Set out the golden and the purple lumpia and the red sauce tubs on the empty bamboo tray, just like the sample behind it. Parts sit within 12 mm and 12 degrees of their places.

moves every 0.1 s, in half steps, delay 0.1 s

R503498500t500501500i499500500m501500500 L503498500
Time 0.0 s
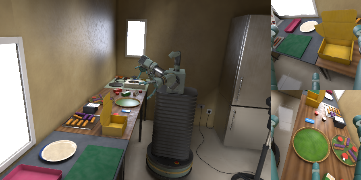C518 R520619793470535411407511535142t500418647i571541647m429541647e575658850 L523606596411534469460477589142t500582647i571459647m429459647e524563655

R519490495490496487500t500509500i492496500m508496500
R547480486475488467500t500512500i490494500m510494500
R578464483460478445500t500511500i491494500m509494500
R602452485450468429500t500508499i491495499m509495499e480542455
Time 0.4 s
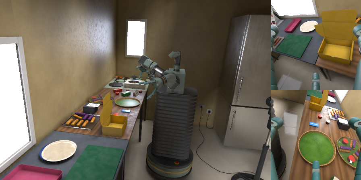C518 R527616791481528406409530528125t500429647i561535647m439535647e574660848 L523606596411534469460477589142t500582647i571459647m429459647e524563655

R615442495448460417500t500506500i491495500m509495500e476544447
R620438507452454413500t500505500i491495500m509495500e472544442
R622436524461446412500t500506500i490494500m510494500e476536447
R622434540467440414500t500507500i490494500m510494500e476532450
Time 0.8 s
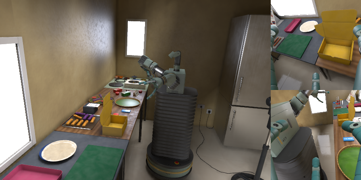C518 R548605792513500401434575491105t500437647i551529647m449529647e570668839 L523606596411534469460477589142t500582647i571459647m429459647e524563655

R620434555474434415500t500508500i490494500m510494500
R614436569480430417500t500508500i496498500m504498500
R606436583486424419500t500508500i496498500m504498500
R594434594489420422500t500508500
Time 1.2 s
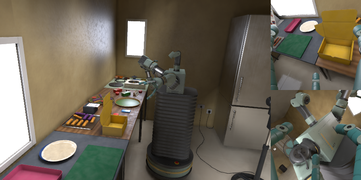C518 R569594803544472415488592464086t500446647i543525647m457525647e569672834 L523606596411534469460477589142t500582647i571459647m429459647e524563655

R576430603492418424500t500497500
R557426608493416425500t500502500i492495499m508495499
R535424610493416425500t500504500i499499500m501499500
R512422612493416425500t500505500i497498500m503498500e566500548
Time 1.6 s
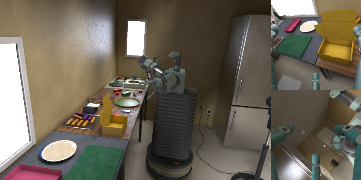C518 R581580823561444443547583469076t500449647i538522646m462522646e576674838 L523606596411534469460477589142t500582647i571459647m429459647e524563655

R486424610492418424500t500509499i494497499m506497499
R463426606490420423500t500502500i502501500m498501500
R437434601489422422500
R415442593487424420500
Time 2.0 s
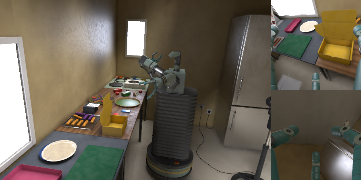C518 R575567843548416474587549501072t500455647i538522646m462522646e589672848 L523606596411534469460477589142t500582647i571459647m429459647e524563655

R390456576485432416500
R370472557486444412500t500499500
R355494537489458409500
R347516523492466408500
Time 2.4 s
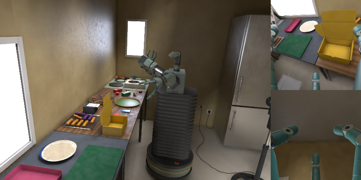C518 R553561855505400493594503533076t500454647i540523647m460523647e602666857 L523606596411534469460477589142t500582647i571459647m429459647e524563655

R348540511494472408500
R352558502496476409500e564440544
R364578493499480409500e563436540
R376596488500482410500
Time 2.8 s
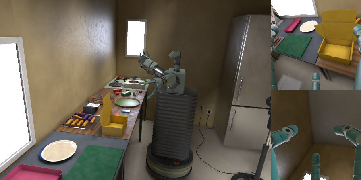C518 R525570857454411493576457548077t500453647i540523647m460523647e613657864 L523606597411534469460477589142t500582647i571459647m429459647e524563655

R391612482501482413500
R405626480501482416500
R425636481500482418500
R443644482497484418500e537416527
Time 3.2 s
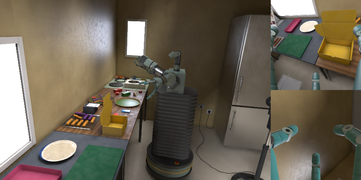C518 R506593854418445485539426555077t500453647i540523647m460523647e621646869 L523606597411534469460477589142t500582647i571459647m429459647e524563655

R461650484494486418500e536404526
R479652485493488420500e525398523
R493626492493490435500e516416515
R504582495495494458500e511446509
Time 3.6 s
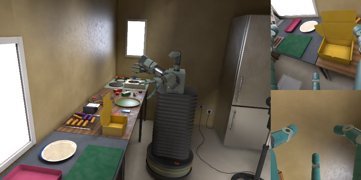C518 R499621851403488479497420559077t500453647i540523647m460523647e627630873 L523606597411534469460477589142t500582647i571459647m429459647e524563655

R507542501498498478500e505470504
R506522499498498486500e503480503
R506520499499498489500
R506518499499498489500
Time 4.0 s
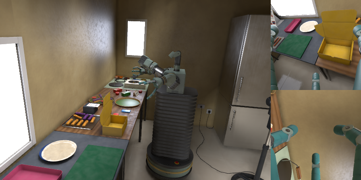C518 R500628851403499478487421560077t500453647i540523647m460523647e627624873 L523606597411534469460477589142t500582647i571459647m429459647e524563655

R507520498499500489500
R507518498499500489500
R507518498499500492500
R506518499500500490500
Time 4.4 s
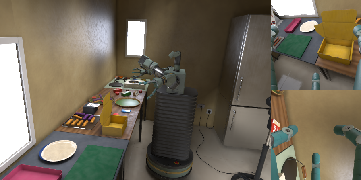C518 R501632851403505477481423561077t500453647i540523647m460523647e628622874 L523606597411534469460477589142t500582647i571459647m429459647e524563655

R506520499499500489500e497488500 Le495506503
R506520499499500489500e495486503
R507520498499500489500e495486503
R507522498499500489500e496486502 Le497502503
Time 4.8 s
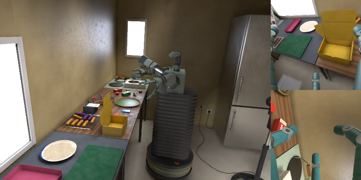C518 R501636851403512477476425562077t500453647i540523647m460523647e628619874 L523606597411534469460478589142t500582647i571459647m429459647e524563655

R508520499499498489500e497488503
R508518499498500490500e497486500 Le495504506
R512520502499500489500e500488503
R510518500498500490500e499488502
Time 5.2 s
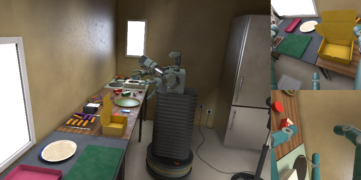C518 R502640851404517476472427562077t500453647i540523647m460523647e628617874 L523606597411534469460477589142t500582647i571459647m429459647e524563655

R510518500499500489500e497490500
R508518499499500489500e500494500
R508518499500500490500e500498500
R510520500499500489500e497496500 Le498506506
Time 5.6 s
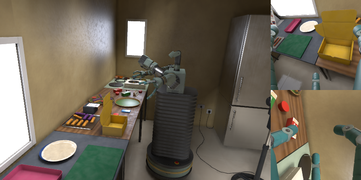C518 R504644851406523476467429563077t500453647i540523647m460523647e628616874 L523606597411534469460478589142t500582647i571459647m429459647e524562654

R510518500498500490500e497498500
R508516499498500490500e497498500
R508518499499500492500e497500500
R508516499500502490500
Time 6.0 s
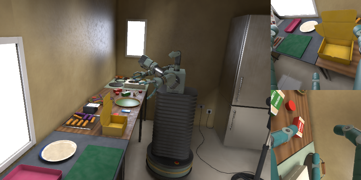C518 R505648851407528475463432564077t500453647i540523647m460523647e628616874 L523606597411534469460477589142t500582647i571459647m429459647e524563655

R510516498500500490500
R510516498499500489500
R510516498498500490500
R523538500498502480500
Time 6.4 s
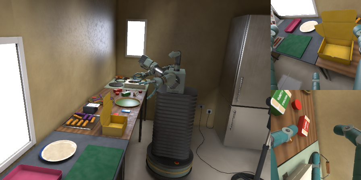C518 R507651851409534475459435564077t500453647i540523647m460523647e629616874 L523606597411534469460477589142t500582647i571459647m429459647e524562655

R547578505496502461500
R567604506493502445500
R576604507492502442500
R570586505493502451500
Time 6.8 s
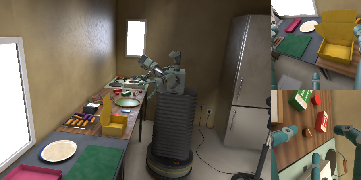C518 R515665852419553475446448566077t500453647i540523647m460523647e630616874 L523606597411534469460477589142t500582647i571459647m429459647e524562655

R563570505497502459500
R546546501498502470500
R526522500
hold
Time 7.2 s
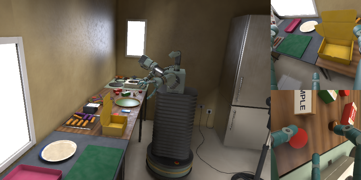C518 R526678853433570475436464568077t500453647i540523647m460523647e633617873 L523606597411534469460477589142t500582647i571459647m429459647e524563655

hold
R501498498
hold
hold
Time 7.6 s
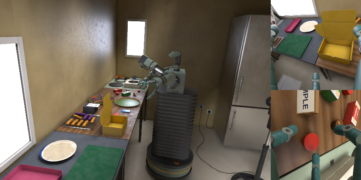C518 R526678853434570475436464568077t500453647i540523647m460523647e632617873 L523606597411534469460477589142t500582647i571459647m429459647e524563655

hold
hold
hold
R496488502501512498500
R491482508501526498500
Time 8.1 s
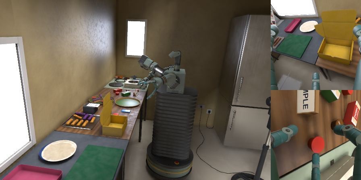C518 R526678853434570475436464568077t500453647i540523647m460523647e632617873 L523606597411534469460477589142t500582647i571459647m429459647e524563655

R484480513501540498500
R480486515500546500500
R477492515500550500500
R477496515500550500500
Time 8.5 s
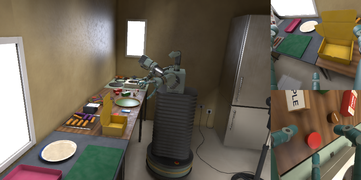C518 R523676856430571491453465581077t500453647i540523647m460523647e630616874 L523606597411534469460477589142t500582647i571459647m429459647e524563655

R478496518500552500500
R476496517499550502500
R478498518499550502500e441486504 Le497504503
R477502515499546502500
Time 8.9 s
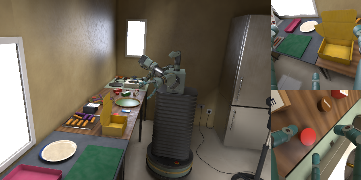C518 R518676860431571512479465591077t500453647i540523647m460523647e623615874 L523606597411534469460477589142t500582647i571459647m429459647e524563655

R479504514502540501500
R484510510502530501500
R491508505500518500500
hold
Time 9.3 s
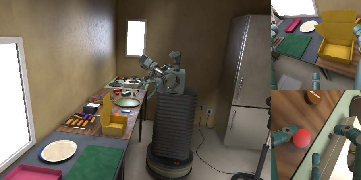C518 R515678863435571527501464593077t500453647i540523647m460523647e614614874 L523606597411534469460477589142t500582647i571459647m429459647e525562655

hold
hold
hold
hold
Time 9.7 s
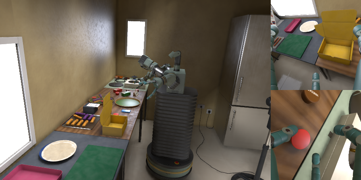C518 R514678863436571528502465594077t500453647i540523647m460523647e613614874 L523606597411534469460477589142t500582647i571459647m429459647e525562655

R504496498
hold
hold
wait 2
R496514502
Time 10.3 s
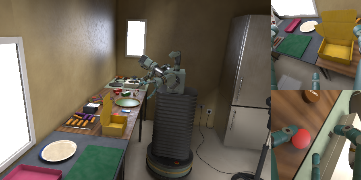C518 R515678863436571528502465594077t500453647i540523647m460523647e614614874 L523606597411534469460477589142t500582647i571459647m429459647e525562655

R492530504
R489546507
R489546507502502501500t500504500i496498500m504498500e475522496
R492540504t500512500i490494500m510494500e480524496
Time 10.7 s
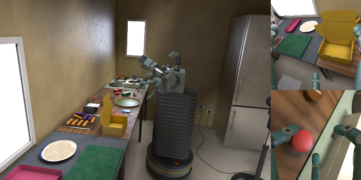C518 R513685864436571528503465594076t500454647i540523647m460523647e610616874 L523606597411534469460477589142t500582647i571459647m429459647e525563655

R496532502t500512500i490494500m510494500e486520499
R501520498t500502500i498499500m502499500
R507514498t500503499i495497499m505497499
Rt500506498i493496498m508494498
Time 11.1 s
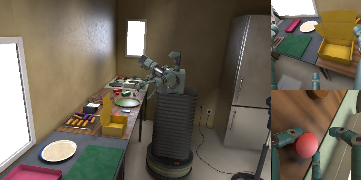C518 R512690864436571529503464593060t500462647i532519647m467520647e609618874 L523606597411534469460477589142t500582647i571459647m429459647e525563655

R504502498t500508498i491495497m510494497
Rt500508499i493496498
Rm507494498
Rt500507499i497498500m506493499
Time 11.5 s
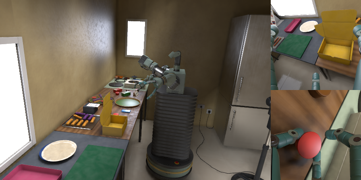C518 R513691864436571529503464593048t500465646i524514644m472519646e609619874 L523606597411534469460477589142t500582647i571459647m429459647e525563655

R503490497
R503466497m505492498
R501434493500498500500
R496408466500488500500
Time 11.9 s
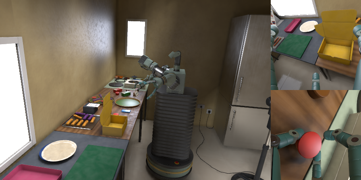C518 R513686864436571529503464593046t500466646i522512644m472519646e610617874 L523606597411534469460478589142t500582647i571459647m429459647e525563655

R490400433500478500500
R484426395500466500500e480474496
R476460370500458500500e449482493
R470488355500452500500e432488489
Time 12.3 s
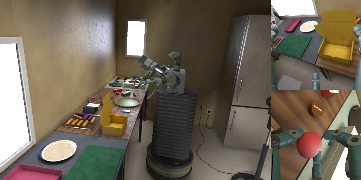C518 R510673849432571518487464592046t500466646i522512644m472519646e609613874 L523606597411534469460477589142t500582647i571459647m429459647e525563655

R463496352500450500500m505491498e416488483
R462500353500450500500
R460498355500452500500
R466498351498452499500
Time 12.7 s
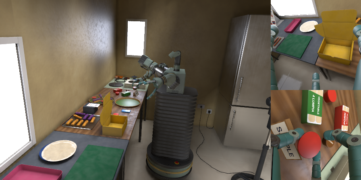C518 R503673822430571497460464584046t500466646i522512644m471518646e594612870 L523606596411534469460478589142t500582647i571459647m429459647e525562655

R471496351500452500500e401494461
R481496348497454500500e405488459
R490498350499454502500 Le493512505
R498498352500456500500
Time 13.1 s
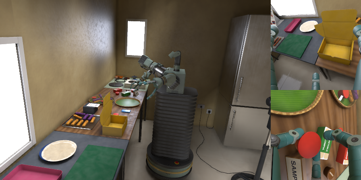C518 R499673795433571477438465570046t500466646i522512644m471518646e577610864 L523606596411534469460477589142t500582647i571459647m429459647e525562655

R505504360500456500500
R508514375500462500500
R509528399497470500500e438518455
R509542435500480500500e457532468
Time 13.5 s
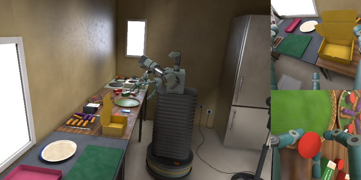C518 R499675772441571462423464553046t500466646i522512644m471518646e563612855 L523606596411534469460477589142t500582647i571459647m429459647e524563655

R505544465e475534480 Le492508504
R504530488500496500500
R503512497
hold
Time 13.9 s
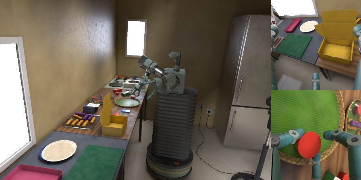C518 R500682767443571459420465549046t500466646i522512644m471518646e560617852 L523606596411534469460477589142t500582647i571459647m429459647e524563655

hold
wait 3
R502498504
hold
hold
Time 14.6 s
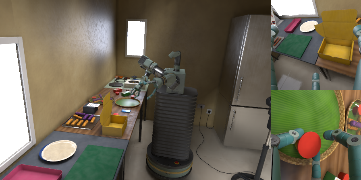C518 R500682767443571459420465549046t500466646i522512644m471518646e560617852 L523606596411534469460477589142t500582647i571459647m429459647e524563655

hold
R503508497
R504520495
R504530495
R504532498t500505499m504494499
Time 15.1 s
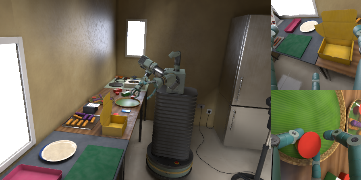C518 R500684767443571459420465549046t500466646i522512644m471518646e560619852 L523606596411534469460477589142t500582647i571459647m429459647e524563655

R504528498t500502500m501498500
R504522498t500499500i501500500m499500500
R501510498t500498500i502501500m498501500
Rt500497499i504502500m498501499
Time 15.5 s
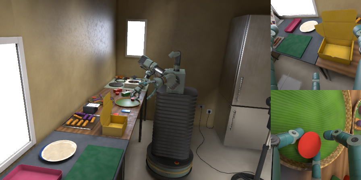C518 R500689767443571459420465549047t500465647i522512644m470519647e560623852 L523606596411534469460477589142t500582647i571459647m429459647e524563655

R500496500t500496500i504503501m497502500
Rt500492500i512507502m493504500
Rt500494500i512507502m494503500
Ri510506501
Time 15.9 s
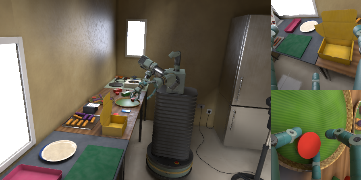C518 R500689766443571459420465549061t500459647i529517646m465521647e560623852 L523606596411534469460477589142t500582647i571459647m429459647e524563655

Ri506504500m498500500
R502492501i503502500
R500464503
R493432512499504502500t500497500i504502500m497501500e500444503
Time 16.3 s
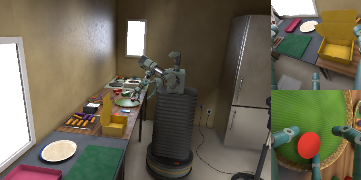C518 R500689767443571459420465549071t500456646i537521646m462522647e560622852 L523606596411534469460477589142t500582647i571459647m429459647e524563655

R465416544500518503500
R434424578499534504500
R411450608499546504500
R401472620498550506500e512490510
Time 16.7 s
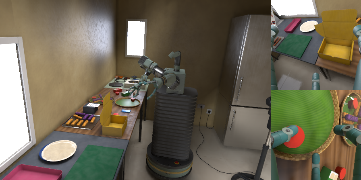C518 R492676775437570466428464559077t500454646i540523646m460523646e562613854 L523606596411534469460477589142t500582647i571459647m429459647e524563655

R395488624498552506500e498502499
R394494625499552507500e489508491
R395498621499552507500e480512484
R400504617499550507500
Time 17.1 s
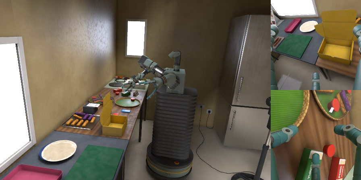C518 R473674798427567487451462579077t500454646i541523646m460523646e562613854 L523606596411534469460478589142t500582647i571459647m429459647e524563655

R407506605499546507500
R417508593499540504500
R435512568499530504500
R453516549500520503500
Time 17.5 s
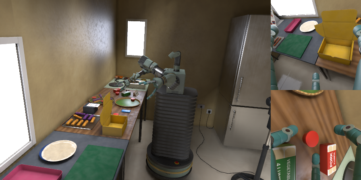C518 R456675817424565507475462589077t500454646i541523646m460523646e557616849 L523606596411534469460477589142t500582647i571459647m429459647e524563655

R476514524500510503500
R491504511e490502490
hold
hold
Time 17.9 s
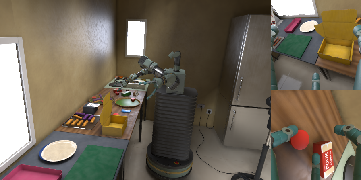C518 R451678822424564511481462591077t500454646i541523646m460523646e555618848 L523606596411534469460477589142t500582647i571459647m429459647e525563654

hold
R503500500
hold
R499506502
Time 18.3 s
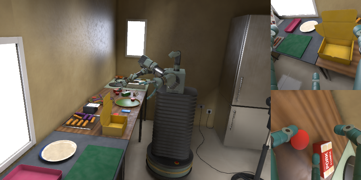C518 R451678822424564511481462591077t500454646i541523646m460523646e555618848 L523606596411534469460477589142t500582647i571459647m429459647e524563654

R494522501500502500500
R490538502
R489548501
R490546502t500508500i493496500m507496500
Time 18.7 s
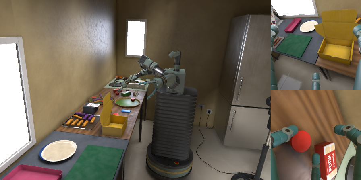C518 R449683822425564512482462591077t500454646i541523646m460523646e553622846 L523606596411534469460477589142t500582647i571459647m429459647e524563654

R493538502t500512500i490494500m510494500
R499526502t500512500i490494500m510494500
R506518499t500501500i498499500m502499500
R508510499t500502499i496498499m504497499
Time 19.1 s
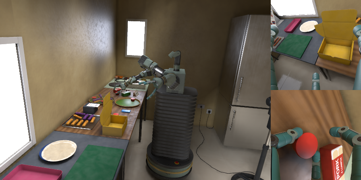C518 R448689822424564512482462591058t500464647i532518646m468520647e553626844 L523606596411534469460477589142t500582647i571459647m429459647e524563654

Rt500504499i494497499m506493498
Rt500508498i492496498m509494497
Rt500507499i494496499m508495498
R503496500t500507499i495497499
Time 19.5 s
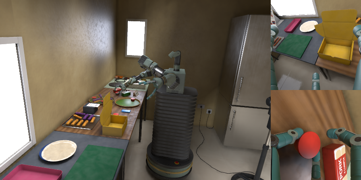C518 R449691822424564512482462591049t500465646i526515645m471518646e553627844 L523606596411534469460477589142t500582647i571459647m429459647e524563654

Rt500507499m506494499
Rm506493499
R503492500m506492498
R505464494500498500500e494476501
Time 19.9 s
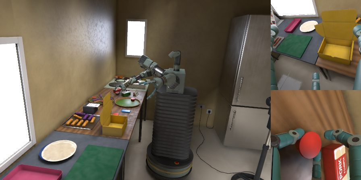C518 R449690822424564512482462591046t500467646i523513644m472519646e553627844 L523606596411534469460477589142t500582647i571459647m429459647e524563654

R511436480500494500500e499458507
R531426440500480500500e509450515
R553438399500466500500e510460516
R570460366500456500500e508474509 Le493504505
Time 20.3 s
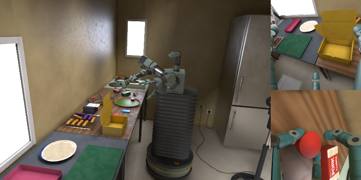C518 R453680813424564505473462588046t500467646i523513644m472519646e554619847 L523606596411534469460477589142t500582647i571459647m429459647e525562654

R574482357500454500500e500492500
R572492353500452500500e495496493 Le493502505
R571496352500452500500e487502487
R574502351500450500500m505491498e479506478
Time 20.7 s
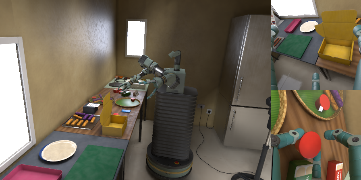C518 R466678787425564483449461577046t500467646i523513644m472519646e554618847 L523607596411534469460477589142t500582647i571459647m429459647e525563654

R572496353500452500500e473502470
R574496351500450500500e468498464
R574498351500452500500e463500457
R572498353498452499500e459500449
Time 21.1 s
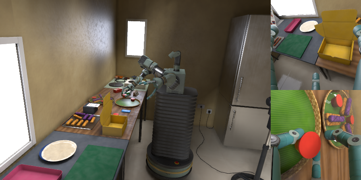C518 R479678760434564462429461558046t500466646i523513644m471518646e549618841 L523606596411534469460477589142t500582647i571459647m429459647e525563655

R570502359498454499500e457500442
R565504372498456499500e458500438
R556508389500462500500e462504441
R543514414500472500500e471510453
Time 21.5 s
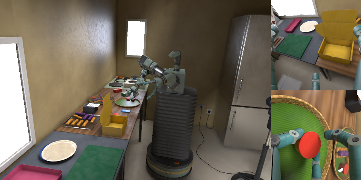C518 R490679736446565446416462538046t500466646i523513644m471518646e542618831 L523607596411534469460477589142t500582647i571459647m429459647e524563654

R532516438500480500500e479516462
R518512468500488500500e488508477
R510504488e495502491
Re498500496
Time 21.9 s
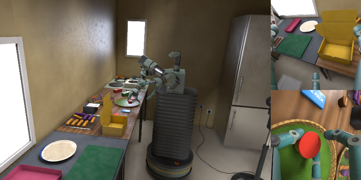C518 R494682727452565441413462529046t500466646i523513644m471518646e539620826 L523606596411534469460477589142t500582647i571459647m429459647e525563655

hold
hold
R502510501
R504522501
R504532501
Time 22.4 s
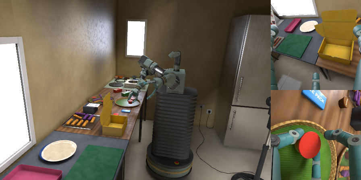C518 R494683727452565441412462529046t500466646i523513644m471518646e539622826 L523606596411534469460477589142t500582647i571459647m429459647e525563655

R504530501t500505499m504494499
R502528501t500502500m501498500
R502520501t500499500i501500500m499500500
Rt500498500i502501500m498501500
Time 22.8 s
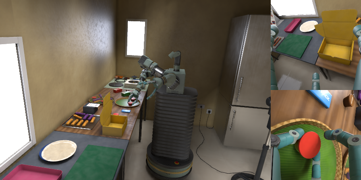C518 R494688727452565441412462529047t500466646i523513644m471518647e540626826 L523606596411534469460477589142t500582647i571459647m429459647e525563655

R501500498t500497499i504502500m498501499
Rt500496500i504503501m497502500
Rt500492500i511507501m493504500
R502496501i511507501m494503500
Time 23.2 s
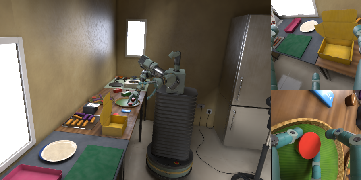C518 R494689727452565441412462529055t500462646i526515645m468520646e540628826 L523606596411534469460477589142t500582647i571459647m429459647e525563655

Ri510506501
Rm498500500
R503494503
R503472503e497472503
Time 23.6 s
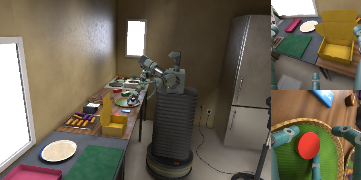C518 R494689727452565441412462529071t500456646i537522646m463522646e540628826 L523606596411534469460477589142t500582647i571459647m429459647e525563655

R503446503e494446501
R502414501e495420503
R503400500t500504500i497498500m503498500e497408500
R503398500t500512500i490494500m510494500e502406504
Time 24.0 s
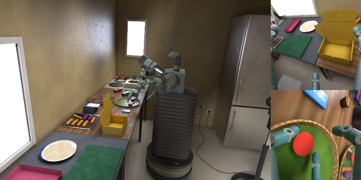C518 R494680727452565441413462530071t500456646i537522646m462522647e539616826 L523606596411534469460477589142t500582647i571459647m429459647e525563655

R504408501m510494500e504412498
R503426503t500512500i490494500m510494500e505428497
R502444501t500502500i498499500m503498499e506446499
R502466501t500505499i494496499m507496498e503472497
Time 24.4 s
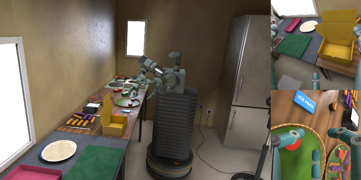C518 R494664727452565441413462530046t500470646i527516646m473516647e540603826 L523606596411534469460477589142t500582647i571459647m429459647e525563655

Rt500499500i500500501m501500500e501486498
Rt500504499i496498499m504498499
Rt500501501i499499501m500500501
Rt500502500i497498499m502498500
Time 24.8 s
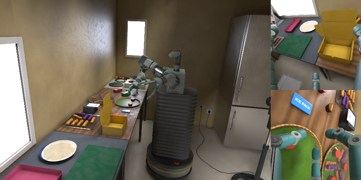C518 R494662727452565441412462529041t500471646i525514646m476514646e540601826 L523607596411534469460477589142t500582647i571459647m429459647e525563655

Rt500500501i500500501m500500501
Rt500503499i497498499m503498499
R504498501t500500501i501500500m500500501
hold
Rt500499501i501501501
R503498503
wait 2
R502468514t500494500i505503500m495503500
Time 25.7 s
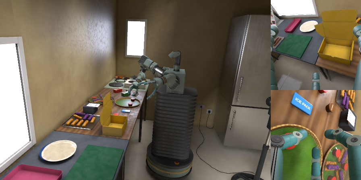C518 R494662727452565441412462529039t500472647i524514647m476514647e540601826 L523606596411534469460477589142t500582647i571459647m429459647e525563655

R498442534500502500500
R492434581501506498500e549422547
R487454621503510497500e567428567
R481474651503512497500e578442578
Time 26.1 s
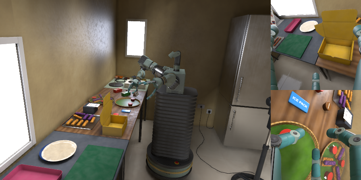C518 R493654735451565442413462531050t500467647i528516647m472516647e547590833 L523607596411534469460477589142t500582647i571459647m429459647e525563655

R479488660503510497500e580452572
R478496662503510497500e577476573
R479498660503510497500e575514579
R479498660504510498500e574544583
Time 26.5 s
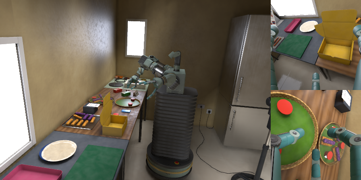C518 R489652763449567447414463536051t500467647i529517647m471517647e562585847 L523606596411534469460477589142t500582647i571459647m429459647e525563655

R480500661504508498500e572556576
R480500661504508498500
R482498660503506497500
R482498660503506497500
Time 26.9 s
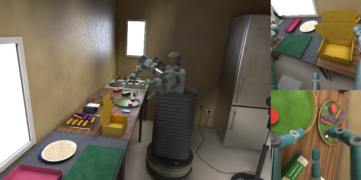C518 R485652792446569451416464541051t500467647i529517647m471517647e575595860 L523606596411534469460477589142t500582647i571459647m429459647e525563655

R480498659
R478500657501504498500
R479500653501504498500e511536512
R484502638e502524504
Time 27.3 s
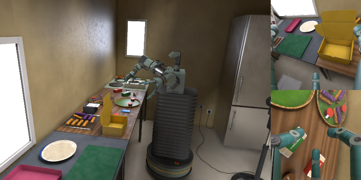C518 R481652821446570453417465543051t500467647i529517647m471517647e581604865 L523606596411534469460477589142t500582647i571459647m429459647e525563655

R484504618
R489514586502502501500
R492520561
R498518532
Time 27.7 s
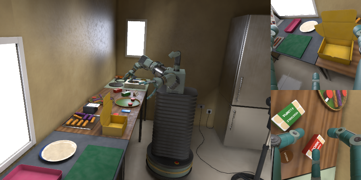C518 R478654841446570453417465543051t500467647i529517647m471517647e580608865 L523606597411534469460477589142t500582647i571459647m429459647e525563655

hold
hold
hold
hold
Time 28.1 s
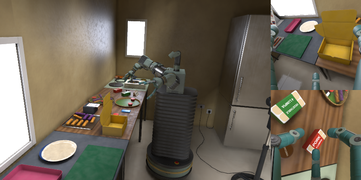C518 R478656844446570454417465544051t500467647i529517647m471517647e580609865 L523606597411534469460477589142t500582647i571459647m429459647e525563655

hold
hold
R501496496
hold
hold
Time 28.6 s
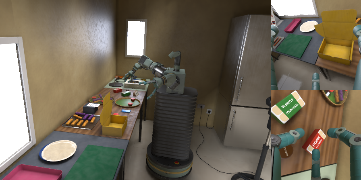C518 R477656844446570454417465544051t500467647i529517647m471517647e580609865 L523606597411534469460477589142t500582647i571459647m429459647e525563655

hold
hold
B502503506
B505508515
B508515528
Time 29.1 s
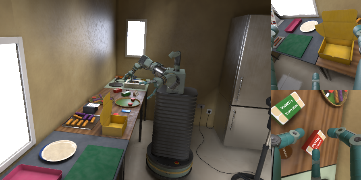C518 R475656841446570453417465543051t500467647i529517647m471517647e577609863 L525606595412534467459478588142t500582647i571459647m429459647e525563652

B511522539
B514528550
B517533560
B519537568
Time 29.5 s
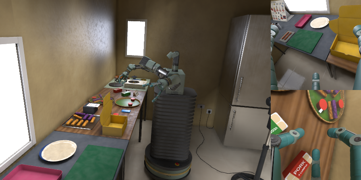C518 R454656811453570446412465531051t500467647i529517647m471517647e552608848 L535606574417534456447477582142t500582647i571459647m429459647e528564631

B520541575
B521544580
B522547584
B522548586
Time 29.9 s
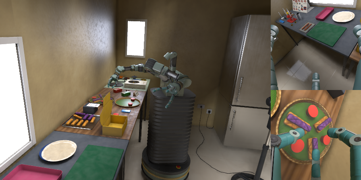C518 R428656758466570437407465511051t500467647i529517647m471517647e516609815 L559606545428534439431478569142t500582647i571459647m429459647e540563599

B522548586
B522547584
B521545580
B520541575
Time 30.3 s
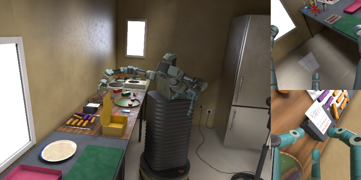C518 R414656696481570431407465489051t500467647i529517647m471517647e487608772 L592606518445534424417477551142t500582647i571459647m429459647e561562567

B518537569
B517533561
B514528551
B512522540
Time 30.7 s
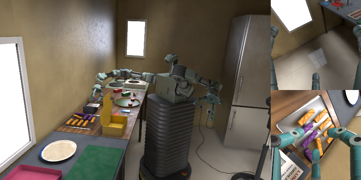C518 R414656648494570429410465473051t500467647i529517647m471517647e472608736 L620607505459534416409477535142t500582647i571459647m429459647e580562548

B508516529
B505509517
hold
hold
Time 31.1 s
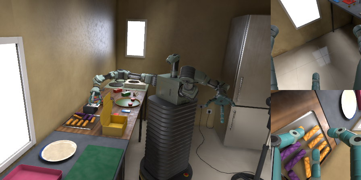C518 R416656633498571429412465468051t500467647i529517647m471517647e468608724 L630607501464534413407477530142t500582647i571459647m429459647e587562542

hold
hold
hold
hold
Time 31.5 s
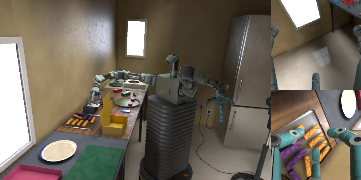C518 R415656634498570429412465468051t500467647i529517647m471517647e468609724 L629606502464534413407477530142t500582647i571459647m429459647e587563542

hold
hold
hold
hold
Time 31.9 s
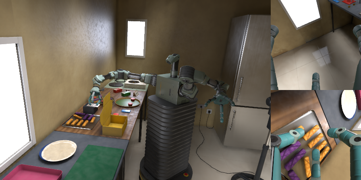C518 R415656634498570429412465468051t500467647i529517647m471517647e468609724 L629606502464534413407477530142t500582647i571459647m429459647e587563542

hold
hold
R502512517
R499530530
R499562527502498501500
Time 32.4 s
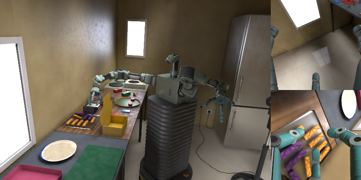C518 R415658636497570429412465468051t500467647i529517647m471517647e469610726 L629606502464534413407477530142t500582647i571459647m429459647e587563542

R499582507e496554489 Le493506499
R500592487
R499584479
R500566477
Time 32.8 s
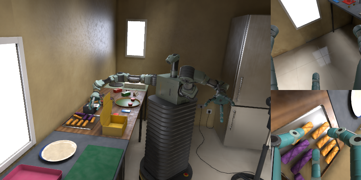C518 R415674635498571429413465467051t500467647i529517647m471517647e468619723 L629606502464534413407477530142t500582647i571459647m429459647e587563542

R502550481
R503528490
hold
hold
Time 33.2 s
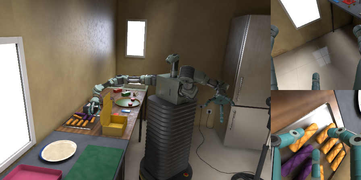C518 R415681633498571429413465467051t500467647i529517647m471517647e467623721 L629606502464534413407477530142t500582647i571459647m429459647e587563542

hold
Rt500493500i506504500m493504500
Rt500491500i508505500m492505500
hold
Rt500496499
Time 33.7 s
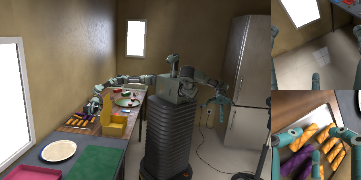C518 R415681633498571429413465467064t500460647i534520647m466520647e467623721 L629606502464534413407477530142t500582647i571459647m429459647e587563542

hold
hold
R508504491500502500500
R516518474
R520532465500502500500
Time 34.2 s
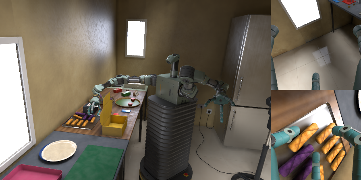C518 R415681632497571429412464468069t500457646i537521647m464521647e467623720 L629606502464534413407477530142t500582647i571459647m429459647e587563542

R515538469500502500500
R499532482
R482516493
R470504499
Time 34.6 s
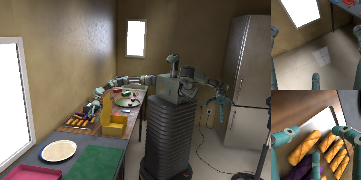C518 R416687627497571429412465468069t500457646i537521647m464521647e467627716 L629606502464534413407477530142t500582647i571459647m429459647e587563542

R466496504
Rt500508501i493495500m507495500
R502498501t500512501i490494500m511493500
R519502502t500512500i489494500
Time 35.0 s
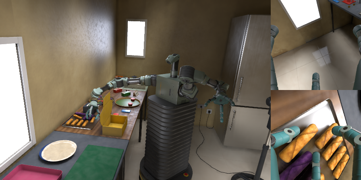C518 R411688627497571429412465468062t500461647i534520647m466520647e466628712 L629606502464534413407477530142t500582647i571459647m429459647e587563542

R519510508t500503499i497498499m503498499
R513516513t500506498i492495498m508495498
R505518509t500501500i499499500m501499500
R503516505t500505499i495497499m504496499
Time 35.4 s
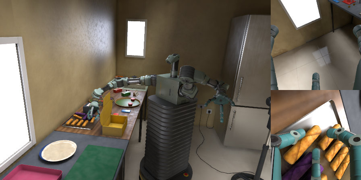C518 R414690628497571429412464469041t500470646i525514646m478515646e467629715 L629606502464534413407477530142t500582647i571459647m429459647e587563542

R502516504t500506499i493496498m504494498
R505514504t500507498m504493498
Ri494497498
Rt500504499i496498499m499495500
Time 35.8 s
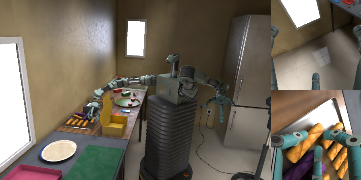C518 R413691629496571429412463469027t500477645i519511644m487514643e467630715 L629606502463534413407477530142t500582647i571459647m429459647e587563542

Rt500503500m498495501
Ri497499500m498495501
R507508498t500502500i498499500m498494501
Rt500502500i497498500m499494501
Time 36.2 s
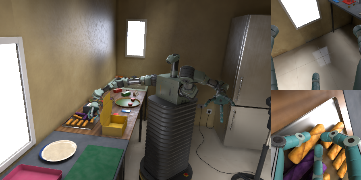C518 R413691629496571429412463469021t500480644i515509644m489513643e467630715 L629606502464534413407477530142t500582647i571459647m429459647e587563542

Rt500503500
Ri498498500m498496501
Rt500503499i498499499m499495500
Rt500503499i498499499
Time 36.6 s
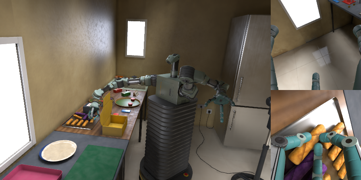C518 R413691629496571429412464469015t500482645i513507644m491511643e467630715 L629606502464534413407477530142t500582647i571459647m429459647e587563542

hold
Ri498499500
R506504499
R506490499t500502500i500500501m498497501
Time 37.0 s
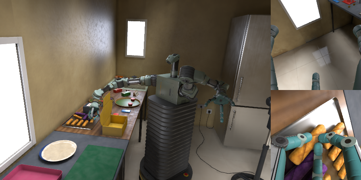C518 R413692629496571429412464469012t500483644i511506643m492510642e467630715 L629606502464534413407477530142t500582647i571459647m429459647e587563542

R506464499500502497500t500499501i503502502m495499502
R503440500503510497500t500491502i511507503m487504504
R499430502506524492500t500479502i520512503m478510503
R499442502509536489500t500473501i525515502m473513502
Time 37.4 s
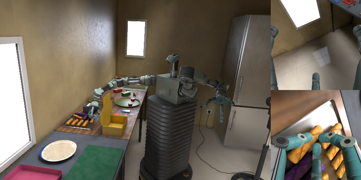C518 R413686629495571430411465471023t500479646i516510645m485511645e467624718 L629606502464534413407478530142t500582647i571459647m429459647e587563542

R497464500511544486500t500471501i527515501m472514501
R497482497513546487500t500472500i526515500m473515500
R496492499513548487500t500473500i526515500m474515500
R497494497513548487500t500481499
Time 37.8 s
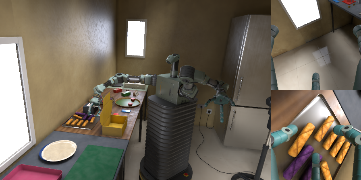C518 R412680629483577438404474493093t500444647i547527647m453527647e466615717 L629606502464534413407477530142t500582647i571459647m429459647e587563542

R497494500511548486500i511506499
R497494500511546486500
R497496500511546486500
R496496499513548487500e495476452
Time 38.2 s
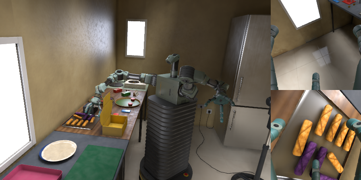C518 R411680630474583450404482520125t500430646i561535647m439535647e466606712 L629606502464534413407477530142t500582647i571459647m429459647e587563542

R496496499513548487500e495490455
R496496499513548487500
R496498499513548487500e496498448
R494496498513548487500
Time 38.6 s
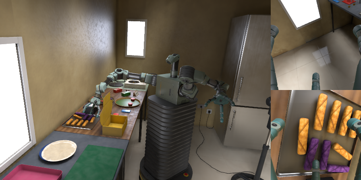C518 R410680630469588465412486545125t500429646i561535647m439535647e465603705 L629606502464534413407477530142t500582647i571459647m429459647e587563542

R496496499511548486500
R496496499511548486500
R496496499511546486500e500504433
R496498499513546487500e502516434
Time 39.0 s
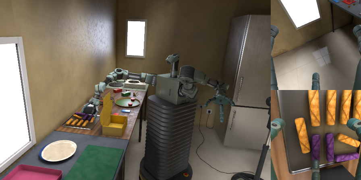C518 R408680630468593481428489568125t500429646i561535647m439535647e465602694 L629606502464534413407477530142t500582647i571459647m429459647e587563542

R494500501513544487500
R494502501512542489500
R494504501510534490500
R499506502508526493500
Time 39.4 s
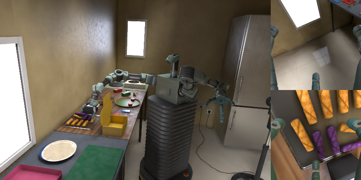C518 R407680630473596496447488584125t500429646i561535647m439535647e466605684 L629606502464534413407477530142t500582647i571459647m429459647e587563542

hold
hold
hold
hold
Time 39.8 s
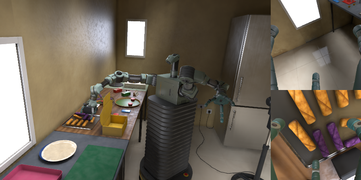C518 R407681630475597501454487588125t500429646i561535647m439535647e466605681 L629606502464534413407477530142t500582647i571459647m429459647e587563542

hold
hold
R500498503
hold
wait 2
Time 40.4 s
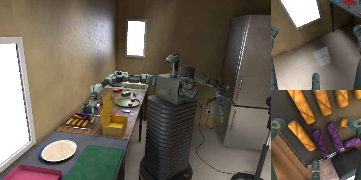C518 R406682630475597501454487588125t500429646i561535647m439535647e466606681 L629606502464534413407477530142t500582647i571459647m429459647e587563542

R499522504
R495544506
R493558505
R495548503499500502500t500508500i496498500m503498500
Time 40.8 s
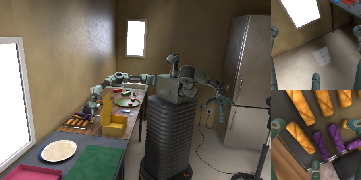C518 R405688630475597501454487588125t500429646i561535647m439535647e466610680 L629606502464534413407477530142t500582647i571459647m429459647e587563542

R500532503t500515500i489494500m510494500
R507518503
Rt500508500i491495500m505498500
Rt500497501i499499501m502497501
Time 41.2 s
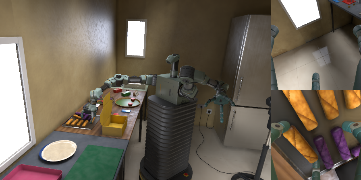C518 R406692630474597500454487588107t500440646i551530647m445534646e466613680 L629606502464534413407477530142t500582647i571459647m429459647e587563542

Rt500500501i496498501m506492501
Rt500501501i497498501
Rt500508500i493496500m509492500
R502492501t500510500i493496499m509492500
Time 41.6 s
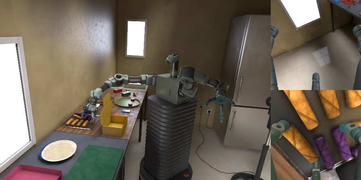C518 R406692631475597501454487588104t500437647i548528647m447532647e466613680 L629606502464534413407477530142t500582647i571459647m429459647e587563542

R502466501t500510500
R502428501m508491500
R500384503t500508500m507490500
R503356503e509422505
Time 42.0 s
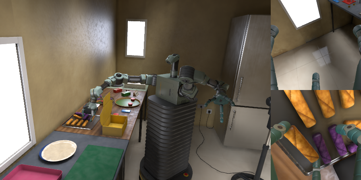C518 R405683631474597501454487588098t500439647i543525646m448532646e466607682 L629606502464534413407477530142t500582647i571459647m429459647e587563542

R503338503
R503334503500498500500
R505334504500492500500t500506501i502501501m504491501
R508340506500484500500t500505501i503501501m504492501
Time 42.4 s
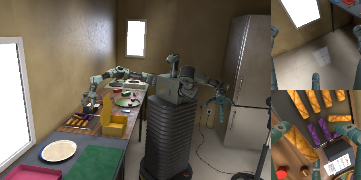C518 R406655631474597500453487587098t500439647i543525647m448531646e469592683 L629606502464534413407477530142t500582647i571459647m429459647e587563542

R517364511499466502500t500504500i503502500m503493500
R526396516497448503500t500506500i500500499m506492500
R532438521496432505500t500508500i498499500m508491501e501474572
R535470523498426506500i497498500
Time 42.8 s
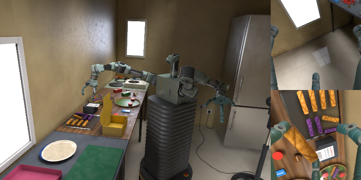C518 R409634632473596492431487572100t500439647i544526647m447531646e470583692 L629606502463534413407477530142t500582647i571459647m429459647e587563542

R537492525497424507500
R538500523495424506500
R540500524495422503500m508491500
R544498525495422503500
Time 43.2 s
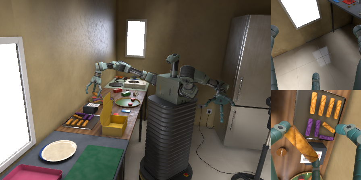C518 R415634635476595479409485539098t500439647i542524647m447531647e470584704 L629606502464534413407477530142t500582647i571459647m429459647e587563542

R549496529495422503500
R553498533493424505500
R561498536495422503500
R570498541495422503500t501507500i501501500m506491500
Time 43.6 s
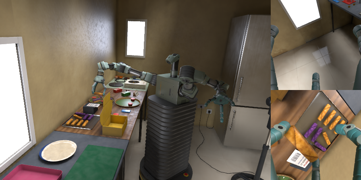C518 R425634641488593466402483487098t500439647i542524647m447531647e470591719 L629606502464534413407477530142t500582647i571459647m429459647e587563542

R589496546493422502500t501506500m505492500
R605498551493424499500t501506500i502501500
R626496558493430499500
R639498561496438499500t501506500i501500500m506492500
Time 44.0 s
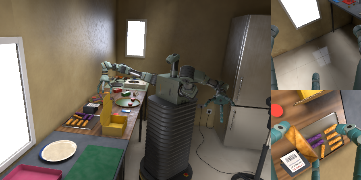C518 R442634649504592460418480446099t500439646i544525647m446530647e473597733 L629606502464534413407477530142t500582647i571459647m429459647e587563542

R649496561496450499500t501508500i499499500m508491500
R650502556497460497500i498499500
R639532551498470499500
R621568544500478497500
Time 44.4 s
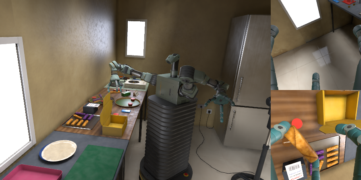C518 R468635659515591460436478426098t500439646i543524647m447530646e480601747 L629606502464534413407477530142t500582647i571459647m429459647e587563542

R587610532500486497500t501507500i500501500m507492500
R556630520500492497500t501506500i502501500m506492500
R528632510t501505500i503502500m505493500e512538520
R516618505501498498500t501504501i503502500m505494501
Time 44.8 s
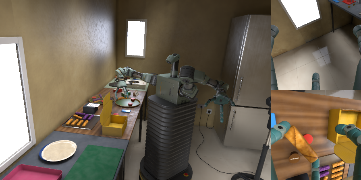C518 R480656663518590461441479422099t500439646i543525647m446530646e484610755 L629606502464534413407477530142t500582647i571459647m429459647e587563542

R509594502i502501500
R506570502t501508501i499499500m508492501
R503540500i497498500
R502516501m509491500
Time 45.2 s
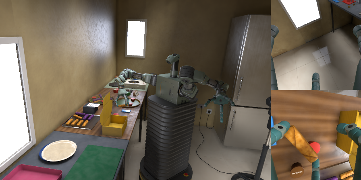C518 R481671664519590462441479422100t500439647i544525647m446531647e484613755 L629606502464534413407477530142t500582647i571459647m429459647e587563542

hold
hold
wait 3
R501496498t501507500m506491500
hold
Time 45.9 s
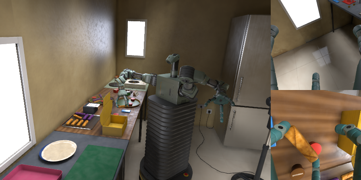C518 R481671664519590462441479422098t500439647i542524647m447531646e484613755 L629606502464534413407477530142t500582647i571459647m429459647e587563542

Rt501506500i501501500
Rt501506500m506492501
Rt501505500i503502500m505493501
hold
Rt501506500i501500500m507493500 B500500499
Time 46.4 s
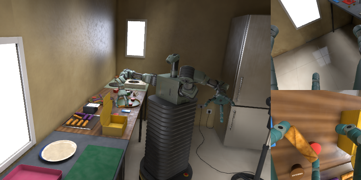C518 R481671663519590462441479422100t500439647i544525647m446531647e484613755 L629606502464534413407477530142t500582647i571459647m429459647e587563542

Rt501508500i498499500m509492500 B500499493
Rm509491500 B499498481
B498496466
B497494453
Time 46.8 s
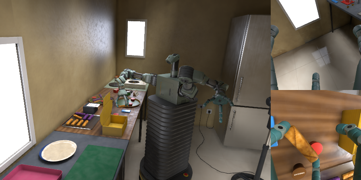C518 R481671667518590461439479424099t500439646i543525647m447531647e488613761 L624607501461534415408477533142t500582647i571459647m429459647e581563543

B497492441
B497492432
Rt501507500m506490500 B496491424
B496491420
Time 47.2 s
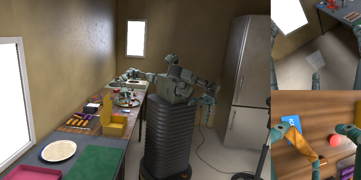C518 R483671687512590459428479433098t500439646i543525647m447531646e502613776 L601606502449534421414477546142t500582647i571459647m429459647e566563548

Rt501506500i501500500m506491500 B496490419
B496491421
Rt501505501i502501500m506493501 B496491425
B496492432
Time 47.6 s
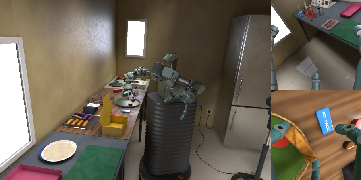C518 R492671718501590457414479453099t500439646i543525647m447530646e536613802 L560606510431534436428478566142t500582647i571459647m429459647e536563566

Ri502501500m505494501 B497493442
Rt501508500i499500500m507492500 B497494454
Ri498499500m508491500 B498496467
Rm509491500 B499498481
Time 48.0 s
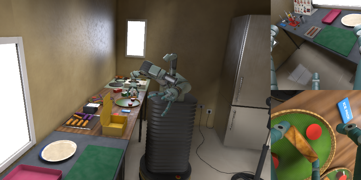C518 R502671737495590457408479467100t500439647i544526647m446531647e556613812 L537606520422534447439478576142t500582647i571459647m429459647e523563578

hold
hold
hold
hold
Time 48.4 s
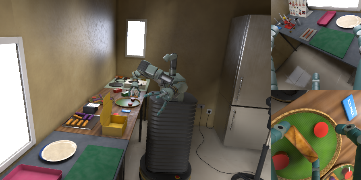C518 R503671738494590458407479469098t500439647i543525647m447531646e558613812 L534606521421534449441477577142t500582647i571459647m429459647e522563579

Rt501507500m507491500
hold
Rt501506500i501500500m506491500
Ri501501500m506492501
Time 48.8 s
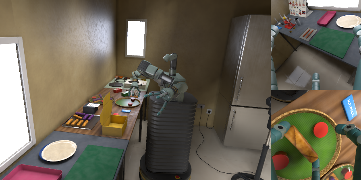C518 R503671739494590458407479469098t500439646i543525647m447530646e558613812 L534606522421534449441477577142t500582647i571459647m429459647e522563578

Rt501505501i502501500m505493501
hold
Rt501507500i501500500m507492500
Rt501508500i498499500m508491500
R501510498t501509500
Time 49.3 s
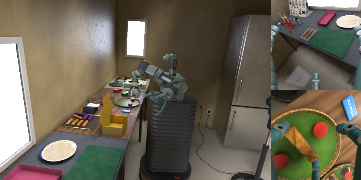C518 R503671738494590458407479469100t500439647i544525647m446531647e558613812 L534606522421534449441477577142t500582647i571459647m429459647e522563578

R504534495502500501500t501508500
R504554495
R504558495
R503544500
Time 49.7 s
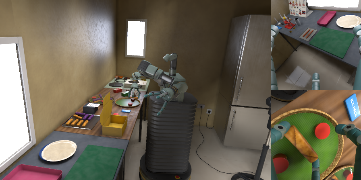C518 R504677738494591458407479469098t500439646i542524647m447531647e557615812 L534606521421534449441477577142t500582647i571459647m429459647e522563578

R503524500t501506500i501501500m507492500
Rt501506500m506492500
Ri502501500
Rt501505501m505493501
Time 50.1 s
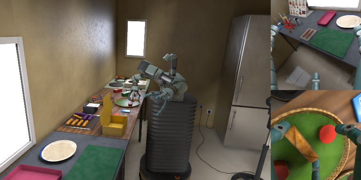C518 R504682738494591458407479469099t500439646i543525647m447530646e556616812 L534606522421534449441477577142t500582647i571459647m429459647e522563579

Ri502501500
R501504498t501507501i499500500m507492501
R501516498t501508500i498499500m508491500
R501528498m509491500
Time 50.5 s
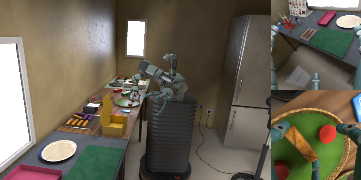C518 R504683738493591458407479469100t500439647i544526647m446531647e556617812 L534606522421534449441477577142t500582647i571459647m429459647e522563578

R503534500500498500500t501508500
R500532500t501508500
R503528500t501507500m508491500
R501518498t500504500m504495500
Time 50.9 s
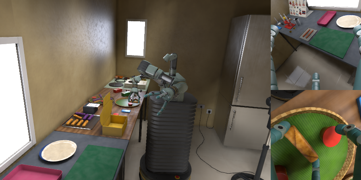C518 R503689738494591458408479468098t500439647i542525647m447531647e555619811 L534606522421534449441477577142t500582647i571459647m429459647e522563578

R501506498t500499500m499500500
R500496497t500499500i502501500m498501500
Rt500497500i503502500m498501500
Rt500496500i504503500m497501500
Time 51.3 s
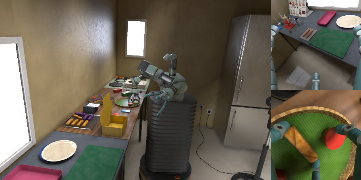C518 R503690738494591458408479468101t500437646i543525647m445532646e554619811 L534606522421534449441477577142t500582647i571459647m429459647e522563578

Rt500493500i511506500m494503500
Rt500493500i514508500m492504500
Rt500498500m496503500
Rm501500500
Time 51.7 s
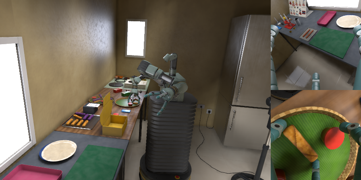C518 R503690737494591458408479468119t500431647i554532647m439535647e554619811 L534606522421534449441477577142t500582647i571459647m429459647e522563578

Ri503501499m503498500
hold
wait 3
R501466498
R501430498
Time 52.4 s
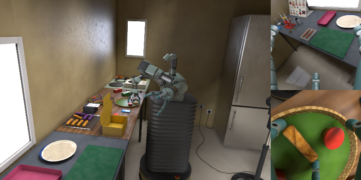C518 R503690737494591458408479468120t500432646i559534646m441534647e555619811 L534606522421534449441477577142t500582647i571459647m429459647e522563578

R500384500
R502358501
R499342504500504500500
R496340512500510500500t500498500i502501500m498501500
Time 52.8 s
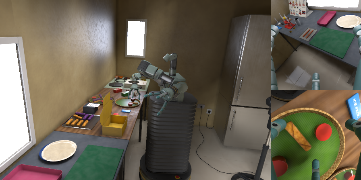C518 R503671738493591458408479468120t500432646i559534646m441534647e557613812 L534606522421534449441477577142t500582647i571459647m429459647e522563578

R483350530500526500500
R469368552499542502500e519462502
R457410573499560502500
R449450585497570503500
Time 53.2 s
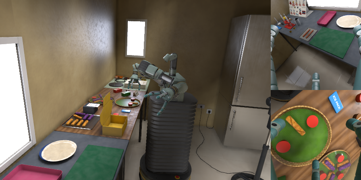C518 R499645744486590460404478485124t500430646i560535647m439535647e561606813 L534606521421534449441477577142t500582647i571459647m429459647e522563578

R446482593499576502500
R442494594499576504500
R442496594499576504500
R443498593499576504500
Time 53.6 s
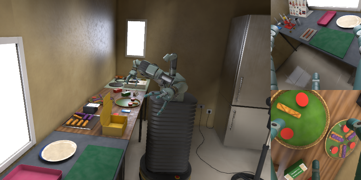C518 R490641758470590468406477524124t500430646i560535647m439535647e565607814 L534606522421534449441477577142t500582647i571459647m429459647e522563579

R443498593500578503500
R443498590500578503500
R441498589500578503500
R441496589499576504500
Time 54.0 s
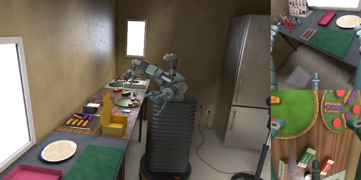C518 R478641778456589487431476568124t500430646i561535647m439535647e564608814 L534606522421534449441477577142t500582647i571459647m429459647e522563579

R443498590499576504500
R444498588499574504500
R450502578500566503500e460480486
R456506567500558503500
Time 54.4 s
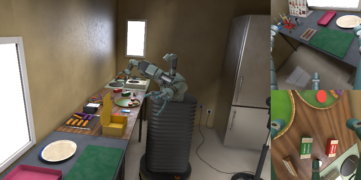C518 R467642794453588507469476592124t500430646i561535647m439535647e558606812 L534606522421534449441477577142t500582647i571459647m429459647e522563579

R467512550500544503500
R475516537500532503500
R489514520502518501500
hold
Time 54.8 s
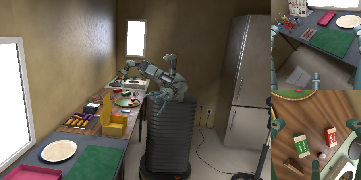C518 R461644804456588519495476597124t500430646i561535647m439535647e554604810 L534606522421534449441477577142t500582647i571459647m429459647e522563579

hold
hold
hold
R501496498
B501501504
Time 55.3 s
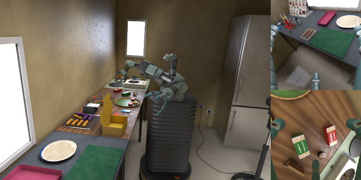C518 R461645804456588521497476597124t500430646i561535647m439535647e554604810 L534606522421534449441477577142t500582647i571459647m429459647e522563579

B502504515
B504510531
B505515547
B507519561
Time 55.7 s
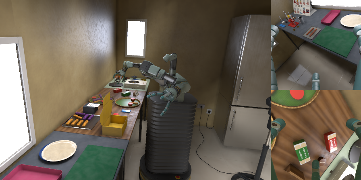C518 R450645792455588517489476597124t500430646i561535647m439535647e542604803 L544606515425534443435478573142t500582647i571459647m429459647e527564570

B508522570
B509524575
B508523575
B508522572
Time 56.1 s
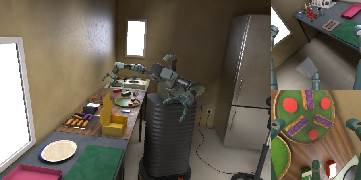C518 R425645749453588508470475592124t500430646i561535647m439535647e514604781 L574607497438534429422477558142t500582647i571459647m429459647e547563549

B507519563
B506516551
B504511536
B502506519
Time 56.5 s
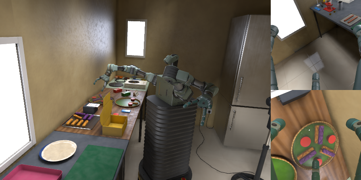C518 R414645716452588501457475587124t500430646i561535647m439535647e496604761 L598607489449534421414477546142t500582647i571459647m429459647e564563536

B502502511
B504503517
B508507534
B512511550
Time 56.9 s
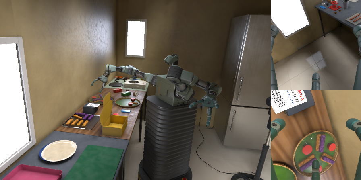C518 R410645706452588497452476584124t500430646i561535647m439535647e490604753 L606605490454533418412478541142t500582647i571459647m429459647e569563533

B515514563
B517517571
B518518575
B517517574
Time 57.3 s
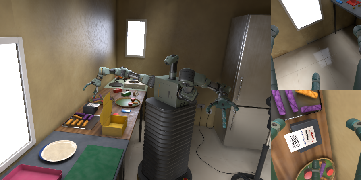C518 R400645660453588489437475574124t500430646i561535647m439535647e469604723 L634607484470534411405478523142t500582647i571459647m429459647e589563522

B515515569
B513513560
B511510547
B507507531
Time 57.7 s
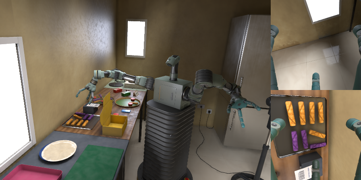C518 R399645620456588481425475562124t500430646i561535647m439535647e456604694 L659606487485534407403477507142t500582647i571459647m429459647e609563516

B503503514
hold
hold
hold
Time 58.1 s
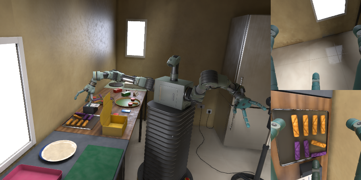C518 R400645615456588480424475560124t500430646i561535647m439535647e455604690 L663606488488534407403477505142t500582647i571459647m429459647e612563516

hold
hold
hold
hold
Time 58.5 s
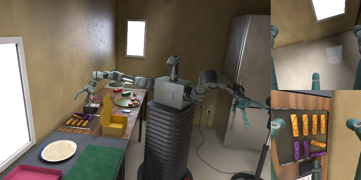C518 R399645614456588480424476560124t500430646i561535647m439535647e455604689 L663606488488534407403477505142t500582647i571459647m429459647e611563515

hold
hold
hold
hold
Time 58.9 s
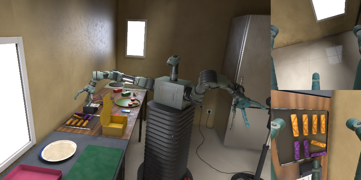C518 R399645615456588480424476560124t500430646i561535647m439535647e455604689 L663606488488534407403477505142t500582647i571459647m429459647e611563515

R486496502500514500500
R465498502499528502500
R439500505499548502500
R424508505500560503500
R414532505500564503500
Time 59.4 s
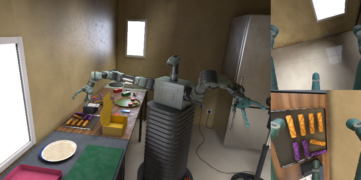C518 R392645615453587488436476573124t500430646i561535647m439535647e453603682 L663606488488534407403477505142t500582647i571459647m429459647e611563515

R415564503500562503500
R428596506500550503500
R445612507500536503500
R465612508500520503500
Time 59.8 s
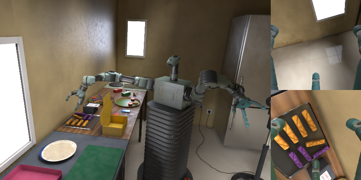C518 R377657616451587506466475591124t500430646i561535647m439535647e450606668 L663606488488534407403477505142t500582647i571459647m429459647e611563515

R478600505500510503500
R489580504499504502500e496532473
R496560502
R499534502
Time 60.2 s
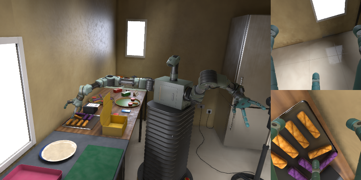C518 R373675617451587509473475593124t500430646i561535647m439535647e449612663 L663606488488534407403478505142t500582647i571459647m429459647e611563516

hold
hold
hold
hold
hold
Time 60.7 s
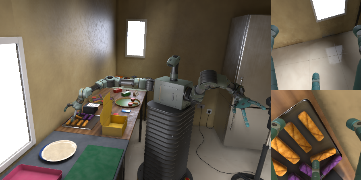C518 R373679617451587509473475593124t500430646i561535647m439535647e449613663 L663606488488534407403477505142t500582647i571459647m429459647e611563516

hold
R504496501
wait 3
R500512503m501500500
R496530505
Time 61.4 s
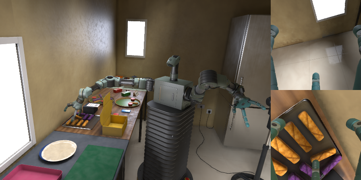C518 R373679617451587509473475593124t500430646i561535647m439535647e449613663 L663606488488534407403477505142t500582647i571459647m429459647e611563516

R495546503t500501500
R495546503500502500500
R496538502
R499530502t500504500i496498500m504498500
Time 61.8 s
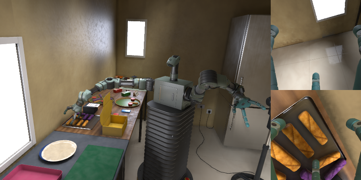C518 R371687618451587509473475593123t500431646i561535647m440535647e449618661 L663606488488534407403477505142t500582647i571459647m429459647e611563516

R503520500t500512500i489494500m510494500
R507512498m510494500
Rt500509500i495498500m504497500
Rt500495500i499500500m501498500
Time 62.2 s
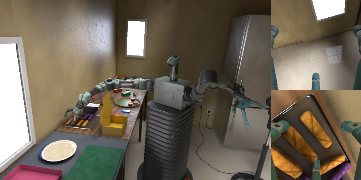C518 R371690617451587509474475593107t500438646i551529646m446533646e449619660 L663606488488534407403477505142t500582647i571459647m429459647e611563516

Rt500498501i496498501m505494501
Rt500502501i491494500m510491501
Rm509493501
R502492501t500510500i491494499m511493500
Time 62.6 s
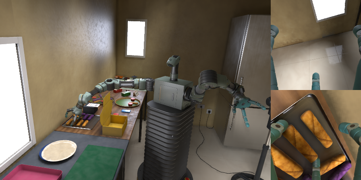C518 R372690618451587509473475593101t500435647i545526647m449531647e449619660 L663606488488534407403477505142t500582647i571459647m429459647e611563516

R502464501t500512500i493496500m510492500
R503424500i495497500m509491500
R506378499499498502500t500509500m508489500
R513350500499492502500t500507501i500501500m506489500e501432524
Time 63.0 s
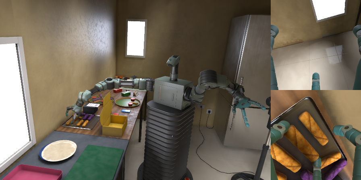C518 R372680617451587509473475593094t500438646i538522647m451532647e449615662 L662606488488534407403478505142t500582647i571459647m429459647e611563516

R530340498499480502500t500505500i503502500m504490500e505434542
R549348496502464501500t500504500i504503500m503492500e511442560
R572390491502446501500t500503500i505503500m503494500e516470582
R586438489500434503500i504502500m503495500e517494588
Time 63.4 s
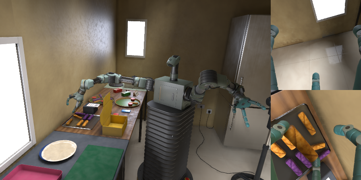C518 R379655616449586499456475586097t500437646i541524647m449531647e451605673 L663606488488534407403477505142t500582647i571459647m429459647e611563515

R586480489500432503500t500503501i503502500m503495500e519508585
R577500490499438502500i503501500m502496500e518516571
R560514492500452500500i502501500
R543520494500464500500t500505500i499500500m504495500
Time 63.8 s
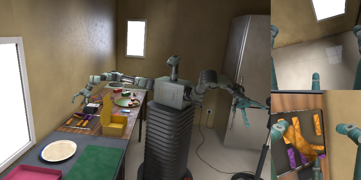C518 R392653614452585480428474564101t500436647i545526647m449531646e454607688 L663606488488534407403477505142t500582647i571459647m429459647e611563515

R527516496500480500500t500509500i495497500m509492500
Rt500510500i493496500m511491500
hold
Rt500507501i498499500m508491501
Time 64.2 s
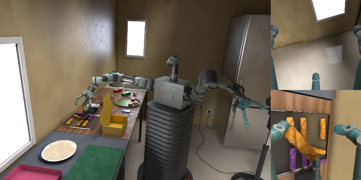C518 R395656613454585476422474557095t500438646i539523647m450532646e455608690 L663606488488534407403478505142t500582647i571459647m429459647e611563515

R502498501t500506500i502501500m505491500
Rt500504500i504502500m503493500 B500500499
Rt500503500i505503500m502494500 B499499492
Rm502495500 B497498480
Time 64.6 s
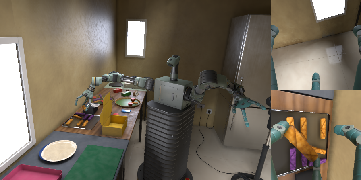C518 R395656614453585477423474558098t500437646i542524647m449531646e455608691 L662606488487534407403477505142t500582647i571459647m429459647e611563515

Ri503502500 B495496464
Ri502501500 B493494449
Rt500503500i502501500m503496500 B492493437
Rt500504501i501500500 B490492429
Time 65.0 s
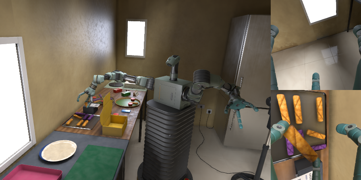C518 R395656642451585483431474567101t500437646i545526647m449531646e464608711 L643606482475534409404477518142t500582647i571459647m429459647e596563517

Rt500507501i497498500m507493501 B490492424
Rt500509501i493496500m510491501 B489491421
Rt500510500m511491500 B490492422
B490492428
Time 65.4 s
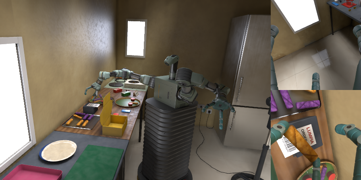C518 R402656689448585494447474581096t500437647i540523647m450532647e484608741 L610606480456534417410478538142t500582647i571459647m429459647e571563523

Rt500507501i499500500m507491500 B491493437
Rt500505500i503502500m504491500 B493494448
Rt500504500i504502500m502492500 B495496461
Rt500504500i505503500m502494500 B497498476
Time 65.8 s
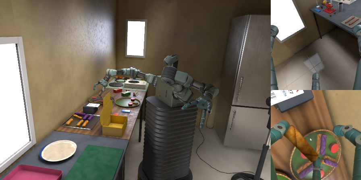C518 R413656721448585501460474588096t500437646i541524647m450531646e502608760 L587606483444534424417478551142t500582647i571459647m429459647e555563531

Rt500503500i504502500m502495500 B499499489
Ri503502500m502496500 B499498488
Ri502501500 B499496476
Rt500503501i502501500 B498493459
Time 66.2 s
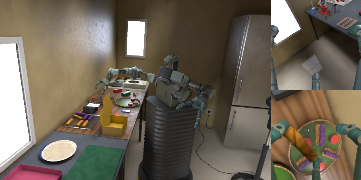C518 R417655729448585504464474589100t500437646i544526647m449531646e508608764 L579607483441534427419477555142t500582647i571459647m429459647e550563534

Rt500504501i501500500m504495501 B497491445
Rt500507501i497498500m507494501 B496489434
Rt500510501i493496500m511492501 B495488426
Rm511491500 B495487422
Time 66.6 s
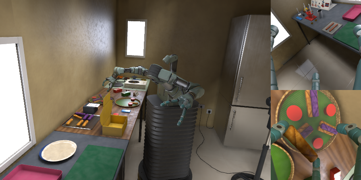C518 R434656763450585513480474594098t500437647i543524647m450532647e530608782 L552606493429534438430478568142t500582647i571459647m429459647e532563547

Rm510490500 B495487421
Rt500507500i499500500m506490500 B495487424
Rt500505500i503502500m504491500 B496489430
Rt500504500i504502500m502493500 B496490440
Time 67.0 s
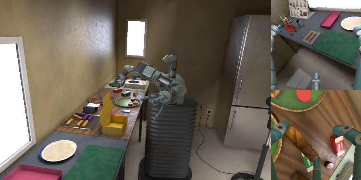C518 R463656799453585523500474597095t500438647i539523647m451531647e561608797 L521606510418534455446478581142t500582647i571459647m429459647e513563567

Rt500504500i505503500m502494500 B497492452
Rt500503500m502495500 B498494467
Ri503502500m503496500 B500498483
Rm503496500
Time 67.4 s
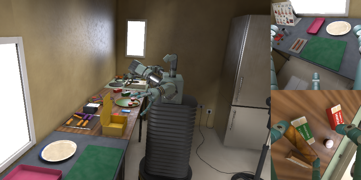C518 R480656814456585528510474596100t500437646i544525647m449531646e576608802 L508606521413534463455478586142t500582647i571459647m429459647e505563578

hold
Rt500505501i499499500m505495501
Rt500508501i495497500m509492501
Rt500510500i493496499m511491500
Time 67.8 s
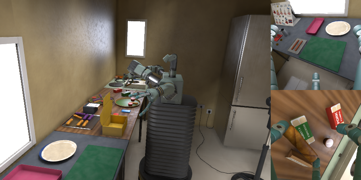C518 R479656814456585528510474596100t500437647i543525647m449531647e576608802 L507606520413534463455477586142t500582647i571459647m429459647e505563578

Rt500510500
Rt500508501i498499500m508491500
Rt500505500i502501500m505491500
Rt500504500i504502500m503492500
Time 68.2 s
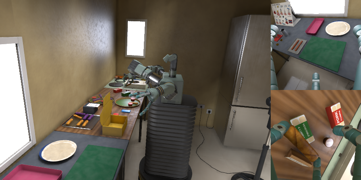C518 R480656814456585528510474596095t500438647i539522646m451532646e576608802 L507606520413534463455478586142t500582647i571459647m429459647e505563578

Rt500503500i505503500m502493500
Rm502495500
Rt500503501i503502501
R507496485500490500500i502501500m503496500
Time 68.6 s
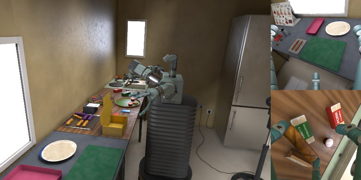C518 R480656814456585528510474596100t500436646i544525646m449531646e576608802 L507606520413534463455478586142t500582647i571459647m429459647e505563578

R515496469499474502500i502501500m502496500
R524496445499454502500t500505500i501500500m503496500
R531496430499440502500t500508500i496498500m508493500
R534498417500430503500t500510501i493496500m511491501
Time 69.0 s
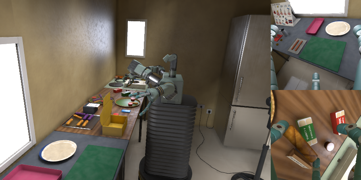C518 R483656806450585517488474596101t500437646i545526647m449531646e582610803 L507606520413534463455477586142t500582647i571459647m429459647e505563578

R535498412497426503500
R536498411497424503500t500508501i497498500m509491501
R535496412497424503500t500506500i501501500m505491500
R535496412499424502500t500504500i504502500m503492500
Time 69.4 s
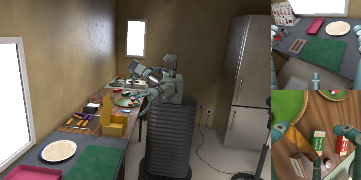C518 R488656792446584496453474584094t500438647i539522646m451532647e588612803 L507606520413534463455477586142t500582647i571459647m429459647e505563578

R533496411499424502500i504503500m502493500
R533496411499424502500t500503500i504502500m502495500
R533498411497424503500i503502500
R532498413497424503500t500503500
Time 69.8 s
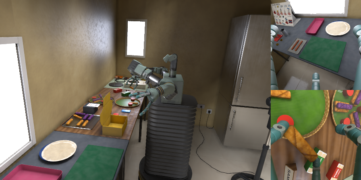C518 R494656774455583469417474550100t500437646i543525647m449531646e590613803 L507606520413534463455477586142t500582647i571459647m429459647e505563578

R530498411497424503500i502501500m503496500
R530500411499424502500t500505500i499500500m504495500
R532506410499424502500t500508501i496498500m507493500e453490495
R531532414500428503500t500510501i493496500m510491500e450496495
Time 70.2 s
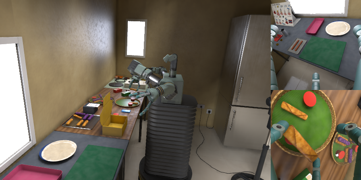C518 R500656758473583451404473508100t500437646i544525647m449531646e585612803 L507606520413534463455478586142t500582647i571459647m429459647e505563578

R528564420499434504500e447502493
R522592438499450502500t500507500i498499500m508491500
R514600460499466502500t500505500i502501500m506492500
R508592481500482500500t500504500i504502500m504493500
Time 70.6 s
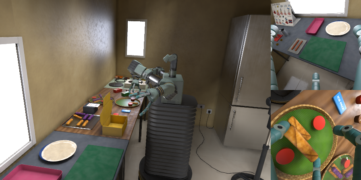C518 R504670746490582444407472476095t500438646i539523647m450531646e577614802 L507606520413534463455477586142t500582647i571459647m429459647e505563578

R506576492t500503500i505502500m503494500
R504548495i504502500m502495500
Rt500503500i503502500
R501504498i502502500
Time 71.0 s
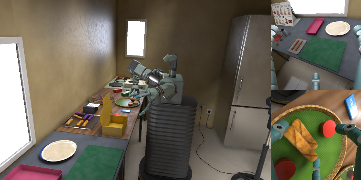C518 R505681745492582443408472473100t500437646i544525647m449531646e575617802 L507606520413534463455478586142t500582647i571459647m429459647e505563578

Ri502501500m503496501
hold
Rt500506501i498499500m506494501
Rt500509501i494496500m510491500
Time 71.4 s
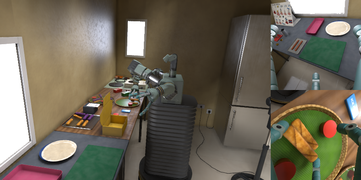C518 R505681745491582443408472473101t500437646i545526647m448531647e575617802 L507606520413534463455477586142t500582647i571459647m429459647e505563578

Rt500510501i493496500m511491500
hold
R502498501t500507501i499499500m508491500
Rt500505500i502501500m505491500
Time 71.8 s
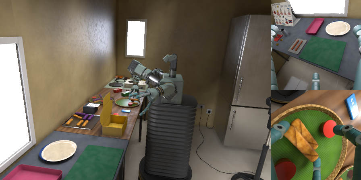C518 R505681745491582443408472473094t500438647i539522647m451532646e575617802 L507606520413534463455477586142t500582647i571459647m429459647e505563578

Rt500504500i504502500m503492500
Rt500503500i504503500m502494500
Ri504503500
R501500498t500503500i503502500m502496500
R503512497i503501500
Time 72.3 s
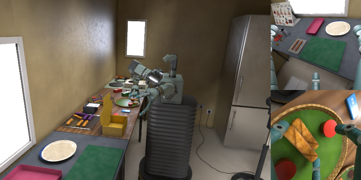C518 R505681745491582443408472473099t500437646i543525647m449531646e575617802 L507606520413534463455477586142t500582647i571459647m429459647e505563578

R501524496i502501500
R501534498500502500500t500504501i501500500m504495501
R501534498t500507501i496498500m508493501
R503530500t500510501i493496500m511491501
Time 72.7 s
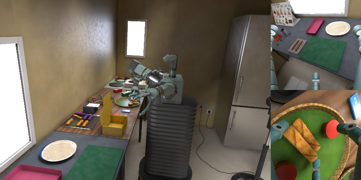C518 R505686745491582443408472473101t500436646i545526647m448531646e574619801 L507606520413534463455477586142t500582647i571459647m429459647e505563578

R501522498t500506500i496498500m507494500
R500508497t500501500i502501500m500498500
R500498497t500498500i506503500m497500500
Rt500497500i507504500m496501500
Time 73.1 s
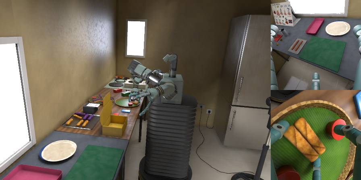C518 R504690745491582443408472474098t500437646i542524647m450532647e573620801 L507606520413534463455477586142t500582647i571459647m429459647e505563578

Rt500496500i506504500m496501500
Rt500495500i507504500m495502500
Rt500495500i512507500m493503500
Rt500498500m496501500
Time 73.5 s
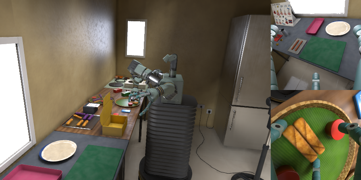C518 R504689745491582443408472473111t500431646i550529647m444533647e573620801 L507606520413534463455477586142t500582647i571459647m429459647e505563578

R501498498t500501500
hold
R501488498
R501456498
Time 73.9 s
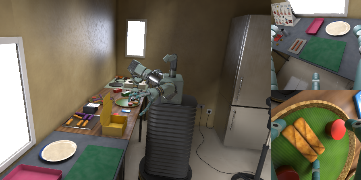C518 R504689744491582443408472473120t500432647i558534647m441534647e573620801 L507606520413534463455477586142t500582647i571459647m429459647e505563578

R502418504500502500500
R502386514499506502500
R504378534499512502500t500509500i495497500m505497500
R505384558497522503500t500515500i490494500m510494500
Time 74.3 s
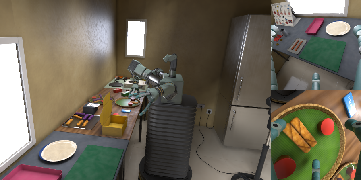C518 R504673747489582444407471476118t500433647i558533647m442534647e578615802 L507606520413534463455477586142t500582647i571459647m429459647e505563578

R506402585495532503500t500513500i490494500m510494500
R505430609493540505500i490494500m510494500
R505458625492546507500i490494500m510494500
R504480632492548507500t500502500i490494500m510494500
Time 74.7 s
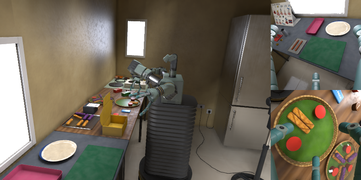C518 R504659764474579445405468498090t500446647i546526647m454527647e590614803 L507606520413534463455477586142t500582647i571459647m429459647e505563578

R506492633492550507500t500505500i490494500m510494500
R506496633493550505500t500508500i490494500m510494500
R506498633495552506500t500509500i489494500m510494500
R504498635495552506500t500512500i489494500m511494500
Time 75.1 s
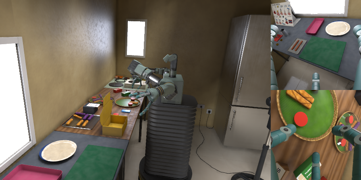C518 R505658789455576452411465529068t500453647i534519647m466520647e600615803 L507606520413534463455477586142t500582647i571459647m429459647e505563578

R504498635495552506500t500512500i494497500m509495500
R504500635495550506500t500512500i495497500m505497500
R505502630495550506500t500502500
R505504622495548506500t500503499i492495498m507496498
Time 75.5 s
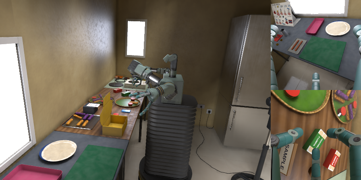C518 R505658813440572466425464556047t500466647i527515647m474515647e604616802 L507606520413534463455477586142t500582647i571459647m429459647e505563578

R503508608495544506500t500505500i498499500m501499500
R503514585496534505500t500504499i497498499m503498499
R504518559497524503500t500500501i502501501m498501501
R502512530t500502500
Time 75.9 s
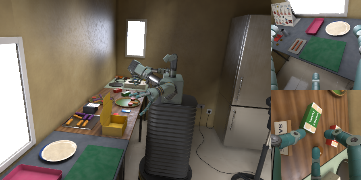C518 R505661830431569478441464572041t500469646i523513646m477513646e603616803 L507606520413534463455478586142t500582647i571459647m429459647e505563578

R501504511
Rt500503500i501501500
hold
hold
hold
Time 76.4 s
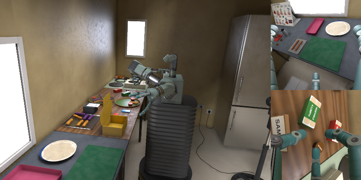C518 R505662832431569479442464573041t500471647i525514647m475514647e602616803 L507606520413534463455478586142t500582647i571459647m429459647e505563578

hold
R501494496
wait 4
B500501504
B501502515
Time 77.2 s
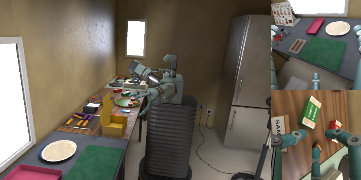C518 R505662832431569479442464573041t500471647i525514647m475514647e602616802 L507606520413534463455478586142t500582647i571459647m429459647e505563578

B501504530
B502506544
B502507556
B503509566
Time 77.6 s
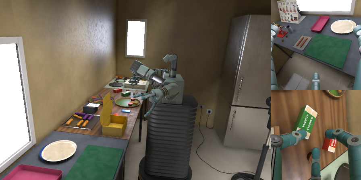C518 R492662824432569474437464569042t500471647i525514647m475514647e592616801 L517606513416534457449478583142t500582647i571459647m429459647e510564571

B503510574
B504511579
B503510581
B503511580
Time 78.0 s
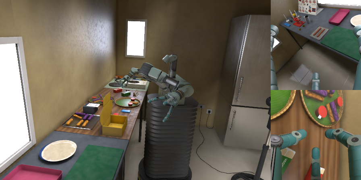C518 R455662792440569460423464553041t500471647i525514647m475514647e553616792 L549606495428534439431477569142t500582647i571459647m429459647e532563548

B503510576
B503509570
B503508561
B502507549
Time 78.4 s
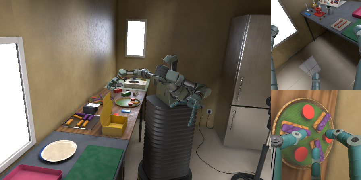C518 R428662757449569448414464536042t500471647i525514647m475514647e525616777 L582606486442534426419477553142t500582647i571459647m429459647e554563534

B502505535
B501503521
B501501511
B501501511
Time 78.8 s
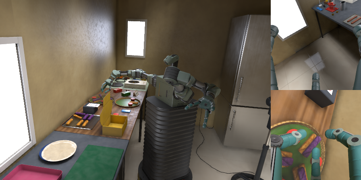C518 R419662740454569444411464528042t500471647i525514647m475514647e516616771 L596606483449534421414477546142t500582647i571459647m429459647e562563530

B502501522
B504503537
B506504551
B507506562
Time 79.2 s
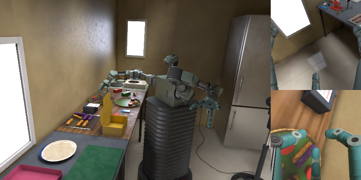C518 R412662727458569441409464522042t500471647i525514647m475514647e504616762 L607606484455534417411478539142t500582647i571459647m429459647e571564526

B508506571
B508507578
B509507581
B509507581
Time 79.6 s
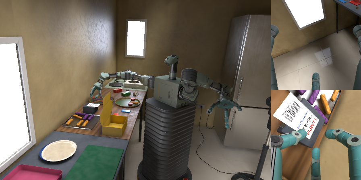C518 R397662685471569434407464503042t500471647i525514647m475514647e480616737 L638606486472534410405478521142t500582647i571459647m429459647e595563521

B509506579
B508506574
B507506566
B506505556
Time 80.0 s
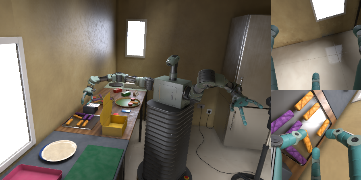C518 R391662638486569429408464483042t500471647i525514647m475514647e461616709 L669606496492534406403478500142t500582647i571459647m429459647e619563521

B505504544
B503502530
B502501515
hold
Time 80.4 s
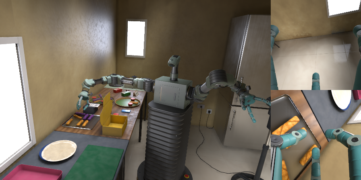C518 R393662614494569428411464473042t500471647i525514647m475514647e455616695 L685606504503534406403477489142t500582647i571459647m429459647e629563523

hold
hold
hold
hold
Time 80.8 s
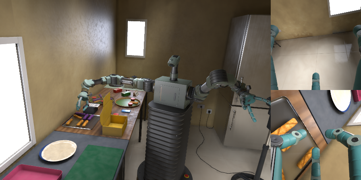C518 R392662614494569428411464473042t500471647i525514647m475514647e455616694 L684606504503534406403478489142t500582647i571459647m429459647e629563522

R480498515499510502500
R455500530496522502500
R430508546493534502500
R421516547493538502500
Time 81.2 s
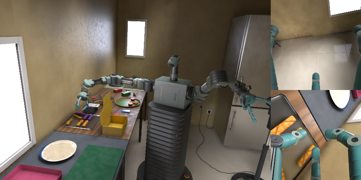C518 R387662617488568428409463480042t500471647i525514647m475514647e455616695 L684606504503534406403477489142t500582647i571459647m429459647e629563522

R418532542495538503500
R422544530496534502500
R435558514496526502500
R449564500496520502500
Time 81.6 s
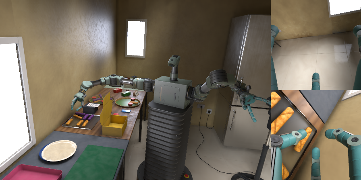C518 R372669623472565430407462502042t500471647i525514647m475514647e453617690 L684606504503534406403477489142t500582647i571459647m429459647e629563522

R468558492
R482548491
R493530492
R500514497500502500500
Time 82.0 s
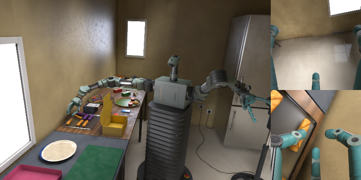C518 R366679622467564431408462508042t500471647i525514647m475514647e450622683 L684606504503534406403478489142t500582647i571459647m429459647e629563522

hold
hold
hold
R503496500
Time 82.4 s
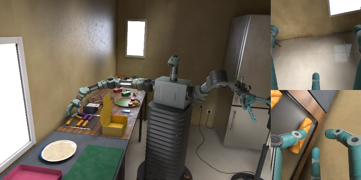C518 R366680622467564431408462509042t500471647i525514647m475514647e450622683 L684606504503534406403477489142t500582647i571459647m429459647e629563522

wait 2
Re501510498
hold
Re503518500
hold
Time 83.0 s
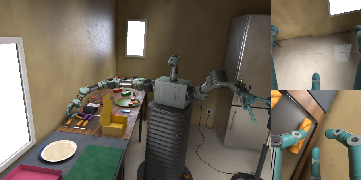C518 R366680622467564431408462509042t500471647i525514647m475514647e450623683 L684606504503534406403478489142t500582647i571459647m429459647e629564522

Re503518500
hold
Re503518500
hold
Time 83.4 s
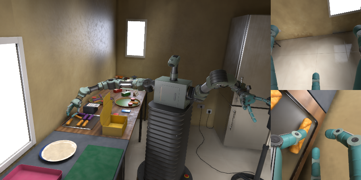C518 R366680622467564431408462509042t500471647i525514647m475514647e451626684 L684606504503534406403477489142t500582647i571459647m429459647e629563522

Re501520498
hold
Re506526499
hold
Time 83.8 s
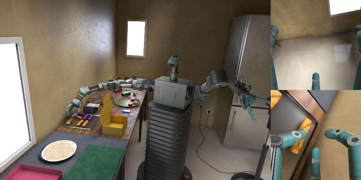C518 R366681622467564431408462509042t500471647i525514647m475514647e451628684 L684606504503534406403477489142t500582647i571459647m429459647e629563522

Re504526498
hold
hold
hold
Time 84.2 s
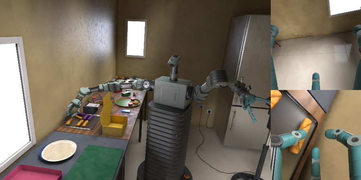C518 R366680622467564431408462509042t500471647i525514647m475514647e452631684 L684606504503534406403477489142t500582647i571459647m429459647e629563522

hold
R503512493
R503530484502500501500
R502546478
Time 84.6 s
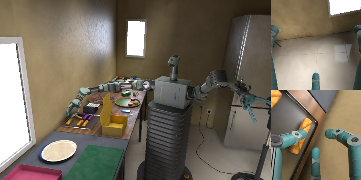C518 R366683621467564431408462509042t500471647i525514647m475514647e452633683 L685606504503534406403477489142t500582647i571459647m429459647e629563522

R501546480
R503540484
R503532490t500504500i496498500m504498500
R503520497t500512500i490494500m510494500
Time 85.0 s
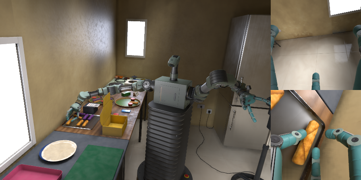C518 R365691617467565431408461508041t500472647i524514647m476514647e451639678 L684606504503534406403478489142t500582647i571459647m429459647e629563522

R503514503t500503499i496497498m505497498
R503506505t500502500i498499500m503499500
Rt500502499i499499500m502498499
Rt500507499i495497499m505496499
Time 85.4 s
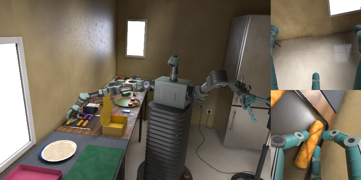C518 R365693618466564431408461509030t500477647i519511646m481512647e452640677 L685606504503534406403477489142t500582647i571459647m429459647e629563522

Rt500507498i493496498m506494498
Rt500505499i496498499m503495499
R504490501m503494498
R504464501
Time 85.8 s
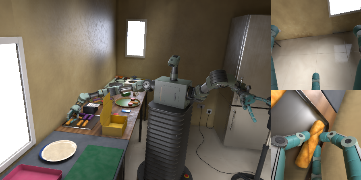C518 R365693618467565431408461509024t500479647i514508645m482512647e452640677 L684606504503534406403478489142t500582647i571459647m429459647e629563522

R503430500
R504386498
R511360496500496500500
R526346490500492500500
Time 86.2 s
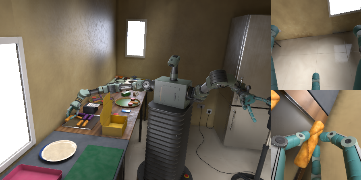C518 R366677617467565431408461508024t500478647i514508645m482511647e451631683 L684606504503534406403478489142t500582647i571459647m429459647e629563522

R542354483500484500500
R572384465500474500500
R595422453497464500500
R607464447498460499500
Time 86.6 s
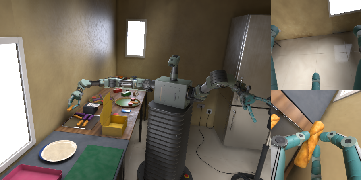C518 R376656612476565428408461496024t500478647i514508645m482511647e452619688 L684606504503534406403477489142t500582647i571459647m429459647e629563522

R600492452498462499500
R579512463500470500500t500505498i499499499
R554520474500478500500t500506497i498499498m505494497
R531516487t500504498i500500499m503495498
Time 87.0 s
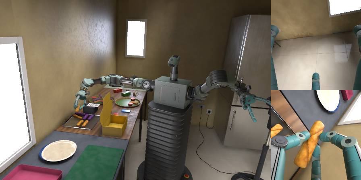C518 R391657604490565424410461478023t500479647i514508645m482511647e453615691 L684606504503534406403478489142t500582647i571459647m429459647e629563522

Ri501501500
hold
R503496503
hold
B499500499
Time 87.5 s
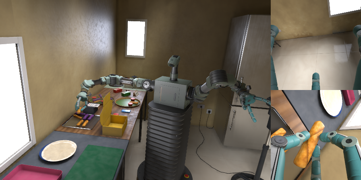C518 R393658604492565424411462476024t500478647i514508644m481511647e453615691 L684606504503534406403478489142t500582647i571459647m429459647e629563522

B495497490
B486492474
B476487455
B467483441
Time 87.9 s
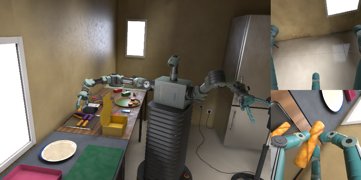C518 R391658620488565425409462482024t500478647i514509644m481511647e458615705 L676607502497535406403477495142t500582647i571459647m429459647e623563526

B462481433
B461481431
B465483436
B472486448
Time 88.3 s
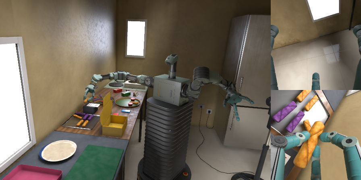C518 R394658676474564428408462499024t500478647i514509644m481511647e475615745 L652605508480533408403478513142t500582647i571459647m429459647e603563538

B481490465
B491495483
B494495486
B490489475
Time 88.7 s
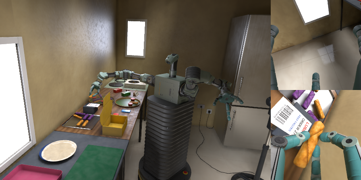C518 R398658695469565430408462506024t500478647i514509644m481511647e483616758 L643606508473534410405477520142t500582647i571459647m429459647e596564543

B482481456
B475475442
B470471433
B468469431
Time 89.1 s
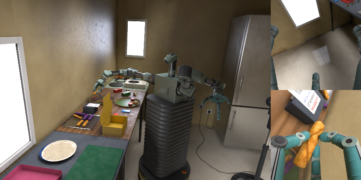C518 R403658728461565435409462517024t500478647i514509644m481511647e493615777 L625607513462534414408477531142t500582647i571459647m429459647e586562552

B470472435
B476477446
B484484462
Rt500505498 B492492480
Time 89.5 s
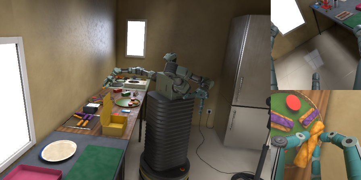C518 R421658779449564443414462533024t500478647i514509644m481511647e521615813 L600606527448534422415477547142t500582647i571459647m429459647e565564573

Rm503496499 B496494487
B494488478
B489478460
B483469444
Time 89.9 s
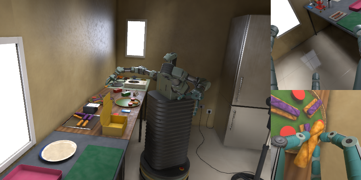C518 R427657792446565447416462538024t500479646i514509644m481512647e530616823 L589608529443535426418477553142t500582647i571459647m429459647e559563581

Ri499499500m505495497 B480463434
Rt500504499i500500501m504495498 B479461431
B480465435
B484471446
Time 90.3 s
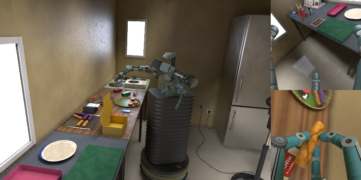C518 R452659842437564457425462554024t500479647i514508645m481511647e558615850 L563605554430533437429478567142t500582647i571459647m429459647e542563607

B489480462
B495490480
hold
hold
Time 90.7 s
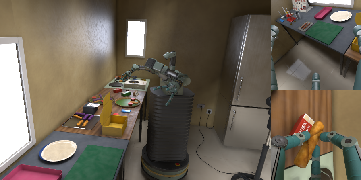C518 R464658857434564462429462559024t500479647i514509645m481511647e570615858 L554606562426534442434478572142t500582647i571459647m429459647e536564617

hold
hold
hold
hold
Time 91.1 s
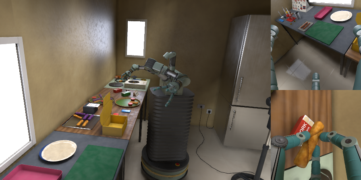C518 R464658856434565462429462559024t500479647i514509645m481511647e570615858 L554606561426534442434478572142t500582647i571459647m429459647e536563617

hold
hold
hold
Rt500503499m505496498
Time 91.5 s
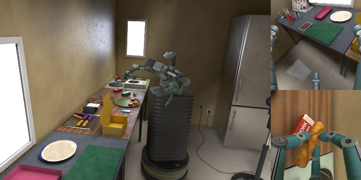C518 R464658856434565462429462559024t500479647i514509645m481511647e570615858 L554606561426534442434477572142t500582647i571459647m429459647e536563617

hold
R505496497
R507496472500492500500
R511496442500480500500
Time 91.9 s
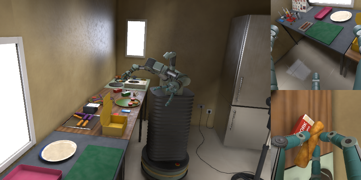C518 R464658856434565461428462558024t500479647i514509645m481512647e570615858 L554606562426534442434478572142t500582647i571459647m429459647e536563617

R516496400500466500500
R522496371500456500500
R524496352500450500500
R525498345500448500500
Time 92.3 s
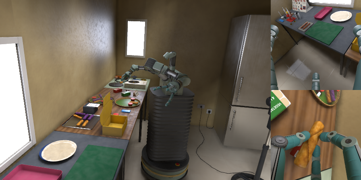C518 R466658839443565449418462543024t500479647i514509645m481512647e570616858 L554606561426534442434478572142t500582647i571459647m429459647e536563617

R525498345499446502500
R525498345499446502500
R525498345499446502500
R523500344500448500500
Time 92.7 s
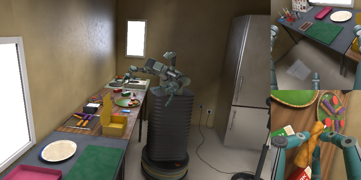C518 R471658807465564432408461511024t500479647i514509645m481512647e562628855 L554606561426534442434478572142t500582647i571459647m429459647e536563617

R522508345500448500500
R522518348500448500500
R522544358500452500500
R520568373498456499500
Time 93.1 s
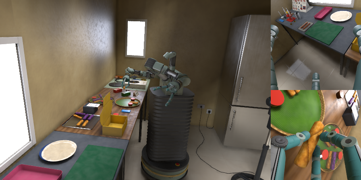C518 R475662780488565425410461482024t500479647i514509645m481512647e548639848 L554606561426534442434478572142t500582647i571459647m429459647e536563617

R515588404498466499500
R510594436500478500500
R506586467500488500500
R505572484
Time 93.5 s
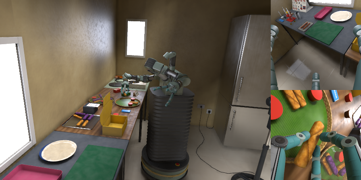C518 R478678767501564424414462467024t500479647i514509645m481512647e541650840 L554606561426534442434477572142t500582647i571459647m429459647e536563617

R503546493
hold
hold
R502498501
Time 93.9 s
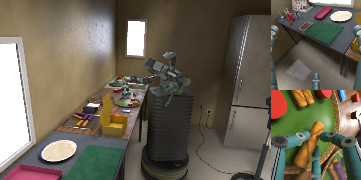C518 R478684766501564423414462466024t500479647i514509645m481512647e542654838 L554606561426534442434477572142t500582647i571459647m429459647e536563617

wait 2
R502506501500494500500
R502518504500486500500
R500530503500484500500
R502534501500488500500
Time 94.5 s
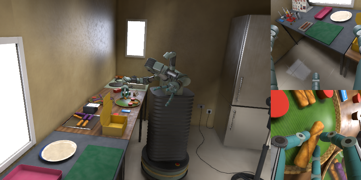C518 R478686766505564424416462462024t500479647i514509645m481512647e540655837 L554606561426534442434477572142t500582647i571459647m429459647e536563617

R503530500
R503524500m503496498
R503512500t500501500m501498500
R503502497t500499500m499500500
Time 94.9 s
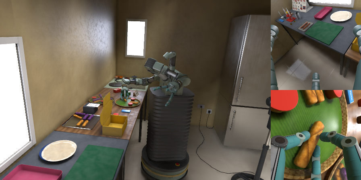C518 R478692766508564424417462459024t500479647i514509645m481512647e540657835 L554606561426534443434477572142t500582647i571459647m429459647e536563617

Rt500498500i502501500m498501500
Rt500497500i503502500m497502500
Rt500496499i505503500m497502499
Ri506503501
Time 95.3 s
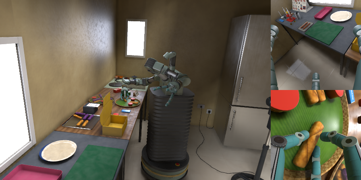C518 R478692766508564424417462459029t500476647i516510645m479513647e540657835 L554606561426534442434477572142t500582647i571459647m429459647e536563617

Ri505503501
Ri504502501m499500500
hold
hold
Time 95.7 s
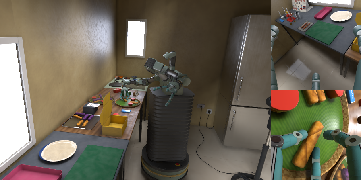C518 R478692766508564424417462459037t500473646i522513646m477514647e540657835 L554606561426534442434477572142t500582647i571459647m429459647e536563617

R502498501
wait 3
R503464500
R503426500
R503378500
R503354500
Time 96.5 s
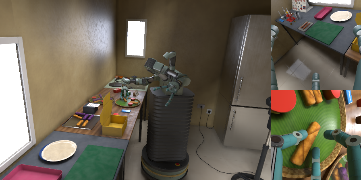C518 R478685766508564424417462459037t500473646i522513646m477514647e539652837 L554606561426534442434477572142t500582647i571459647m429459647e536563617

R503336500
R502334501t500496500i505503500m496502500
R498332506500506500500t500487500i512507500m489506500
R494338513501516498500t500479500i519511500m482510500
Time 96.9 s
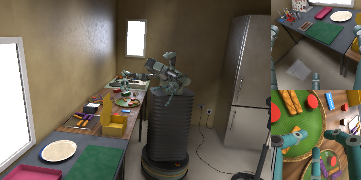C518 R478657766508565424417462459041t500471646i524514646m475514647e534638840 L554606561426534442434477572142t500582647i571459647m429459647e536563617

R484356533504534495500t500475500i523513500m478513500
R476382552506552492500t500473500i524514500m476514500
R467426566509568489500t500477500i522512500m478513500
R463462571509576489500
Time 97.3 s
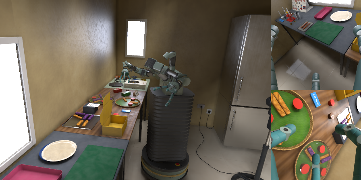C518 R475635771496566425410465474091t500445647i546527647m454526647e534627842 L554606561426534442434477572142t500582647i571459647m429459647e536563617

R459488573509578489500
R458496571509578489500
R458496571509578489500
R459496570509578489500
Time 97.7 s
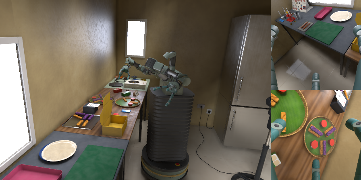C518 R466631786465572440406473521123t500431647i560534647m440535647e543621848 L554606561426534442434477572142t500582647i571459647m429459647e536563617

R459496570509578489500
R458496569510578488500
R458496569512578489500
R456496567512578489500
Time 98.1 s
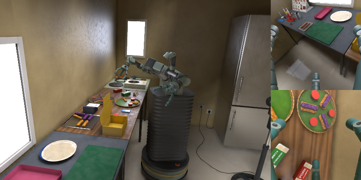C518 R457631799448578465424477561123t500431647i560534647m440535647e542617848 L554606561426534442434477572142t500582647i571459647m429459647e536563617

R456498567512576489500
R457498566509574489500
R461500561508568491500
R467504553509560492500
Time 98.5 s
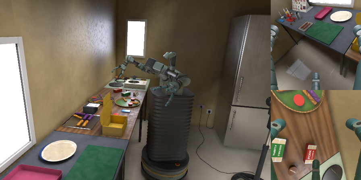C518 R449631812445583496457476587123t500431647i560534647m440535647e536614844 L554606561426534442434477572142t500582647i571459647m429459647e536563617

R474512538508548493500
R483518527505534497500e472508480
R490516515501520498500
hold
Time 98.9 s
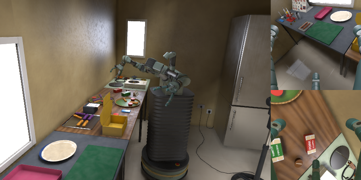C518 R444634820449585514482474595123t500431647i560534647m440535647e531614841 L554606561426534442434477572142t500582647i571459647m429459647e536563617

R502500501
hold
hold
hold
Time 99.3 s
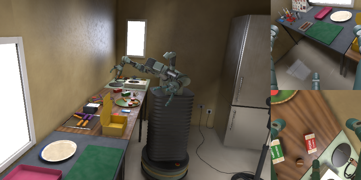C518 R444634821450585515484474595123t500431647i560534647m440535647e531614841 L554606561426534442434477572142t500582647i571459647m429459647e537563617

B500501501
B502505509
B507514524
B511524542
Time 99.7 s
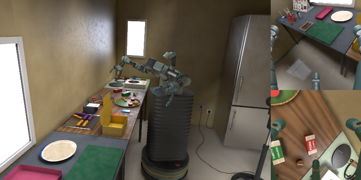C518 R442635818450585513482475595123t500431647i560534647m440535647e530614839 L556606560426534441433478571142t500582647i571459647m429459647e537563616

B515533557
B517540567
R503492493503500500500 B518543573
B518543573
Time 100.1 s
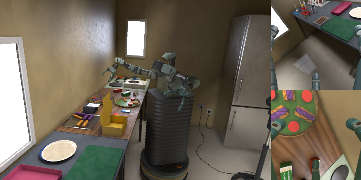C518 R421635768448585504465474590123t500431647i560534647m440535647e502614805 L580607536439534429421477557142t500582647i571459647m429459647e553564587

B516540568
B514534558
B511526545
R502500507 B507515528
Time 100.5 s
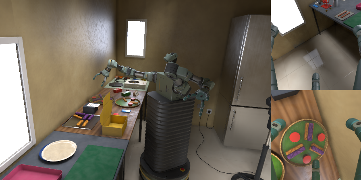C518 R411634722448585496450473583123t500431647i560534647m440535647e484614773 L608607520451534420413477543142t500582647i571459647m429459647e571562567

B504507513
B506505513
B512511527
B519519546
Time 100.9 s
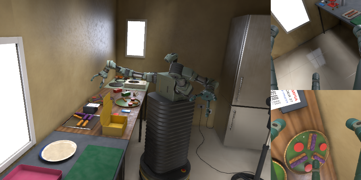C518 R408635711448585493446474580123t500431647i560534647m440535647e479614763 L615605520456533417411478539142t500582647i571459647m429459647e576563562

B525525560
B530530570
B532532575
B531532574
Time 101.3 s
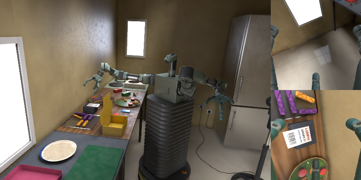C518 R402635657451586484432474568123t500431647i560534647m440535647e462614724 L640607507472535410405478521142t500582647i571459647m429459647e594564544

B528528568
B523524557
B518517544
B511511527
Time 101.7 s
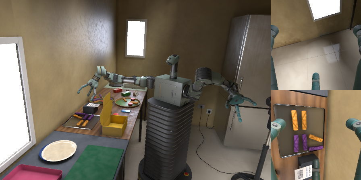C518 R405634613454585476422473557123t500431647i560534647m440535647e453614688 L665607504487534407403477505142t500582647i571459647m429459647e614562533

hold
hold
hold
hold
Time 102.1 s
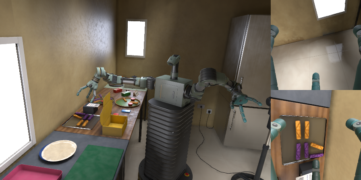C518 R406634609454585475421474555123t500431647i560534647m440535647e452614684 L667606505489534407403477504142t500582647i571459647m429459647e616562532

hold
hold
hold
hold
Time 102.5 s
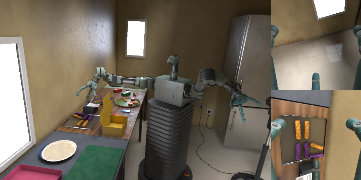C518 R406635608454585475421474555123t500431647i560534647m440535647e452614684 L667606504489534407403477504142t500582647i571459647m429459647e615563531

hold
hold
hold
hold
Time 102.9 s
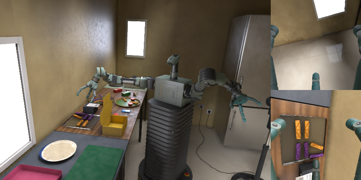C518 R406634608454585475421474555123t500431647i560534647m440535647e452614684 L667606504489534407403477504142t500582647i571459647m429459647e616563531

R491496505501514498500
R477496510501528496500
R459498516501548493500
R448504517500560490500
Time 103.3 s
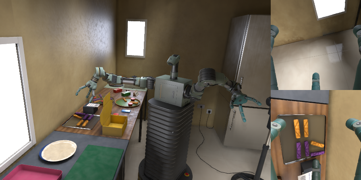C518 R402634610453587482429475566123t500431647i560534647m440535647e452613681 L667606504489534407403477504142t500582647i571459647m429459647e615563531

R440524521502566488500
R437550521502566488500
R442588520502556491500
R453618516502542494500
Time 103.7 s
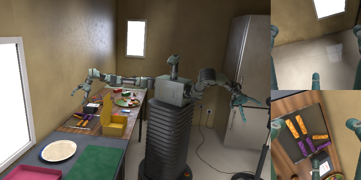C518 R391643614457590501458479588123t500431647i560534647m440535647e452612670 L667606504489534407403477504142t500582647i571459647m429459647e616563531

R467634512503526497500
R475632508
R485618506500506500500
R489602504
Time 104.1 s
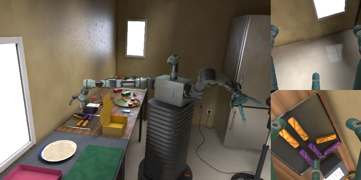C518 R386664615459591507468478592123t500431647i560534647m440535647e452620667 L667606504489534407403477504142t500582647i571459647m429459647e616563531

R495580503499500502500
R497560503
R500532503
R502512501
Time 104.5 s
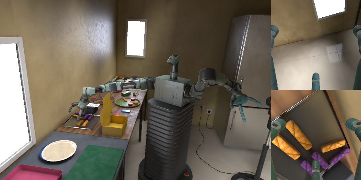C518 R384679616458591507468479592123t500431647i560534647m440535647e453628667 L667606504489534407403477504142t500582647i571459647m429459647e616563531

hold
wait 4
R503494500
hold
hold
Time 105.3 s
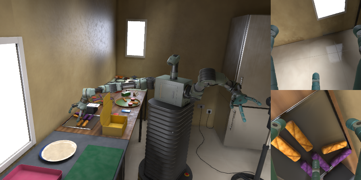C518 R384679615458591507468479592123t500431647i560534647m440535647e453628667 L667606504489534407403477504142t500582647i571459647m429459647e616563531

hold
hold
Re498488493
Re498476499
Re495464496
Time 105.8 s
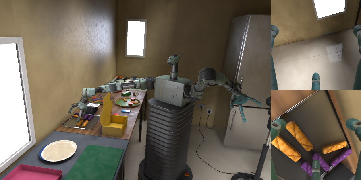C518 R384679615458591507468479592123t500431647i560534647m440535647e452627667 L667606504489534407403477504142t500582647i571459647m429459647e616563531

Re498466499
Re498470493
Re498470490
Re499468492
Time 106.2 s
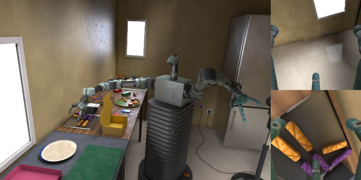C518 R384679615458591507468479592123t500431647i560534647m440535647e452621668 L667606504489534407403477504142t500582647i571459647m429459647e616563531

Re499468489
Re499470489
Re500472487 Le493502497
hold
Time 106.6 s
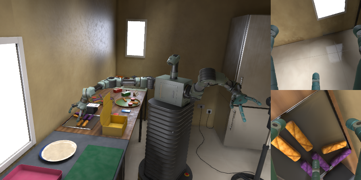C518 R384679615458591507468479592123t500431647i560534647m440535647e452615667 L667606504489534407403478504142t500582647i571459647m429459647e616563531

hold
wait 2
R502498501
R500514503
R497530503
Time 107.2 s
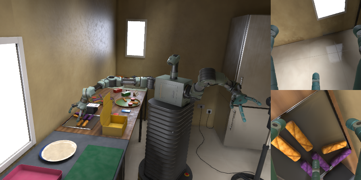C518 R384679615458591507468479592123t500431647i560534647m440535647e452614667 L667606504489534407403477504142t500582647i571459647m429459647e616563531

R496544505
R495546503
R496540505
R499532502t500506500i497499500m502498500
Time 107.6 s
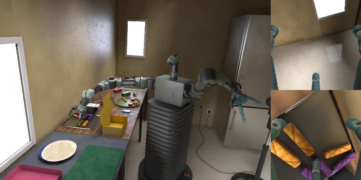C518 R383687616458591507468479592123t500431647i560534647m440535647e452619665 L667606504489534407403477504142t500582647i571459647m429459647e616563531

R502520501t500513500i490495500m509495500
R507512498
Ri491495500m509495500
Rt500497501i500500501m501497501
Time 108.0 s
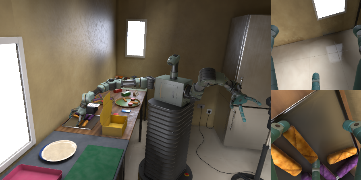C518 R383691616458591507468479592108t500439646i552530647m445534647e452620664 L667606504489534407403477504142t500582647i571459647m429459647e616563531

Rt500500501i497498501m505493501
Rt500502501i497498501m506492501
Rt500508500i493496500m508492500
R503492500t500509500i493496499m508492500
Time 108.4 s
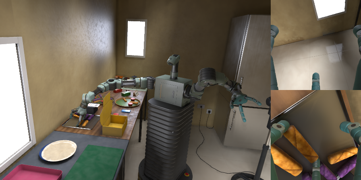C518 R383691616458591507468479592105t500437647i549528648m446532647e452620664 L667606504489534407403477504142t500582647i571459647m429459647e616563531

R503464500t500509500
R502428501m507491500
R503382503499498502500e498442512
R507354503499496502500
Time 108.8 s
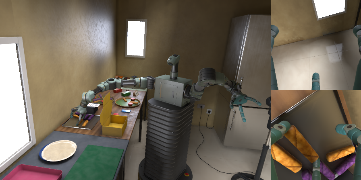C518 R383684615458591507468479592099t500439647i543525647m448532647e452616666 L667606504489534407403478504142t500582647i571459647m429459647e616563532

R522342502499486502500
R537350502500476500500
R556396504502464501500
R566444504500456503500
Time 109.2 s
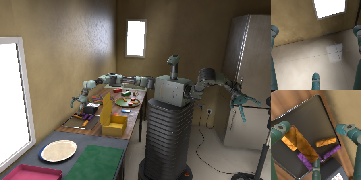C518 R386661616457590503462479590098t500439647i543525647m448532647e452606672 L667606504489534407403478504142t500582647i571459647m429459647e615563532

R562490506500458503500m506490500
R547508505499466502500
R529510503500480500500
hold
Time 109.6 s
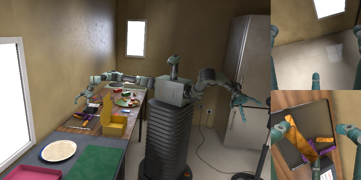C518 R397656616456590491440478577098t500439647i543525647m447531647e453605685 L667606504489534407403477504142t500582647i571459647m429459647e615563532

hold
hold
hold
Rt501506500m505491500
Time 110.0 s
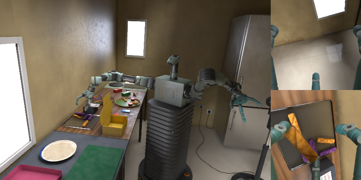C518 R397656616457590491438478576099t500439647i543525647m447531647e453605686 L667606504489534407403477504142t500582647i571459647m429459647e615563532

B500499495
B499498486
B497497474
B496496463
B495494452
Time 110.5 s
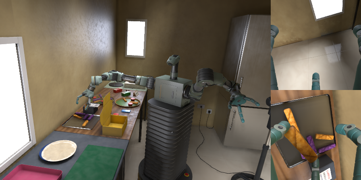C518 R396656626456590493442478578099t500439647i543525647m446530646e455605695 L660607501484534407403477508142t500582647i571459647m429459647e608563532

B495493443
B494492435
B493492429
B492491423
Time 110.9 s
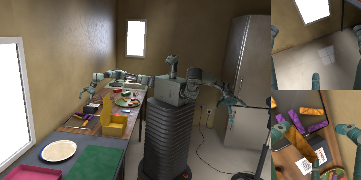C518 R394656662456590500456478587099t500439647i543525647m446530646e465605722 L635606496469534411406477524142t500582647i571459647m429459647e587563534

B492490418
B492490415
Rt501507500m507492501 B492490413
B491490413
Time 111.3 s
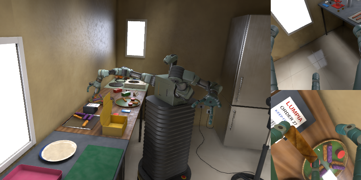C518 R402656711457590510476478595099t500439647i543525647m446530646e485605755 L599606495450534420413478545142t500582647i571459647m429459647e560563544

B491490415
B492490419
B493491423
B493492429
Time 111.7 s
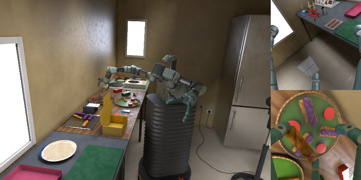C518 R422656759460590520499478598099t500439647i543525647m446530647e512605781 L562606503433534434426477564142t500582647i571459647m429459647e536563559

B493493436
B495493445
B496494454
B497495464
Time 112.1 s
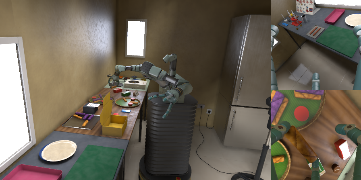C518 R443656790464590526516478596099t500439647i543525647m446530647e534605796 L537606514422534447438477575142t500582647i571459647m429459647e522563572

B497497474
B499499486
hold
hold
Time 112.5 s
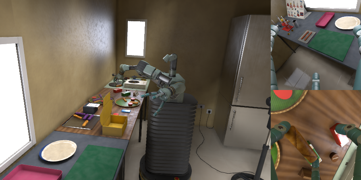C518 R452656801466590528522478595099t500439647i543525647m446530647e541605799 L528606519419534452443478579142t500582647i571459647m429459647e518563577

Rt501507500m509492500
hold
hold
R518496484502486501500
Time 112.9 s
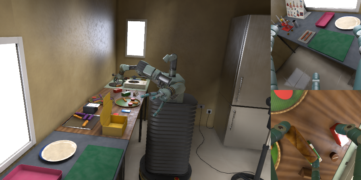C518 R451656800466590529522478595099t500439646i543525647m447531647e541605799 L528606519419534452443477579142t500582647i571459647m429459647e518563577

R532496464500468503500t501506500m506491500
R549496442500448503500t501506500i501500500m506492500
R561496431499436504500i501501500
R568498422501428506500t501505501m505493501
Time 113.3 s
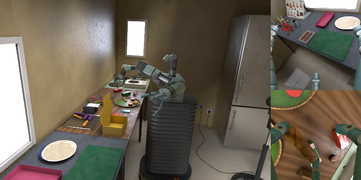C518 R457656794460589521502478597099t500439646i543525647m447531646e549607804 L528606519419534452443477579142t500582647i571459647m429459647e518563577

R571498418501424506500i502501501
R571504418502424504500
R567512420500424503500t501508500i499499500m507492500
R563544425500430503500t501508500
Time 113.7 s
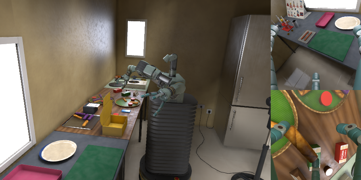C518 R469657779451587502460476588101t500438647i545526648m446531647e562611809 L529606519419534452443477579142t500582647i571459647m429459647e518563577

R555574431500438503500t501508500
R542596451500454503500t501507500m508491501
R527600470499470502500t501507500
R514588486
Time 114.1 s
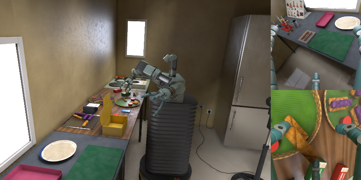C518 R477670768452587485432474569099t500439647i543525647m446531647e568616810 L529606519419534452443477579142t500582647i571459647m429459647e518563577

R508570493500494500500
R503540497
hold
hold
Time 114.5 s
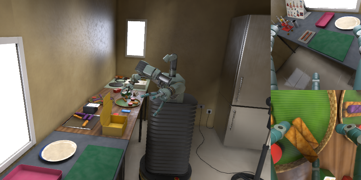C518 R478682766453587483429475566099t500439647i543525647m447531647e567618810 L528606519419534452443478579142t500582647i571459647m429459647e518563577

hold
R504510498
R504522498
R504534498
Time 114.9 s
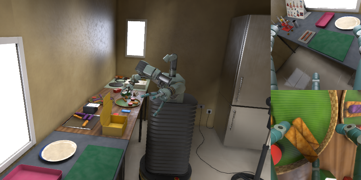C518 R479684766453587483429475566099t500439647i543525647m447531647e567618810 L529606519419534452443477579142t500582647i571459647m429459647e518563577

R501532498
R501530498
R501522498t501505500m505493500
R503512497t500502500m502498500
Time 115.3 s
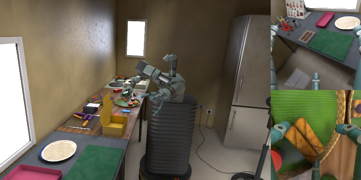C518 R479689766453587483429475566099t500439646i543525647m447531647e566620810 L528606519419534452443477579142t500582647i571459647m429459647e518563577

R501500496t500499500i501500500m499500500
Rt500498500i502501500m498501500
R500494497t500497500i504502500m497501500
Rt500496500i505503500m497502500
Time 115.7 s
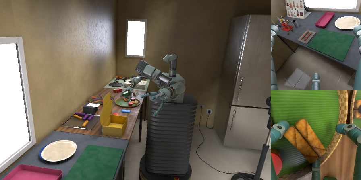C518 R479690766453587483429475566104t500437646i545525647m444532647e565620809 L528606519419534452443477579142t500582647i571459647m429459647e518563577

Rt500492500i514508500m492505500
Rt500495500m494504500
Rt500498500m497501500
Rt500501500i504503499
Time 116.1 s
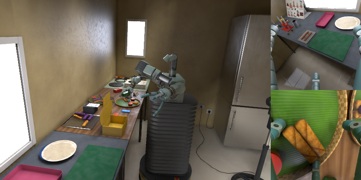C518 R478690766453587483429475566121t500431646i557533647m440535647e565620809 L529606519419534452443477579142t500582647i571459647m429459647e518563577

hold
Rt500501500m499501499
Rm498501499
Rm498502499
hold
Rm497502499
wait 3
Rm496502499
R502498501
hold
hold
R503470503m496503498
R502438501500502500500
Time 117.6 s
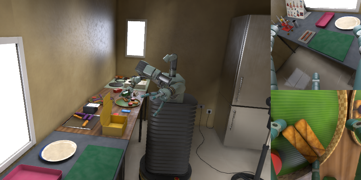C518 R478690766453587483429475566121t500432646i559534646m440534647e566620809 L529606519419534452443477579142t500582647i571459647m429459647e518563577

R496396502499504502500m496503499e507474503
R490376502499508502500t500498500i501501500m500500501e500468500 Le497500500
R472368509499520502500m503498501
R453380516499532502500
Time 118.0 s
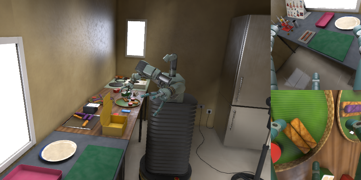C518 R477672767452586484432474568125t500431646i559534646m436537646e567615810 L528606519419534452443478579142t500582647i571459647m429459647e518563576

R430416523500546503500i501500500
R418452529500556503500
R421486528502556504500
R430502526501550506500
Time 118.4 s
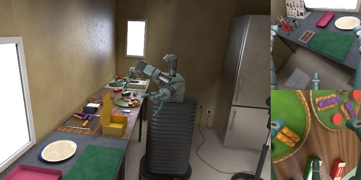C518 R465659772448586498454474585124t500430646i560535647m439535646e555611806 L528606519419534452443477579142t500582647i571459647m429459647e518563576

R448514520501536506500e446494477
R465520515500526503500
R481514508500514503500
hold
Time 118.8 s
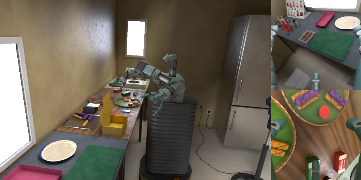C518 R455662776447585510474473593124t500430646i560535647m439535646e548610803 L528606519419534452443477579142t500582647i571459647m429459647e518563577

R500500500500502500500
hold
hold
hold
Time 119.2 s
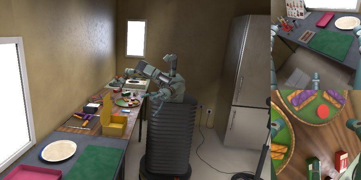C518 R455662776448585510476473593124t500430646i560535647m439535646e548611803 L529606519419534452443477579142t500582647i571459647m429459647e518563577

B501501507
B502503518
B503506533
B503509545
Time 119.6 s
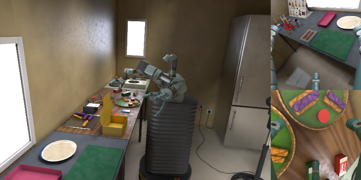C518 R449663769447585508471474592124t500430646i560535647m439535646e541611800 L534606516421534448440478577142t500582647i571459647m429459647e522563572

B504511557
B505512566
B506513574
B506515579
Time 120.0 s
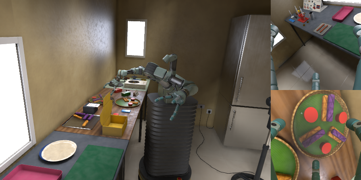C518 R432662736447585499456473586124t500430646i560535647m439535646e516611784 L560606502432534435427477565142t500582647i571459647m429459647e538563556

B506515582
B505515582
B505514580
B505514574
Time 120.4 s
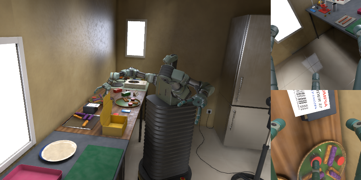C518 R418663691448585487437473573124t500430646i560535647m439535646e490611757 L596606492448534422415477547142t500582647i571459647m429459647e562563540

B505512567
B505511557
B504508546
B503506532
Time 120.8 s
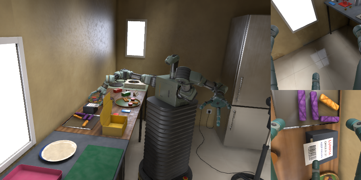C518 R414662657451585478426473562124t500430646i560535647m439535646e474610734 L623606490462534414408477532142t500582647i571459647m429459647e582563532

B501503519
hold
hold
hold
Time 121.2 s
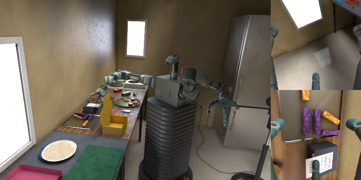C518 R414662651452585477424473559124t500430646i560535647m439535646e472611729 L629606491465534413407477529142t500582647i571459647m429459647e586563531

hold
hold
hold
hold
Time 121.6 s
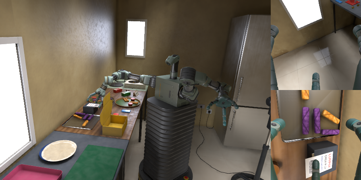C518 R414662651452585477424473559124t500430646i560535647m439535646e472611729 L628606491465534413407477529142t500582647i571459647m429459647e585563531

hold
hold
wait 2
R478496492499516502500
R453498485500536503500
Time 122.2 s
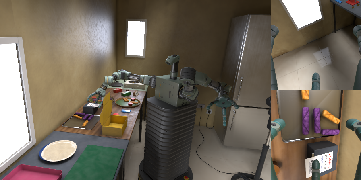C518 R413662651451584477425473561124t500430646i560535647m439535646e471610728 L629606491465534413407477529142t500582647i571459647m429459647e585563531

R420506474499558504500
R404518469501568506500
R403540471499566507500
R418560478499554507500
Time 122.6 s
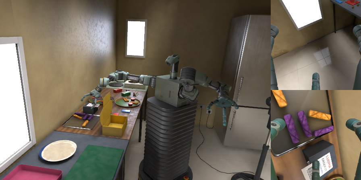C518 R398665646445583497453472584124t500430646i560535647m439535646e464610710 L628606490465534413407477529142t500582647i571459647m429459647e585563531

R446570490501536506500
R470562496
R489540501499506502500
hold
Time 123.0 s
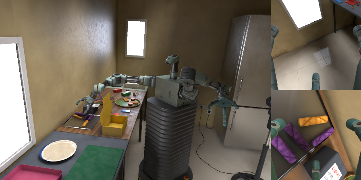C518 R390677645443582506468471590124t500430646i560535647m439535646e462616700 L628606490465534413407477529142t500582647i571459647m429459647e586563531

hold
hold
hold
R499514502
R497532503502500501500
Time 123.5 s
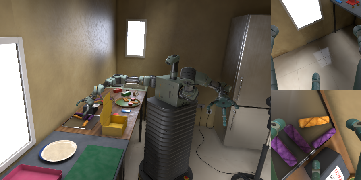C518 R390678645443582505468472590124t500430646i560535647m439535646e462616700 L629606490465534413407477529142t500582647i571459647m429459647e586563531

R495548503
R495548503e500522484
R495540503500498500500e500516487
R499530502t500504500i496498500m505497500
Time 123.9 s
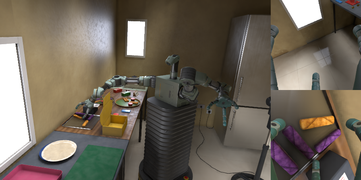C518 R388687645443582506468471590124t500430646i560535647m439535646e462620698 L628606491465534413407477529142t500582647i571459647m429459647e586563531

R503520503t500512500i489494500m511493500
R506512502m511493500
Rt500509500i495497500m505497500
R505502504t500496500m501498501
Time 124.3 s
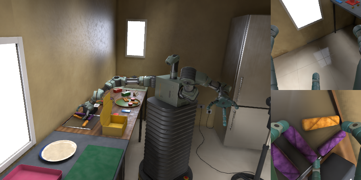C518 R388690645443582505467471590107t500437646i551529647m446533646e462621698 L629606491465534413407477529142t500582647i571459647m429459647e586563531

Rt500499501i496498500m506494501
Rt500503501i491495500m511490501
Rt500506501m509492501
R503492500t500511500i491495500m510491500
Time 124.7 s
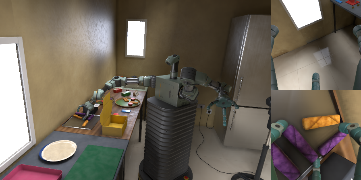C518 R389690646443582505467471590102t500435647i544526647m449532647e462621698 L629606491465534413407477529142t500582647i571459647m429459647e586563530

R503464500m509490500
R504426501t500509500
R518380507499492502500m508488500
R537358515499482502500
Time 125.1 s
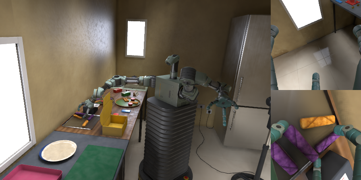C518 R389680646443582505466471590097t500436646i539523647m450533646e462617701 L628606490465534413407478529142t500582647i571459647m429459647e586563531

R573368531499464504500t500506501i502501500m505489500
R604398543499448504500t500505501i504502500m503492500
R631442557498434506500t500504501i505503500m503493500e562488658
R644472560498426506500i505503500m503495500
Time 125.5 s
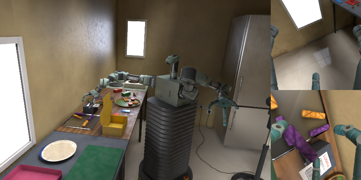C518 R405661652441580488444470577101t500435646i542524647m448531646e469610723 L629606491465534413407477529142t500582647i571459647m429459647e586563531

R652496563498422506500
R652504561498422506500t500508500i498499500m507492500
R638516555497428503500t500511501i494497500m510490501
R617526546497438503500
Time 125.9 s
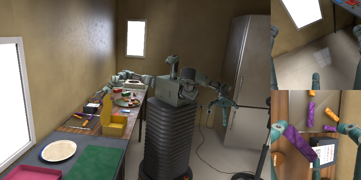C518 R431661662450577461416468545101t500436646i543525647m448532646e487615750 L629606491465534413407477529142t500582647i571459647m429459647e585563531

R585538532499454502500t500509501m510489500
R553546520499472502500
R527536509500486500500t501508500i500499500m508489500
Rt501506500i502501500m506490500
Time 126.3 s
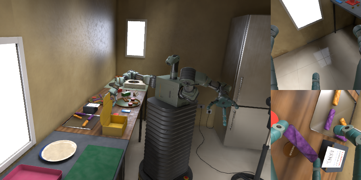C518 R443668666458577451409467526097t500436647i539523647m449532646e496617758 L629606491465534413407477529142t500582647i571459647m429459647e585564531

Rt501505500i504502500m505492500
Rt500504500i505503500m504493500
Rt500504501i505503500m503495500
hold
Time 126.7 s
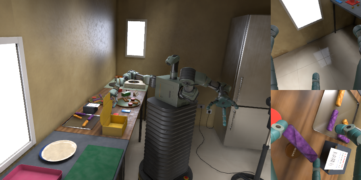C518 R443669666459577451409468525102t500434646i544525647m448531646e497617759 L628606491465534413407477529142t500582647i571459647m429459647e585563531

R502496501t500508501i499500500m505493500 B499498493
Rt500511501i495497500m509491501 B496494481
Ri494496500m510490501 B493489465
Rt500509501 B490485451
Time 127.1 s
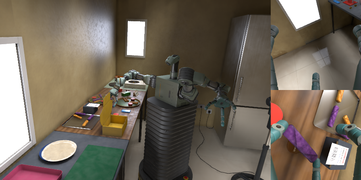C518 R444669674457577453410468529099t500436647i541524647m448532646e502617765 L621607490461534415408477533142t500582647i571459647m429459647e580563534

Rm510489500 B488481438
Ri499500500m508489500 B486478429
Rt501507500i502501500m506489500 B484476423
Rt501506500i503502500m505491500 B483476421
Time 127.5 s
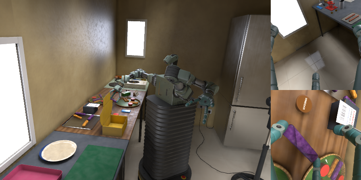C518 R451669713449577462417468546098t500435647i539523647m449532647e525617790 L591606499445534423416477550142t500582647i571459647m429459647e558563548

Rt500505500i505503500m504493500 B484476422
Rt500504501i505503500m504494500 B485478426
Rm504495500 B487480434
Rt500506501i500501500m505493500 B489484445
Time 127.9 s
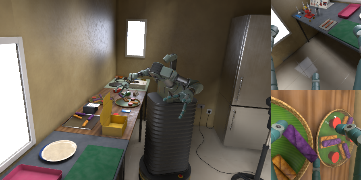C518 R466669748442577472427468561102t500434646i544525647m448531646e549617808 L563606512432534435427478564142t500582647i571459647m429459647e542563563

Rt500511501i495497500m509491501 B492487459
Rm510490500 B495492473
hold
Rm509489500
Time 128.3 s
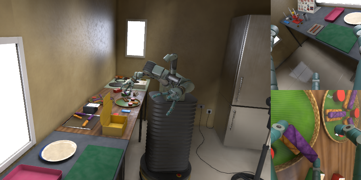C518 R477669766440577478434468568098t500436647i540523647m449532646e570617819 L548606522426534442434478572142t500582647i571459647m429459647e531564577

Rt501508500
Rt501507500i501501500m506489500
Rt501506500i503502500m505491500
Rt500505501i504502500m504493501
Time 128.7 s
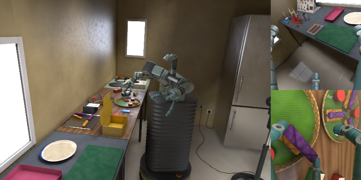C518 R476669765440577478434468568099t500435646i540523647m448531646e570617819 L548606521426534442434477572142t500582647i571459647m429459647e531563577

Rt500504501i504503500m504494501
Ri504502500m504495501
Rt500507501i500500499m506493500
Rt500510501i496497500m510491500
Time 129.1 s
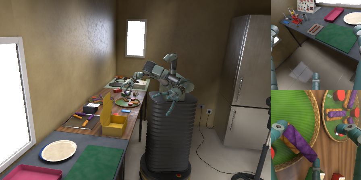C518 R476669766440577478434468568102t500435647i544526647m447531647e570617819 L548606521426534442434477572142t500582647i571459647m429459647e531563577

Rt500511501i494497500m510490500
Rt500509500
R503502500m509489500
R502518501i500499500m508489500
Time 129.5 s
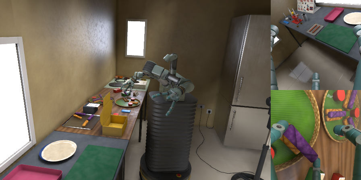C518 R476669766440577478434468568097t500436646i539523647m448532646e570617819 L548606521426534442434477572142t500582647i571459647m429459647e531563577

R502536501t501507501i502501500m506490500
R502546501t501505501i504502500m505492500
R503540500t500504501i505503500m504493500
R503524500i505503500m504494500
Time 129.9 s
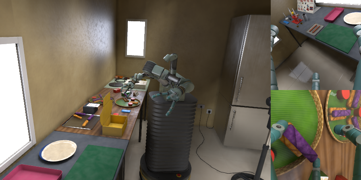C518 R476676766440577478434468568100t500435647i542524647m448531646e569618819 L548606521426534442434477572142t500582647i571459647m429459647e531563577

Rt500504500m503495500
Rt500509501i499499500m506493501
Rt500511501i495497500m509491501
Ri494497500m510490501
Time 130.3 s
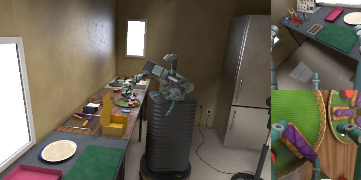C518 R476678766440577478434468568101t500436647i543525647m447532646e568618819 L548606521426534442434477572142t500582647i571459647m429459647e531563577

R503500500t500509500m511489500
R502514501m510488500
R502530501
R500536500500502500500t501507501i501501500m507489500
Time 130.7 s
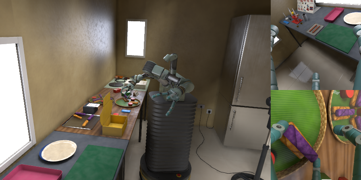C518 R476680766440577478434468568097t500436646i539523647m448532646e568618818 L548606521426534442434477572142t500582647i571459647m429459647e531563577

R501530498t500504501i502501500m505494500
R500514497t500501500i501500500m501498500
R501502498t500500499m499501500
Rt500499500i501501500m498501500
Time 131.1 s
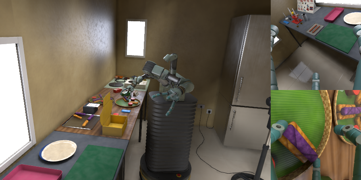C518 R476684766440577478435468569100t500434646i540523647m448533646e567619818 L548606521426534442434478572142t500582647i571459647m429459647e531563577

Rt500497500i503502500m497502500
Rt500496500i505503500m496502500
Rt500493500i517510500m491504500
Rt500498500i516509500m494502500
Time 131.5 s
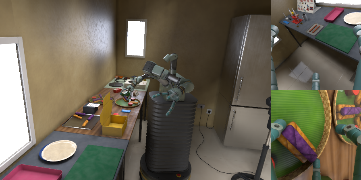C518 R476684766440577478435468568111t500430646i546527647m443535646e567619818 L548606521426534442434477572142t500582647i571459647m429459647e531563577

Rt500501500m498499500
Rt500504500
R501490498
R501464498m501499500
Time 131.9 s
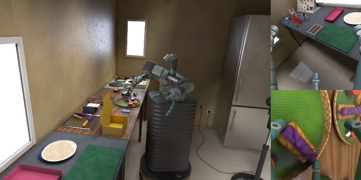C518 R476684766440577478435468568120t500431646i558533647m441535646e567619818 L548606521426534442434477572142t500582647i571459647m429459647e531563577

R497432500
R489408501499498502500
R473402504497494503500t500506501i496498500m505497500
R452410508496490505500t500512501i490494500m511494500
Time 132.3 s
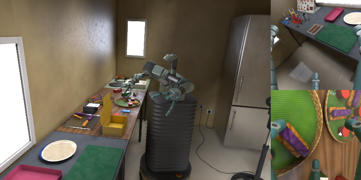C518 R474671766439576477434468568118t500433646i558533647m442534646e568617818 L549606521426534442434477572142t500582647i571459647m429459647e531563577

R430424510497486507500m511494500
R413446512497484507500t500508500i490494500m511494500
R402464516495482509500t500504500i490494500m511494500
R397480517495480509500t500504500i490494500m511494500
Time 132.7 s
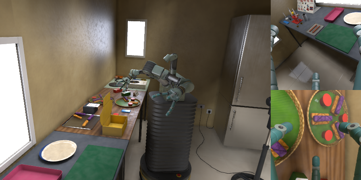C518 R460660768439573470429467562091t500444647i546526647m455526646e559616817 L548606521426534442434477572142t500582647i571459647m429459647e531563577

R397490517494480511500t500505500i490494500m510494500e422492476 Le497504500
R397496517494480511500t500508500i490494500m510494500
R397498517496482512500t500508500i489494500m510494500
R397504517497482510500t500511500i489494500m510494500
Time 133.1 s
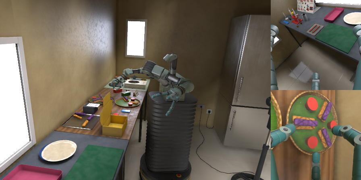C518 R441659771439568459424465555068t500452647i534520647m467520647e545615812 L548606521426534442434478572142t500582647i571459647m429459647e531563577

R403508515497482510500t500512500i490494500m510494500
R420514513497484507500t500512500i495497500m504497500
R443516510497490507500t500513500i496498500m504498500
R469512506499494504500t500503499i496498499m504498499
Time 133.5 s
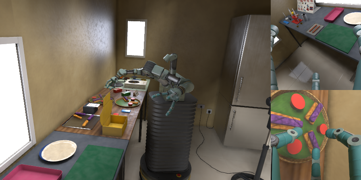C518 R425662774441565452420463548046t500466647i525515647m475515647e531618805 L548606521426534442434478572142t500582647i571459647m429459647e531563577

Rt500505498i491495497m509495497
Rt500502500i498499500m501499500
Rt500506499i496498499m503498499
Rt500502501i504502502m496502502
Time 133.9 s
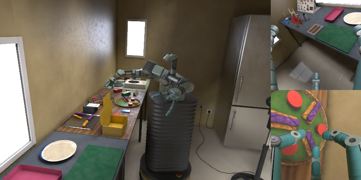C518 R424662774441564451420462547035t500471646i520512646m479512645e530619803 L549606521426534442434477572142t500582647i571459647m429459647e531563577

Rt500501500
Rt500500501i504502501
R503496497i502501500
hold
hold
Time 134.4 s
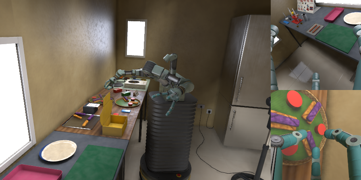C518 R424662774441564451420462547039t500473647i524514647m477514647e530619803 L548606521426534442434477572142t500582647i571459647m429459647e531563577

hold
R501496498 B500500501
B500500507
B501501517
B502502530
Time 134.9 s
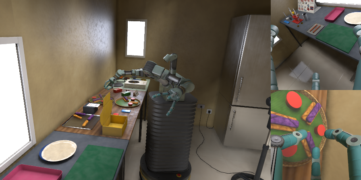C518 R422662771442564450419462545039t500473647i524514647m477514647e527619802 L551606520427534441433478570142t500582647i571459647m429459647e533563576

B502502542
B502502553
B503503563
B503504571
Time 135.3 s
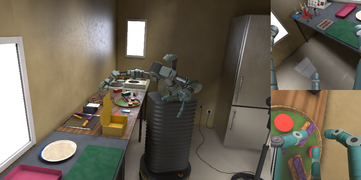C518 R409663744449564442414462534039t500473647i524514647m477514647e509619790 L572606514436534431424478560142t500582647i571459647m429459647e547563567

B503504577
B504504581
B504504584
B504504585
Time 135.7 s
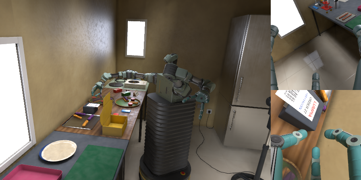C518 R397662699463564433409462514039t500473647i524514647m477514647e485619766 L608606511452534419412477542142t500582647i571459647m429459647e571563557

B504504584
B504504580
B503504575
B503504568
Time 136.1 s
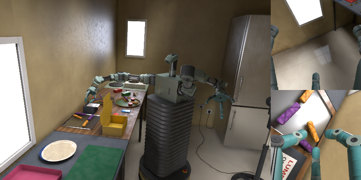C518 R396663652479564426408462493039t500473647i524514647m477514647e466619737 L643606516472534410405477521142t500582647i571459647m429459647e597563552

B503503560
B502502550
B501502539
B501501527
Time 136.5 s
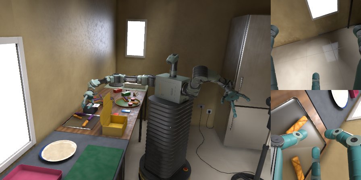C518 R401662621490564424410462479039t500473647i524514647m477514647e457619716 L665606523485534407403477507142t500582647i571459647m429459647e614563552

B501501514
hold
hold
hold
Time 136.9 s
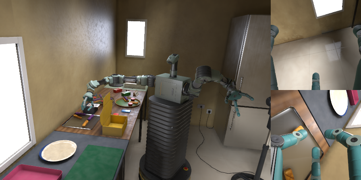C518 R402662616492564424410462477039t500473647i524514647m477514647e456619712 L669606524488534407403477505142t500582647i571459647m429459647e617563552

hold
hold
R504516514
R504540524
R503566518
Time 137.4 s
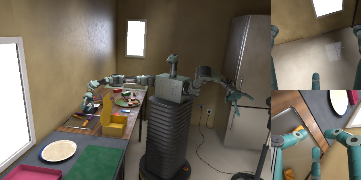C518 R402664617492564424410462477039t500473647i524514647m477514647e457621713 L669606524488534407403477505142t500582647i571459647m429459647e617563552

R500578500
R500574484
R499558482
R502534488
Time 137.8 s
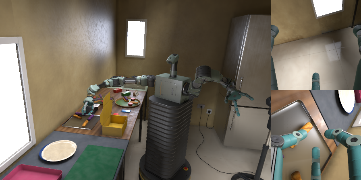C518 R402677617492564424410462477039t500473647i524514647m477514647e457627710 L669606525488534407403478505142t500582647i571459647m429459647e617563552

R502512494
hold
hold
hold
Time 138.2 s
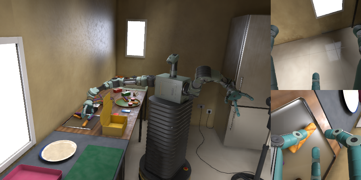C518 R402680616492564424410462477039t500473647i524514647m477514647e457628709 L669606525488534407403477505142t500582647i571459647m429459647e617563552

R501514493
R500530484502500501500
R501544480
R501546480
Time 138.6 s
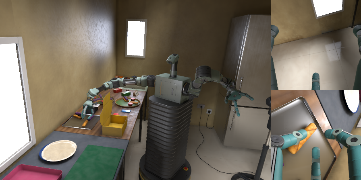C518 R401684615492564424411462477039t500473647i524514647m477514647e456630706 L669606525488534407403477505142t500582647i571459647m429459647e617563552

R501540486
R502532488t500505500i496498500m504498500
R503520497t500506500i495497500m505497500
R502514501t500506500
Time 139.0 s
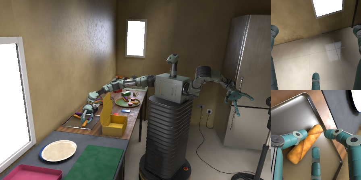C518 R401691612492564424411462477035t500475647i523513647m478513647e457635702 L669606524488534407403478505142t500582647i571459647m429459647e617563552

Rt500506500i495497500m505497500
Rt500501500i495497500m501499500
Rt500503499i497498499m503497499
Rt500505497i494497497m507494496
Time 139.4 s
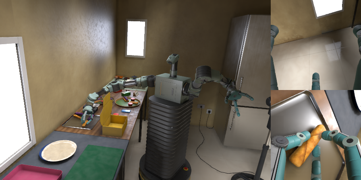C518 R401693612492564424411461477026t500479647i517510647m481512647e457635702 L669606525488534407403477505142t500582647i571459647m429459647e617563552

Rt500507497i494497496m508493495
R503494503t500508497i494497497m509493496
R503466503t500505499i499499500m505494498
R503430503t500504499i502501501m502495499
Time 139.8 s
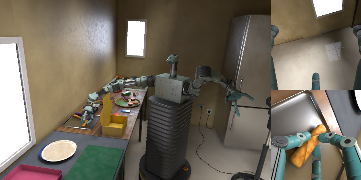C518 R401693612492565424411462477019t500480646i511506643m484512646e457635703 L669606524488534407403477505142t500582647i571459647m429459647e617563552

R503390500m502494499
R504368498
R503368500m503494498e494438511
R503382500e495444503
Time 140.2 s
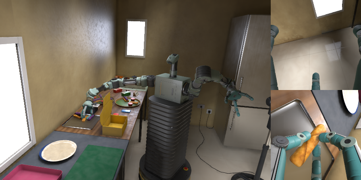C518 R401675612492564424411461477021t500480647i513508644m483512647e456625707 L669606525488534407403478505142t500582647i571459647m429459647e617563552

R502408501e499458502
R503428500e497470495
R503456500
hold
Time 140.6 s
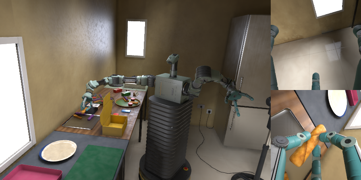C518 R401659612492565424411461477022t500480647i513508645m483512647e456618708 L669606525488534407403477505142t500582647i571459647m429459647e617563552

hold
hold
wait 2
B500500496
B500501487
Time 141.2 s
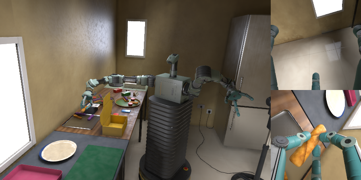C518 R401658612492565424411461477022t500480647i513508645m483512647e456618708 L669606525488534407403477505142t500582647i571459647m429459647e617563552

B501502476
B502503466
B502503458
B502503449
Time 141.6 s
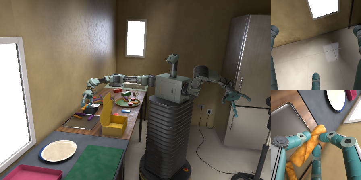C518 R399658622487565425409461482022t500480647i513508645m483512647e458618715 L661606520482534408403477510142t500582647i571459647m429459647e611563551

R503496503 B502504441
B503505433
B503505427
B503505422
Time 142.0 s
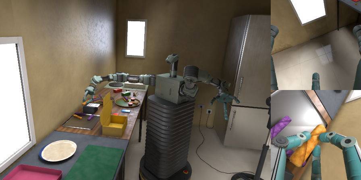C518 R395658652476565428408462497022t500480647i513508645m483512647e468618734 L637606510468534412406478525142t500582647i571459647m429459647e593563548

B503506418
B503506414
R503496500 B503506412
B504506412
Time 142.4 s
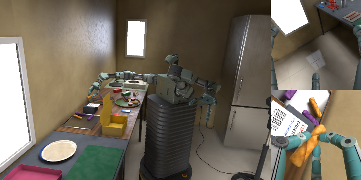C518 R397658695460565435409462518022t500480647i513508645m483512647e487618758 L601606502449534421414478546142t500582647i571459647m429459647e566563549

B504506413
B504506414
B503506416
B503506420
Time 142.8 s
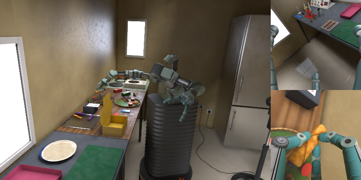C518 R413658745444565448418462541022t500480647i513508645m483512647e520618783 L556606503429534438430478568142t500582647i571459647m429459647e533563559

B503505425
B503504432
B502504439
B502504446
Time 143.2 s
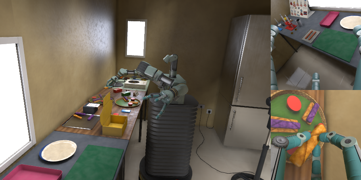C518 R433658778434564461428461557022t500480647i513508645m483512647e545618793 L524606512418534453445477580142t500582647i571459647m429459647e514563572

B502503454
B501502464
B501502474
B500502484
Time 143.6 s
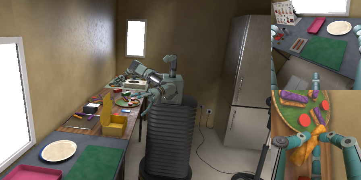C518 R448658796430564469435462566022t500480647i513508645m483512647e559618797 L507606521413534464455478586142t500582647i571459647m429459647e504563580

hold
hold
hold
hold
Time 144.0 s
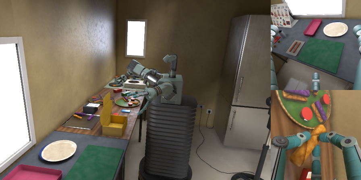C518 R451658798430564470436461567022t500480647i513508645m483512647e561618797 L504606522413534465457477587142t500582647i571459647m429459647e503563580

R503496493
R512496469500492500500
R526496436500486500500
R539496398500476500500
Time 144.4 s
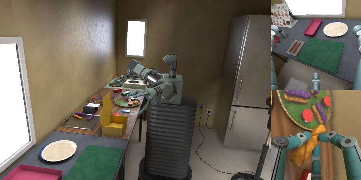C518 R452658794431565468434462565022t500480647i513508645m483512647e562618798 L504606522413534465457478587142t500582647i571459647m429459647e503563580

R549496370500470500500
R553498355500466500500
R555500352500464500500
R555510352500464500500t500505498i499499500m504493497e506500502
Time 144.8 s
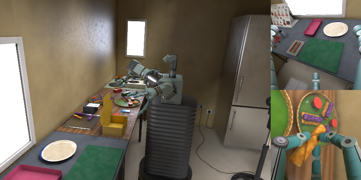C518 R460658773437565457425461553022t500480647i513508645m483512647e567618799 L504606522413534465457477587142t500582647i571459647m429459647e503563580

R554522353498464499500t500506498m505492497e496502499
R550548365498468499500t500505498m504493497
R543570383498472499500t500504498i501501500m503494498
R532590413500480500500
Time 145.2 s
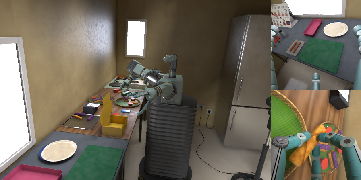C518 R469664748447565445415462537021t500480647i512507645m482511647e568618799 L504606522413534465457477587142t500582647i571459647m429459647e503563581

R522594441499486502500
R514586470499492502500
R508570486
R504542495
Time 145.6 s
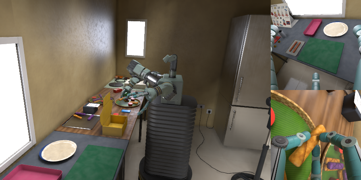C518 R473681737452564440412462529022t500480647i514508645m482511647e565627798 L504606522413534465457477587142t500582647i571459647m429459647e503563581

hold
hold
hold
R502508501500498500500
R500522503
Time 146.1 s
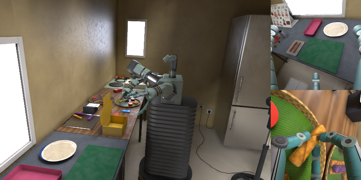C518 R473684737452564440413462529022t500480647i514508645m482511647e565628798 L504606522413534465457477587142t500582647i571459647m429459647e503563581

R500534503500496500500
R500534500
R501528498
R501522498t500503499m503496498
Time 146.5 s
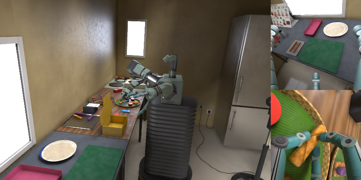C518 R472690737453564439412462528022t500480647i514508645m482511647e564632797 L504606522413534465457477587142t500582647i571459647m429459647e503563581

R501510498t500501500m501499500
Rt500499500i501500500m499500500
R500494497t500498500i502501500m498501500
Rt500497499i504502500m497501499
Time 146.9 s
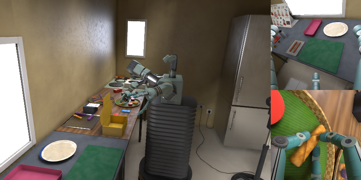C518 R472692737453564439412462528024t500478647i514508645m481512647e563633796 L504606522413534465457477587142t500582647i571459647m429459647e503563581

R501496498t500496499i504503500m496502499
Rt500496500i506503501
Ri505503501
Ri504502501
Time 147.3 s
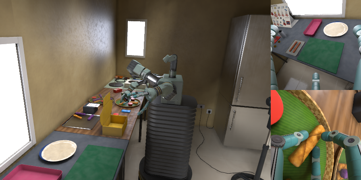C518 R472692737453564439412462528033t500474646i519511645m477513646e563633796 L504606522413534465457477587142t500582647i571459647m429459647e503563581

Ri503502501
Ri502501501
R503498500
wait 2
R503466500
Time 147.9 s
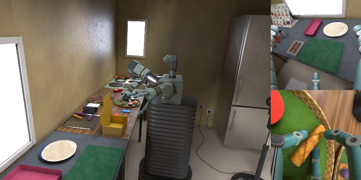C518 R472692737453564439412462528037t500473647i523513646m477514646e563633796 L504606522413534465457477587142t500582647i571459647m429459647e503563581

R503434500e501464506
R500400500
R502390501
R501386511500504500500
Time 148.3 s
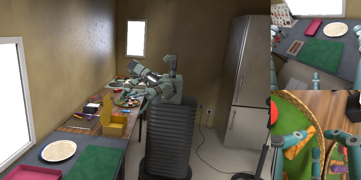C518 R472678737453564439412461528037t500473647i523513646m477514646e565625798 L504606522412534465457477587142t500582647i571459647m429459647e503563580

R501388524500508500500t500496500i504502500m497502500
R500394544500514500500t500487500i511507500m489506500
R499406561500518500500t500480500i518511500m482510500
R499426581500524500500t500475499i523513500m478513500
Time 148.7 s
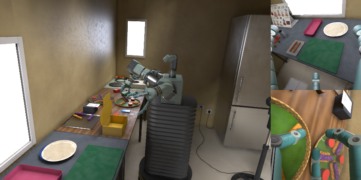C518 R472660744449564443414462534058t500462647i531518647m469518647e569618800 L504606522413534465457477587142t500582647i571459647m429459647e503563580

R497444596500528500500t500473500i525514500m476514500
R497466606500532500500t500476500i522513500m478513500
R498480611500534500500
R498490611500534500500
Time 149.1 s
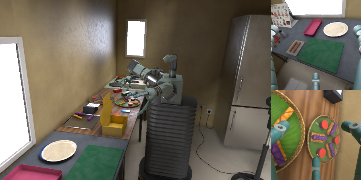C518 R471653763439564453422462549117t500433647i557533647m443533647e577616801 L504606522412534465457477587142t500582647i571459647m429459647e503563580

R498494611500534500500
R498498611500534500500
R498498611502534501500i501500500e514494501 Le495508503
R498500611502534501500
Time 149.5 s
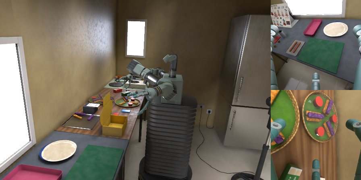C518 R470652783431564467433462564123t500431647i560535647m440535647e581616802 L504606522412534465457477587142t500582647i571459647m429459647e503563580

R496500610502534501500
R497504606501532498500
R496506600501530498500
R497512580500526500500
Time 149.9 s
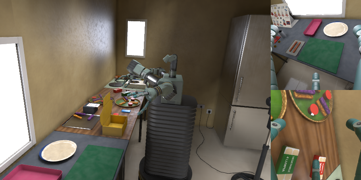C518 R469653803426565481447462576123t500431647i560535647m440535647e582616802 L504606522413534465457478587142t500582647i571459647m429459647e503563581

R498516560502520501500
R501512531
hold
hold
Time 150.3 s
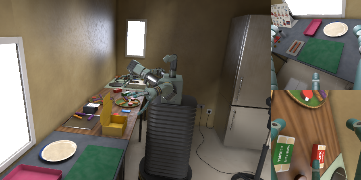C518 R469656811424564488454461580123t500431647i560535647m440535647e582616802 L504606522413534465457478587142t500582647i571459647m429459647e503563581

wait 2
R501496498
B500500502
B500499508
B499499518
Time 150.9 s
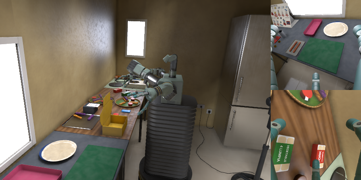C518 R467656810425564487454461580123t500431647i560535647m440535647e581616802 L505606521413534465456478587142t500582647i571459647m429459647e504563580

B499498528
B499497537
B499496546
B499496555
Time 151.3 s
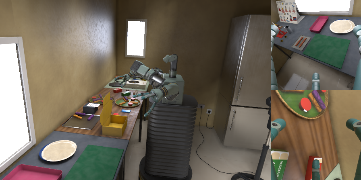C518 R454656798426564480446461575123t500431647i560535647m440535647e568616801 L519606514417534457448477582142t500582647i571459647m429459647e512563573

B498496563
B498495569
R503496497 B498494575
B498494580
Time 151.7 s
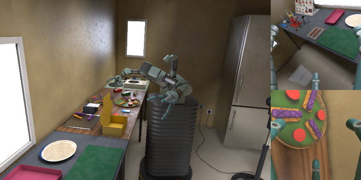C518 R431656772431564467433461563123t500431647i560535647m440535647e542616796 L548606505426534442433477571142t500582647i571459647m429459647e530563561

B498494584
B498494587
B498493588
B498493588
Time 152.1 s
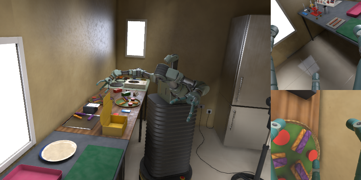C518 R409656732441564451420461546123t500431647i560535647m440535647e511616782 L587606501442534426418477553142t500582647i571459647m429459647e556563551

B498493587
B498494586
B498494583
B498494578
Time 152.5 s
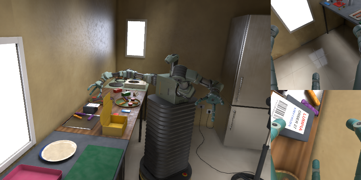C518 R397656688455564438411461525123t500431647i560535647m440535647e485616761 L625606506462534414408477532142t500582647i571459647m429459647e584563547

B498494573
B498495567
B498496560
B498496551
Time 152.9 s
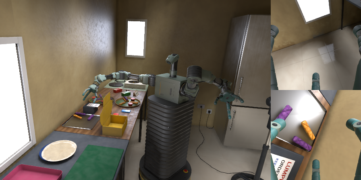C518 R396656652467564431408461508123t500431647i560535647m440535647e468616740 L654606517479534408404477514142t500582647i571459647m429459647e605563549

B499497543
B499498534
B500498524
B500499514
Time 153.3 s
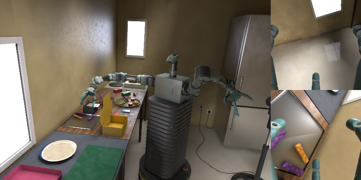C518 R398656633474564428408461498123t500431647i560535647m440535647e461616728 L669606525488534407403477504142t500582647i571459647m429459647e617563552

hold
hold
hold
hold
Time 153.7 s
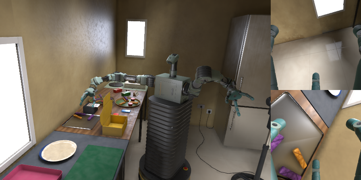C518 R398656631475564428408461498123t500431647i560535647m440535647e460616727 L670606525489534407403477503142t500582647i571459647m429459647e618563552

hold
R480500525500510500500
R454506550500520500500
R424524575500532500500
R412544578500534500500
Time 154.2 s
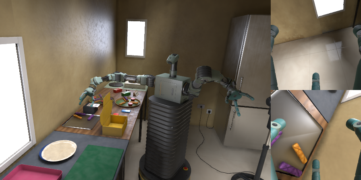C518 R391658638468564430408462507123t500431647i560535647m440535647e461617729 L670606525489534407403477503142t500582647i571459647m429459647e618563552

R417568559500530500500
R433580528500522500500
R458578505500514500500
R475564493
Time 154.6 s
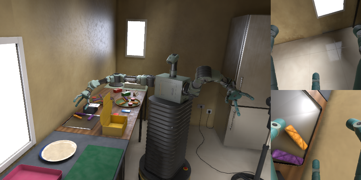C518 R378671645459565436410462520123t500431647i560535647m440535647e459621724 L670606525489534407403478503142t500582647i571459647m429459647e618563552

R491536492
R498514496
hold
hold
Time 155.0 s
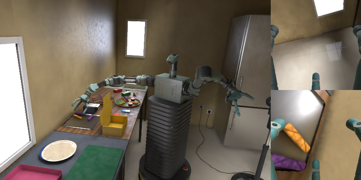C518 R376676645458564436410462521123t500431647i560535647m440535647e458624721 L670606525489534407403478503142t500582647i571459647m429459647e618563552

hold
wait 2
R504494498
hold
R504494498
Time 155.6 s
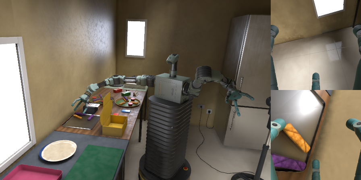C518 R376676644458565436410462521123t500431647i560535647m440535647e458624721 L670606525489534407403478503142t500582647i571459647m429459647e618563552

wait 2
R498512493
R493528487499498502500
R489544481
R488548483
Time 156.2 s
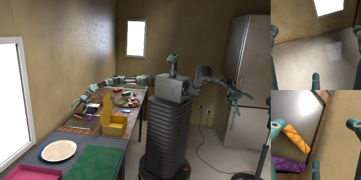C518 R375679643458564436410462521123t500431647i560535647m440535647e457626718 L670606525489534407403477503142t500582647i571459647m429459647e618563552

R493542487
R495532491t500504500i497498500m503498500
R500520497t500512500i490494500m510494500
R502512501
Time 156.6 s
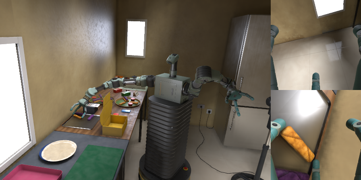C518 R373687640458564436410462521120t500432647i559534647m441534647e457631713 L670606525489534407403478503142t500582647i571459647m429459647e618563552

R502506504t500509500i491495500m508495500
Rt500498500i500500501m502497500
Rt500501501i497498501m506493501
Ri497498501m506492501
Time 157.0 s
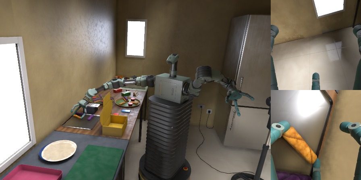C518 R373688640458564436410462521107t500437647i551529647m447533646e457631713 L670606525489534407403477503142t500582647i571459647m429459647e618563552

Rt500508500i492495499m508491500
R504492501t500510500i493496499
R504466501t500510500i494497499m508491500e497474503
R503430500t500508500m507490500e498456512
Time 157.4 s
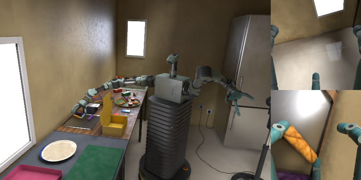C518 R373688641458564436410462521099t500438647i544525647m449532646e457631713 L670606525489534407403477503142t500582647i571459647m429459647e618563552

R504386501e498440522
R510360503500502500500
R518348509500506500500
R529354518500512500500t500506500i501500500m506490500
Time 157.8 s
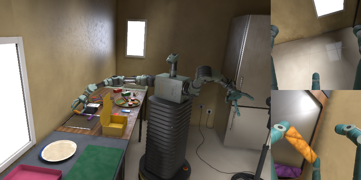C518 R374670641457564436410462521097t500439647i542524647m449531646e457619719 L670606525489534407403477503142t500582647i571459647m429459647e618563552

R547392530500520500500i502501500m505491500
R563434540500528500500t500505500i503502500m504492500
R564480539500528500500t500504500i504502500m503494500
R552502531500524500500i504502500
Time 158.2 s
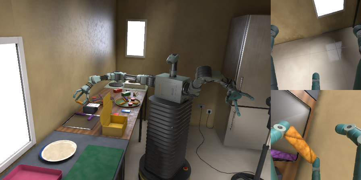C518 R382652646449564442414461532099t500438647i544525647m448531646e462614732 L670606525489534407403477503142t500582647i571459647m429459647e618563552

R532510518t500505500i501501500m505493500
Rt500508500i497498500m508492500
Ri496498500m509491500
Rt500509501m509491501
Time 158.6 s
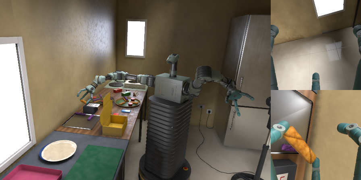C518 R387654649445564446417461539100t500438646i545526647m447531646e464615736 L670606525489534407403478503142t500582647i571459647m429459647e618563552

Rt500508501
hold
B502502494
Rt501507500m507491500 B505507484
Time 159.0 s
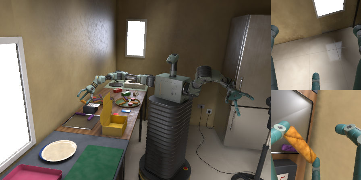C518 R387654650445564447417461539098t500438647i543525647m448531647e464615736 L669606525489534407403477504142t500582647i571459647m429459647e617563552

B509512471
Rt501506500i501501500m506492500 B512517460
Ri502501500m505492500 B516521449
Rt501505500i503502500m504493500 B520525439
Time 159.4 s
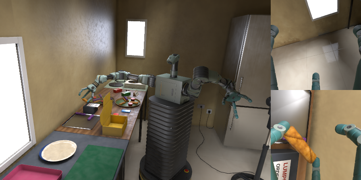C518 R388654664440564453421461548099t500438646i543525647m448531647e474615741 L656606511479534408404477514142t500582647i571459647m429459647e607564542

Rm504494500 B523528430
Ri501500500m506493500 B525530424
Rt501508500i498498500m508491500 B526532419
Rt501508501i497498500m509491500 B527533416
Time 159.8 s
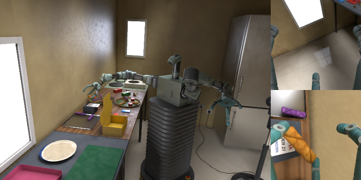C518 R393654688432564464431461561101t500438646i545526647m447531646e488615748 L630606489463534413407477531142t500582647i571459647m429459647e590564531

B528533415
B528533416
Rm507491500 B527532418
Rt501506500i501501500m506492500 B525531422
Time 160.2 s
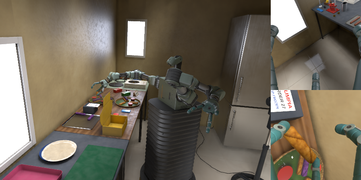C518 R408654720425564483449461577098t500438647i542524647m448531646e519615754 L584606466442534426419477554142t500582647i571459647m429459647e554563517

Rt501506500i502501500m505492500 B523528429
Rt501505500i503502500m504493500 B520525438
Rt501504500i503502500m504494500 B516521447
B513517457
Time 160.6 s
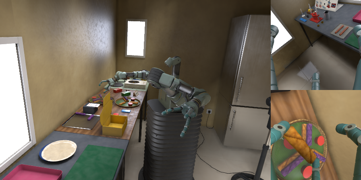C518 R423654740423564497464461585100t500438646i545526647m447530646e538615753 L551607458429534438430477567142t500582647i571459647m429459647e530563513

Rt500507500i499499500m508492500 B510513468
Rt501509501i497498500m509492501 B506508481
Ri496498500m509491501
hold
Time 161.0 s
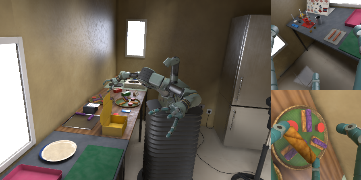C518 R429654746423564502469461587099t500439647i543525647m448531646e545615752 L539607457426534442434477572142t500582647i571459647m429459647e522563513

Rt501507500
hold
Ri501501500m506491500
Rt501505500i503501500m504492500
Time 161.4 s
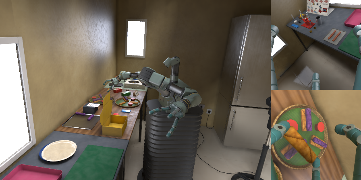C518 R429654747423564501469461587097t500438646i542524647m448531647e545615752 L539606458426534442434478572142t500582647i571459647m429459647e522563513

Rt501504500i504502500m503494500
Ri504502500
Rm505494500
Rt500508501i498499500m508492500
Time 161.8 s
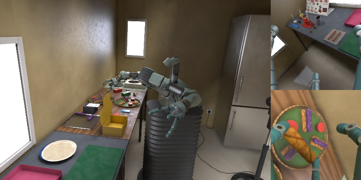C518 R429654746423564501469461587102t500438646i546526647m447530646e545615752 L539606457426534442434478572142t500582647i571459647m429459647e522563513

Ri496498500m509492500
Rt500509501
Rm508491500
Rt501508500
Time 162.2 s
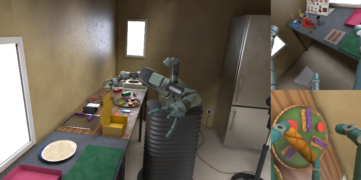C518 R429654746423564501469461587098t500439647i542524647m448531646e545615752 L539606457426534442434478572142t500582647i571459647m429459647e522563513

Rt501506500i501500500m507491500e496512499 Le496504502
Ri502501500m505492500
Rt501504500i503502500m504493500e496520499 Le496504502
Rt500503500i504503500m503495500
Re496518499 Le496504502
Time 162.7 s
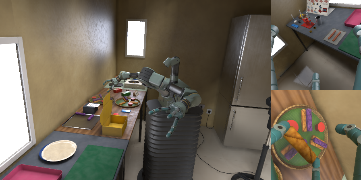C518 R429654746423564501469461587100t500438646i544525647m448531646e545617752 L539606457426534442434477572142t500582647i571459647m429459647e522563513

Rt500506501i501500500m506494501
Rt500509501i496498500m509492501e494522498 Le496504502
Ri496497500m509491501
Re494526495
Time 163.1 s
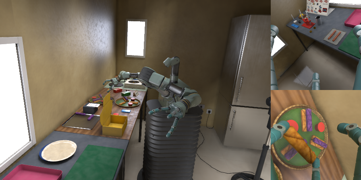C518 R429654746423564501469461587100t500438647i545526647m448531646e545620752 L539606457426534442434477572142t500582647i571459647m429459647e522563513

Rm508490500
Re494528495
Re494530495
Rt501507500i500501500m506491500e492536494
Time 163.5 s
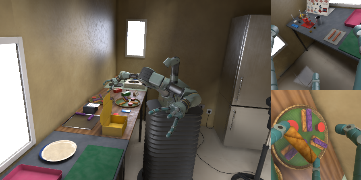C518 R429654746423564501469461587098t500438647i542524647m449531646e544624751 L539606457426534442434477572142t500582647i571459647m429459647e522563514

Rt501506500i502501500m504492500e491536492
Rt501505500i503502500m503493500e488542490
Rt500504500i504502500m503494500e487550487
Re484554485
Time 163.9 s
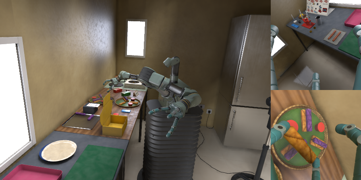C518 R429654746423564501469461587099t500438647i544525647m448531646e543628750 L539606457426534442434478572142t500582647i571459647m429459647e522563513

Rt500507501i499500500m507493501e478560480
Rt500508501i496498500m509492501e476564476
Rm509491501e471570469
Re466572462
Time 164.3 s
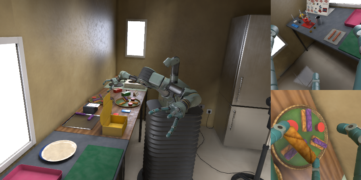C518 R429654746423564501469461587099t500438647i544525647m448531646e540641746 L539606457426534442434477572142t500582647i571459647m429459647e522563514

R503496497e461570456
Re458568450
Re456560449
hold
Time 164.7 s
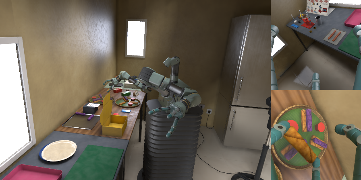C518 R429654746423564501469461587098t500438647i542524647m448531647e534653739 L539606457426534442434478572142t500582647i571459647m429459647e522563513

Re481520479
R503496500t501507500i501500500m506491500
hold
hold
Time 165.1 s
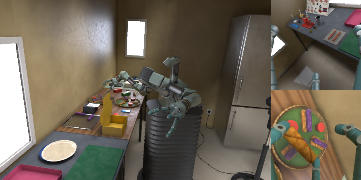C518 R429654746423564501469461587098t500438647i542524647m448531647e531656736 L539606457426534442434477572142t500582647i571459647m429459647e522563513

Rt501506500i501501500m505491500
R510496498500502500500t501505500i502502500m504493500
R536496490500514500500i503502500m504494500
R569496484500526500500t501504500i503502500
R608496474500542500500t501506500i501500500m507493500e575524522
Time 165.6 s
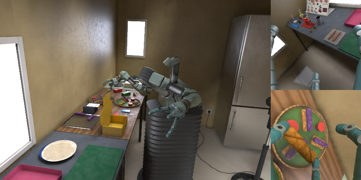C518 R432654746423564505473461588100t500438646i544526647m447530646e536657738 L539606457426534442434478572142t500582647i571459647m429459647e522563513

R633500469500552500500t501508500i498498500m509492500e582524520
R644510465500558500500i497498500e580524516
R643526466500560500500t501509501m508491501e575522509
R630552469498554499500t501508501e568536496
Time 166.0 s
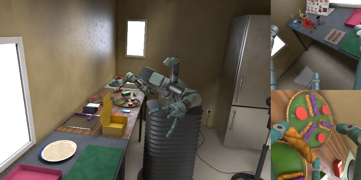C518 R451654742427564525497461592099t500438646i544525647m448531646e547661740 L539606457426534442434477572142t500582647i571459647m429459647e522563513

R611576474498546499500
R579592482498534499500
R552594490500522500500t501506500m507491500
R527584496501512498500t501506500i501500500m506491500
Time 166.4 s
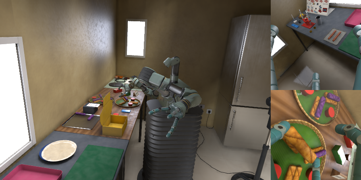C518 R473668737438564545526462589098t500439647i543524647m448531647e562672736 L539606457426534442434477572142t500582647i571459647m429459647e522563513

R515566497t501506500i501501500
R507538498t501506500m505492500
Ri502501500
Rt501505500m505493500
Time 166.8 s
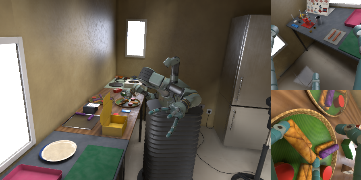C518 R475679737440564548528461588099t500438646i543525647m448530647e566677732 L539606457426534442434477572142t500582647i571459647m429459647e522563514

Rt501506501i501500500
Rt501508501i499499500m507491500
Ri498499500m508491500
Rt501509500
R502498501t501508500i498499500
hold
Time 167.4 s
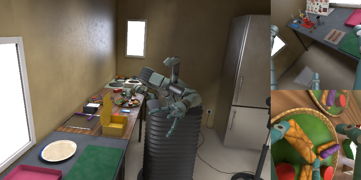C518 R475679737440564548528461588098t500439647i543524647m448530647e566677732 L539606457426534442434477572142t500582647i571459647m429459647e522563514

Rt501507500i500501500m507491500
R502498501t501505500i502501500m505492500
Ri503502500m504493500
Rt500504500i504502500m504494500
hold
R500506500500498500500t500507501i499499500m508493501
R498518499500496500500t500508501i497498500m509492501
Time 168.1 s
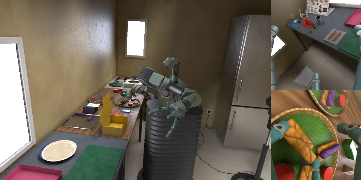C518 R475680737440564548528461588101t500438646i546526647m447530646e567677732 L539606457426534442434477572142t500582647i571459647m429459647e522563514

R497530500i496498500
R500536500499496502500t500508500m509491500
R500534500
R503528500m508492500
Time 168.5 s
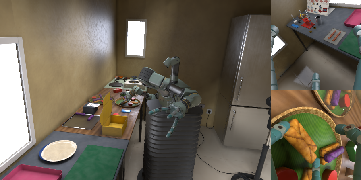C518 R474686737438564546526462589098t500438647i542524647m448531647e570679730 L539606457426534442434477572142t500582647i571459647m429459647e522563514

R502516501500500500500t500503500m503496500
R500502503t500499500i501500500m499500500
Rt500498500i502501500m498501500
R502494501t500497500i503502500m497501500
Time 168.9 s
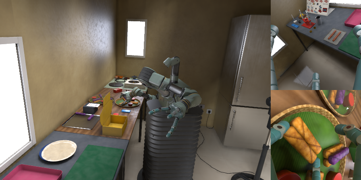C518 R474688738439564546526462589100t500437646i542524647m447532646e571680730 L539606457426534442434477572142t500582647i571459647m429459647e522563514

Rt500496500i505503500m497501500
Rt500493500i512507500m492503500
Ri514508500m492503500
Rt500499500m496502500
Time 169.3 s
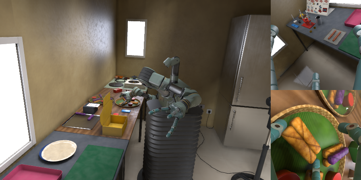C518 R474688738438564546526462589117t500430646i553530647m441535647e571680730 L539606457426534442434477572142t500582647i571459647m429459647e522563514

Rm500499500
Rt500502500m501499500
R503478500e490490510
R502450501m501499500e476480520
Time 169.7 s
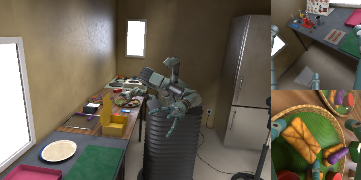C518 R474687738439564546526462589120t500432646i558534647m440535647e571679730 L539606457426534442434477572142t500582647i571459647m429459647e522563514

R500420500500498500500e462468528
R497404497t500501500e451458532
R489398494498492499500t500509500i493496499m507496500
R478400490498486499500t500512500i491495499m510494500
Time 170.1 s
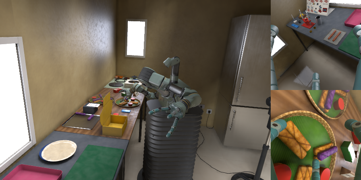C518 R474672737438564545524462589117t500434646i557533647m442533647e564672736 L539606457426534442434477572142t500582647i571459647m429459647e522563514

R459424480498474496500i491495500m510494500
R447454470498462496500t500506500i489494500m510494500
R444482455497454495500t500504500i489494500m510494500
R452494441497450495500t500504500i490494500m510494500
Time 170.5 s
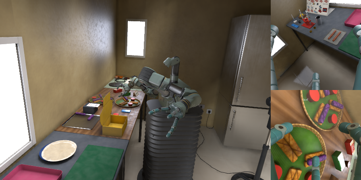C518 R466663733433566534509462592093t500444646i546527647m453527647e557664740 L539606457426534442434477572142t500582647i571459647m429459647e522563513

R460494435497450495500t500506500i490494500m510494500e468494498
R462496433498450493500t500508500i490494500m511494500e465496495
R458496438498450493500t500509500i490494500m511494500e458496492
R451496440499450494500t500512500i490494500m511494500
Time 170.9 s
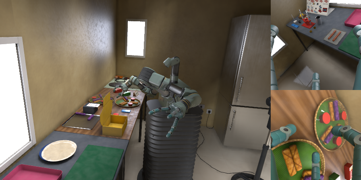C518 R457663720429570509476464590067t500453646i533519647m467519647e550662740 L539606457426534442434477572142t500582647i571459647m429459647e522563514

R450496444499450494500t500512500i491494500m510495500
R449498446499452494500t500512500i496497500m505497500
R457506455499458494500t500512500i496498500m504498500
R466520465500470497500t500502500i495498499m505497499e462514474
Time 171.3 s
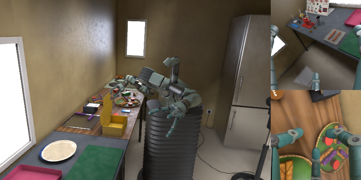C518 R448663710433573488449466579045t500468647i526515647m475515647e541660738 L539606457426534442434478572142t500582647i571459647m429459647e522563514

R482522478500482497500t500504498i490494497m509494497e479524475
R493514489500492500500t500501500i499499500m501499500e488518483
R500502497t500506499i497498499m503498499
Rt500501501i504503501m495503501
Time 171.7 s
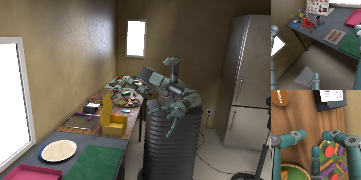C518 R445666707434574483443466575034t500471646i521512646m480511646e539663735 L539606457426534442434477572142t500582647i571459647m429459647e522563513

Rt500501501i503502501
hold
B500498506
B498494521
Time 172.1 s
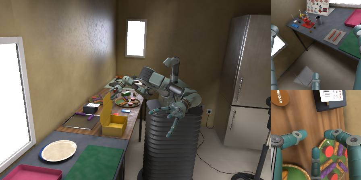C518 R445666707434573483442466575039t500472647i523513646m476514646e538663735 L540606457426534442434477572142t500582647i571459647m429459647e522563513

R503498500 B497489540
B496485555
B496483561
B495484558
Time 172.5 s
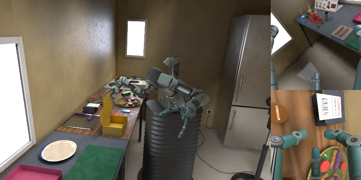C518 R434666692437573474433466566039t500472647i523513646m476514646e523663733 L562606458434534433425477562142t500582647i571459647m429459647e537563511

B496487547
B498492528
hold
hold
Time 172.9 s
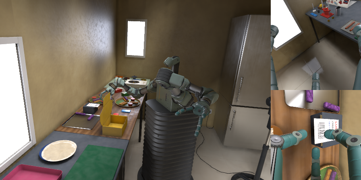C518 R428666682440573468427466560039t500472647i523513646m476514646e512663730 L576606460441534427420477555142t500582647i571459647m429459647e547563511

hold
hold
hold
hold
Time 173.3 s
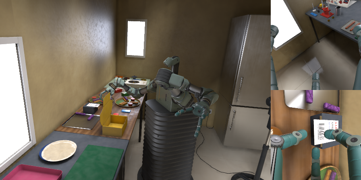C518 R428666682440573468427466560039t500472647i523513646m476514646e513663730 L576606460441534427420477555142t500582647i571459647m429459647e547563511

hold
hold
hold
R491496482501486498500
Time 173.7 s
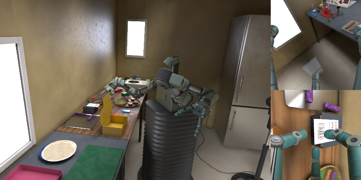C518 R428666682440573468427466560039t500472647i523513646m476514646e513663730 L576606460441534427420477555142t500582647i571459647m429459647e547563511

R476496466504470498500
R458496443507450495500
R447498429508436493500e416478432
R442496419508428493500e403472414
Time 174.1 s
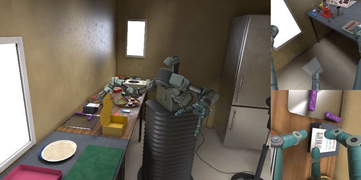C518 R422666674451576457414467539039t500472647i523513646m476514646e503660724 L576606460441534427420477555142t500582647i571459647m429459647e546563511

R441500414508426493500e398466397
R441508411509428495500e402458385
R442522410508432496500
R453542415507444498500
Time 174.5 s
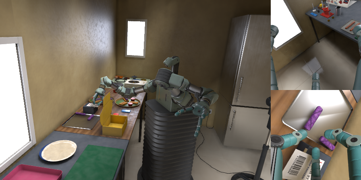C518 R412668658477580445405470496039t500472647i523513646m476514646e486653705 L576606460441534427420478555142t500582647i571459647m429459647e547563511

R464558427505460497500
R480562448504478498500
R489554466503490500500
R498534483502496501500
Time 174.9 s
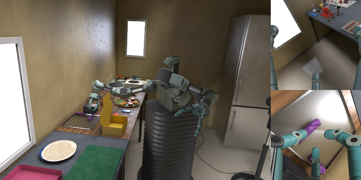C518 R407679647489582444407472477039t500472647i523513646m476514646e480651691 L576606459441534427420477555142t500582647i571459647m429459647e547563510

hold
hold
hold
R499514494
R498530486499502502500
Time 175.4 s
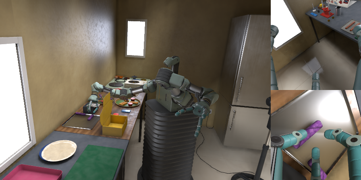C518 R406681646489582444407472476039t500472647i523513646m476514646e480652690 L576606460441534427420477555142t500582647i571459647m429459647e547563510

R498546480
R498546480
R500540484
R500532490t500505499i497498500m503499500
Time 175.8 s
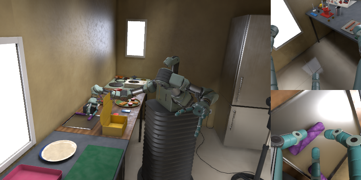C518 R405689642489582443407471477039t500472647i523513646m476514646e481656687 L576606460441534427420477555142t500582647i571459647m429459647e547563510

R501520498500502500500i492495500m509495500
R503512503t500505500i496498500
Rt500504500i496498500m504498500
Rt500500501
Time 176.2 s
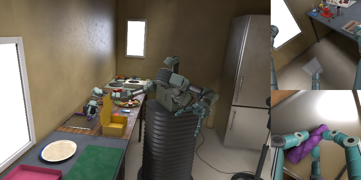C518 R405693642488582443407471478027t500477646i518511647m482511647e481657686 L576606460441534427420477555142t500582647i571459647m429459647e547563511

Rt500503499i495497498m503497498
Rt500505497i492495496m507494496
Rt500504498i494496497m506495497
Rt500505498i495497498m506494497
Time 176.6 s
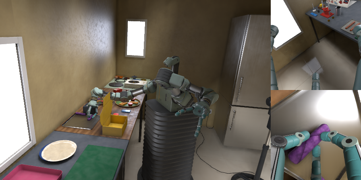C518 R405693642488582443407471478023t500478646i514508645m483511646e481657686 L576606460441534427420477555142t500582647i571459647m429459647e547563510

R503498503t500504499i498499500m505495498
R503480503
R505446504m505494498
R512406514500502500500
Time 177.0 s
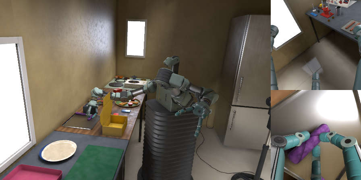C518 R405692642488582444407471477022t500478646i513507645m483511646e481656687 L576606460441534427420477555142t500582647i571459647m429459647e547563510

R528378535500504500500t500503499m502495499
R550382566500508500500
R571406593500512500500t500504499e537496607
R588440614500516500500t500505498m504495497
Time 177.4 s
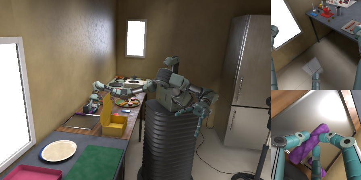C518 R409675647487582444406471480022t500478646i512507645m483511647e481652695 L576606459441534427420477555142t500582647i571459647m429459647e547562511

R594468625500516500500i498499499m505494497
R599486629498516499500t500506498m506494497e593506637
R599496629498516499500t500506497i497498498e605504628
R600498627498518499500t500507497i497498498m507493496e612498619
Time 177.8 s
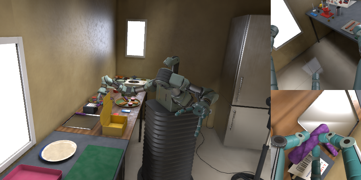C518 R427667671480582446405471490021t500478646i511507644m483510646e499654724 L576606460441534427420477555142t500582647i571459647m429459647e547563511

R597498625498518499500e617488610
R596496623498516499500i499499500m507492496e618486595
R593496621500516500500e613492576
R592498618501516498500e610506555
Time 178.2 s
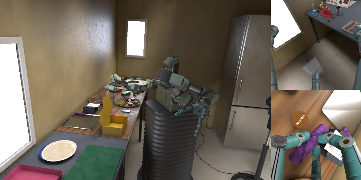C518 R443668693475581448404471501019t500479646i510506643m483511646e520653742 L576606460441534427420477555142t500582647i571459647m429459647e547563511

R593500621501516498500e605518539
R596502626501516498500e605526526
R598512628500516500500e604532517
R594522622500518500500e599534508
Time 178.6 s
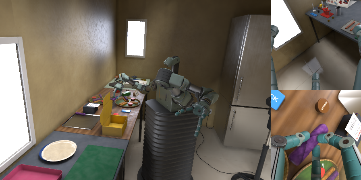C518 R459668714470582451405471510019t500479646i510506644m483511646e539657747 L576606460441534427420477555142t500582647i571459647m429459647e546563511

R583540608501516498500i500501500m506491496e585540497
R568552588501512498500e565542486
R544562556501508498500
R526556531
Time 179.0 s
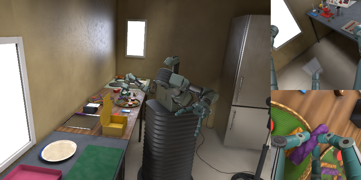C518 R473675732465581453406471518019t500478646i510506643m483510646e552665746 L576606460441534427420477555142t500582647i571459647m429459647e546563511

R511536512t500506498i501501501m505492497
Rt500504499i503502502m504493498
hold
Ri501500500m504495497
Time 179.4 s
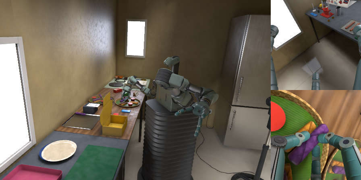C518 R474682735465582454406471520021t500478646i511507645m482510647e554668744 L576606460441534427420478555142t500582647i571459647m429459647e546563511

Rt500504498i501500500m503496498
R503502500
R502514501
R499528502
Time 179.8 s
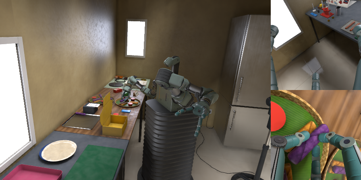C518 R475682735465582454406471520022t500478646i512507645m482510647e554668744 L576606460441534427420478555142t500582647i571459647m429459647e546563511

R499532502
R500526500t500503499m502497499
R500512500t500501500m501499500
R500500497t500499500i501501500m499500500
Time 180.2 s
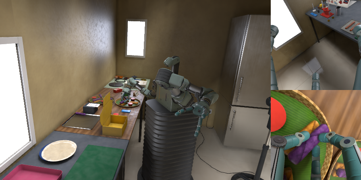C518 R474687735465582454406471520022t500478646i512507645m482511647e553671741 L576606460441534427420478555142t500582647i571459647m429459647e546563511

Rt500497500i502501500m498501500e491502498
Rt500496500i504502500m497502500
Ri504502500m497502499
Ri507504501m497502500
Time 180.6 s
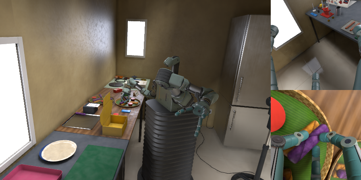C518 R474687735465582454406471520028t500474646i515508645m480512647e553672741 L576606460441534427420477555142t500582647i571459647m429459647e546563511

Ri506504501
Ri506503501
Rm499500500
Ri502501501
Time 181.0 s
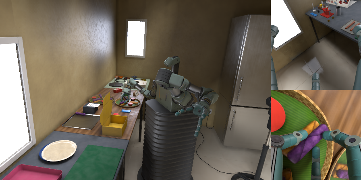C518 R474687735465582454406471520036t500473646i521512646m478513647e553672741 L576606460441534427420477555142t500582647i571459647m429459647e546563511

hold
hold
R503468500
R501436498i501500500
R491394495500504500500e489432545
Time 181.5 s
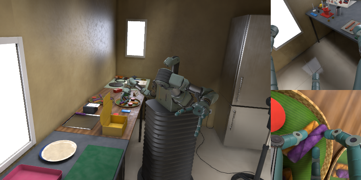C518 R474683735465582454406471520037t500473646i523513647m477513647e553669743 L576606460441534427420478555142t500582647i571459647m429459647e546563511

R479378488499512502500e475424544
R452388474499528502500e459436531
R426418461499544502500e449456515
R416458455499550502500e446482500
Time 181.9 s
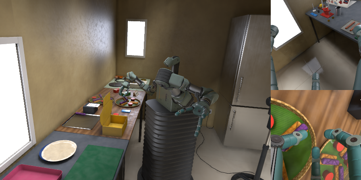C518 R466665731459582460410471533038t500473646i524513647m477513647e547657749 L576606460441534427420477555142t500582647i571459647m429459647e546563511

R419486458497548503500
R438510468497538503500
R456520478497528503500
R479516488499516502500
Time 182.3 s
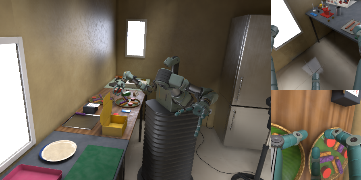C518 R453665726449581470421471554038t500473646i524513647m477513647e541657748 L576606460441534427420478555142t500582647i571459647m429459647e546563511

hold
hold
hold
hold
B500499501
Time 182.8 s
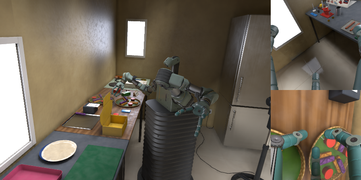C518 R452666725448581472423471557038t500473646i524513647m477513647e540658748 L576606460441534427420477555142t500582647i571459647m429459647e546563511

B496495510
B490486526
R503498503 B483475545
B479467560
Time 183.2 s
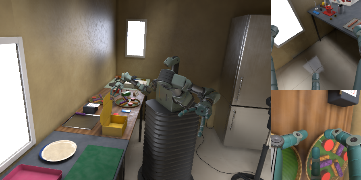C518 R447666720450581469420470552038t500473646i524513647m477513647e534658750 L588607463445534424416477550142t500582647i571459647m429459647e555563514

B476463567
B476463567
B478467559
B484474547
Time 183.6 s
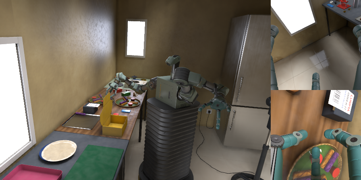C518 R435666712457580459412471537038t500473646i524513647m477513647e515658755 L620606486460533415409477534142t500582647i571459647m429459647e578563527

B490485528
hold
hold
hold
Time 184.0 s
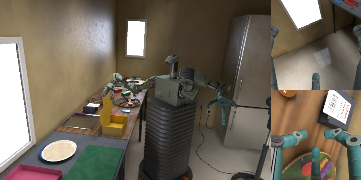C518 R432666708459581458410471532038t500473646i524513647m477513647e509658756 L627606491464534413407477529142t500582647i571459647m429459647e584564530

hold
hold
hold
hold
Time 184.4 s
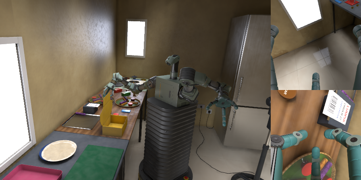C518 R432666708459581458410471532038t500473646i524513647m477513647e510658755 L627606491464534413407478529142t500582647i571459647m429459647e584563531

hold
hold
hold
hold
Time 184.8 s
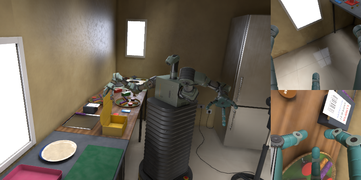C518 R432666708459581458410471532038t500473646i524513647m477513647e510658755 L627606490464534413407477529142t500582647i571459647m429459647e584563531

hold
R481498479500516500500
R460498457500532503500
R439496435500546503500e447472480
R431496429499550504500e438458478
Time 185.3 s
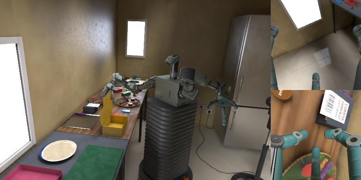C518 R427666704454581463414470542038t500473646i524513647m477513647e505655754 L627606491464534413407477529142t500582647i571459647m429459647e584563531

R431494429499550504500e430446475
R435496434499548504500e428444468
R440496441499546504500e428458455
R441498445499546504500e427496428
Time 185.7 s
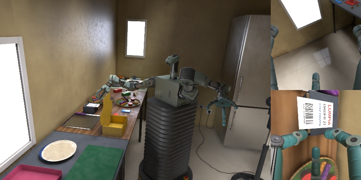C518 R415666692444580478431469565038t500473646i524513647m477513647e493646749 L627606490464534413407478529142t500582647i571459647m429459647e584563531

R440496441499546504500e426534397
R436496433499548504500e425552367
R428496427499550504500
R425496424499552504500
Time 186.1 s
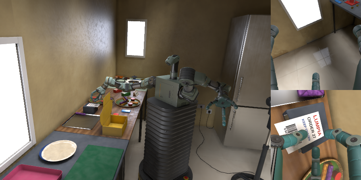C518 R403667682439579495453469582038t500473646i524513647m477513647e480652728 L627606491464534413407478529142t500582647i571459647m429459647e584563531

R425498424499554504500
R427504425500554503500
R428516427500554503500
R432536435502548504500
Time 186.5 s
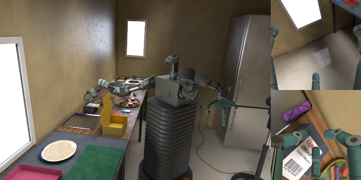C518 R389667669439578515482468593038t500473646i524513647m477513647e470653700 L627606490464534413407477529142t500582647i571459647m429459647e585563531

R440554447502542504500
R457564468502528504500
R476560486500516503500
R491540498
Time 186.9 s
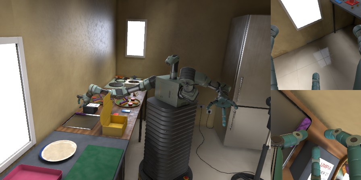C518 R379676660443577530506467594038t500473646i524513647m477513647e467649683 L627606490464534413407477529142t500582647i571459647m429459647e585563531

hold
R502504504
hold
hold
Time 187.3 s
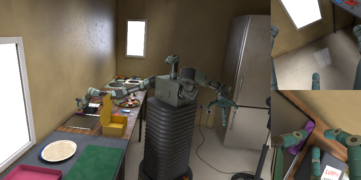C518 R378680660443576531507467594038t500473646i524513647m477513647e468650683 L628606490464534413407477529142t500582647i571459647m429459647e585563531

hold
hold
hold
R503498503
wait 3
R500514503
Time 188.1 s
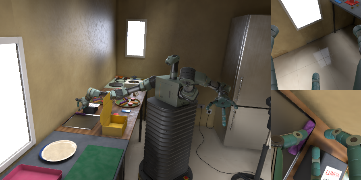C518 R378680661443576530507467594038t500473646i524513647m477513647e468650683 L627606490464534413407477529142t500582647i571459647m429459647e585563531

R497532503497502500500
R495548503
R494548501
R496540502
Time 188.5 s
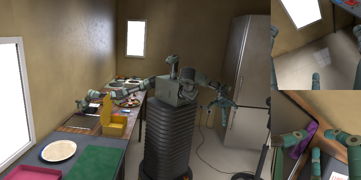C518 R377687661444577530508468595038t500473646i524513647m477513647e468652682 L627606490464534413407477529142t500582647i571459647m429459647e585563531

R499530502
R500516497
R500506490500500500500
R498500486
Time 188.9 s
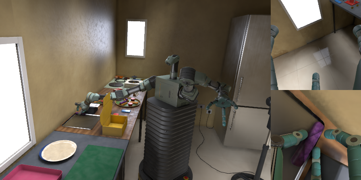C518 R376692660444577530508468595037t500473646i524513647m478514646e469652681 L628606490464534413407477529142t500582647i571459647m429459647e585563531

R500498487t500504500i496498500m502497500
R502500494t500505500i495498500m504497500
R506502499
Rt500505500i495498500m504498500e499498502
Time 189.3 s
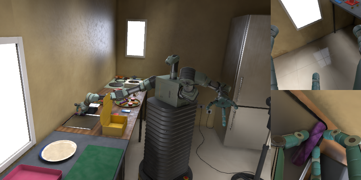C518 R376692659444577530508468595030t500477647i520511647m480512647e468652679 L627606490464534413407477529142t500582647i571459647m429459647e585563531

R506500502t500499500i496497500m499500500
Rt500502499i498499499m502498499
Rt500505498i495497497m506495497
Rt500507497i494497496m508494496
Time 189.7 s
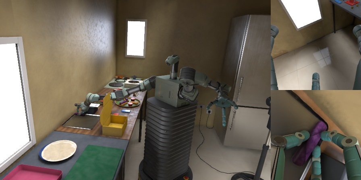C518 R376692659444577530508468595026t500478646i516509646m481512646e468652680 L628606490464534413407477529142t500582647i571459647m429459647e585563531

R503492503
R503464503t500506498m506493497
R503426503i498499500
R502382501
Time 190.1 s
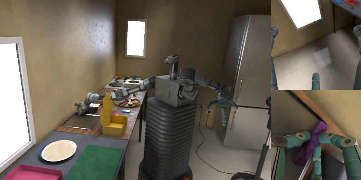C518 R376688659444577530508468595020t500479646i511507643m483512646e468651680 L627606490464534413407477529142t500582647i571459647m429459647e585563531

R503354503e479440491
R503336500e478426482
R508334499e482424481
R525352494500494500500
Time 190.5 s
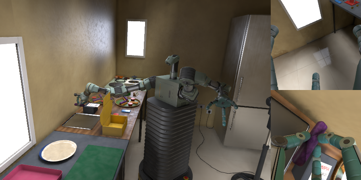C518 R376661659443577530508469595020t500479646i510506643m483512646e464640679 L627606490464534413407477529142t500582647i571459647m429459647e585563531

R546376491500486500500
R567422484500472500500
R578462483500462500500
R568500486501462498500m505492497
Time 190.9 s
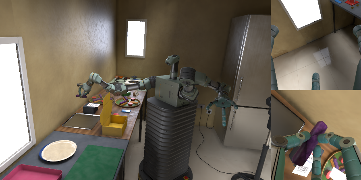C518 R386645656440577521494469595020t500479646i510506643m483512646e465642679 L628606490464534413407477529142t500582647i571459647m429459647e585563531

R549516493501470498500e513546531
R525516497501482498500e507524523
hold
R504502501500498500500
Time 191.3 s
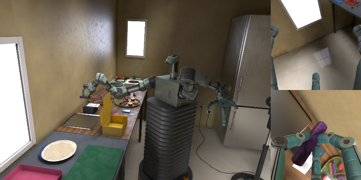C518 R392647654437577513481468593020t500479646i510506643m483511646e467648684 L627606490464534413407477529142t500582647i571459647m429459647e585563531

R503498500
hold
hold
B500501495
B501503487
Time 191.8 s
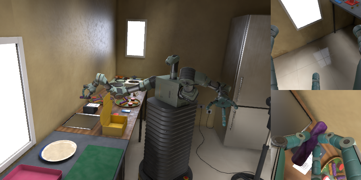C518 R392648654437577513481468593020t500479646i510506643m483511646e467648684 L627606490464534413407477529142t500582647i571459647m429459647e585563531

B501505476
B502507466
B503508456
Rt500507497m505492497 B504510447
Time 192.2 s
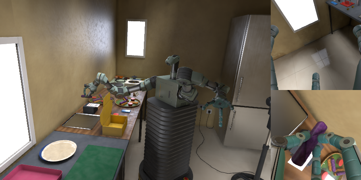C518 R393648667438577518488468594020t500479646i510506643m483511646e471648692 L617606486458534416410477536142t500582647i571459647m429459647e575563529

B504512439
B504513432
B505514426
B505515420
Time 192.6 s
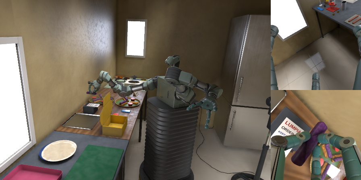C518 R401648696442577528504468595020t500479646i510506643m482511646e483648709 L589606479444534424417477551142t500582647i571459647m429459647e555563530

B506516416
B506517414
B506517413
B506517412
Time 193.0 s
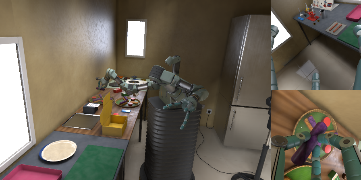C518 R419648733451577541526468591020t500479646i510506643m482511646e502648726 L552606478428534439431477569142t500582647i571459647m429459647e530563535

B506517412
B506517415
B505516419
B505514424
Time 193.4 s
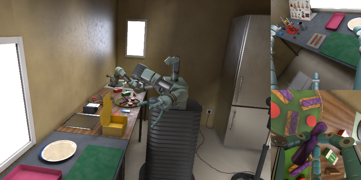C518 R446648765462577552547468582020t500479646i510506643m482511646e525648738 L514606486416534459450477584142t500582647i571459647m429459647e506563546

B505513429
B505512436
B504511444
B503509453
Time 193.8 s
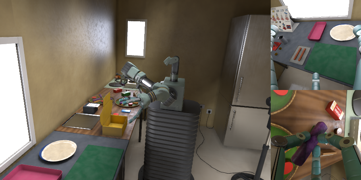C518 R473648786472577558562468572020t500479646i510506643m482511646e544648744 L486606499409534476467477592142t500582647i571459647m429459647e490563559

R504496498 B502508462
B501506472
B501504482
B501501492
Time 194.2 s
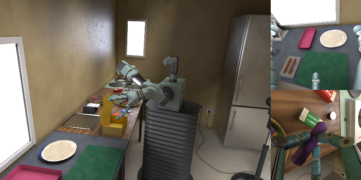C518 R488647794478577560569468565020t500479646i510506643m482511646e553648745 L472606507407534485476477594142t500582647i571459647m429459647e484563565

hold
hold
hold
hold
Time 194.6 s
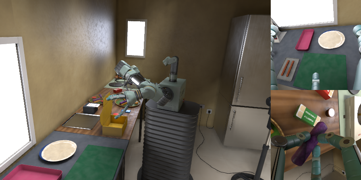C518 R489648795479577561570468564020t500479646i510506643m482511646e553648746 L471606508407534485477477595142t500582647i571459647m429459647e484563566

hold
hold
hold
R499496489500482500500
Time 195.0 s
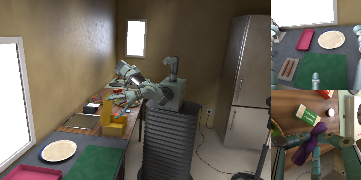C518 R489648795479577561570468564020t500479646i510506643m482511646e553648746 L471606508407534486477477595142t500582647i571459647m429459647e484563566

R496496479500464500500
R496496463500442500500
R499498450500430500500
R508496429500422500500
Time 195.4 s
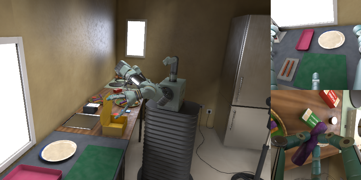C518 R488647789463577552548468582020t500479646i510506643m482511646e560651748 L471606508407534486477477595142t500582647i571459647m429459647e484563566

R520496408500422500500
R540496383500434500500
R556498363499448502500
R570510356499464502500
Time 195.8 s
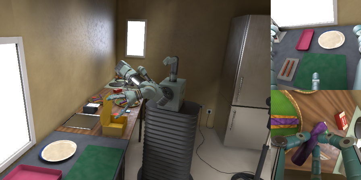C518 R493647770444576533511467594020t500479646i510506643m482511646e572654752 L471606508407534485477477595142t500582647i571459647m429459647e484563566

R572530363498476499500
R557574394498486499500e564548490
R538614430e549598455
R520634462e536628426
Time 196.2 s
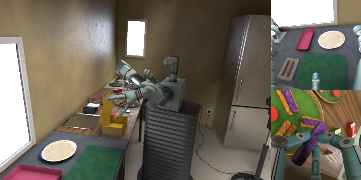C518 R502655751441576527500467594020t500479646i510506643m482511646e583656754 L471606508407534486477477595142t500582647i571459647m429459647e483563566

R512626482498498499500e531620420
R506600492e525592428
R505576497e518566443
R504544498
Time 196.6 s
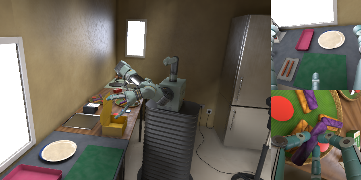C518 R504678747441577525498468595020t500479646i510506643m482511646e591680739 L471606508407534486477477595142t500582647i571459647m429459647e483563566

hold
hold
hold
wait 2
R500496500
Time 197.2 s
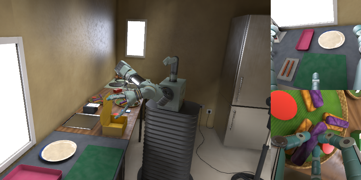C518 R504681747441577525499468595020t500479646i510506643m482511646e592682737 L471606508407534486477477595142t500582647i571459647m429459647e483563566

hold
hold
hold
R503512500500496500500
R503526500500492500500
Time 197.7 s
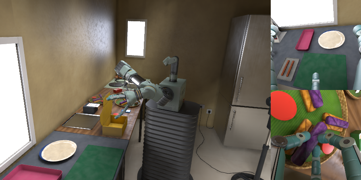C518 R504681747441577525498468595020t500479646i510506643m482511646e591682737 L471606508407534486477477595142t500582647i571459647m429459647e483563566

R504536501500492500500
R503532500500494500500t500504499m505494498
Rt500501499m502498499
R498504499t500499500i501500500m499500500
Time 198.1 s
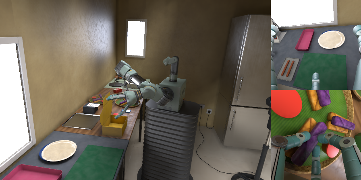C518 R504687747440577522494468595020t500479646i510506643m482511647e594685734 L471606508407534486477477595142t500582647i571459647m429459647e483563566

Rt500498500i502501500m498501500
Rt500497500i504502500m497502500
Rt500496500m497502500
Rt500497500i504503501
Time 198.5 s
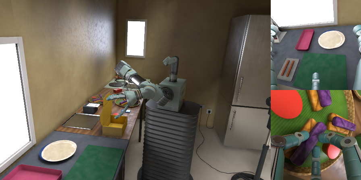C518 R504687747440577522494468595027t500475646i513507643m479513647e594685734 L471606508407534486477477595142t500582647i571459647m429459647e483563566

Rt500499500i507504502
R503492500i507504503m499500500
R500466497i507504502
R493436489500498500500t500496500i507504502m497501500e468464533
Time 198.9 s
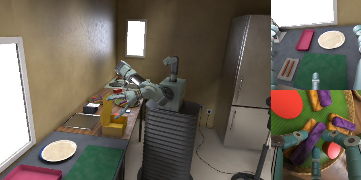C518 R504686747440577522494468595034t500474646i520512646m477514647e594684735 L471606508407534486477477595142t500582647i571459647m429459647e483563566

R467422458500488503500t500488500i513507501m490506500e438460532
R440434421500478503500t500480500i519511501m483510500e413470512
R421460388500470503500t500483500i516509500e399490485
R416480371500466503500e398506461
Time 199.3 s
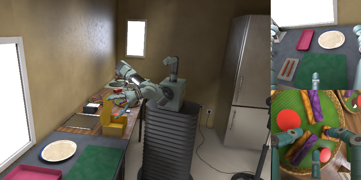C518 R495675736437576516485467593068t500457647i536521647m464521647e581679738 L471606508407534485477477595142t500582647i571459647m429459647e483563566

R422494360501466506500e406516445
R432498355501466506500m498501500e413520435
R440496351501466506500e419518432
R450496349499464504500e424516428
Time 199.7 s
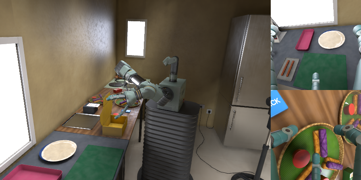C518 R482674711433574503467466588077t500453647i540523647m460523647e565681728 L471606508407534485477477595142t500582647i571459647m429459647e483563566

R455496348499464504500e431516424
R459498346499466504500e434514419
R457498350499466504500e435510414
R453498354496466505500e440508415
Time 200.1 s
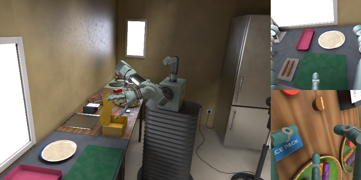C518 R473674683432573489450465579077t500453647i540523647m460524647e553684714 L471606508407534485477477595142t500582647i571459647m429459647e483563566

R452500371496470505500e449504420
R453504393499474504500e460502429
R462514423500482503500
R472520449500488503500
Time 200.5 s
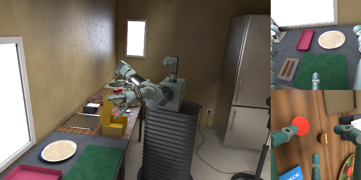C518 R464675662434571477438465570077t500453647i540523647m460524647e545684701 L471607508407534486477477595142t500582647i571459647m429459647e483563566

R486518473499494502500
hold
hold
hold
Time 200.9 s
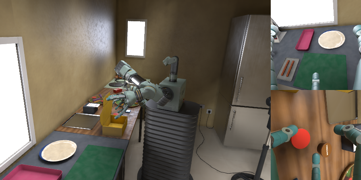C518 R462678659434571475436465568077t500453647i540523647m460524647e545685698 L471606508407534486477477595142t500582647i571459647m429459647e483563566

hold
hold
R503496503
R503496505
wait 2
R503498500
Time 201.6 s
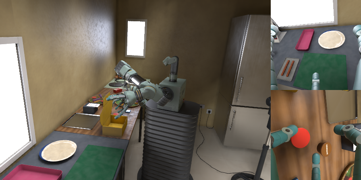C518 R462678659434571475436465568077t500453647i540523647m460524647e545685699 L471606508407534486477477595142t500582647i571459647m429459647e483563566

R503498500
hold
R500506500
R495522496
R492538494
R492546491500498500500
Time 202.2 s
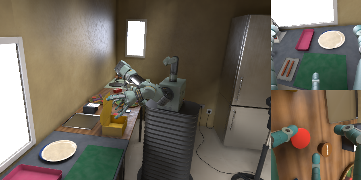C518 R462679659434571475436465568077t500453647i540523647m460524647e545686698 L471606508407534486477477595142t500582647i571459647m429459647e483563566

R492544494t500508500i493496500m507495500
R495536496t500512500i490494500m510494500
R500528500t500512500i490494500m510494500
R506518502t500502499i497498499m503498499
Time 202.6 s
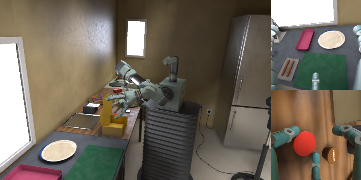C518 R460688657434571474436465568062t500462647i534520647m466520647e549689697 L471607508407534486477477595142t500582647i571459647m429459647e483563566

R509512502t500504499i495497498m506495498
Rt500505498i494496498m507493497
R504500501
Rt500507499i494497499m506495499
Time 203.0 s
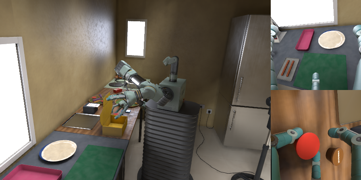C518 R461690658434571475436465568052t500464646i528516645m471518646e551690697 L471606508407534486477477595142t500582647i571459647m429459647e483563566

Rt500507499
Rm506494499
R503478503t500507499i497498500m507492498
R503446505
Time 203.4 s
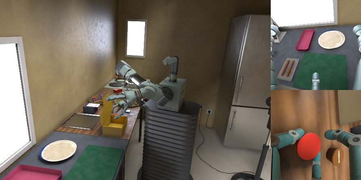C518 R461690658434571474436465568047t500467646i524514644m471519646e551690697 L471607508407534486477477595142t500582647i571459647m429459647e483563566

R502418530499504502500
R502406571500512500500
R504422616500518500500
R506446646500522500500e504470575
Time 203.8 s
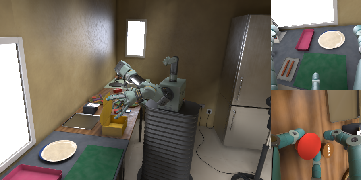C518 R461677665433571477438465570045t500467646i521512644m472518646e545683703 L471607508407534486477477595142t500582647i571459647m429459647e483563566

R506472659500524500500
R506488662500526500500
R505494663500526500500t500505499i501501500m505491498
R506498662500526500500e536486560
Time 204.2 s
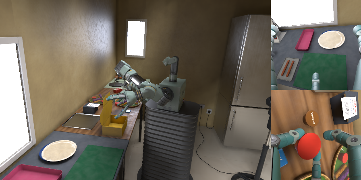C518 R461673693431571487449465579045t500467646i521512644m472518646e550680717 L471606508407534486477477595142t500582647i571459647m429459647e484563566

R506498662502526501500e534486553
R506498662502526501500m506492498e529484547
R506500662500526500500t500506499i499500500e528482545
R504504660500526500500t500507498
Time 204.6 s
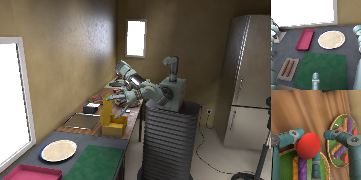C518 R461673722429571498462465586046t500466646i522513644m471518646e556677726 L471606508407534486477477595142t500582647i571459647m429459647e483563566

R506514649500524500500
R505522630502522501500
R505530599502518501500
R503538567
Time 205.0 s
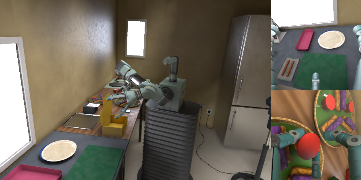C518 R462676748430571508475465590046t500467646i521513644m471518647e560675732 L471606508407534486477477595142t500582647i571459647m429459647e484563566

R504534537500506500500
R503522515
hold
Rt500505499i501500500
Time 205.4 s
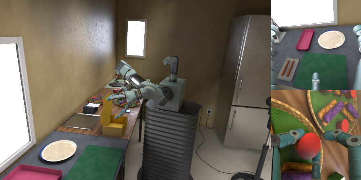C518 R462681754430571510478465591046t500467646i521513644m471518647e562676732 L471606508407534486477477595142t500582647i571459647m429459647e484563566

hold
hold
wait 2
R503496497
hold
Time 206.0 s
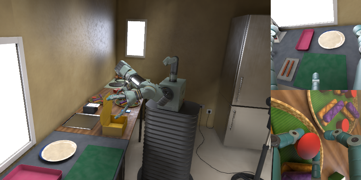C518 R462682754430571511478465591046t500466646i522513644m471518647e562676732 L471606508407534486477477595142t500582647i571459647m429459647e484563566

hold
hold
R494506501500500490500
R490516502498500480500
R487526503496500479500
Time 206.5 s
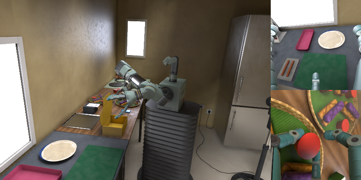C518 R462682754432573511477466591046t500466646i522513644m471518647e559674732 L471606508407534486477477595142t500582647i571459647m429459647e483563566

R493532502t500505499m505494499
R497532500499500494500t500502500m502498500
R503524500t500499500m499500500
R503512500t500498500i502501500m498501500
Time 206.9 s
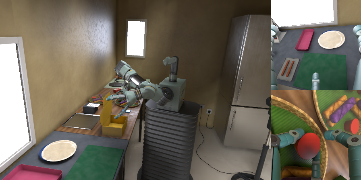C518 R460688755438578510475469592047t500466647i522513644m470518647e557674731 L471606508407534486477477595142t500582647i571459647m429459647e484563566

R500502500t500497499i504502500m497501499
Rt500496499i505503500m497502499
R500496500t500491500i512507502m492504500
Rt500493501i512507502m494503500
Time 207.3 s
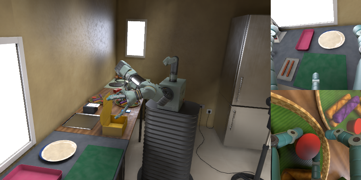C518 R460689755438578510475469592055t500462646i526515645m467520646e557674731 L471606508407534486477477595142t500582647i571459647m429459647e484563566

R503496500
Rt500499500i506503501m499500500
R503492500
R503468500
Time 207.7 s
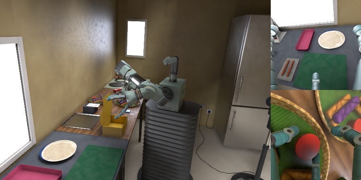C518 R460689755438578510475469592071t500456647i537521647m462522647e557674731 L471606508407534486477477595142t500582647i571459647m429459647e484563566

R506438499t500496500i504502500m497502500
R521404499t500488500i511507500m489506500
R544388500t500488500
R578394499e524472540
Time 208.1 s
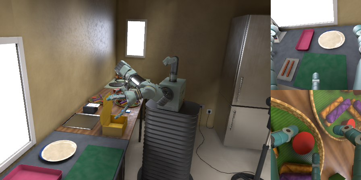C518 R462679755438578510475469592084t500449647i543525647m457525647e556669735 L471606508407534486477477595142t500582647i571459647m429459647e484563566

R608414500e555482550
R627440499e584490555
R631458500e600488558
R618468500e599484552
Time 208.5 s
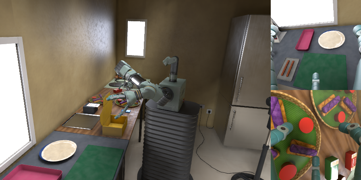C518 R480664754438578510475468591096t500444647i548528647m451528647e569666744 L471606508407534486477477595142t500582647i571459647m429459647e484563566

R604474499e590482542
R581480498e572482532
R562484499e556486522
R537490499
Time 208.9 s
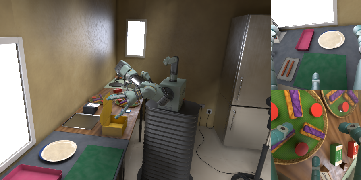C518 R497660754438578510475468591096t500444647i548528647m451528647e584664750 L471606508407534486477477595142t500582647i571459647m429459647e483563566

hold
hold
R501498498
hold
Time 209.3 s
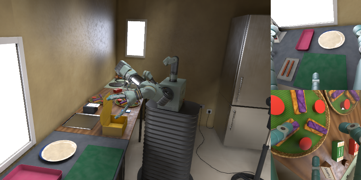C518 R500659754438578510475469592096t500444647i548528647m451528647e586663751 L471606508407534485477477595142t500582647i571459647m429459647e483563566

hold
hold
hold
hold
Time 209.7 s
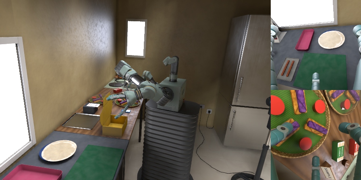C518 R500659754438578510475469592096t500444647i548528647m451528647e586663751 L471606508407534486477477595142t500582647i571459647m429459647e483563566

hold
hold
hold
hold
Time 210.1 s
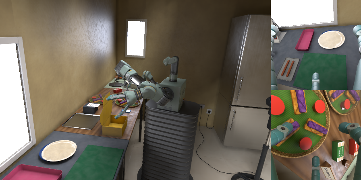C518 R500659754439578510475469592096t500444647i548528647m451528647e586663751 L471606508407534486477477595142t500582647i571459647m429459647e483563566

done
